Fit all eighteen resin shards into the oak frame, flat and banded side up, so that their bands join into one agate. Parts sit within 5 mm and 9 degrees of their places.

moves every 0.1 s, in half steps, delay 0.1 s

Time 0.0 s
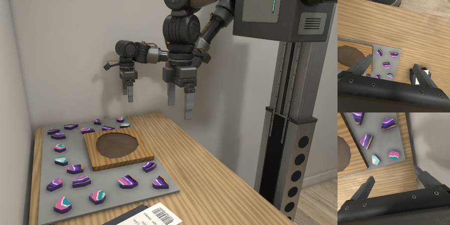C520 R455589538500600500464500593110e525547566 L510563423500600500536500407110e561469401

hold
R502500499
R505502497501498502500
R511506492503494505500
R521512484507492508500
R534516475508488511500
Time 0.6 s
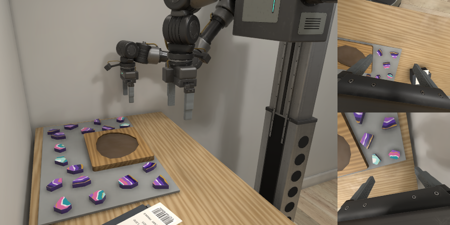C520 R456590537498600501463498593110e526548566 L510563423500600500536500407110e561469401

R549520464508482514500
R564522454506478515500e552536520
R582526442503474514500e558538523
R604530432500470513500e565538524
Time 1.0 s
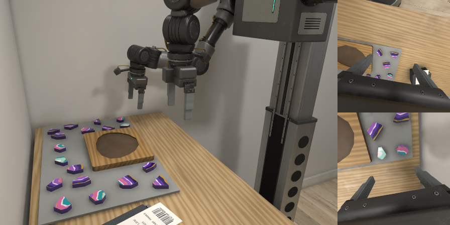C520 R466594529488599506452489587110e534554569 L510563423500600500536500407110e561469401

R631530423498464513500e572538525
R654528419493462508500e576536527
R675526419488460504500
R689520425487462500500
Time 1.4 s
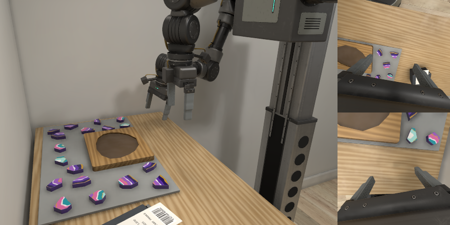C520 R492600513478598500433485573110e549562574 L510563423500600500536500407110e561469401

R699510436482462496500e580522530
R705502446479462491500e580518530
R694492459480466488500
R678484472482472487500
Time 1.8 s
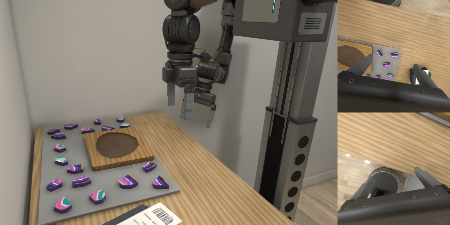C520 R534602499482597483415494553110e565567581 L510563423500600500536500407110e561469401

R656480482483476486500
R621480489487482489500e545504516
R588484494491486491500e529502512
R547490499494492494500e520500507
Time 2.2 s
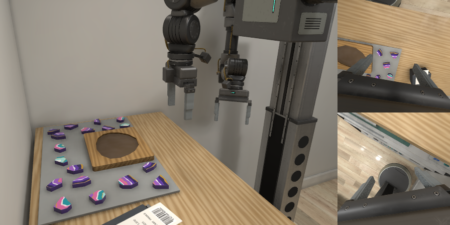C520 R567598494494595469407506537110e577569585 L510563423500600500536500407110e561469401

R518496499e515500503
Re507500501
hold
hold
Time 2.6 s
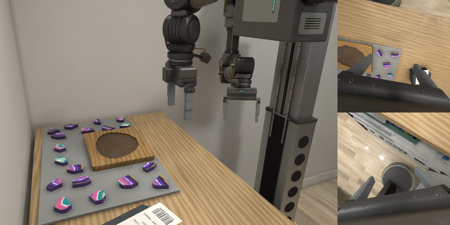C520 R574597494498594467406509533110e579569586 L510563423500600500536500407110e561469401

L509492495500512500460
L519484490500526500460
L538486477500550500460
L555496468500574500500
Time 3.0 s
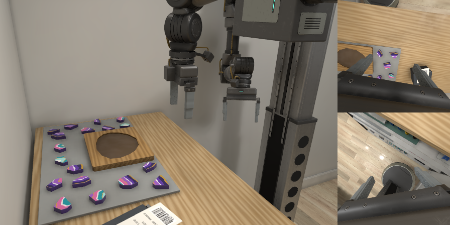C520 R573597494498594467406510533110e579569586 L511561422500600500527500404109e563468400

L569500459500594500460e559482457
L576500452500606500465e564474459
L580500450500612500500
L581500452500612500500
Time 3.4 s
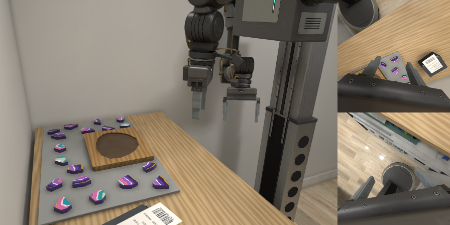C520 R573597494498594467406509533110e580569586 L525561413500600500464500407068e575464391

L581500452499612498500
L581498452499612498500e582504463
L578500451500610500500
L580500450500612500500
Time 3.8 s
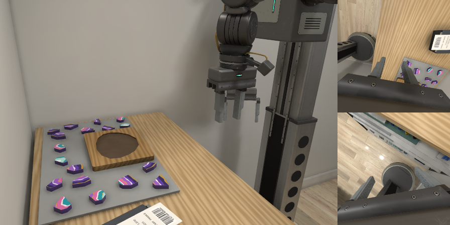C520 R573597494498594467406509534110e580568586 L542560403500600500407500464045e592462382

L578500451500612500500e590512477
L579500453499612498500e593516479
L572500457499602498500e583512485
L561498462500588500500e569506493
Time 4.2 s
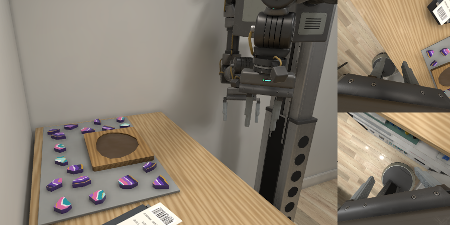C520 R573597494498594467406509534110e580569586 L559561392500600500409500542045e611465377

L543500475500564500500
L526500486500538500500
L512500493499518498500
hold
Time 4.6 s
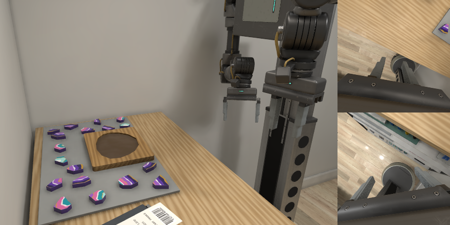C520 R574597494498594467406509534110e580568586 L569561386499600501440499580045e623466376

hold
hold
hold
B501500495
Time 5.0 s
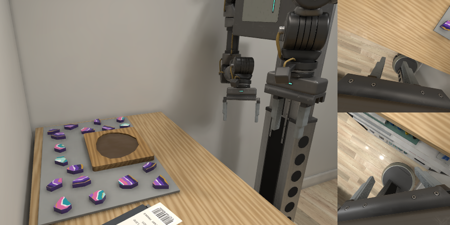C520 R573597494498594467406509534110e579568586 L569561386500600500442500581045e623466376

B503500487
B504500477
R496500502 L494500501 B506500467
B508500458
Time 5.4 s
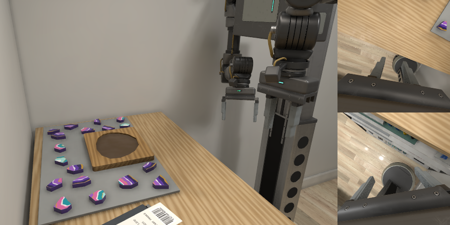C520 R571597495496594467407509537110e580568587 L563561387500600500445500583045e616466375

B510500451
L496500502 B511499443
L496500502500502500500 B512499437
B513499430
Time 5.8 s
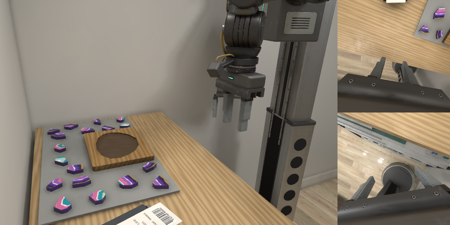C520 R562597502492594468414509550110e584568591 L538561396500600500457500590045e589466376

R499500503 L499498503 B514499426
B515499423
B516499420
B516499419
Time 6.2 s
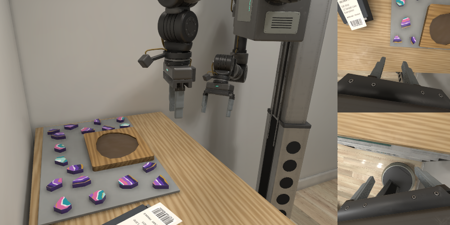C520 R549597514485594471427509568110e591568596 L503561416500600500479500598045e548466385

B516499419
B516499418
B515499421
B514499425
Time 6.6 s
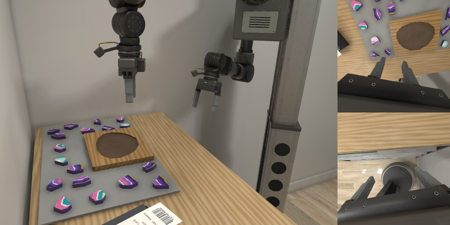C520 R539597530478594475445509583110e600568600 L470561446500600500503500600045e506466406

B514499429
B513499433
B512499439
B510499447
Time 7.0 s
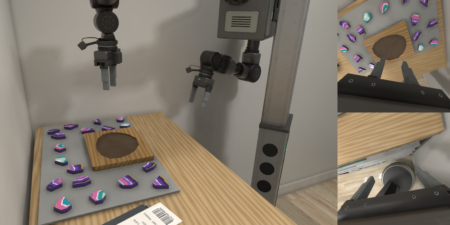C520 R534597546473594480465509593110e608568601 L448561479500600500525500597045e475466432

B509499456
L503498496 B507499464
B505499473
L503500496 B503499482
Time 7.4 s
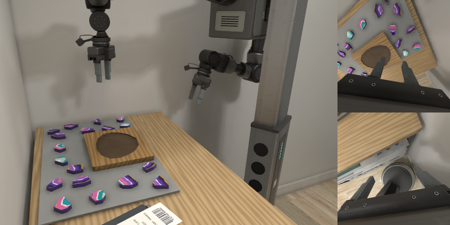C520 R532597557471594484478510597110e613568601 L438561503500600500538500592045e458466452

R501500497 B502499491
L501500497501498502500
hold
L502500499500500500500
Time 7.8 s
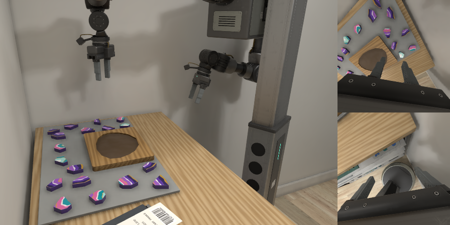C520 R532597559470594485482509598110e614568601 L436561508500600500541500591045e454466457

hold
hold
B500500500
R500504500 L500504500
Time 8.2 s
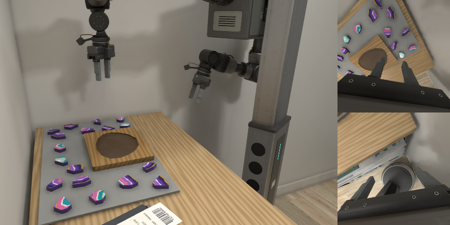C520 R532597559470594485481509598110e614568601 L436561508500600500541500591045e454466456

R500514500e500514500 L500514500e500514500
R500526500e500528500 L500526500e500528500
R500538500e500540500 L500538500e500538500
R500546500e503542501 L500546500e500544500
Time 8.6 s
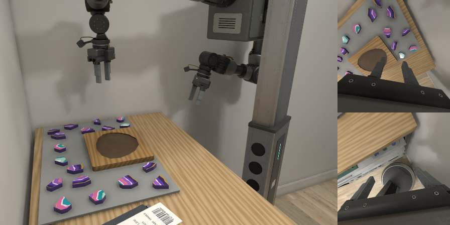C520 R532600559470594485481509598110e614571601 L436564508500600500541500591045e454469457

R500554500e504542503 L500554500e498548501
R501546502e503542501 L502546499e500544500
R500542500e500542500 L500542500e500542500
R502540499e500542500 L501538502e500540500
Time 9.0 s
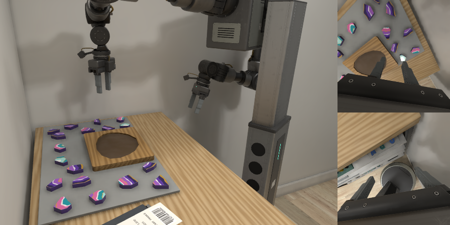C520 R532611559470594485482509598110e615580601 L436574508500600500541500591045e454478457

R502540499e500542500 L501540502e500540500
R500540500e500542500 L500540500e500542500
R500542500e500542500 L500542500e500544500
R500542500e500542500 L500542500e500542500
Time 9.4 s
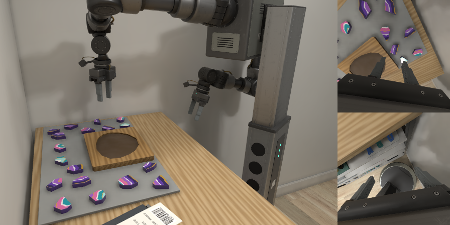C520 R532619559470594485482509598110e615589601 L436583508500600500541500591045e454487457

R500540500e500542500 L500540500e500540500
R501540502e500542500 L500540500e500542500
R500538500e500542500 L500538500e500540500
R500542500e500542500 L502542499e500542500
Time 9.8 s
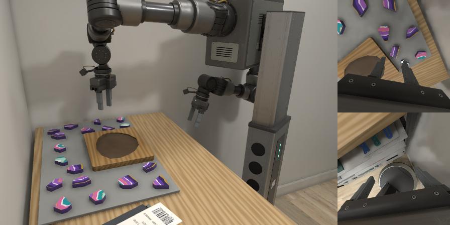C520 R532628559470594485481509598110e615598601 L436592508500600500541500591045e454496457

R500540500e500542500 L501540502e500542500
R500534500e499542498 L500534500e501540497
R500524500e496536497 L500522500e503532496
hold
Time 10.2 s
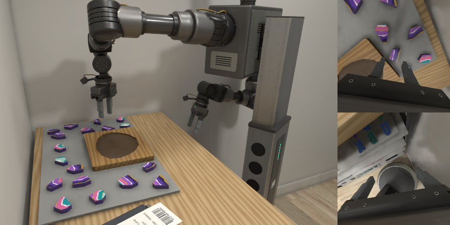C520 R532637559470594485481509598110e615607601 L436600508500600500541500591045e454505457

L501502502
hold
hold
hold
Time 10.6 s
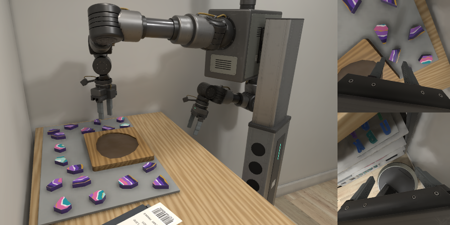C520 R532638559470594485482509598110e614609600 L436601508500600500541500591045e454507457

L503516501
L505530502
L505538502e496526505
L504540503
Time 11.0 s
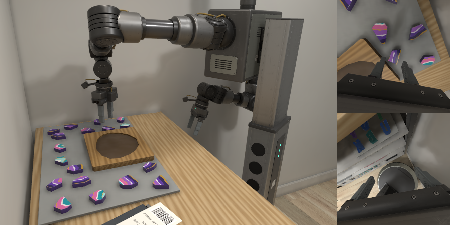C520 R532638559470594485482509598110e614609601 L437605509500600500541500591045e454508457

L503538501
L501532502
L500524500
L500520500500502500483
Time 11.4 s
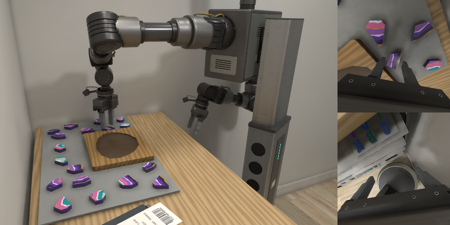C520 R532638559470594485482509598110e614609601 L437613509500600500541500591045e453512459

L500512500
L502506499500500500500
hold
hold
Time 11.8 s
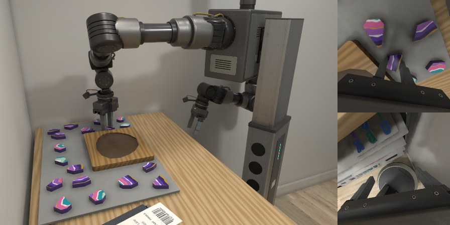C520 R532638559470594485482509598110e614609601 L437615509500600500542500591032e452514460

hold
L500500500500500500494
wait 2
L500484500
L500468500500498500500
L502460495500490500500
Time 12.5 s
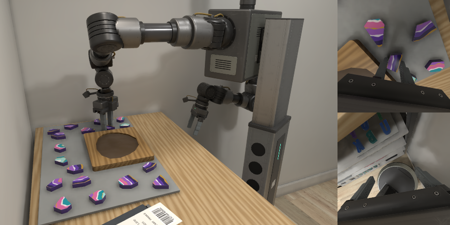C520 R532638559470594485482509598110e614609601 L437613509500600500541500591032e453513459

L505460484500476500500
L507468467500456500500
L507476451500434500500
L511486440500416500500
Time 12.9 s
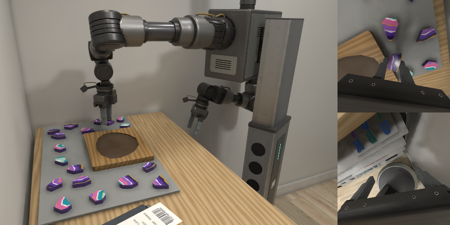C520 R532638559470594485481509598110e614609601 L438606504500600500518500598032e456511453

L513494432500406500500
L515500426499400498500
L515500426499400498500
L513500427500400500500
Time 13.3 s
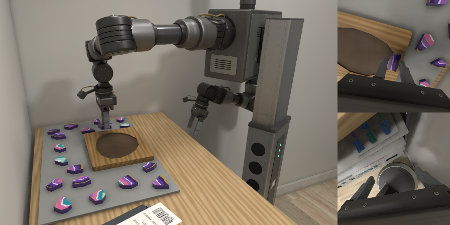C520 R532638559470594485481509598110e614609600 L441604489500600500451500587032e465514440

L514500429498400501500
L516500428497400499500
L516500428499398498500
L514500429500398500500
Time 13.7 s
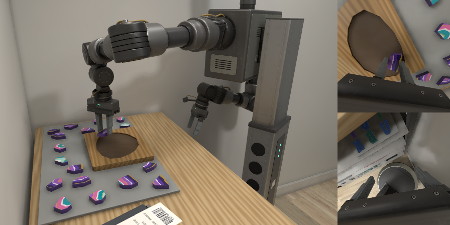C520 R532638559470594485481509598110e614609600 L443604474500600500405500531032e476517429

Re498500501 L514500429500402500500e551488464
Re498500501 L512500434500410500500e541474471
R501500502 L511502444498424501500e533472477
L506508460498444501500e522482486
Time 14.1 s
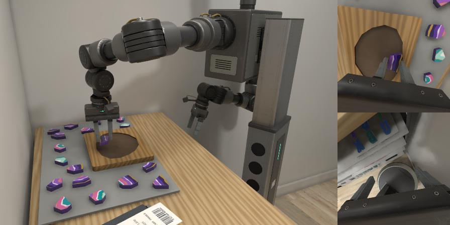C520 R532638559470594485481509598110e614609601 L446605459500600500407500463032e486515421

L505516475500466500500
L503518489500484500500
L501514497
hold
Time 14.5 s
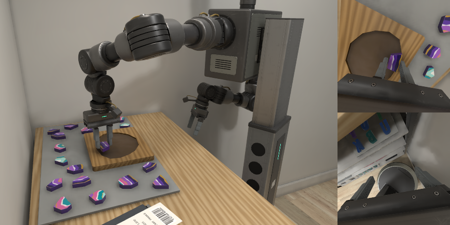C520 R532638559470594485482509598110e614609601 L447608454500600500418500443032e489513420

hold
hold
hold
L498506501
L499512503
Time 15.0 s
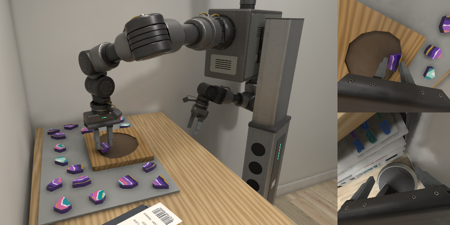C520 R532638559470594485482509598110e614609601 L447608454500600500418500443032e489513420

L501516502
L501514502
L500510500
L499506498
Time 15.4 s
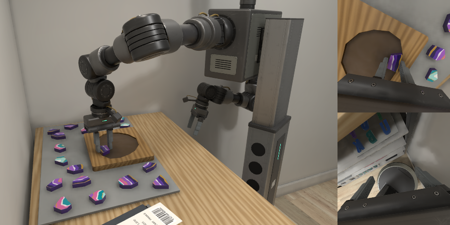C520 R532638559470594485482509598110e614609601 L447611455500600500418500443032e488513421

hold
L500502500500498500510
L500500500500498500504
L500500500500500500500
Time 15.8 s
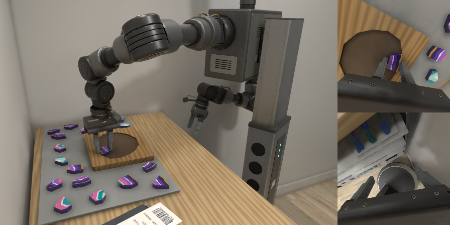C520 R532638559470594485482509598110e614609601 L447612454500600500418500443041e488514421

hold
hold
hold
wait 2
L500486500
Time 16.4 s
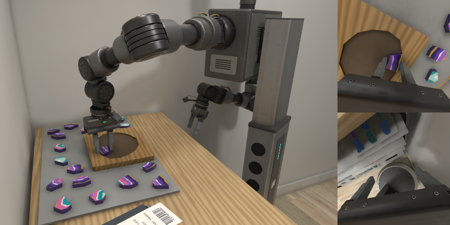C520 R532638559470594485482509598110e614609601 L446612454500600500418500443036e488514421

L498474501
L490466507500496500500
L477466517500488500506
L455478534500478500500
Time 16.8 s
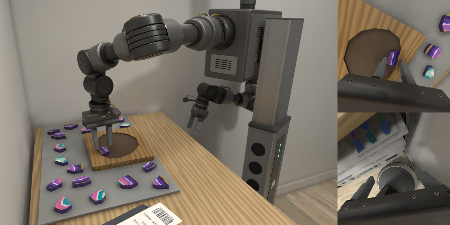C520 R532638559470594485481509598110e614609601 L445607455500600500419500441036e488513420

L434494547500470500500
L416502559499462498500
L406502566500456500500
L404500570500454500500
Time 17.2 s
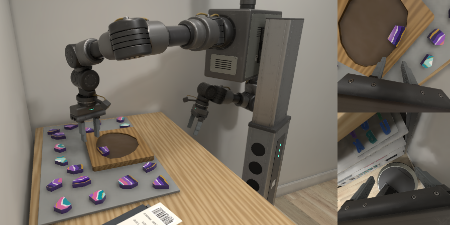C520 R532638559470594485482509598110e614609601 L430605466501600500436500424042e477515429

L402498571500454500500
L402498571498454501500
L402500571498454501500e428498607
L404502570500454500500e434484617
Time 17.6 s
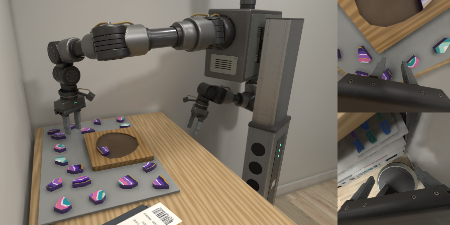C520 R532638559470594485482509598110e614609601 L410605481501600500465501406042e460519447

L400498568499454503500e434484631
L410502560497458504500e451500633
L422510553499464503500e459518638
L447520536498476501500e478524619
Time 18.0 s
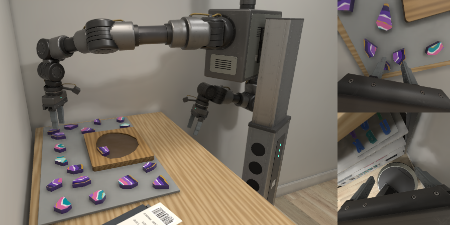C520 R532638559470594485482509598110e614609601 L390606495501600500497500400042e446517475

L467522523498486501500
L482518509499492503500
L494514501501498502500
hold
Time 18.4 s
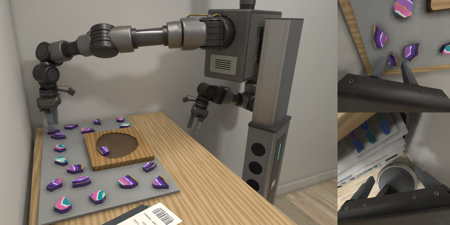C520 R532638559470594485481509598110e614609601 L384610499500600500507500400042e443523494

hold
hold
hold
L500510500
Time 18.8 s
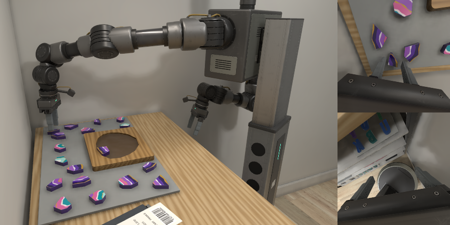C520 R532638559470594485482509598110e614609601 L384610499500600500507500400042e443523495

L500520500
L500522500
L500514500500500500482
L501508502
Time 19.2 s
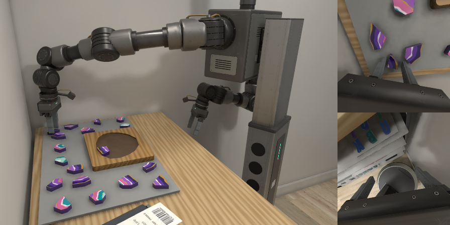C520 R532638559470594485482509598110e614609601 L384614499500600500507500400042e443526497

hold
hold
L500502500
L500502500500500500494
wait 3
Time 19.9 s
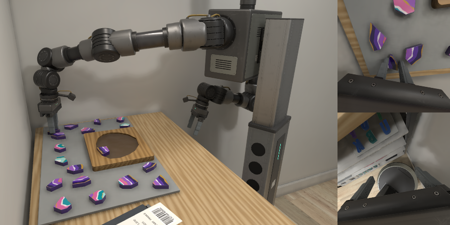C520 R532638559470594485481509598110e614609601 L384615499500600500507500400028e443527497

L500486500
L502470499
L508460498500510500500
L517460498500524500500
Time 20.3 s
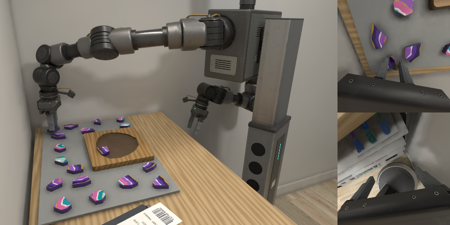C520 R532638559470594485482509598110e614609601 L384611499500600500506500400028e443524495

L529464496500546500500
L540472494500566500500
L551484493499584498500
L560494493499596498500
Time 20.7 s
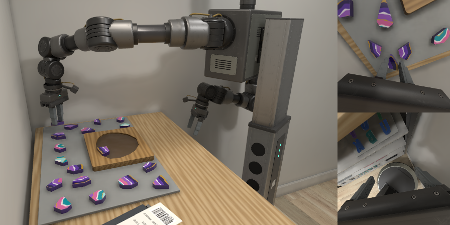C520 R532638559470594485481509598110e614609601 L391604498499600500467500406028e445516481

L562498494502600499500e525476432
L561500492502600499500e523480438
L563500491499602498500e522486445
L561500492499600498500e521490455
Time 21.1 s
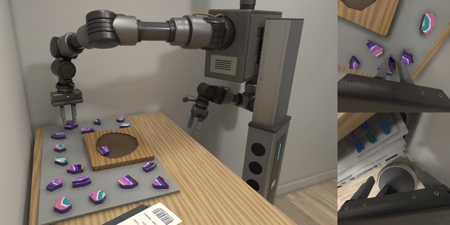C520 R532638559470594485481509598110e614609601 L404604496500600500412500452028e450511466

L561500492499600498500e522492456
L562498494502602499500e524494453
L561500492500602500500
L563500491500602500500
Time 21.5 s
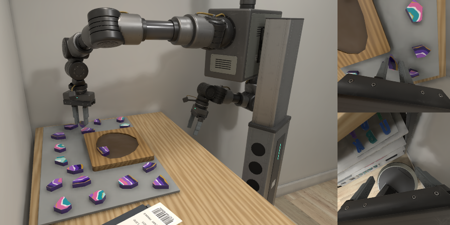C520 R532638559470594485481509598110e614609601 L417604494500600500403500525028e454510456

L561500492499600498500
L560498493499600498500
L560500493500602500500
L560500493502600499500
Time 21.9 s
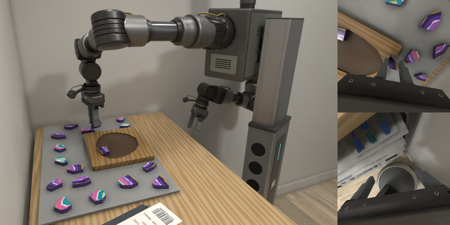C520 R532638559470594485482509598110e615608601 L430604492500600499446500584028e460511447

L557500492502590499500
L548502492500576500500
L534510495500556500500
L520516498499534498500
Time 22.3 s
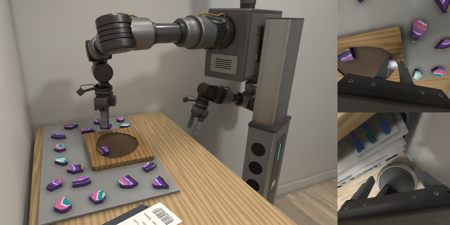C520 R532638559470594485481509598110e614608601 L441604491499600500505500600028e465513441

L509518500499516498500
L503514501
hold
hold
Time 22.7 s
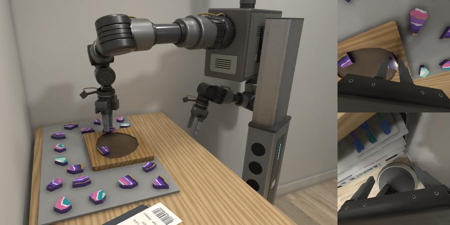C520 R532638559470594485482509598110e614608601 L442608491500600500516500599028e465514441

hold
hold
L500506500
L500512500
L500514500
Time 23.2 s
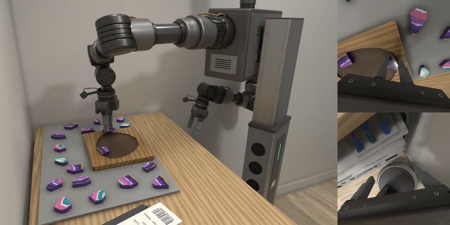C520 R532638559470594485482509598110e614608601 L442608491500600500516500599028e465514441

L502514499
L501512502500502500500
L499508503
L499504503
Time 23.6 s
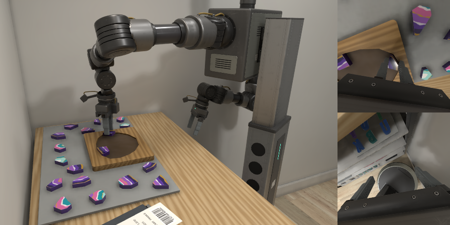C520 R532638559470594485482509598110e614608601 L443611491500600500516500599028e464514442

L501502502501500502510
L501502502501500502504
L500502500500500500500
hold
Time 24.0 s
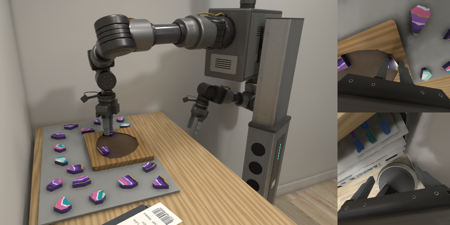C520 R532638559470594485481509598110e614608601 L442612491499600500516500599032e464515442

hold
hold
hold
hold
L500486500
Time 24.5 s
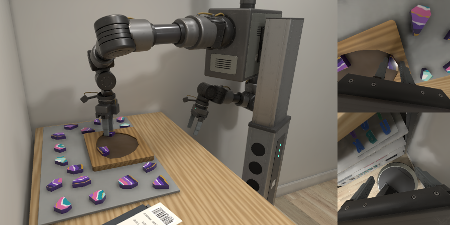C520 R532638559470594485482509598110e614608601 L442612491500600500517500599032e464515442

L498474501
L489468501
L475470500500504500525
L449480498500508500500
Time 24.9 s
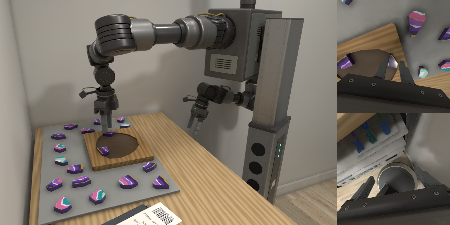C520 R532638559470594485481509598110e614608601 L441607491500600500517500599032e464514441

L424492498500512500500
L402500496500514500500
L391500495500516500500
L386500495498516501500
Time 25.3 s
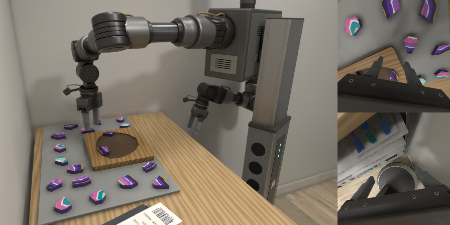C520 R532638559470594485482509598110e614608601 L424605490500600500526500597057e460512446

L387500497498516501500
L396506497499516503500
L412512497499514503500
L437518497500510500500
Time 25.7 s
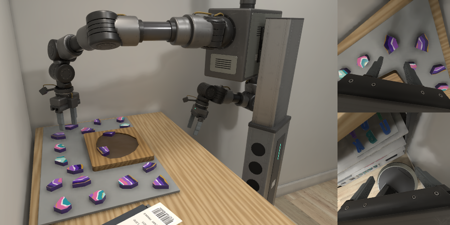C520 R532638559470594485482509598110e614608601 L401606490500600500537500593057e451512462

L461520499500506500500
L481520499
L495514498
L501506497499500503500
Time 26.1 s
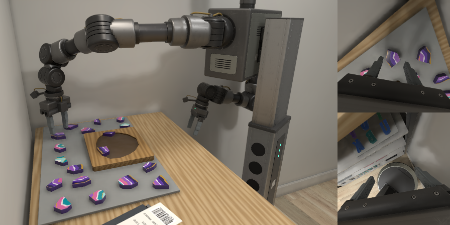C520 R532638559470594485481509598110e614608601 L394610489501600500540499592057e447515473

L502502499
hold
hold
L500510500
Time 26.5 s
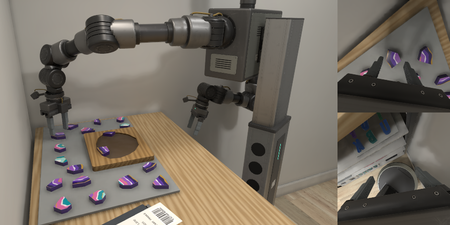C520 R532638559470594485482509598110e614608601 L394611489500600500540500591057e447515472

L500520500
L500520500
L500514500500500500483
L501508502
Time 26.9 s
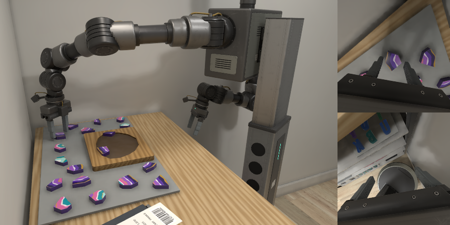C520 R532638559470594485482509598110e614608601 L394614489500600500540500592057e447517473

hold
hold
L500500500
L500500500500500500495
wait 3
L500484500
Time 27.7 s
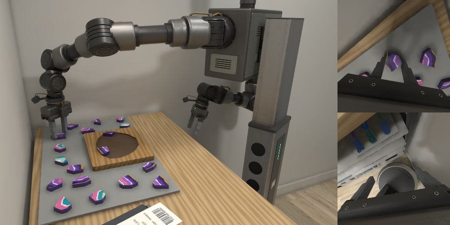C520 R532638559470594485482509598110e614608601 L394615489500600500540500591043e447518473

L502468499
L511460494
L524460485
L546466471500502500500
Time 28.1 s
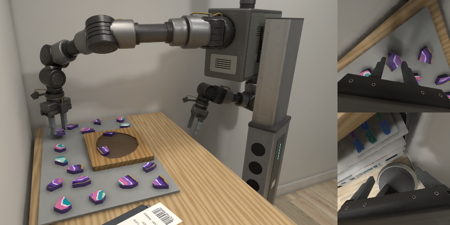C520 R532638559470594485482509598110e614608601 L394610489500600500540500591043e448515470

L567474455500504500500
L585486443
L597494439501504497500
L600498437501504497500
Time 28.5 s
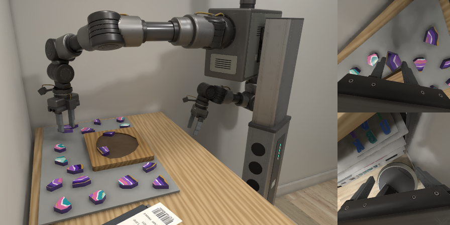C520 R532638559470594485481509598110e614608601 L407604480499600500542501591043e456512452

L599500435499506498500
L600502437e587528412
L600502437502504499500
L600500437502504499500e596520425
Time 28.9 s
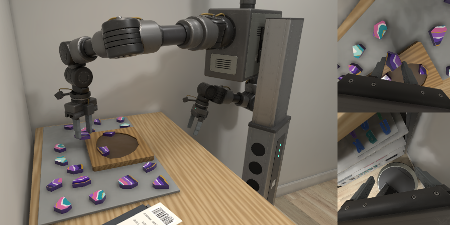C520 R532638559470594485482509598110e614609601 L428604467499600499545501589043e473516432

L597498436501504497500e591494437
L589500441499504498500e583472448
L575500450499504498500e570462462
L554508466e547466477
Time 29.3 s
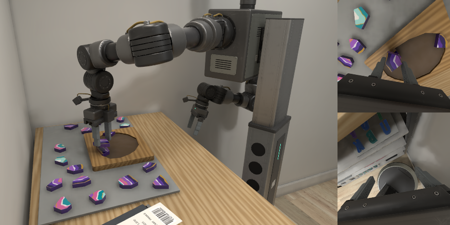C520 R532638559470594485481509598110e614609601 L448604453500600500548500588043e493516418

L532516480500502500500e526476488
L513518491e509486495
L504514495
L500508500
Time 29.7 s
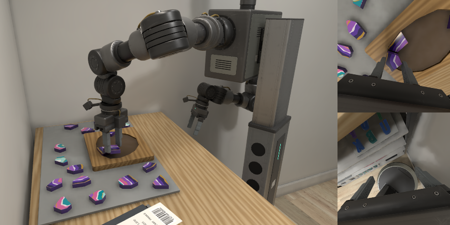C520 R532638559470594485482509598110e614609601 L456607448500600500550500587043e499511415

hold
hold
L501504502
L501512502
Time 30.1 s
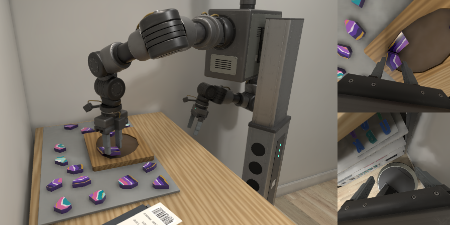C520 R532638559470594485482509598110e614609601 L456608448500600500549500587043e499511415

L501514502
L498514501
L500510500500502500500
L499508498500504500500
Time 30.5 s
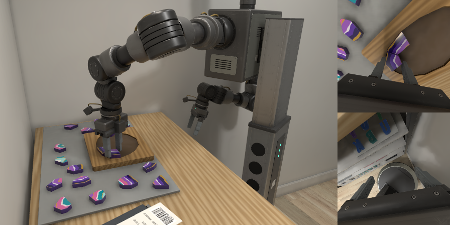C520 R532638559470594485482509598110e614609601 L456611448500600500550500587043e498511415

L499504498
L500502500
hold
hold
L500500500500500500510
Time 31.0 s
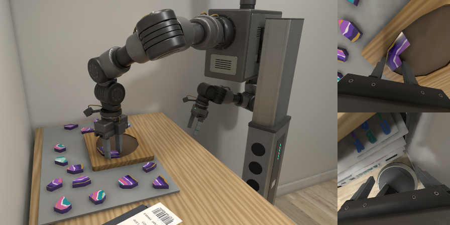C520 R532638559470594485482509598110e614609601 L456612448500600500551500586043e497511415

L500500500500500500504
hold
hold
hold
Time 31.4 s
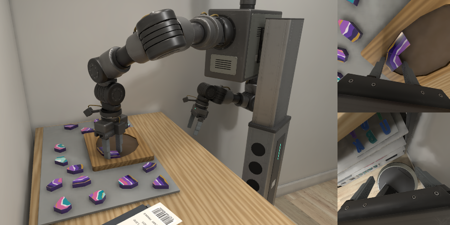C520 R532638559470594485482509598110e614609601 L456612448500600500551500586047e497511416

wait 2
L500488500
L499474498500498500500
L493468483500488500500
L485470463500474500504
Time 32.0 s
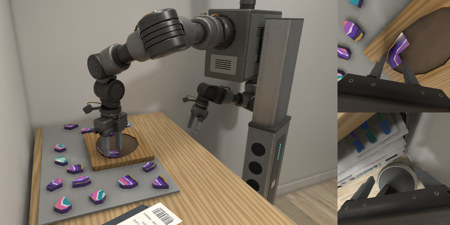C520 R532638559470594485482509598110e614609601 L456608447500600500550500587047e498511415

L466480428500450500500
L449494398500428500500e504506498
L444506380500418500500e492510502
L445514382500418500500e477514508
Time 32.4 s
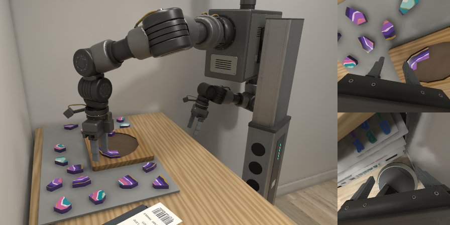C520 R532638559470594485481509598110e614609601 L448605430500600500511500599051e501510414

L456518410498438501500
L472520444498460501500
L489516476498482501500
L498514492
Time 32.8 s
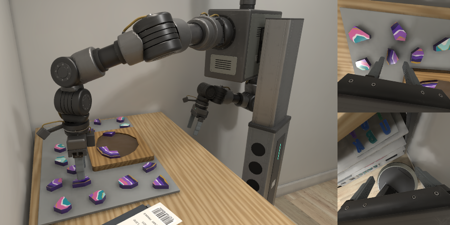C520 R532638559470594485482509598110e614609601 L440609414500600501471499596051e495513417

hold
hold
hold
L500510500
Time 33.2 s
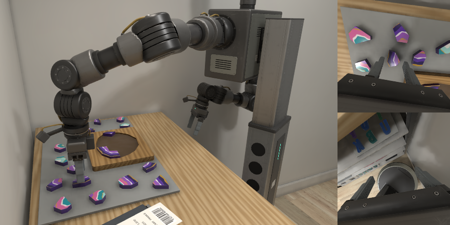C520 R532638559470594485482509598110e614609601 L440610413500600500471500596051e494513417

L500520500
L500520500
L500514500500500500483
L501508502
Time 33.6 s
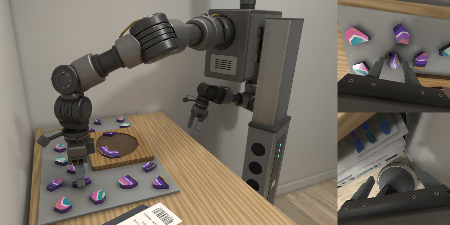C520 R532638559470594485482509598110e614609601 L440614413500600500471500596051e493514418

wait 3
L500500500500500500495
hold
hold
L500484500
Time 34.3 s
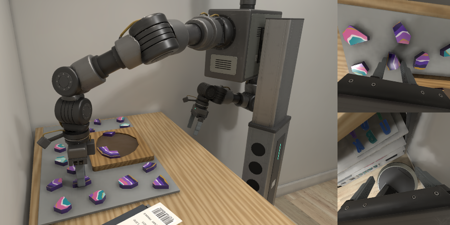C520 R532638559470594485482509598110e614609601 L440615414500600500471500596038e493514418

L501470502500498500500
L507462512500490500500
L512460530500480500500
L521464557500462500500
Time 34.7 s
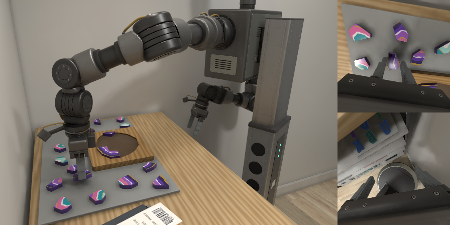C520 R532638559470594485482509598110e614609601 L441609415500600500466500594038e495512417

L533472582500444500500e525486491
L543484604499430498500e512484496
L549494617501420497500
L549498624502416499500
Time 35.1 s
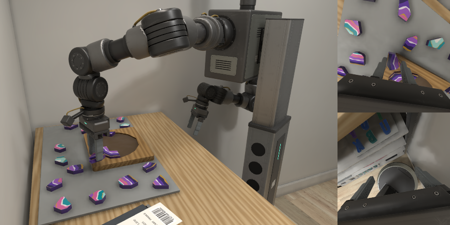C520 R532638559470594485482509598110e614610601 L448604433500600499430501571038e500510414

L550502627502414499500e474498512
L551502625502414499500
L551502625502416499500
L546500611502424499500
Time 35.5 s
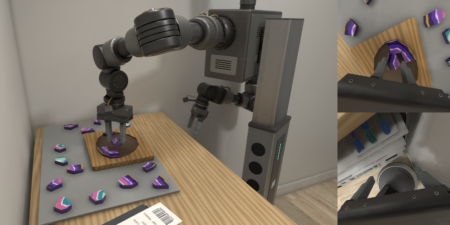C520 R532638559470594485482509598110e614609601 L459604459499600499401499516038e495510417

L541502596502434499500
L528510569502452499500
L518518542501470497500
L509518520
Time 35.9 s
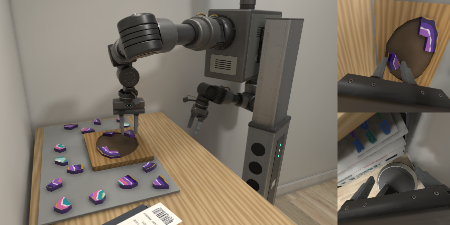C520 R532638559470594485482509598110e614609601 L466605477499600500403499474038e484513423

L504514507
L500508500
hold
hold
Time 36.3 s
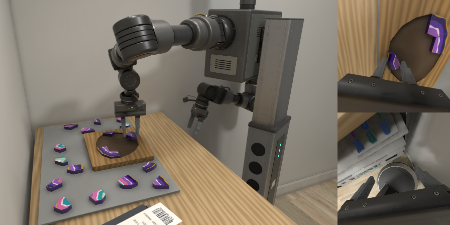C520 R532638559470594485481509598110e614609601 L467608478500600500404500471038e481514425

hold
L501506502
L500512500
L500514500
L500512500
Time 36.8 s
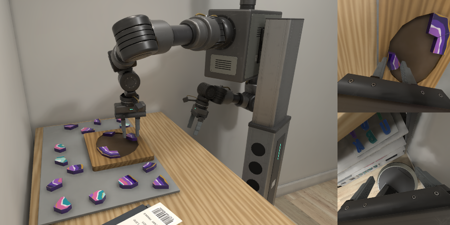C520 R532638559470594485482509598110e614609601 L467609478501600500404500471038e480514426

L501510502
L503508501
L503506501
L501502502500500500510
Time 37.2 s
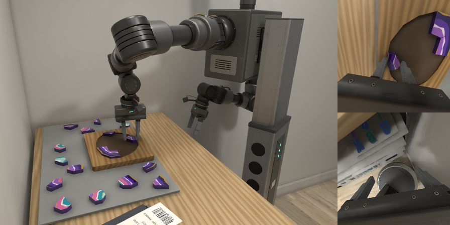C520 R532638559470594485482509598110e614609601 L467611478500600500404500471038e480515426

L501500502500500500504
hold
hold
L500500500
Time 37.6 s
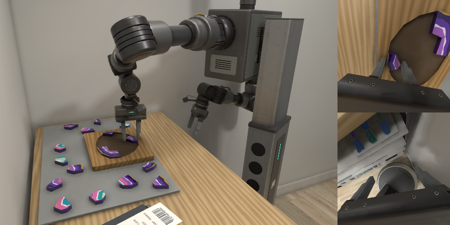C520 R532638559470594485482509598110e614609601 L467612479500600500404500471042e479515426

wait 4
L500486500
L501474497
L503468485
L506470469500500500514
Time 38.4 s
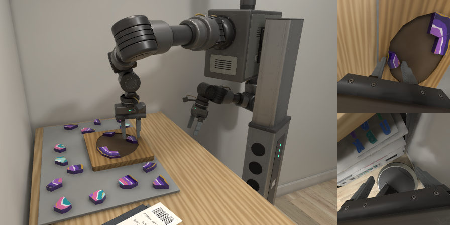C520 R532638559470594485482509598110e614609601 L467609478500600500404500471042e480514426

L520482444e565484456
L536494419500498500500
L554500398
L563498384
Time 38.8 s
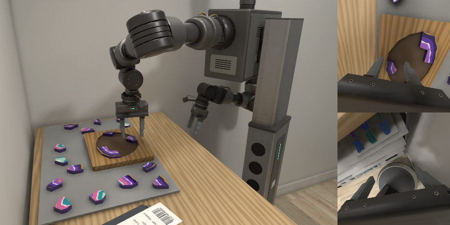C520 R532638559470594485481509598110e614609601 L471605467500600500404500471056e493511418

L564498379e644470459
L560498379500498500500e640474470
L557500378e631478482
L555502379e614480493
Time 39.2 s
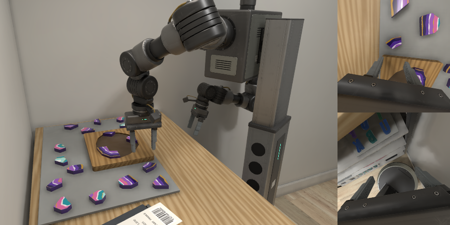C520 R532638559470594485481509598110e614609601 L484605442500600500405500470056e523504408

L552508390e595490499
L545510406498498501500
L532516433
L518520458
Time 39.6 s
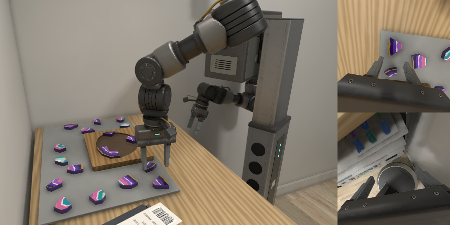C520 R532638559470594485482509598110e614609601 L494606419500600500405500469056e543501408

L507518480500500500500
L502514495
hold
hold
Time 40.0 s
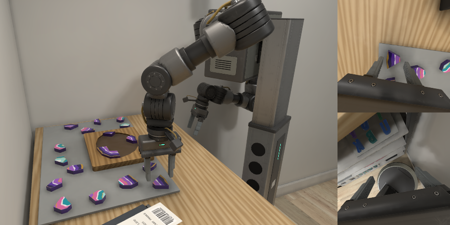C520 R532638559470594485482509598110e614609601 L497610413500600500405500469056e545503408

hold
L500500500
L500502500
L500510500
L500518500
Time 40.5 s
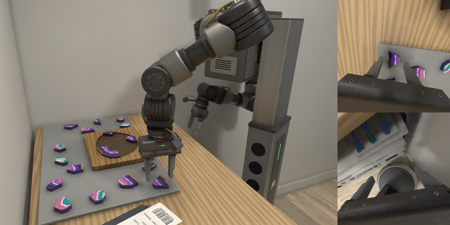C520 R532638559470594485481509598110e614609601 L497611413500600500405500469056e545503407

L500520500
L500514500500500500482
L500508500
L501504502
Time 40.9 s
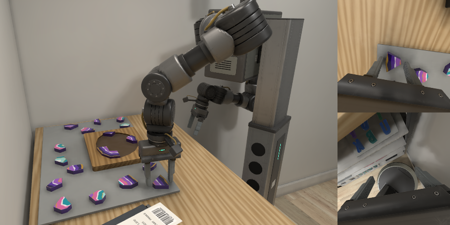C520 R532638559470594485481509598110e614609601 L497614413500600500405500469056e544506407

hold
hold
L500500500
L500500500500500500494
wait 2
L500484500
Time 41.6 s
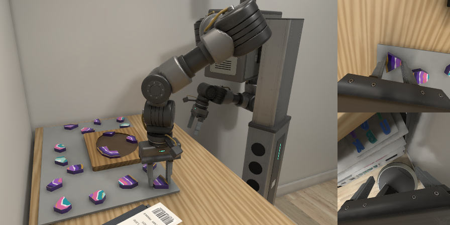C520 R532638559470594485482509598110e614609601 L497615413500600500405500469042e544506407

L498468501500502500500
L494460510500508500500
L483460523500518500500e492478502
L464466542500534500500
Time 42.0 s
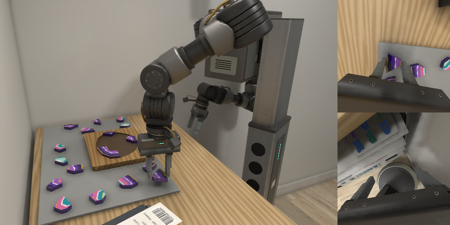C520 R532638559470594485482509598110e614609601 L496608414500600500404500473042e544502408

L446476561500550500500
L433488577500564500500
L427496587500574500500e403510505
L423498594500578500500e392518511
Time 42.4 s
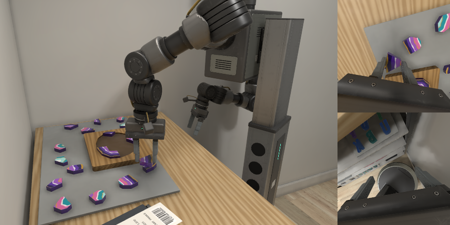C520 R532638559470594485482509598110e614609601 L484604428500600500401500512042e533499408

L422500592500576500500e390522516
L431500583500568500500e397522524
L440502571500558500500e413522524
L458508552500542500500
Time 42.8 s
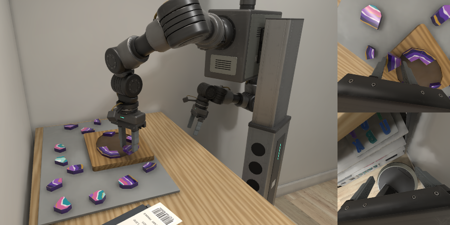C520 R532638559470594485482509598110e614609601 L469604446500600500421500561042e510503411

L474516532501526502500
L489518513
L497512504
L500506500500500500500
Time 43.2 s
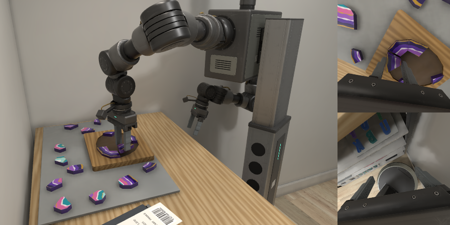C520 R532638559470594485481509598110e614609601 L464607452500600500432500573042e500506415

hold
hold
hold
L502506499
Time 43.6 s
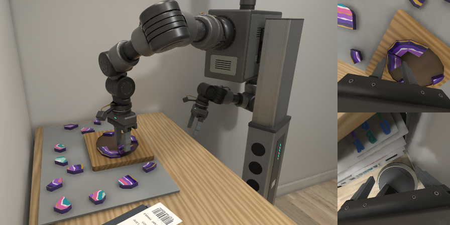C520 R532638559470594485482509598110e614609601 L464608452500600500432500574042e499507415

L502512499
L498514501
L496512502
L500510500
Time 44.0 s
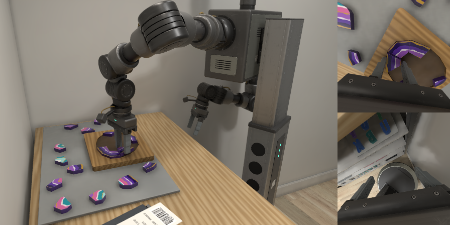C520 R532638559470594485482509598110e614609601 L464610452500600500432500573042e499507415

L501508497
L501506497500502500500
L502502499500502500510
L502500499500500500504
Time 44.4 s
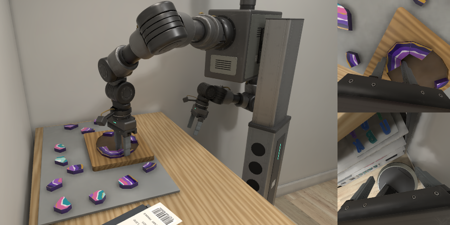C520 R532638559470594485482509598110e614609601 L464612452500600500433500574042e498507416

hold
L500500500
hold
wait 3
L500488500
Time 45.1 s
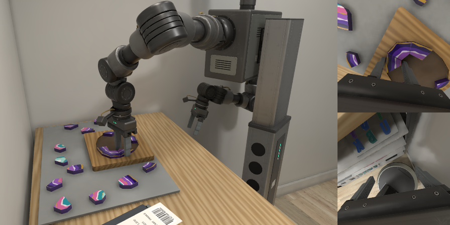C520 R532638559470594485482509598110e614609601 L464612452500600500433500574046e498507416

L509476495500498500500
L548474467500484500500e561482478
L589482438500468500497e605470466
L613496423500460500500e626470468
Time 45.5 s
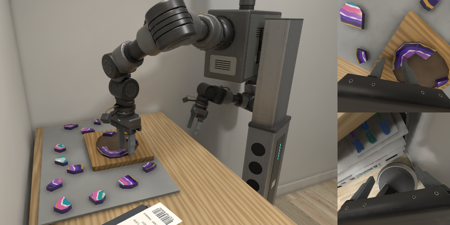C520 R531638559471594485482510598110e614610601 L470608447500600500427500568046e504505413

L610512425500462500500
L568518454500478500500
L523514483500492500500
hold
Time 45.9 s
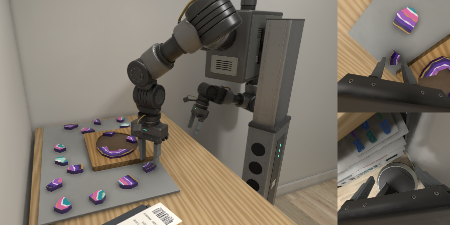C520 R532638559470594485481509598110e614610600 L488610435500600500414500551043e526500408

L496502502
hold
hold
hold
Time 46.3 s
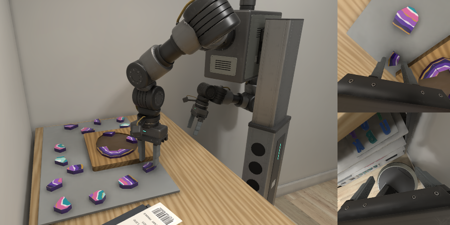C520 R532638559470594485482509598110e614610601 L488610435500600500414500551043e526501408

hold
L500510500
L500520500
L500520500
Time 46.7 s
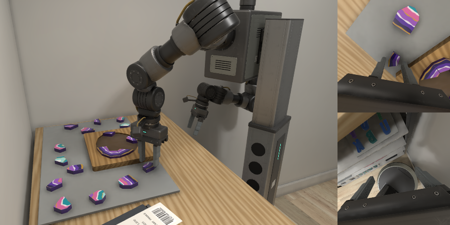C520 R532638559470594485482509598110e614610601 L488612435500600500414500551043e526501408

L498514501500500500483
L500508500
hold
hold
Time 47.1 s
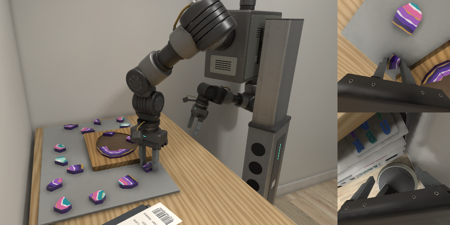C520 R532638559470594485482509598110e614610601 L488615435500600500414500551030e524503408

hold
hold
L501500502500500500494
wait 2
L500500500
hold
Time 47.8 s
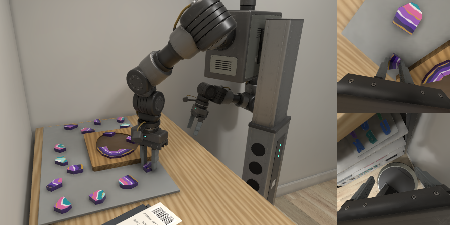C520 R532638559470594485482509598110e614610601 L488615435500600500414500551029e524503408

L500498500
L500486500
L499470503500498500500
L493460513500488500500
L486460528500474500500e492490502
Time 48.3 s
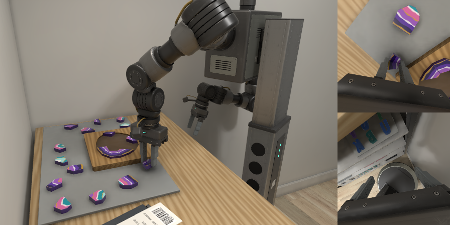C520 R532638559470594485482509598110e614610601 L487611435500600500413500550029e525501408

L471466556500450500500
L455474581500428500500
L448488596500416500500
L444496603500408500500
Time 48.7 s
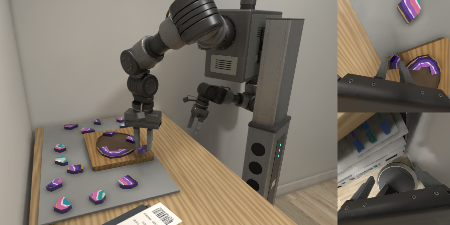C520 R532638559470594485482509598110e614609601 L481604448500600500401500511029e517500410

L445500605502404499500e383544540
L446500606502404499500
L445500605500404500500
L448500598500410500500
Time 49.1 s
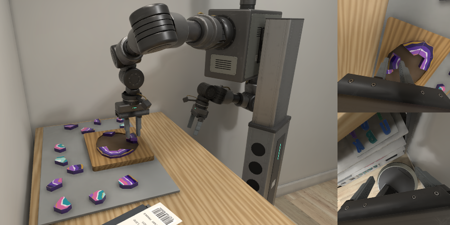C520 R532638559470594485482509598110e614609601 L469604471500600500416500445029e493508418

L455502586500422500500
L469512560500446500500
L484518534500468500500
L493516513
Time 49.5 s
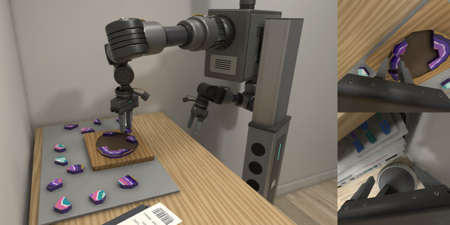C520 R532638559470594485482509598110e614609601 L461606486500600500452500412029e474516431

L499510503501496502500
L500506500
hold
hold
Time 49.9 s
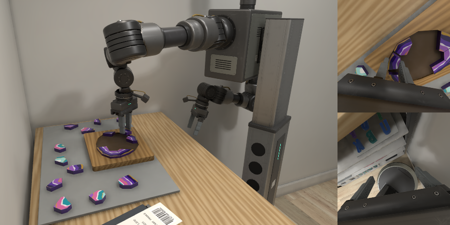C520 R532638559470594485481509598110e614609601 L460608487500600500455500410029e472517433

L502506499
L502512499
L502514499
L501512497
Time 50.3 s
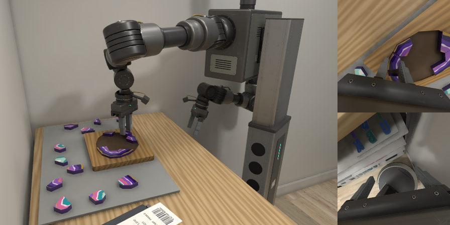C520 R532638559470594485482509598110e614609601 L460609487500600500455500411029e472517433

L502510499
L503508501
L504504503
L503502501500500500510
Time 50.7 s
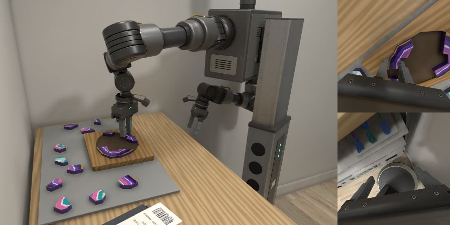C520 R532638559470594485482509598110e614609601 L461612487500600500455500411029e472518433

L500502500500500500504
L500500500
hold
hold
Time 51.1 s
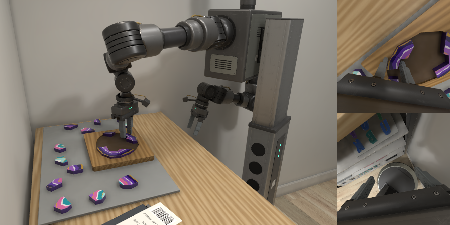C520 R532638559470594485482509598110e614609601 L461612487500600500455500411033e472518433

hold
L500500500
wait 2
L500488500
L501474502
L498466513
L494470526500502500520
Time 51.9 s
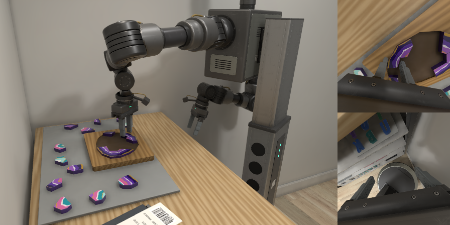C520 R532638559470594485482509598110e614609601 L461609487500600500455500411033e472517432

L486482553499504498500
L478494578499506498500
L471500598500508500500e429520588
L470502609500510500500e425504606
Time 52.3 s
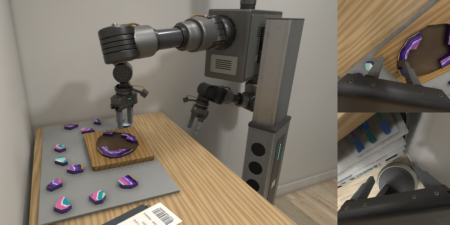C520 R532638559470594485482509598110e614609601 L458605497500600500453500412053e465520440

L468498617500510500500e427484617
L470500614500508500500e437468618
L473504601500508500500e449462612
L474510587501508502500e463474595
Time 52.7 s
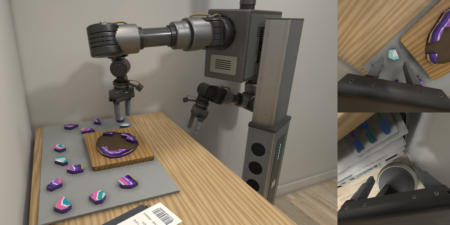C520 R532638559470594485482509598110e614609601 L452605521501600500447501415053e450518464

L482516560501506502500e481494565
L490520537e487506543
L497520515e496510518
L498514505
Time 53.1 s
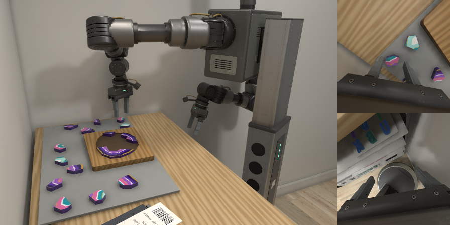C520 R532638559470594485481509598110e614609601 L448608535500600500444500417053e445515480

L500506500
hold
hold
L502510499
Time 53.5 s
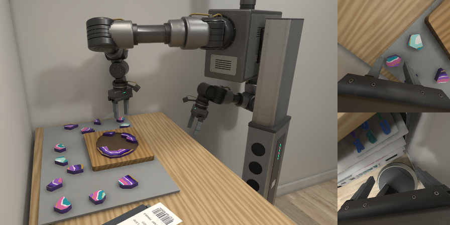C520 R532638559470594485481509598110e614609601 L447610536500600500444500417053e445516481

L500520500
L500522500
L500514500500500500482
L500508500
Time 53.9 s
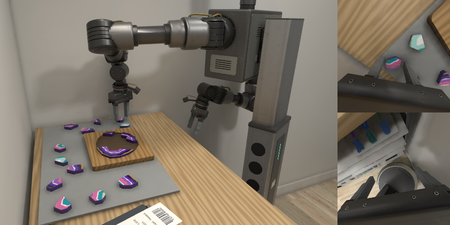C520 R532638559470594485482509598110e614609601 L447614536500600500444500417053e445518481

hold
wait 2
L500502500500500500494
hold
hold
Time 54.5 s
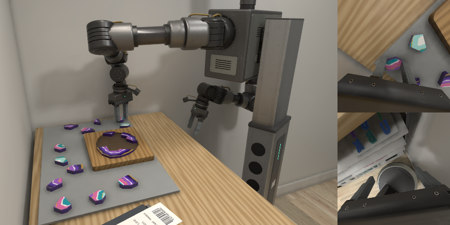C520 R532638559470594485482509598110e614609601 L447615536500600500444500417039e445519481

L500486500
L501470497500502500500
L503460489500510500500
L506460477500524500500
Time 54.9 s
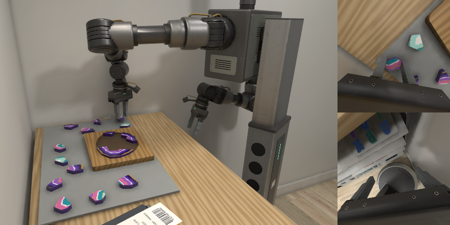C520 R532638559470594485482509598110e614609601 L447611535500600500443500418039e445517480

L508466452500546500500
L509472429500568500500
L512484409500586500500
L515494397497598499500e541494403
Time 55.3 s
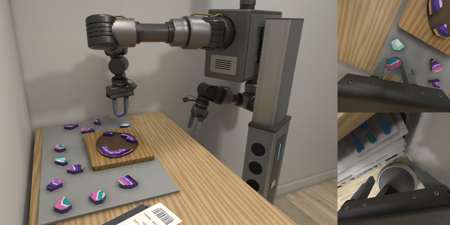C520 R532638559470594485481509598110e614609601 L449604524500600501416500446039e448514469

L516500391497604499500e551498400
L516500394500606500500
L516500396500604500500
L515500397498602501500
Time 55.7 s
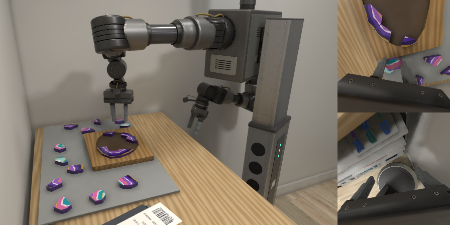C520 R532638559470594485481509598110e614609601 L452604501500600500402500519039e459514448

L514500404498592501500
L512502416500582500500
L508508443500558500500
L506516465498536501500
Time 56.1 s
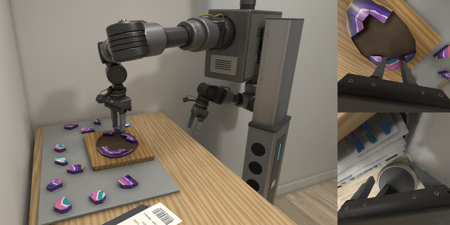C520 R532638559470594485481509598110e614609601 L455604482500600500432500573039e475517431

L502518483498518501500
L500514496
L500508500
hold
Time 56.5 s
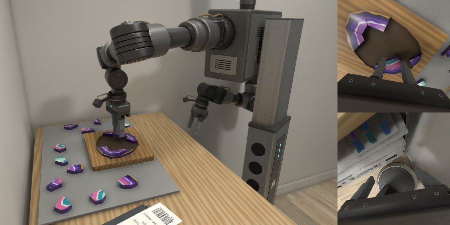C520 R532638559470594485482509598110e614609601 L455607479500600500441500581039e478517428

hold
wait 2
L499506503
L501512502
L501514502
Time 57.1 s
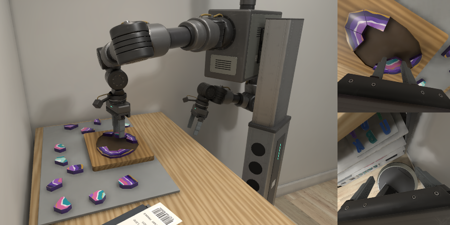C520 R532638559470594485481509598110e614609601 L455608479500600500441500581039e478517428

L503514501
L503510501
L503508501
hold
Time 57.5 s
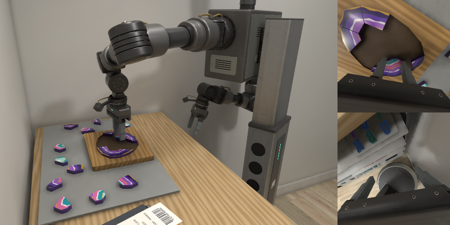C520 R532638559470594485482509598110e614609601 L456611479500600500441500581039e477518429

L500502500500498500510
L500502500500498500504
hold
hold
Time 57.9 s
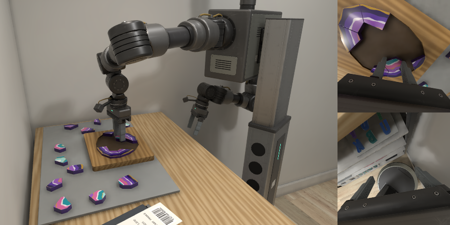C520 R532638559470594485482509598110e614609601 L456612479500600500440500580039e477518429

hold
hold
hold
hold
L500486500
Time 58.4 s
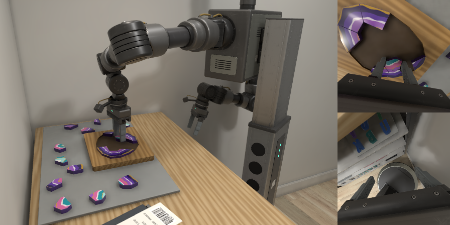C520 R532638559470594485482509598110e614609601 L456612479500600500440500580043e476518429

L499474498
L494468489500492500500
L488470474500482500519
L474480448500464500500
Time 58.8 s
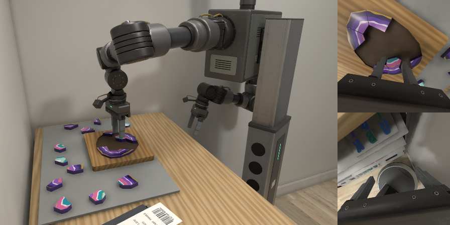C520 R532638559470594485482509598110e614609601 L455607478500600500437500578043e478517427

L459494424500448500500
L448500403500434500500e536488474
L443500390500424500500e530482479
Re501498502 L441500386500422500500e517480489
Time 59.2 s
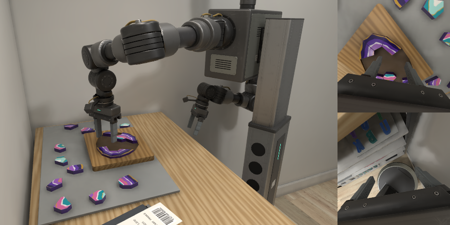C520 R532638559470594485482509598110e614609601 L445605460500600500411500546062e486517422

L440502389498424501500
L445506398498430501500
L451512413498438501500
L466518437498456501500
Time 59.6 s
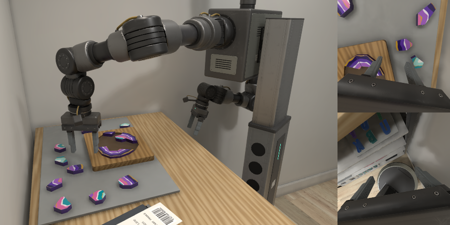C520 R532638559470594485482509598110e614609601 L434606438501600501400501494062e487514421

L479520461498474501500
L491518482498488501500
L495514496
hold
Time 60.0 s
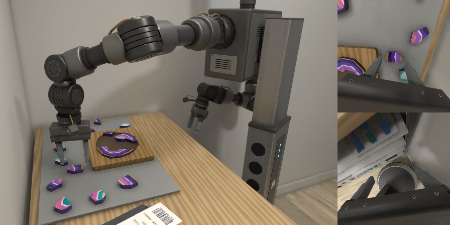C520 R532638559470594485482509598110e614609601 L430610431501600500403501477062e484515423

hold
hold
L501510502
L501520502
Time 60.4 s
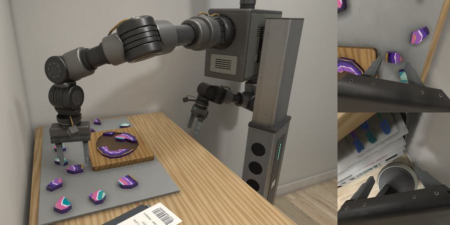C520 R532638559470594485481509598110e614609601 L429611431500600500403500477062e484515423

L500520500
L500514500500498500483
L500508500
L503504501
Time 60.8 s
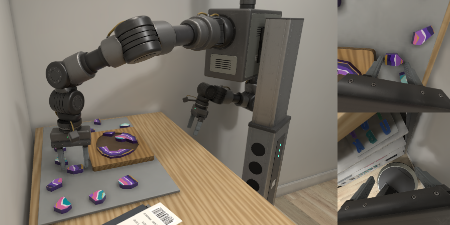C520 R532638559470594485482509598110e614609601 L429615431500600500403500476051e482515424

hold
hold
L500502500500502500494
hold
hold
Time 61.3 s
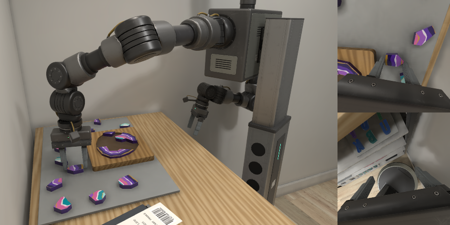C520 R532638559470594485482509598110e614609601 L430615431500600500403500476049e482515424

hold
L500486500
L501470502500498500500
L504460512500494500500
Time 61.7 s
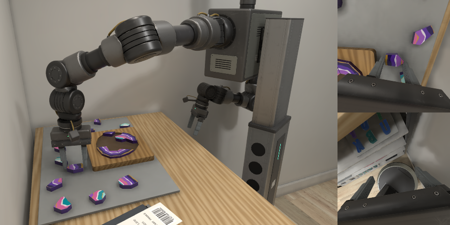C520 R532638559470594485482509598110e614609601 L430613431500600500403500477049e483515424

L509460525500488500500
L518464550500476500500
L524472574500464500500
L531484592500456500500
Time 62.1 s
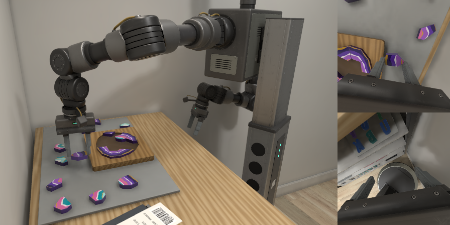C520 R532638559470594485482509598110e614609601 L432605438500600500407500464049e486514422

L536494605502450499500
L537500612502446499500
L538500609502446499500
L538500609502448499500
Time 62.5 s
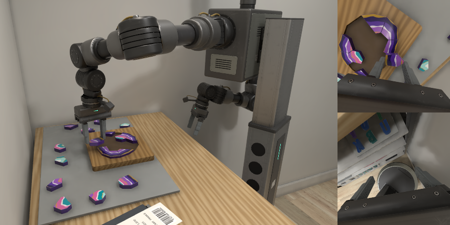C520 R532638559470594485482509598110e614609601 L440604460499600500427499432049e484514423

L538500609502448499500
L534500600501452497500
L529502584501458497500
L522510561502470499500
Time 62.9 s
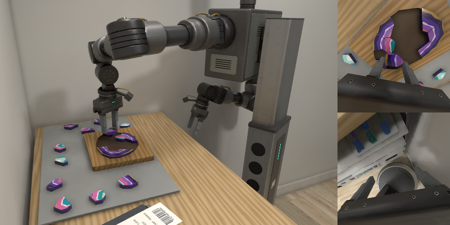C520 R532638559470594485482509598110e614609601 L447604482500600500455500411049e475515430

L514518538500482500500
L507518517500490500500
L503514505
hold
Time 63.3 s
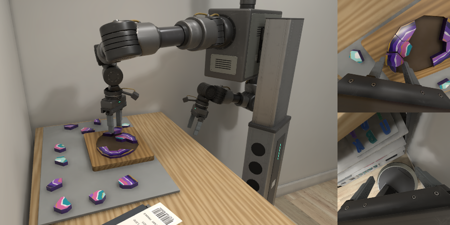C520 R532638559470594485481509598110e614609601 L450607489500600500467500406049e469517436

hold
hold
L500506500
L500512500
L499514498
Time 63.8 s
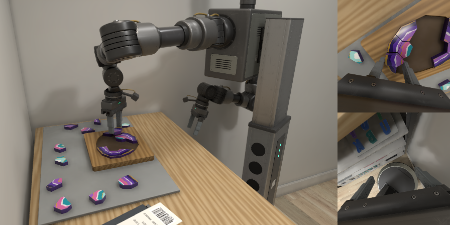C520 R532638559470594485481509598110e614609601 L450608489500600500467500406049e469517436

L498514496
L499512498
L501508502500502500500
L501504502
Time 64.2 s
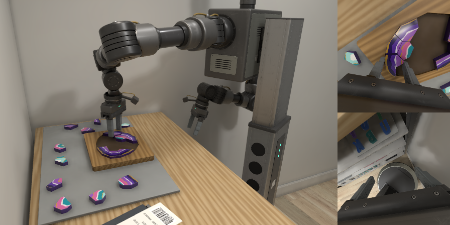C520 R532638559470594485482509598110e614609601 L450611488500600500467500406049e468518436

hold
hold
L500500500500500500510
L500500500500500500504
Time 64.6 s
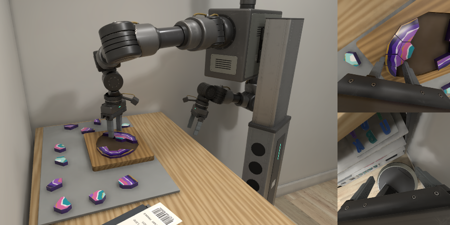C520 R532638559470594485482509598110e614609601 L450612488500600500466500406049e468518437

hold
hold
hold
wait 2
L501488502
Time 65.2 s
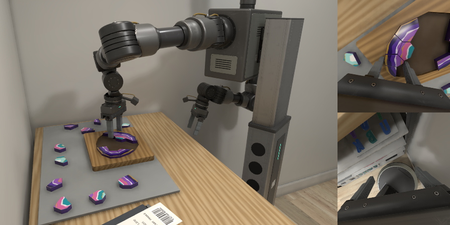C520 R532638559470594485482509598110e614609601 L450612488500600500466500406053e468518437

L500474500
L490468494500504500500
L476470486500508500494
L451482472500516500500
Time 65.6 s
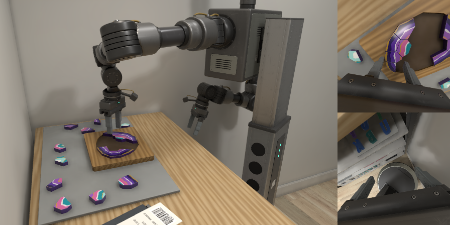C520 R532638559470594485482509598110e614609601 L448607488500600500464500407053e469517436

L428494459500522500500
L411500448500528500500
L398500441500532500500
L394500439498534501500
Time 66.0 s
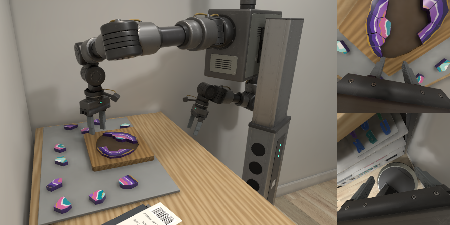C520 R532638559470594485482509598110e614609601 L432605479500600501448501414047e470517435

L394500439498534501500
L403506446498532501500
L415514453499528503500
L441520466499520503500e470504537
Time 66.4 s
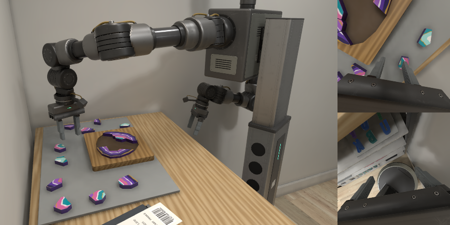C520 R532638559470594485482509598110e614609601 L411606467501600501430501429047e464518442

L464520479499512503500
L482516492
L495514496498502501500
L500508500
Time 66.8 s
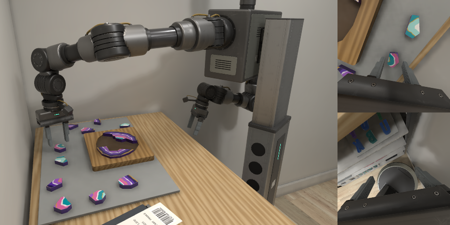C520 R532638559470594485481509598110e614609601 L404610462500600501424501435047e459519448

hold
hold
hold
L500510500
L500520500
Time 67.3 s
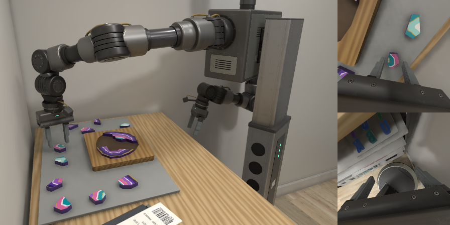C520 R532638559470594485482509598110e614609601 L404611462500600500424500435047e459520449

L500520500
L500514500500500500483
hold
L501502502
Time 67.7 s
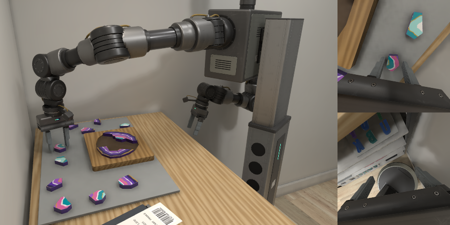C520 R532638559470594485482509598110e614609601 L404614462500600500424501435047e458521450

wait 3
L500502500500500500494
hold
hold
L500486500
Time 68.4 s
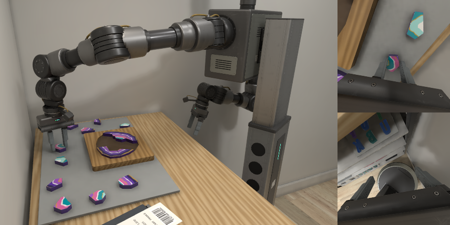C520 R532638559470594485482509598110e614609601 L404615463500600500424501435033e458521450

L503470501
L511460503500508500500
L524458507500520500500
L544464515500538500500
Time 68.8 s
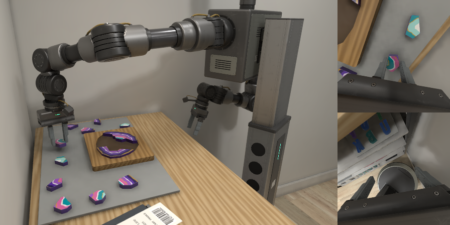C520 R532638559470594485482509598110e614609601 L405609463500600500421500438033e460520448

L565472519500556500500
L584484525500574500500
L595494528500582500500
L598500531499586498500
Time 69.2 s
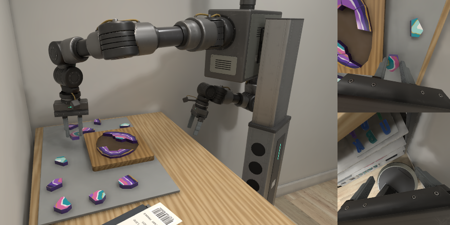C520 R532638559470594485481509598110e614609601 L420604467499600500402499478033e467517438

L598500531501586497500
L590500529501578497500
L577502524501566497500
L555510518501548497500
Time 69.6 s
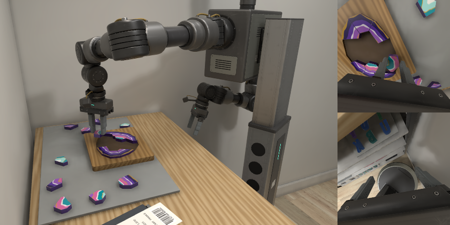C520 R532638559470594485482509598110e614609601 L440604473499600499407500536033e475516430

L533518511502530499500
L514520506500514500500
L505514502500504500500
L500508500
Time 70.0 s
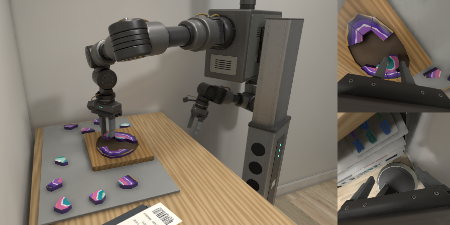C520 R532638559470594485482509598110e614609601 L446607475500600500416500554033e477516429

L500502500
hold
hold
L500506500
L500512500
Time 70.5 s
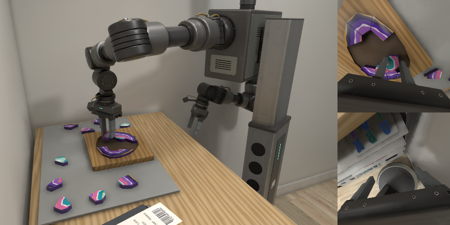C520 R532638559470594485482509598110e614609601 L446608475500600500415500553033e476516429

L501514502
L501514502
L501510502
L501508502
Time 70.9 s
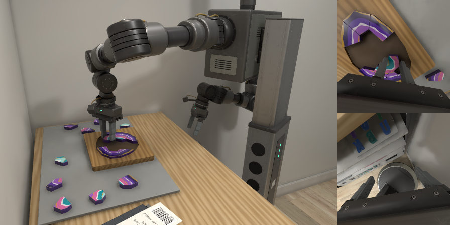C520 R532638559470594485482509598110e614609601 L446610475500600500415500553033e476516430

hold
L501504502500502500510
L501502502500502500504
hold
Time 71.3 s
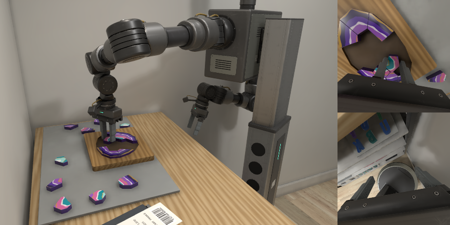C520 R532638559470594485482509598110e614609601 L446612476500600500416500554033e475517430

hold
hold
hold
hold
L502486499
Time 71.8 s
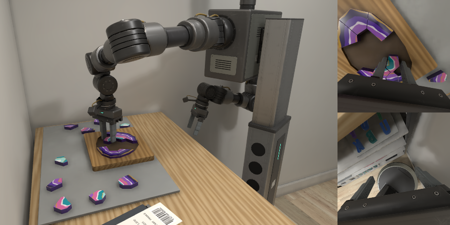C520 R532638559470594485482509598110e614609601 L446612476500600500416500554037e475517430

L501474502
L495468512500508500500
L487470530500520500520
L474480557500538500500
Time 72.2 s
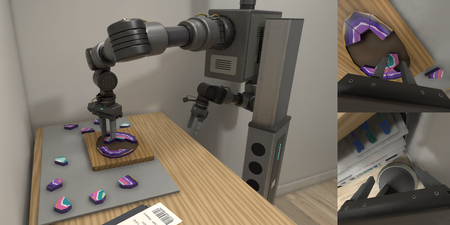C520 R532638559470594485482509598110e614609601 L446608477500600500417500556037e475516430

L461492584500556500500
L451500608500572500500e419506589
L445500621500582500500e415504607
L443500626500584500500e419496619
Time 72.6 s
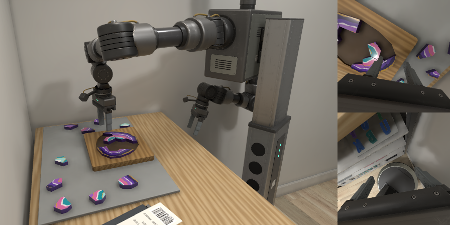C520 R532638559470594485482509598110e614609601 L438605493500600500444500583057e464518442

L447502624500584500500e430482622
L450504613501576502500e444478614
L456510596501566502500e459488601
L469516569501548502500
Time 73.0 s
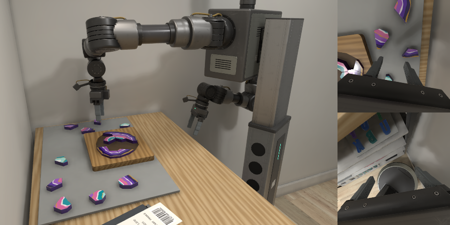C520 R532638559470594485482509598110e614609601 L427606519501600500501500600057e449515467

L482520542501528502500
L492520518500514500500
L497514504
hold
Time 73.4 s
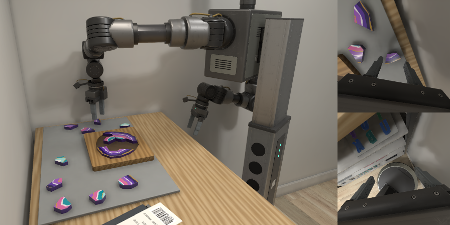C520 R532638559470594485481509598110e614609601 L422610529501600500526500597057e445516479

L502502499501498502500
hold
hold
L500510500
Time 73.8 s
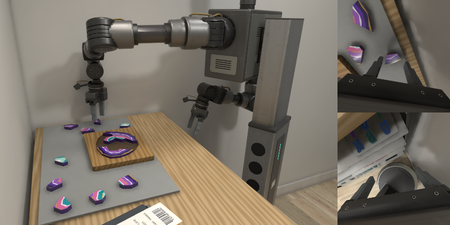C520 R532638559470594485482509598110e614609601 L422611529500600500526500597057e445516479

L500520500
L500520500
L500514500500500500483
L500508500
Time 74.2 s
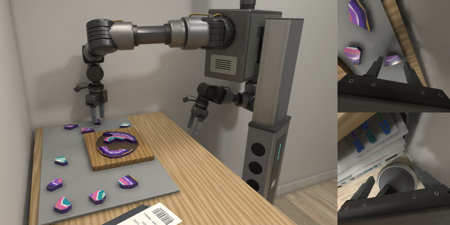C520 R532638559470594485482509598110e614609601 L422614529500600500525500597057e445518480

hold
L501500502
hold
hold
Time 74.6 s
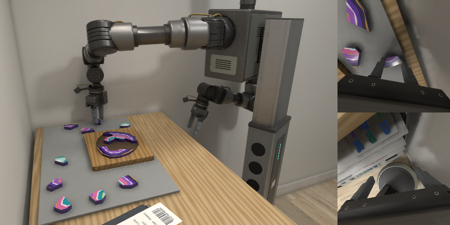C520 R532638559470594485482509598110e614609601 L422615529500600500525500597044e445519480

L500500500500500500495
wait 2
L500484500
L502468499
L502460492500490500500
L507460483500474500500
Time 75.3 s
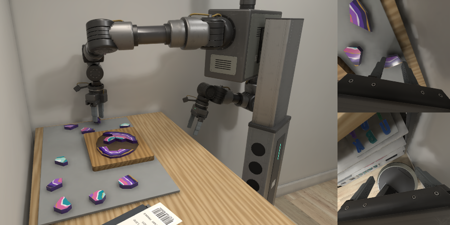C520 R532638559470594485482509598110e614609601 L422612529500600500525500597044e445517479

L510466467500450500500
Re499500498 L513472452500428500500e514482454
L517486439499410498500e518482445
L520496432499398498500e525496441
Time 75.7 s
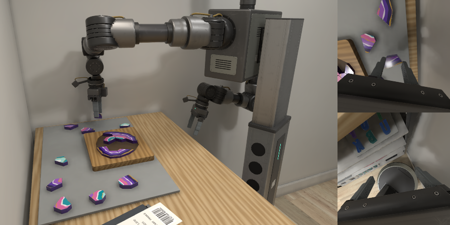C520 R532638559470594485481509598110e614609601 L424604523499600500491500600044e448514471

L521500430500390500500e530506434
L521500430500388500500e531508431
L521498430500390500500e533506435
L522500427499390498500e534506436
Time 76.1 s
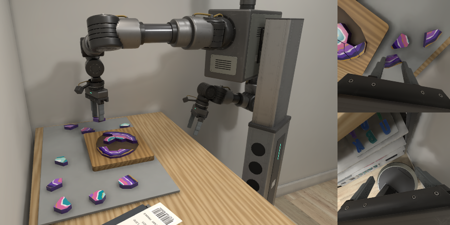C520 R532638559470594485481509598110e614609600 L428604508500600500424499565044e453514457

L522500427499390498500e540506440
L521500430500390500500e541506441
L521500430500390500500
L521500430500392500500
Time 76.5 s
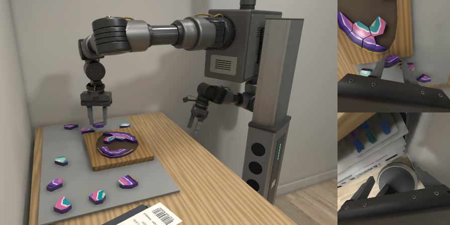C520 R532638559470594485481509598110e614609600 L432604493500600500401500489044e462515444

L519500435499400498500
L516500446500416500500
L511508462500440500500
L506516478500462500500
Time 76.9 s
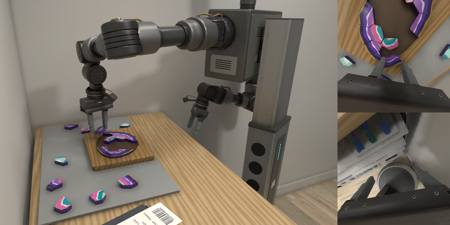C520 R532638559470594485482509598110e614609600 L436604479500600500433500426044e471516434

L503518489500482500500
L501514497
L500508500
hold
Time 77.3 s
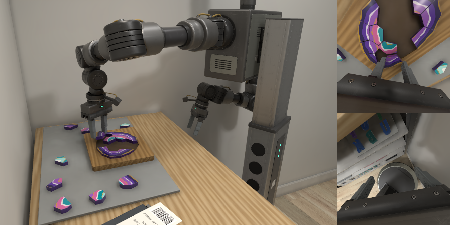C520 R532638559470594485482509598110e614609601 L437607476500600500447500415044e473517432

hold
hold
L500504500
L500510500
L503514501
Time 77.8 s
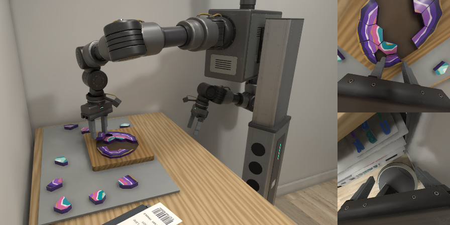C520 R532638559470594485482509598110e614609601 L437608476500600500446500416044e472517432

L503514501
L503512501
L500508500
hold
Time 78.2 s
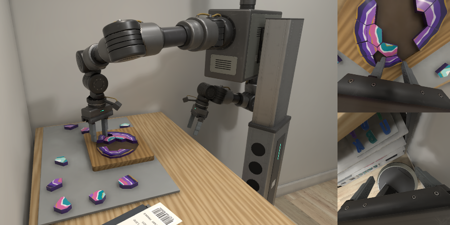C520 R532638559470594485482509598110e614609601 L437611476500600500446500416044e472517433

L500502500
hold
hold
hold
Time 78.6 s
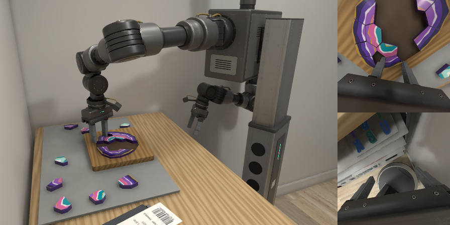C520 R532638559470594485482509598110e614609601 L437612476500600500446500416044e472517433

L500500500500500500510
L500500500500500500504
hold
hold
hold
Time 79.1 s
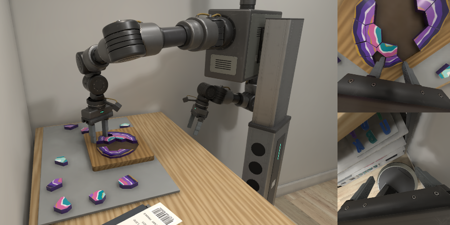C520 R532638559470594485482509598110e614609601 L437612476500600500446500416048e472517433

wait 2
L500486500
L501474497
L498468488500508500500
L496470472500516500496
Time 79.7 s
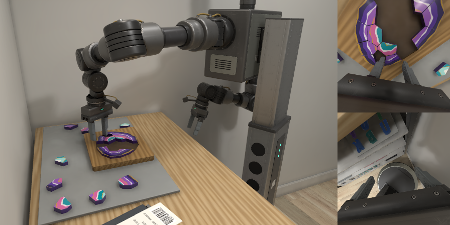C520 R532638559470594485482509598110e614609601 L437608475500600500446500416048e473517432

L488480445500532500500
L482494416500548500500
L479500393500560500500
L477500381498568501500
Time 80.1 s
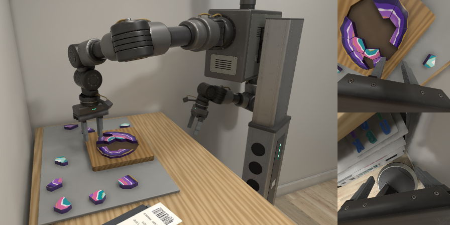C520 R532638559470594485481509598110e614609601 L434605462500600501425501434044e478516428

L476500376498570501500e529504482
L475500377498570501500
L474500376498572501500
L475502377498570501500
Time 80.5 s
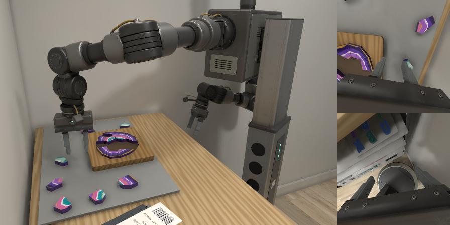C520 R532638559470594485482509598110e614609601 L429605435500600501402501479044e484516423

L477506390498564501500
L481512406498556501500
L485518431498540501500
L491520457498524501500
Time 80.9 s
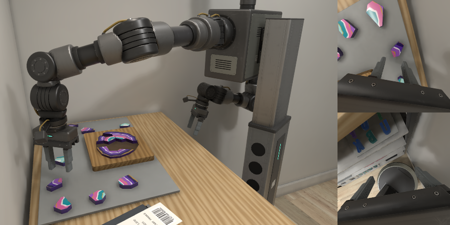C520 R532638559470594485482509598110e614609601 L425607413500600501403500523044e481516425

L494518480498512501500
L500514496
L501508502
hold
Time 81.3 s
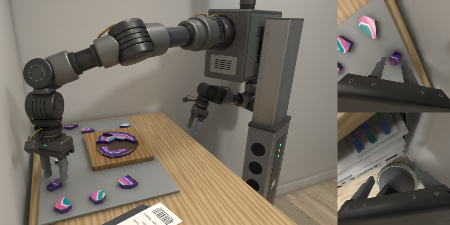C520 R532638559470594485482509598110e614609601 L424611409500600500405500530044e477517428

hold
L500508500
L500516500
L500518500
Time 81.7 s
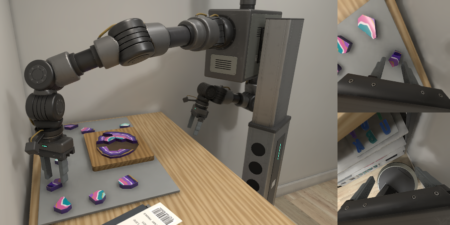C520 R532638559470594485482509598110e614609601 L424612409500600500405500530044e477517428

L500512500
L500506500
hold
hold
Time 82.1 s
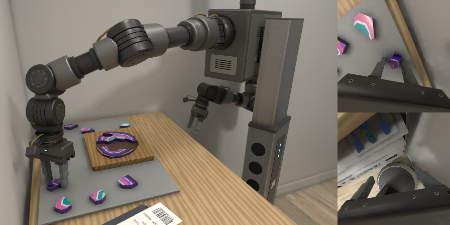C520 R532638559470594485482509598110e614609601 L424614409500600500405500530044e476518429

L500500500500500500483
hold
hold
L501498502
hold
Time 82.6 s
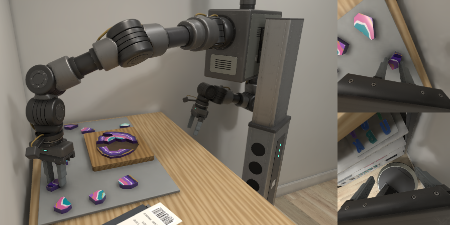C520 R532638559470594485482509598110e614609601 L424614409500600500405500530031e476518429

L500498500500500500494
hold
hold
hold
L501484502
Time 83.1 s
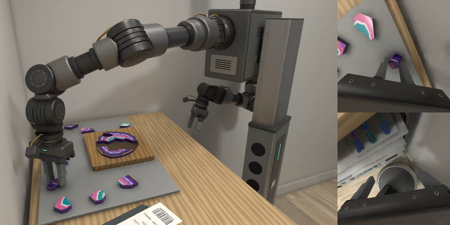C520 R532638559470594485482509598110e614609601 L423614409500600500405500530030e476518429

L502468504500502500500
L504460512500508500500
L508462527500514500500
L513468554500528500500
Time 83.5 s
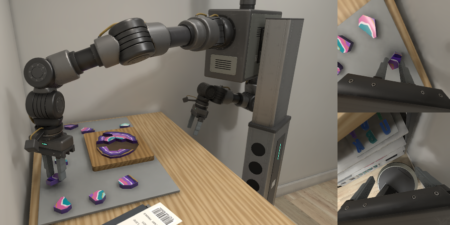C520 R532638559470594485482509598110e614609601 L424609410500600500405500533030e478516427

L518474576500544500500
L525484598500556500500
L530494611502562499500
L530500618502564499500
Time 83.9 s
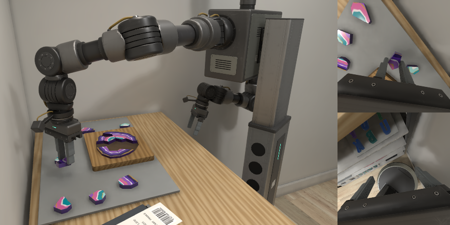C520 R532638559470594485482509598110e614609601 L428604425499600499419500558030e485514423

L529500616502564499500
L530502618501566497500
L530500618501566497500
L530500618502564499500
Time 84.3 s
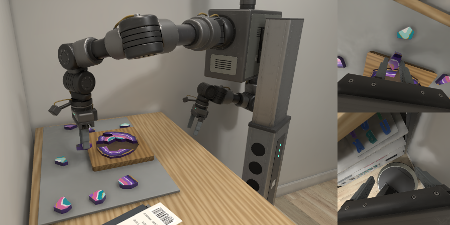C520 R532638559470594485482509598110e614609601 L434603450499600499455500589030e484513423

L530500615502564499500
L527500606502560499500
L523502590502550499500
L516510564500536500500
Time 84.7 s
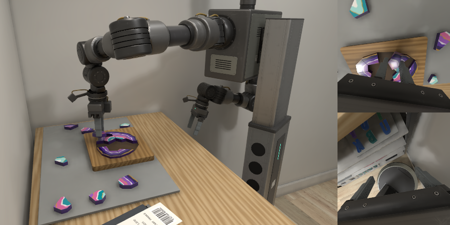C520 R532638559470594485482509598110e614609601 L440603473500600500500500600030e476515429

L510518540500522500500
L505518518
L502514504
L500506500500500500500
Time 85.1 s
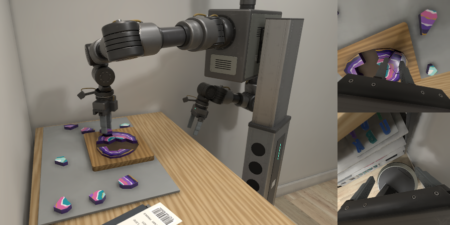C520 R532638559470594485481509598110e614609601 L443606483500600500518500598030e471517434

hold
hold
hold
L500506500
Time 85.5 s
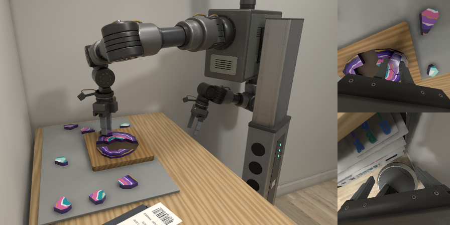C520 R532638559470594485482509598110e614609601 L443607483500600500518500598030e470517434

L500510500
L502512499
L504508498
L502506499
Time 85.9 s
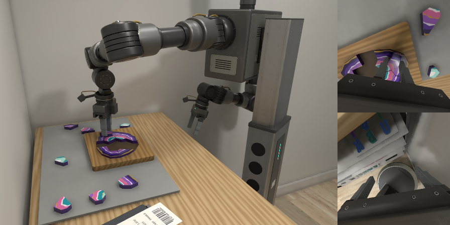C520 R532638559470594485482509598110e614609601 L443609483500600500518500598030e470518435

L500504500
hold
L501502502
hold
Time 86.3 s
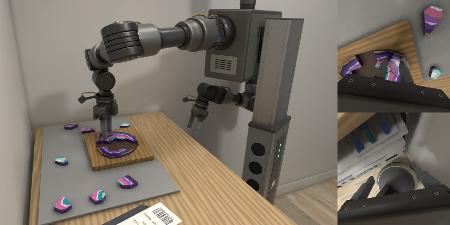C520 R532638559470594485482509598110e614609601 L443610483500600500518500598030e470518435

L500500500
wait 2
L500498500500500500510
L500498500500500500503
hold
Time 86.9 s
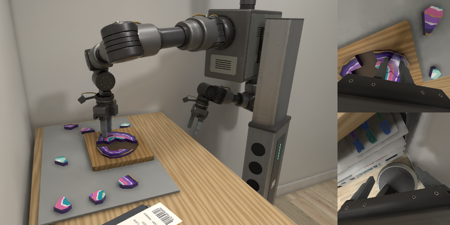C520 R532638559470594485482509598110e614609601 L443610483500600500518500598030e470518435

hold
hold
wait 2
L501488502
L499476503
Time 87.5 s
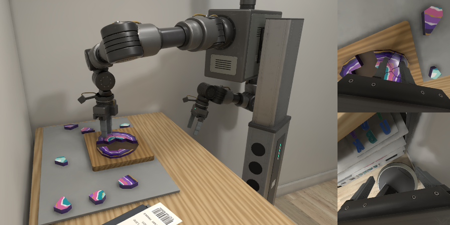C520 R532638559470594485482509598110e614609601 L443610483500600500518500598033e470518435

L490474507500498500500
L476480515500496500517
L453490530500492500500
Re498500501 L427496546500488500500e451504556
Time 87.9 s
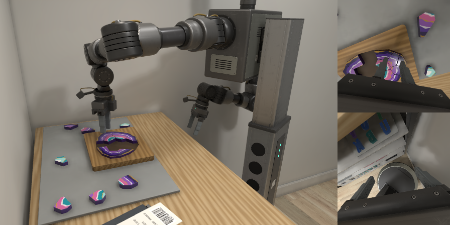C520 R532638559470594485482509598110e614609601 L440605485500600500517500599033e469518436

L409500558499486498500
L397498567500484500500
L398502568500482500500e438494599
L399502566500482500500e441480609
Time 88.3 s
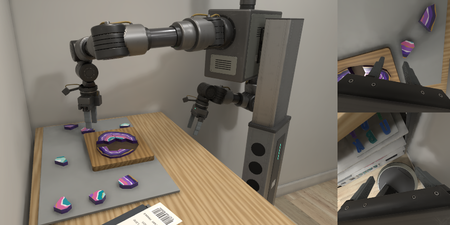C520 R532638559470594485482509598110e614609601 L422605496501600500507500600050e457519451

L403504559499484503500e448478610
L417512552499486503500
L440518537499490503500
L464522522499494503500
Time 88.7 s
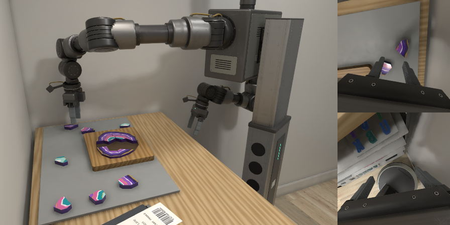C520 R532638559470594485482509598110e614609601 L403606509501600500495500600050e447516474

L486520508
L496514502500498500500
L500508500
hold
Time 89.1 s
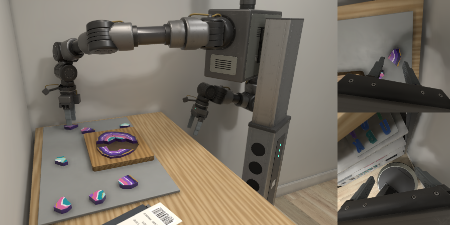C520 R532638559470594485481509598110e614609601 L398610512500600500492500600050e445519481

hold
hold
L500510500
L500520500
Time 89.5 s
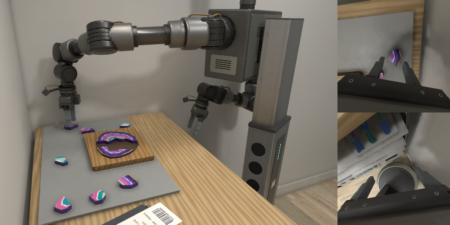C520 R532638559470594485482509598110e614609601 L398611512500600500492500600050e445519481

L501520502
L500514500500500500483
L500508500
hold
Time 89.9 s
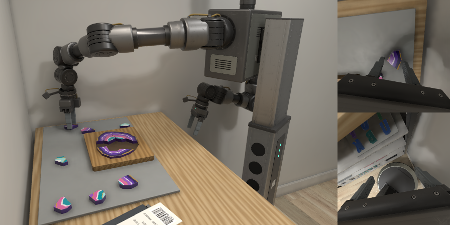C520 R532638559470594485482509598110e614609601 L397614512500600500492500600050e445521482

hold
L501500502500500500494
hold
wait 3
L502484499
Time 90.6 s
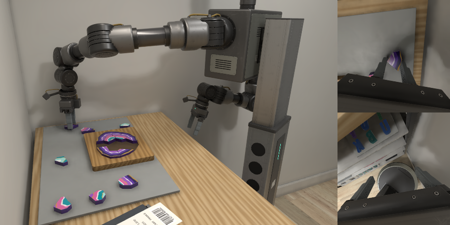C520 R532638559470594485482509598110e614609601 L398615512500600500492500600036e445521482

L504468498500502500500
L511460492501508502500
L527460483500518500500
L552464465500538500500
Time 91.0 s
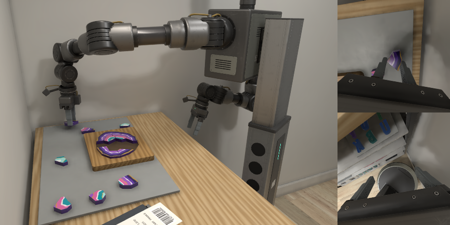C520 R532638559470594485482509598110e614609601 L399610511500600500494500600036e445518479

L575472450500554500500
L596486437500568500500
L610494429499578498500
L615500427499582498500
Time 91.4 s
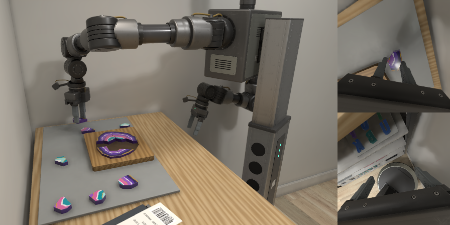C520 R532638559470594485481509598110e614609601 L413604502499600500531500595036e452515460

L615500427501582497500
L617500426501584497500
L615500427499582498500
L617502426499582498500
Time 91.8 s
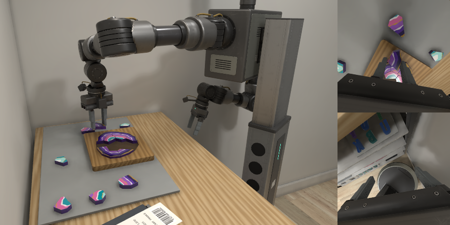C520 R532638559470594485481509598110e614609601 L437604486499600500579501561036e467516438

L612502430501580497500
L604502435501574497500
Re498500501 L588502444499564498500e583482448
L564508459499546498500e556472470
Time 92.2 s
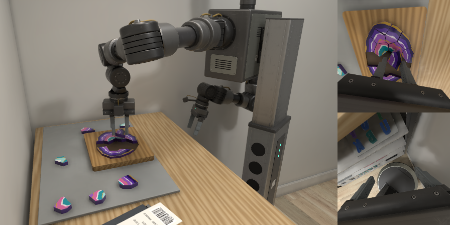C520 R532638559470594485481509598110e614609601 L460604471500600501600500507036e487517421

L539516475499528498500e530474484
L517518489500512500500e512488493
L504514495500504500500
L500508500
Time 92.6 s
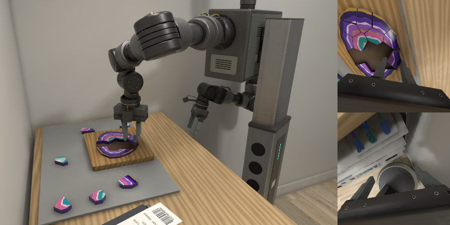C520 R532638559470594485482509598110e614609601 L470607465500600500599500483036e495512416

hold
hold
L500498500
hold
hold
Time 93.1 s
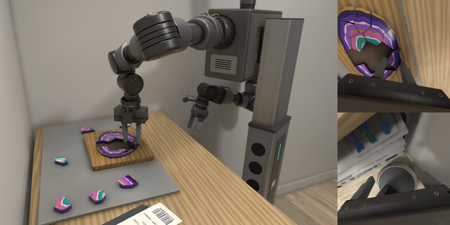C520 R532638559470594485482509598110e614609601 L470608465500600500599500483036e495512417

L500506500
L501512502
L501514502
L499514503
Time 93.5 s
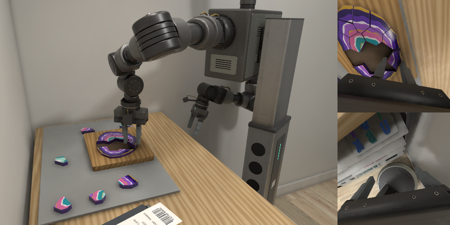C520 R532638559470594485482509598110e614609601 L470609465500600500599500483036e495512417

L501512502
L504508503
L503504501
L501502502500500500510
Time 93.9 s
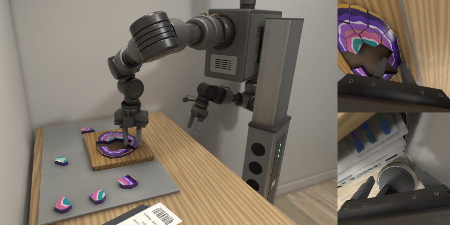C520 R532638559470594485482509598110e614609601 L470612465500600500599500483036e493513418

L500500500500500500504
hold
hold
hold
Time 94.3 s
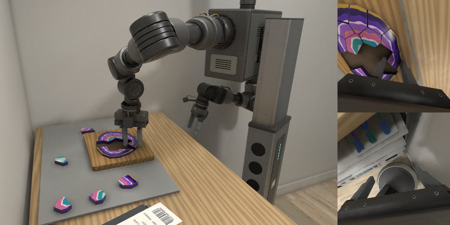C520 R532638559470594485482509598110e614609601 L470612465500600500599500483040e493513418

hold
L500488500
L501474497500498500500
L502468487500492500500
L504470473500486500520
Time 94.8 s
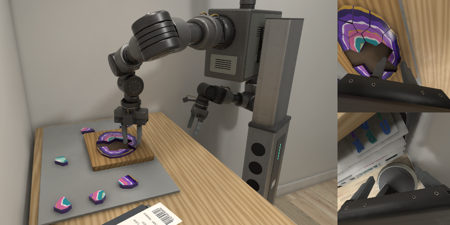C520 R532638559470594485482509598110e614609601 L470608465500600500599500484040e494512417

L503480446500474500500
L505492420500460500500
L506500397500448500500e582490474
Re501502497 L507500383498442501500e584492475
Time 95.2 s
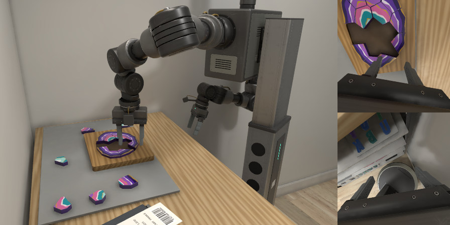C520 R532638559470594485481509598110e614609601 L471605452500600500600500507060e505509412

L507500378498438501500e578494481
L506500381500438500500e560490488
L507508391500444500500e548500492
Re500500500 L505512409498454501500e531506495
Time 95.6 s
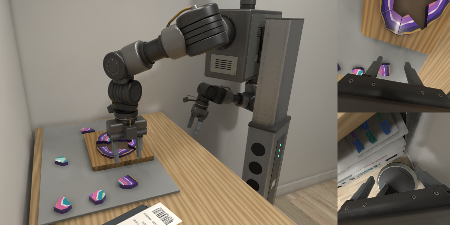C520 R532638559470594485481509598110e614609600 L472605426500600501587499549060e521508408

L503518435498466501500
L502520458500480500500
L501518481500492500500
L500512496498498501500
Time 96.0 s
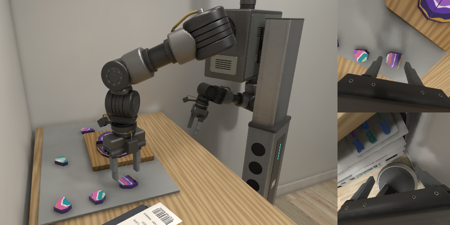C520 R532638559470594485482509598110e614609600 L473609414500600501574499567060e525509408

hold
L501502502
hold
hold
L500510500
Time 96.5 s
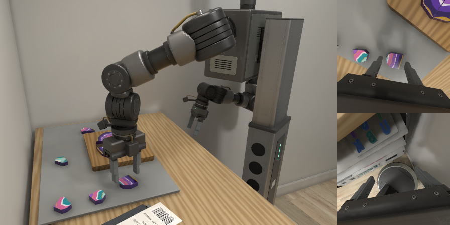C520 R532638559470594485482509598110e614609600 L473611414500600500574500567060e525510407

L500520500
L500520500
L500514500500500500482
hold
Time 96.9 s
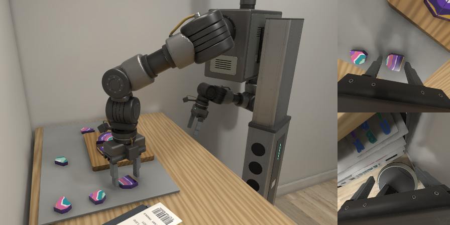C520 R532638559470594485482509598110e614609600 L473614413500600500574500567060e524511408

L499502503
hold
L501502502
L500502500500500500494
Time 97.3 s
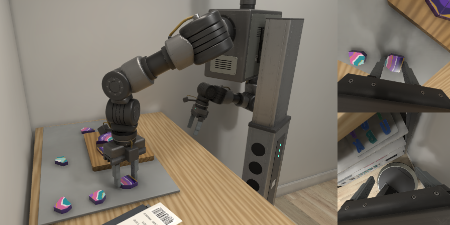C520 R532638559470594485481509598110e614609600 L473615414500600500574500567046e523512408

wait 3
L500486500
L501470502500498500500
L498460508500490500500e509490500
L492460515500476500500
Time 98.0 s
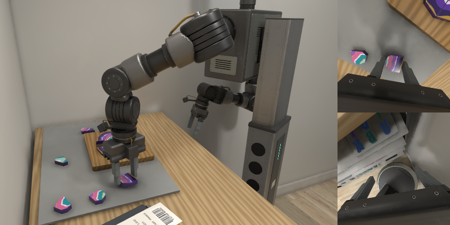C520 R532638559470594485482509598110e614609600 L472612414500600500574500568046e524510408

L482464530500452500500
L474472544500430500500e473492505
L465484557500412500500e453492510
L461494567502402499500e445494512
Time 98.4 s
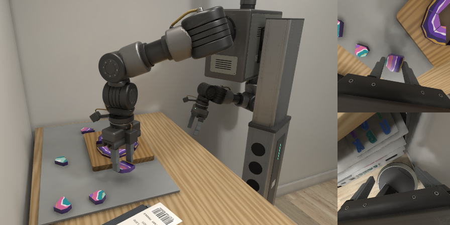C520 R532638559470594485482509598110e614609600 L469604420499600500548501588046e523509408

Re501498502 L460498569502396499500e437498514
L461502571500394500500e440512514
L460498569500394500500e439504517
L460500569500394500500e434500522
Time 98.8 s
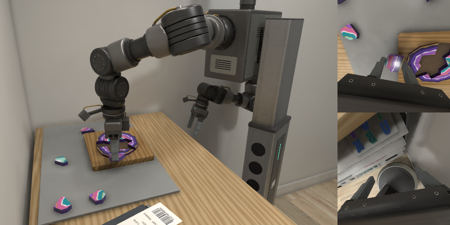C520 R532638559470594485481509598110e614609601 L461604434500600500476500597046e511509411

L460500569500394500500e435512526
L461500571500394500500
L460500569500394500500
L461500567500396500500
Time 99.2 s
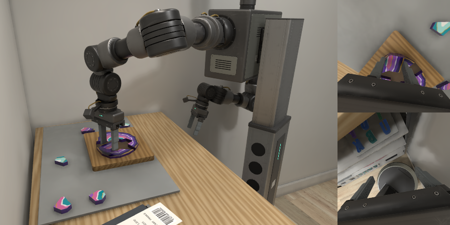C520 R532638559470594485482509598110e614609601 L452604449500600500415500553046e497511416

L463500563500404500500
L470500555500416500500
L478508539500440500500
L487516523500462500500
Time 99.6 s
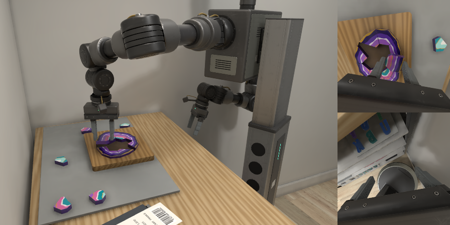C520 R532638559470594485482509598110e614609601 L445604462500600500401500486046e485513423

L494518510
L499512503501494502500
L500506500
hold
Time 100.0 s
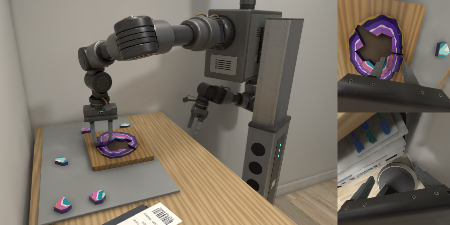C520 R532638559470594485482509598110e614609601 L443607465500600500405500469046e481514425

hold
L501506502
L503512501
L502514499
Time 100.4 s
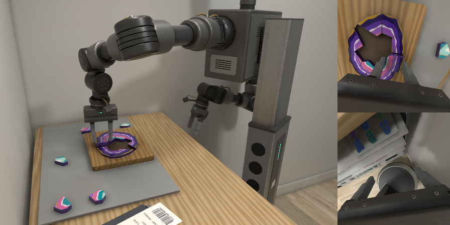C520 R532638559470594485482509598110e614609601 L443608465500600500405500469046e481514425

L502512499
L501510502
L500508500500502500500
hold
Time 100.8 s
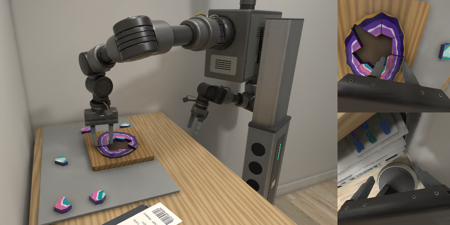C520 R532638559470594485482509598110e614609601 L443611465500600500405500469046e481515426

L500502500
hold
hold
hold
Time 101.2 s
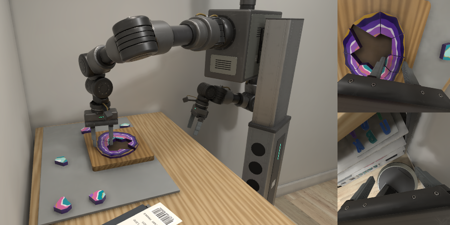C520 R532638559470594485482509598110e614609601 L443612465500600500405500470046e480515426

L500500500500500500510
L500500500500500500504
hold
hold
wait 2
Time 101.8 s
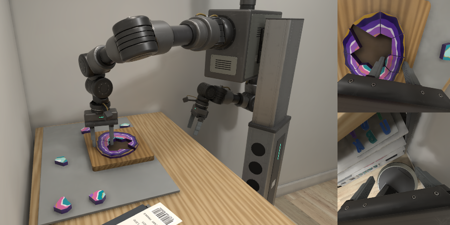C520 R532638559470594485482509598110e614609601 L443612465500600500405500470050e480515426

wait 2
L500486500
L499474503
L494468510500502500500
L487470523500506500520
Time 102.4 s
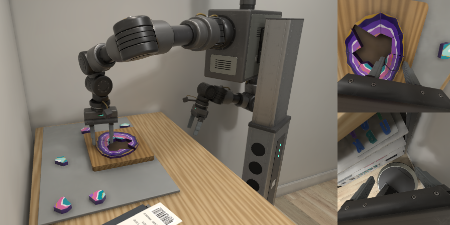C520 R532638559470594485482509598110e614609601 L443609465500600500405500470050e481514425

L474482544500512500500
L460494565499518498500
L449500582499524498500
L443500592500526500500
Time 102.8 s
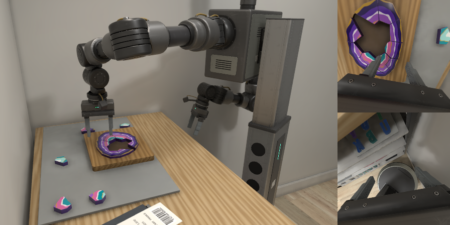C520 R532638559470594485482509598110e614609601 L438605473500600500402500478070e474516431

L442500595500526500500e429510579
L442500595500528500500e433506586
L446504586501526502500e443506580
L456514574501520502500e453504573
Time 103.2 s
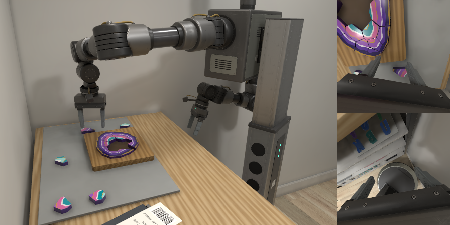C520 R532638559470594485482509598110e614609601 L426605493501600500400501497070e460519447

L468518551501514502500e469500553
L480520531498510501500e481504537
L491516514e489504522
L497512504
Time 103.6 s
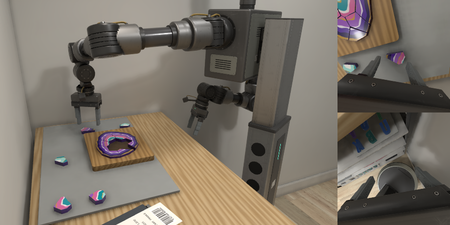C520 R532638559470594485481509598110e614609601 L419609505500600500400500509070e452519460

L500506500
L502504499
hold
hold
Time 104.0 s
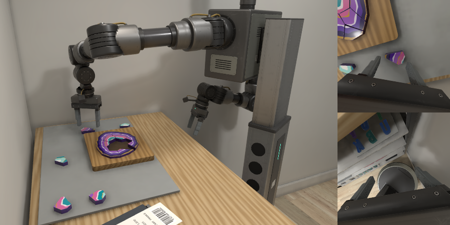C520 R532638559470594485482509598110e614609601 L418611505500600499400500510070e452520461

L500510500
L500520500
L500520500
L500514500500500500482
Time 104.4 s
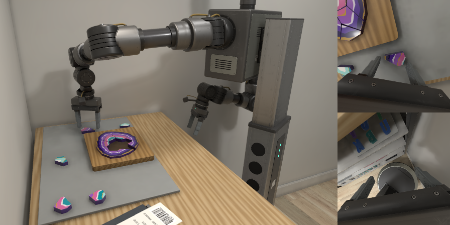C520 R532638559470594485482509598110e614609601 L418613505500600499400500510070e452521461

L500508500
hold
hold
hold
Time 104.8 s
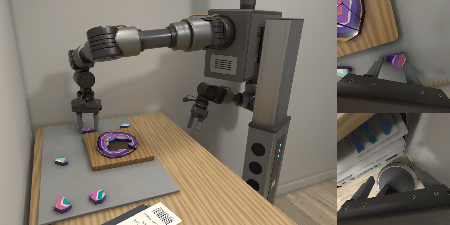C520 R532638559470594485482509598110e614609601 L418615505500600499400500510056e452522462

hold
L503500501500500500494
hold
L500500500
hold
L500498500
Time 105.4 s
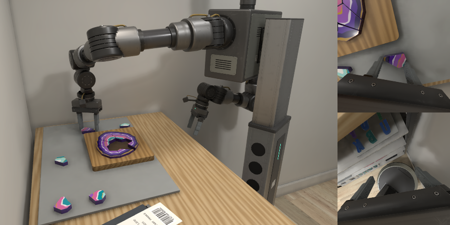C520 R532638559470594485482509598110e614609601 L418615505500600499400500510056e452522462

L500484500
L502468499
L511460492500502500500
L523460483500504500500
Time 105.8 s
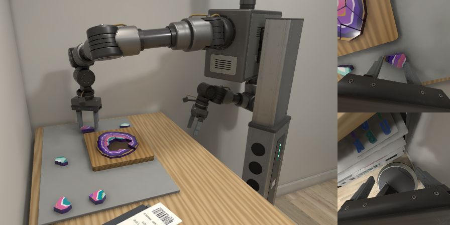C520 R532638559470594485482509598110e614609601 L418612505500600500400500510056e452521461

L542466464500508500500
L562474446500512500500
L580486430502516499500
L590494422502518499500
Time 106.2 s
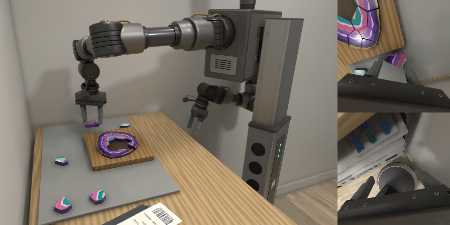C520 R532638559470594485481509598110e614609601 L427605498499600499401500515056e458518450

L594498417499520498500
L593500420499520498500
L595500419499518498500
L593500420502518499500
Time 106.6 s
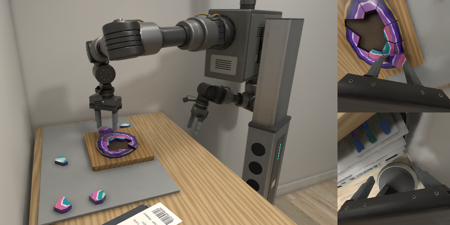C520 R532638559470594485481509598110e614609600 L446604481500600500404500529056e473516431

L585500427502516499500
L571502437500514500500
L550510455499510498500e550478475
L530516475499506498500
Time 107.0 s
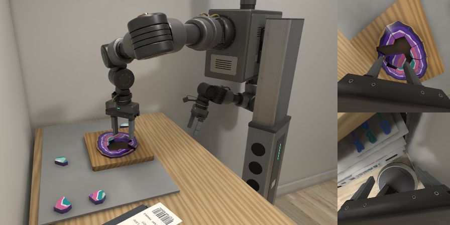C520 R532638559470594485481509598110e614609600 L463604465499600500408499540056e493512418

L512516489
L503514496500502500500
L502508499
hold
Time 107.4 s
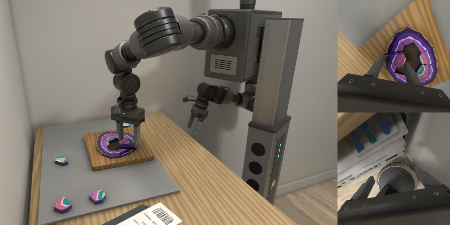C520 R532638559470594485482509598110e614609601 L467607462500600500410500543056e496510416

hold
hold
L500506500
L500512500
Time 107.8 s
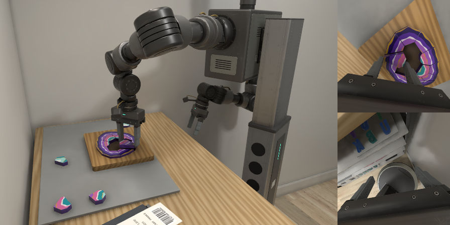C520 R532638559470594485482509598110e614609601 L468608462500600500410500543056e496510416

L500514500500502500500
L501514502500504500500
L501510502500500500500
L502508499500496500500
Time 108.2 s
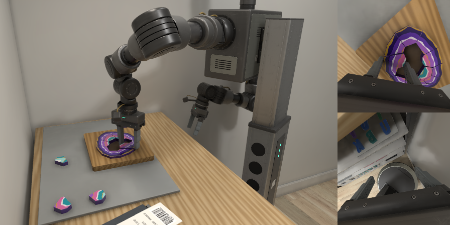C520 R532638559470594485482509598110e614609601 L468611462500600500410500545056e494510417

hold
L502502499
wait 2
L500500500500500500510
L500500500500500500504
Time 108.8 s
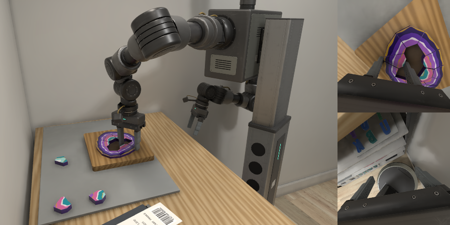C520 R532638559470594485482509598110e614609601 L468612461500600500410500543056e494511417

hold
hold
hold
hold
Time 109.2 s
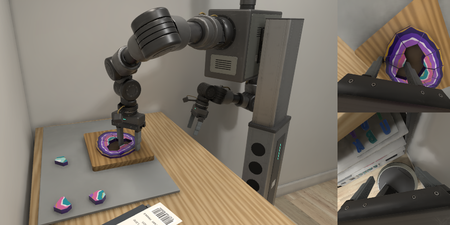C520 R532638559470594485482509598110e614609601 L468612461500600500410500543060e494511417

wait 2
L501488502
L498474501500498500500
L488468495500492500500
L471470488500484500487
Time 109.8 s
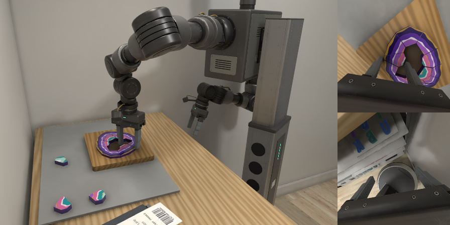C520 R532638559470594485482509598110e614609601 L467609461500600500409500542060e495510417

L442480477500466500500
L415492469500450500500
L391500459500438500500e464518517
L377502453500430500500
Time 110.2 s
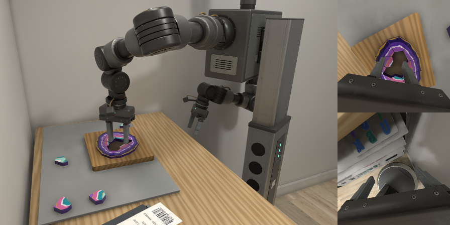C520 R532638559470594485482509598110e614609601 L456605457500600500402500521047e494510417

L372500453498428501500
L375500454498428501500
L386506457498434501500
L402512462498442501500
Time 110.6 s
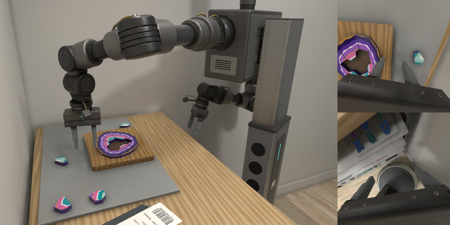C520 R532638559470594485482509598110e614609601 L430605447501600501405501469047e481514425

L428518473498458501500
L457522483498474501500
L479520491
L494514497
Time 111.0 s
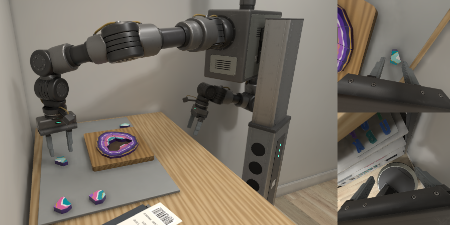C520 R532638559470594485482509598110e614609601 L414609441501600501420501440047e470518435

hold
hold
hold
L501510502
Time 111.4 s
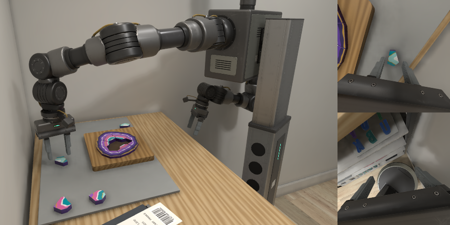C520 R532638559470594485481509598110e614609601 L413611441501600500420501440047e469519436

L501520502
L500520500
L500514500500500500483
L502508499
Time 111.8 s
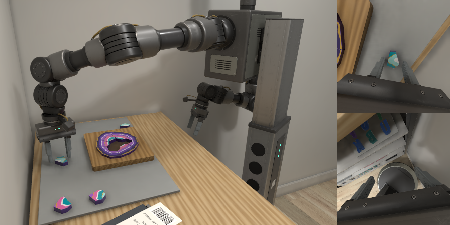C520 R532638559470594485482509598110e614609601 L413614441500600500420500440047e468520436

hold
L500500500
hold
hold
L500500500500500500495
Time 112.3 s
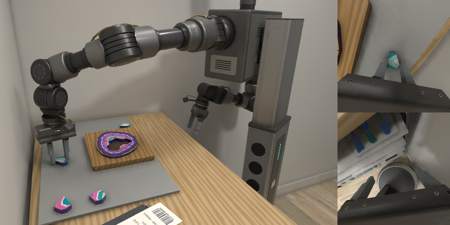C520 R532638559470594485482509598110e614609601 L413615441501600500420501440033e468520437

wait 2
L501484502
L501468502
L508460502500510500500
L516460509500526500500
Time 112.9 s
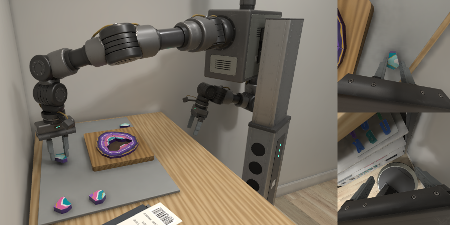C520 R532638559470594485482509598110e614609601 L413611441500600500420500440033e469519436

L531466520500550500500
L545472528500572500500
L558484532500590500500
L566494537500602500500
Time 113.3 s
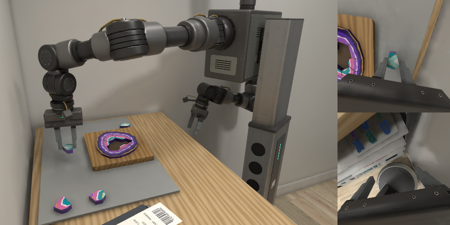C520 R532638559470594485482509598110e614609601 L421604445500600500402500479033e475516430

L567500539500608500500
L567500541502610499500e531494477
L567500541501610497500e527498479
L567500541501610497500e522496481
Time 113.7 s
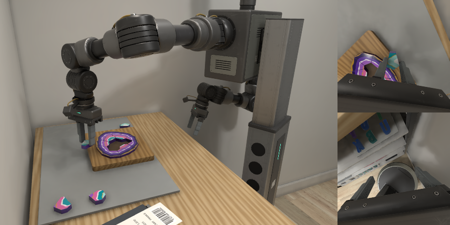C520 R532638559470594485482509598110e614610600 L435604454500600500416500555033e482513424

L568500538500608500500e522496486
L567500539502608499500
L562500535502600499500
L553500531502584499500
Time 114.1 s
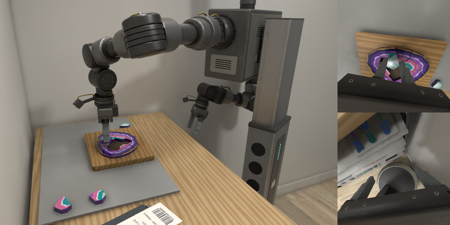C520 R532638559470594485482509598110e614609601 L449604462500600500480500598033e487512421

L537508523500560500500
L523516513500538500500
L510518506500518500500
L504514503
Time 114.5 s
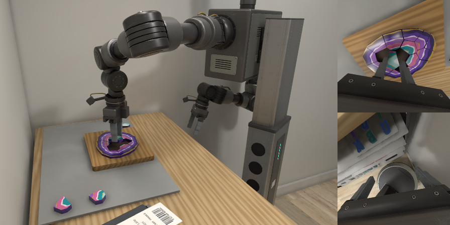C520 R532638559470594485482509598110e614609601 L456606466500600500520500598033e488512421

L500508500
L500502500
hold
hold
L500506500
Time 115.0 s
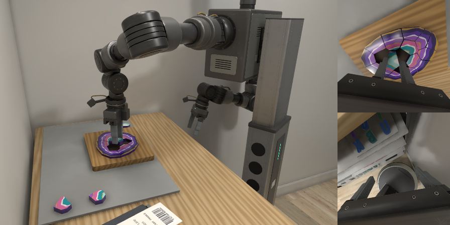C520 R532638559470594485482509598110e614609601 L456608466499600500521500598033e487512421

L500512500
L500514500
L500514500
L499512498
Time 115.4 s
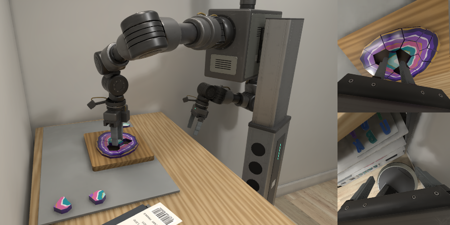C520 R532638559470594485482509598110e614609601 L456610466499600500521500598033e486512421

L499508498
hold
L500502500500502500510
L500500500500502500504
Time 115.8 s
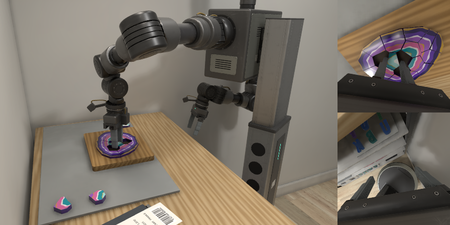C520 R532638559470594485482509598110e614609601 L456612465499600500521500598033e486512422

hold
hold
hold
hold
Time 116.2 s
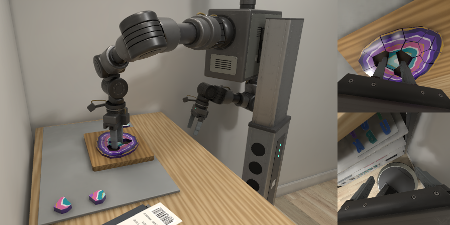C520 R532638559470594485482509598110e614609601 L456612465499600500522500598037e486512422

hold
L500488500
L501476502500498500500
L502468512500492500500
L502470529499484498511
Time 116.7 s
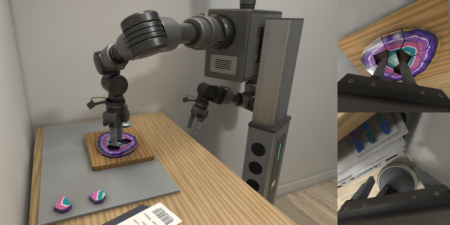C520 R532638559470594485482509598110e614609601 L456608466499600500520500598037e487512421

L498480556499470498500
L495494582500456500500
L495500605500442500500
L497500617500434500500
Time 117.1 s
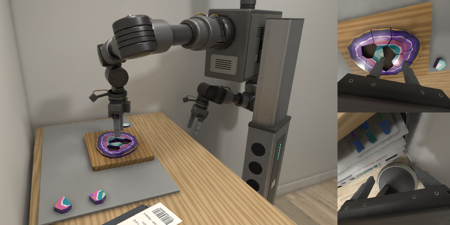C520 R532638559470594485482509598110e614609601 L456605479500600500495500600048e480514426

L497500624500430500500
L496502623500432500500
L496506611502438499500e428512598
L499512596502446499500e439496597
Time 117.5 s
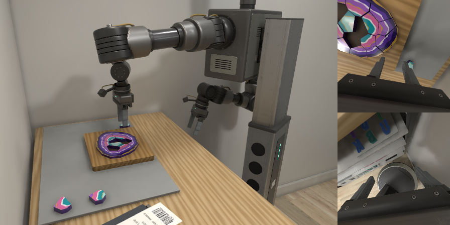C520 R532638559470594485482509598110e614609601 L455605505500600500448500586048e462521445

L498516564500462500500e458488573
L499520539500476500500e475490546
L499518519500488500500
L500514504
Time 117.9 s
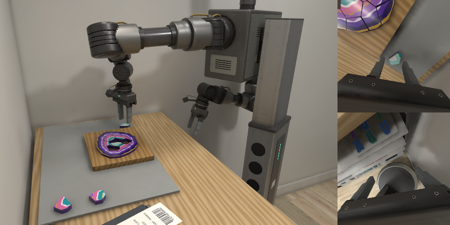C520 R532638559470594485481509598110e614609601 L455609517500600500428500570048e452519461

hold
hold
hold
L500508500
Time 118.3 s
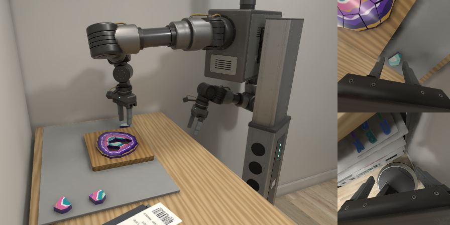C520 R532638559470594485481509598110e614609601 L455611517500600500428500570048e451520462

L500518500
L500518500
L500514500
hold
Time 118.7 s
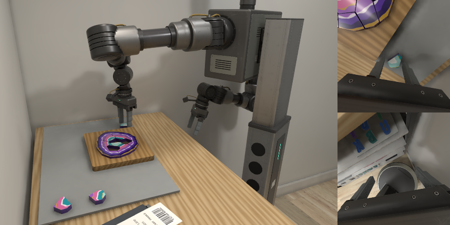C520 R532638559470594485482509598110e614609601 L455614517500600500428500570048e451521462

hold
hold
L500500500500500500483
hold
hold
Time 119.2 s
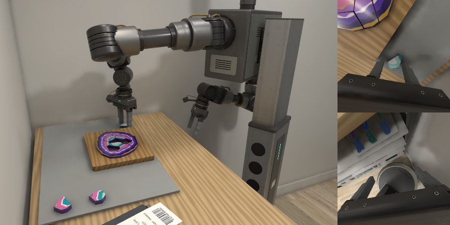C520 R532638559470594485482509598110e614609601 L455614517500600500428500570048e451521462

hold
L503500501500500500494
hold
L500500500
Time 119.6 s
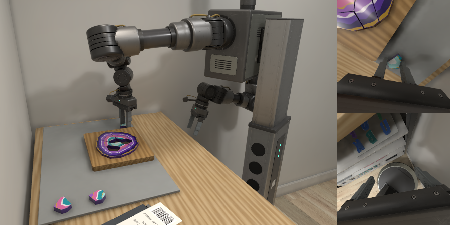C520 R532638559470594485482509598110e614609601 L455614517500600500428500570034e451521462

hold
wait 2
L500484500
L501468497
L501460490500498500500e505472484
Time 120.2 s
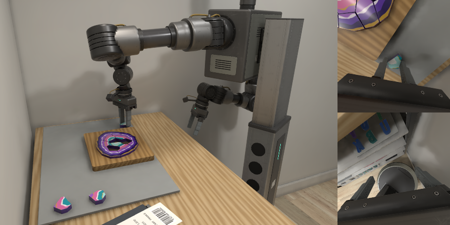C520 R532638559470594485482509598110e614609601 L455612517500600500428500570034e451521462

L501462477500496500500e511468474
L499466453500494500500
L500472428500490500500
L500484407500488500500
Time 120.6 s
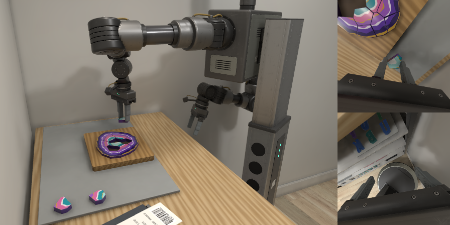C520 R532638559470594485481510598110e614610600 L455604510500600500426500567034e454516456

L499494396500486500500
L499500394500486500500
L499500394498486501500
L498500403498488501500
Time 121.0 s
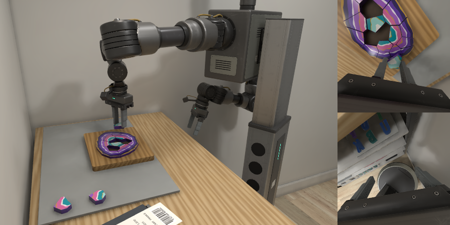C520 R532638559470594485481509598110e614610600 L454603488500600501419500559034e469516436

L498502417500490500500
L499510439500492500500
L499516464498494501500
L499516485
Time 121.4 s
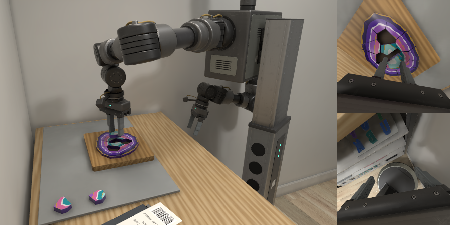C520 R532638559470594485482509598110e614610600 L454604472500600501416500554034e483517424

L500514496
hold
hold
hold
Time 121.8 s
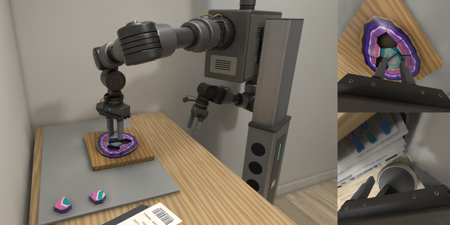C520 R532638559470594485482509598110e614610600 L454607471500600500415500553034e483517424

L501506502
L499512503
L498512501
L500508500
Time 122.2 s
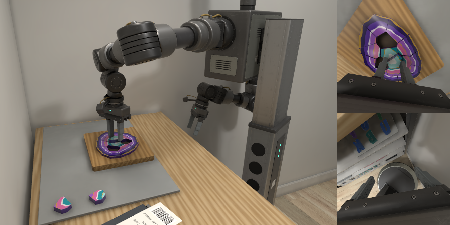C520 R532638559470594485482509598110e614610600 L454608471500600500415500553034e483517424

L502506499
L500506500
L500504500
L501502502
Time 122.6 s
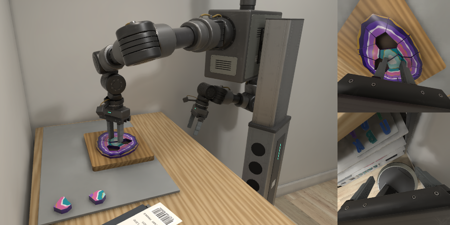C520 R532638559470594485481509598110e614610601 L454610471500600500415500553034e483517424

hold
hold
L500500500502500499510
L500500500502500499503
hold
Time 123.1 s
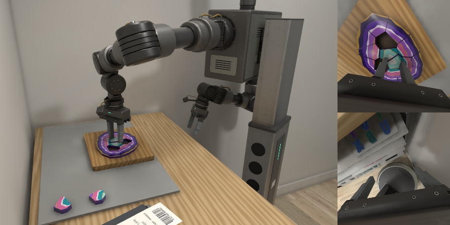C520 R532638559470594485482509598110e614610600 L454610471500600500415500553040e483517424

hold
hold
hold
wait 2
L500486500
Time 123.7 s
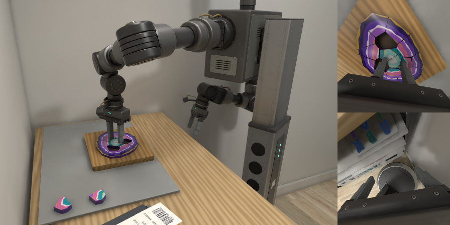C520 R532638559470594485482509598110e614610600 L454610471500600500415500553037e483517424

L501474497
L500474487498498501500
L496482471499494498515
L489490442499490498500e532484478
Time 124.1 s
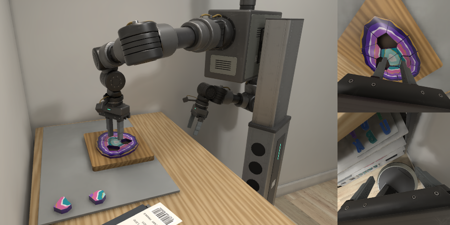C520 R532638559470594485482509598110e614610600 L454606470500600500415500552037e485517423

Re501496502 L485498413500486500500e543470475
L480500388500484500500
L476498375500482500500
L473498367498480501500
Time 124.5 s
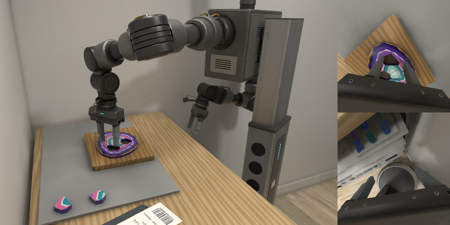C520 R532638559470594485482509598110e614609601 L450605453501600500410501544052e493513418

L474500368498480501500
L475500366498478501500e518498491
L475500370499478503500e503504501
L475500370498480501500e485502506
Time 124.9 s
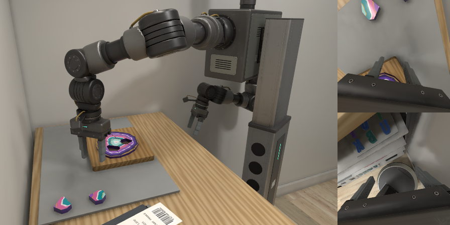C520 R532638559470594485482509598110e614609601 L445605425501600500405501530052e499511415

L475502370498480501500e467504515
L476508384500482500500e448512526
L479514398500484500500
L486518428498488501500
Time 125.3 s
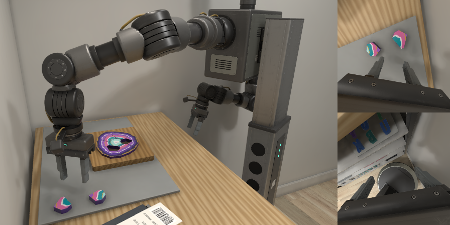C520 R532638559470594485481509598110e614609601 L440606398500600501401500516052e492512418

L491520457
L497518481497498499500
L497512495
L498506501
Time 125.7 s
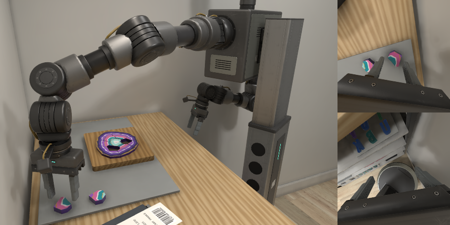C520 R532638559470594485481509598110e614609601 L437610387500600501401500511052e483516423

hold
hold
hold
L501510502
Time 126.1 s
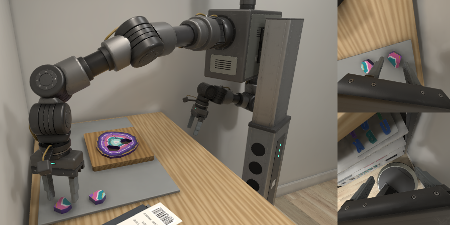C520 R532638559470594485481509598110e614609601 L437610387501600500401501510052e483516424

L501518502
L500518500
L500512500
L500506500
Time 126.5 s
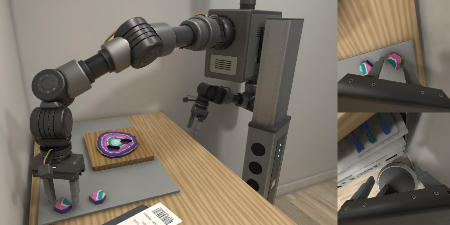C520 R532638559470594485482509598110e614609601 L437613387501600500401501510052e482517424

hold
hold
L502500499500500500483
hold
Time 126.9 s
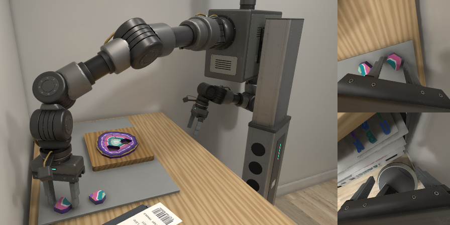C520 R532638559470594485482509598110e614609601 L437614387500600500401500510052e482517424

hold
hold
L500498500500500500495
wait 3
L501484502
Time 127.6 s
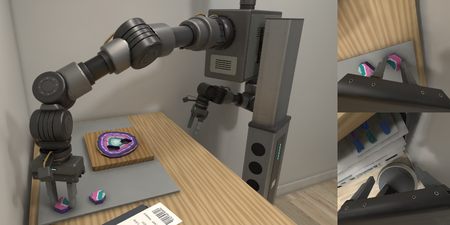C520 R532638559470594485482509598110e614609601 L437614387501600500401501510038e482517424

L502468504
L503460514500496500500
L508462532500492500500
L515466562500486500500
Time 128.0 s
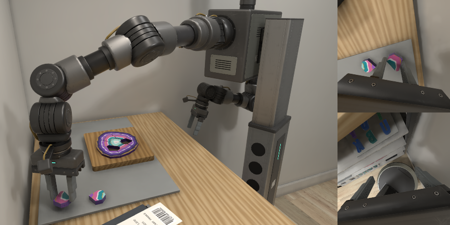C520 R532638559470594485482509598110e614609601 L437609388500600500400500509038e484515423

L523474590500480500500
L527484613500474500500
L531494629503470501500e548488479
L532500635503470501500e527488490
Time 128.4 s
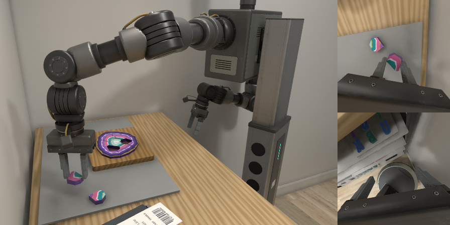C520 R532638559470594485481509598110e614609601 L442604405500600499400500495038e497511416

L534500639502468499500e508490498
L533500637502468499500e489488506
L535502636504470498500e478496510
L532502626504472498500e469508514
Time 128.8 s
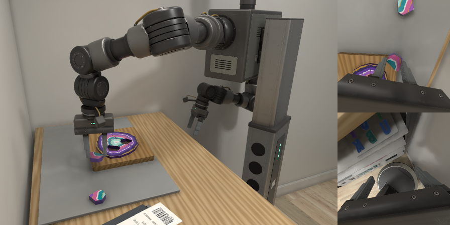C520 R532638559470594485482509598110e614609601 L448603433499600499404499473038e500509414

L527504608504476498500
L520512575501482497500
L512518548501488497500
L506520524
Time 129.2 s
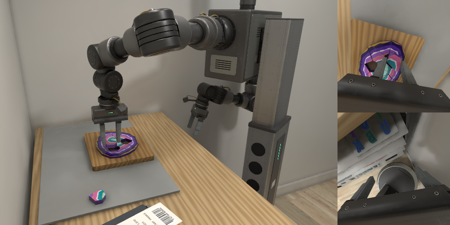C520 R532638559470594485482509598110e614609601 L454604455500600499410499457038e494510417

L504516507
hold
L500502500
hold
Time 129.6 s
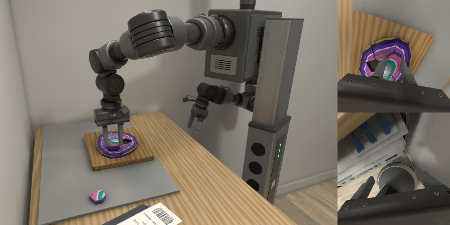C520 R532638559470594485481509598110e614609601 L455607458500600500411500455038e491511419

hold
L500504500
L502510499
L502512499
L500508500
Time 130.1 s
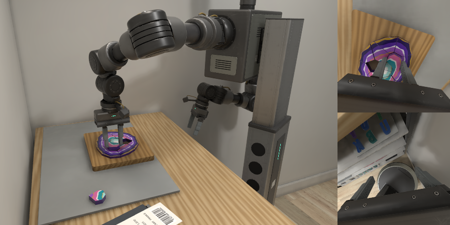C520 R532638559470594485482509598110e614609601 L455608458501600500411500455038e491511419

L500506500
L501506502
hold
hold
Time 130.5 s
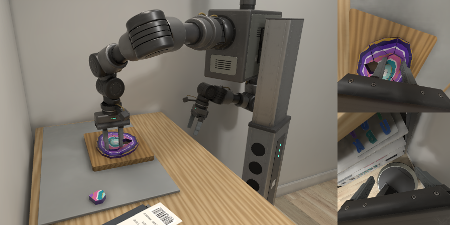C520 R532638559470594485482509598110e614609601 L455610458500600500411500455038e490512419

hold
L500500500501500502510
L500500500500500500503
L500498500500500500500
L500498500
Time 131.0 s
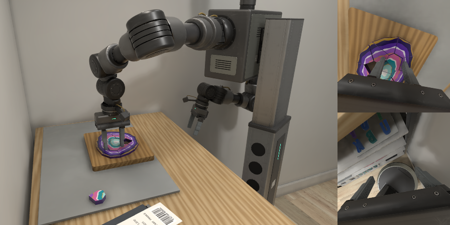C520 R532638559470594485482509598110e614609601 L455610458500600500411500455048e490511419

hold
hold
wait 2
L500488500
L501476497
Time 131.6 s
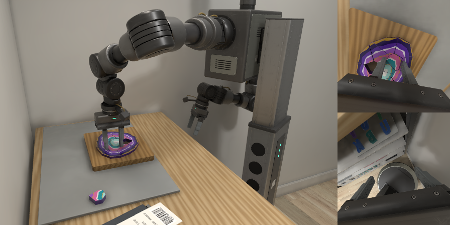C520 R532638559470594485482509598110e614609601 L455610458500600500411500455041e491511419

L501474488500504500500
L502480474500508500514
L501490447500516500500
L503498421500524500500e542490482
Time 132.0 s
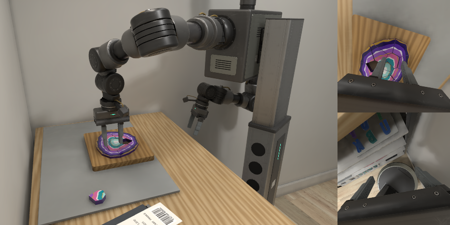C520 R532638559470594485482509598110e614609601 L455605455500600500409500458041e494510417

L503500401500530500500e553490476
L504498389500534500500
L504500384500536500500
L504500382498536501500
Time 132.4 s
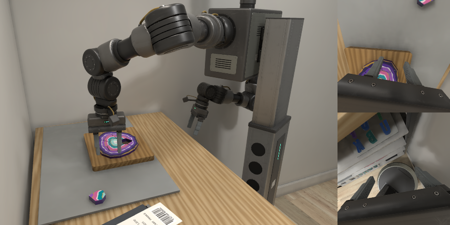C520 R532638559470594485481509598110e614608601 L455605436500600501403500477055e504507413

L502498381498536501500
L504500384498536501500
L504506393500534500500
L503512408498528501500e490506503
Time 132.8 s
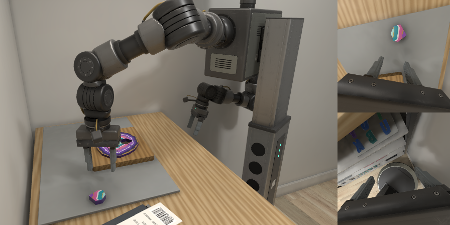C520 R532638559470594485482509598110e615608601 L456605411500600500400500503055e508504412

L500518436498520501500
L500520462498512501500
L500516484500506500500
L501512497
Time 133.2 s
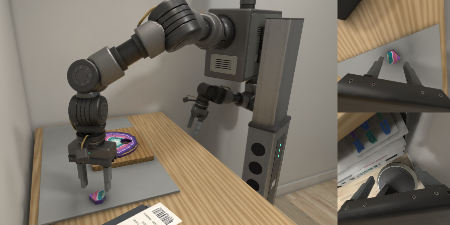C520 R532638559470594485482509598110e614609601 L456609396500600500402500519055e505505413

L501506502
L500502500498500501500
hold
hold
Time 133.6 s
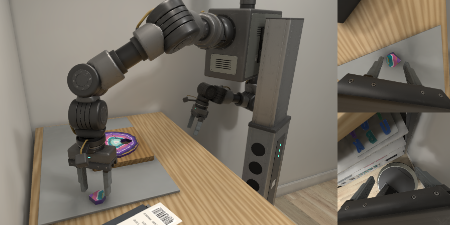C520 R532638559470594485482509598110e614609601 L456610395500600500402500520055e504506413

L501508502
L501518502
L500518500
L500512500
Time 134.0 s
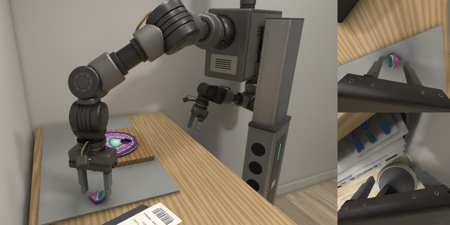C520 R532638559470594485481509598110e614609601 L456612395500600500402500520055e504507413

L500506500
hold
hold
L501500502500500500482
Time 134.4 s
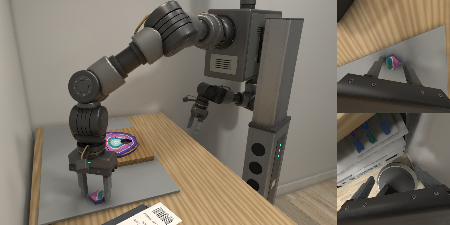C520 R532638559470594485482509598110e614609601 L456614395500600500402500520055e503507413

hold
L500500500
hold
hold
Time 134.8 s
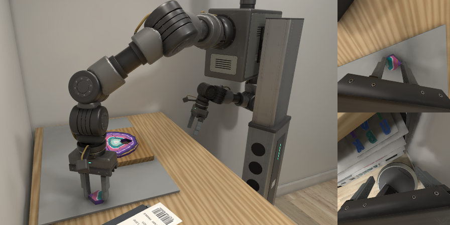C520 R532638559470594485482509598110e614609601 L456614395500600500402500520041e503507413

hold
L500484500500500500495
L501468502500502500500
L503460510500510500500
L502460521500522500500
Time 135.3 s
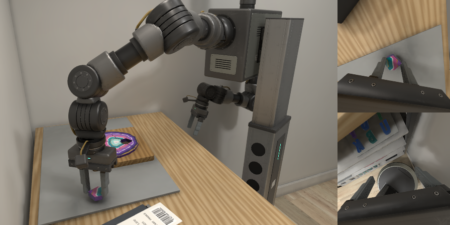C520 R532638559470594485482509598110e614609601 L456610395500600500402500521041e504506413

L504466541500546500500
L505474561500566500500e513474500
L508486578502584499500e512476501
L508494587502596499500e500480504
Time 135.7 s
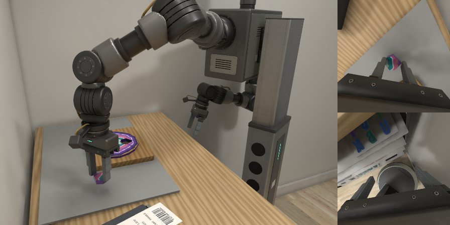C520 R532638559470594485482509598110e614609601 L457604405500600499417500556041e507500413

L508500591500600500500e492482507
L508500591500600500500e488486507
L508500591502600499500e483492507
L509500588502598499500
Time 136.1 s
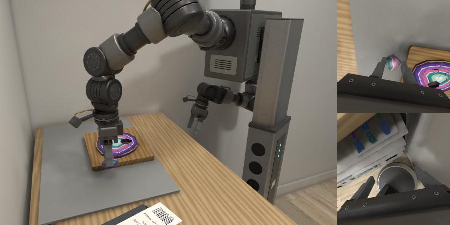C520 R532638559470594485482509598110e614609601 L459603424500600499476501597041e506496414

L508500591500600500500
L508500591500600500500
L508500591502600499500e467514511
L510500590502600499500e465520512
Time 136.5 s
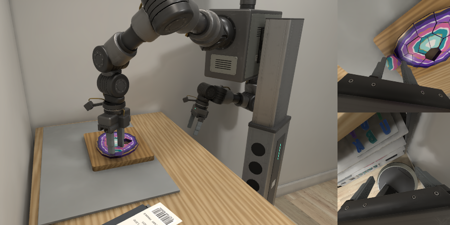C520 R532638559470594485482509598110e614609601 L461603444500600499549501587041e501495416

L510500590500600500500e458524516
L509500588500598500500e455530518
L508498582502590499500
L507500571502578499500
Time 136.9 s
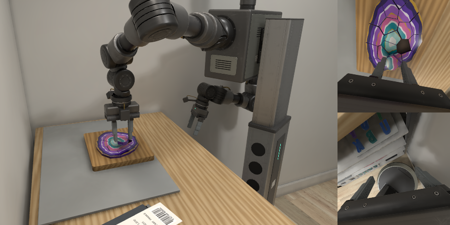C520 R532638559470594485482509598110e614609601 L463603462499600500594500533041e492500419

L504510550500556500500
L503518530500534500500
L503518514500516500500
L502514504
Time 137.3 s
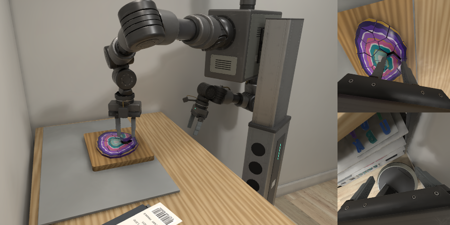C520 R532638559470594485482509598110e614609601 L464606472500600500600500497041e485506423

hold
L500502500
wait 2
L500500500
L498502501
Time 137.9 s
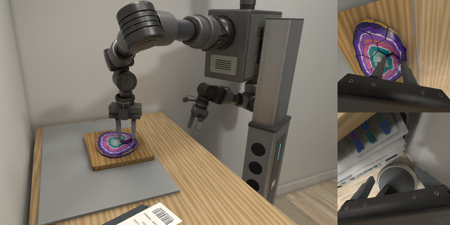C520 R532638559470594485482509598110e614609601 L464607472500600500600500496041e484507424

L498506501
L500508500
L500508500
L500508500
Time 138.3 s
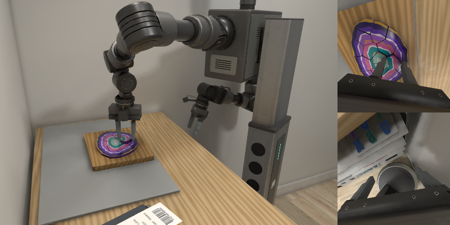C520 R532638559470594485482509598110e614609601 L463609472500600500600500496041e483507424

L501508502
L503506501
hold
L500500500
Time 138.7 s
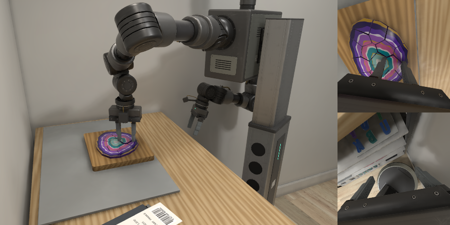C520 R532638559470594485482509598110e614609601 L464610472500600500600500496041e483508424

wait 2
L500500500500498500510
L500500500500498500503
L502500499500500500500
hold
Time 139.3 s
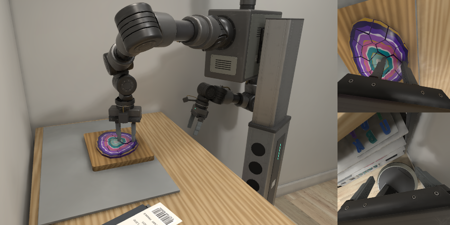C520 R532638559470594485482509598110e614609601 L463610472500600500600500497048e483508424

hold
hold
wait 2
L500486500
L502474499
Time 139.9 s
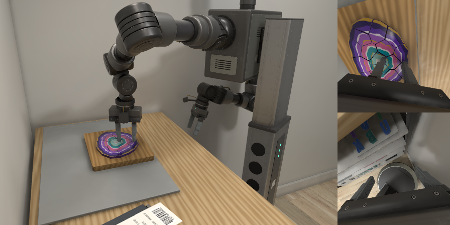C520 R532638559470594485482509598110e614609601 L464610472500600500600500497044e483508424

L508464489500496500500
L514462476500490500540
L530470450500480500540
L544480426500470500540e578446467
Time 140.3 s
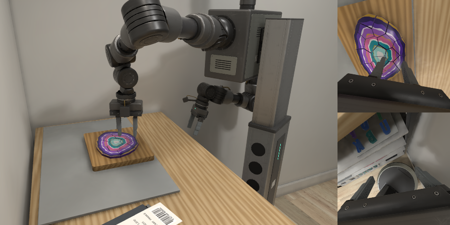C520 R532638559470594485482509598110e614609601 L466603468500600500600500502044e487504422

L556490406500464500540e595444465
L563494393500458500540e603444472
L565498388500456500533e606448477
L564500391500458500500e604460482
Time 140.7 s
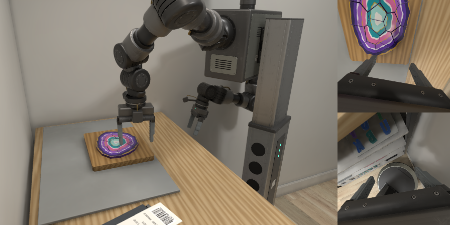C520 R532638559470594485481509598110e614609601 L477601448500600500596500530098e506492415

L560498400500460500500e594470488
L550498416500466500500e574480494
L536500440500476500500e548490497
L521500464500486500500e529496498
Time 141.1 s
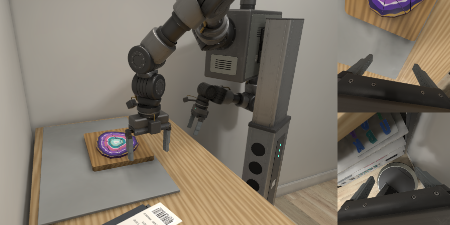C520 R532638559470594485481509598110e614609601 L489601428500600500584500554110e525485412

L509500484
L502500495500498500500
hold
hold
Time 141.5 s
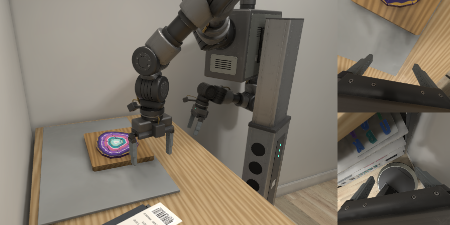C520 R532638559470594485482509598110e614609601 L491601424500600500582500558110e530484412

hold
hold
hold
hold
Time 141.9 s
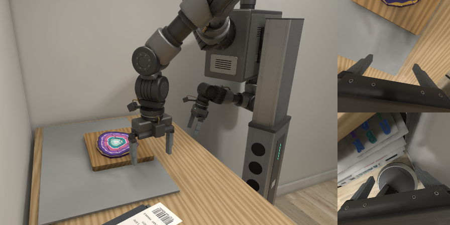C520 R532638559470594485482509598110e614609601 L491601424500600500582500558110e530484412

hold
hold
hold
hold
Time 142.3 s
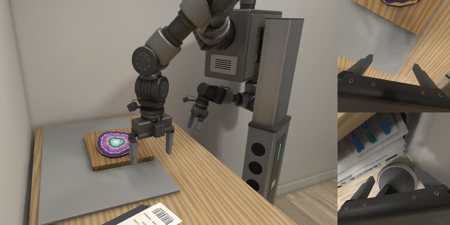C520 R532638559470594485481509598110e614609601 L491601424500600500582500558110e529484412

done
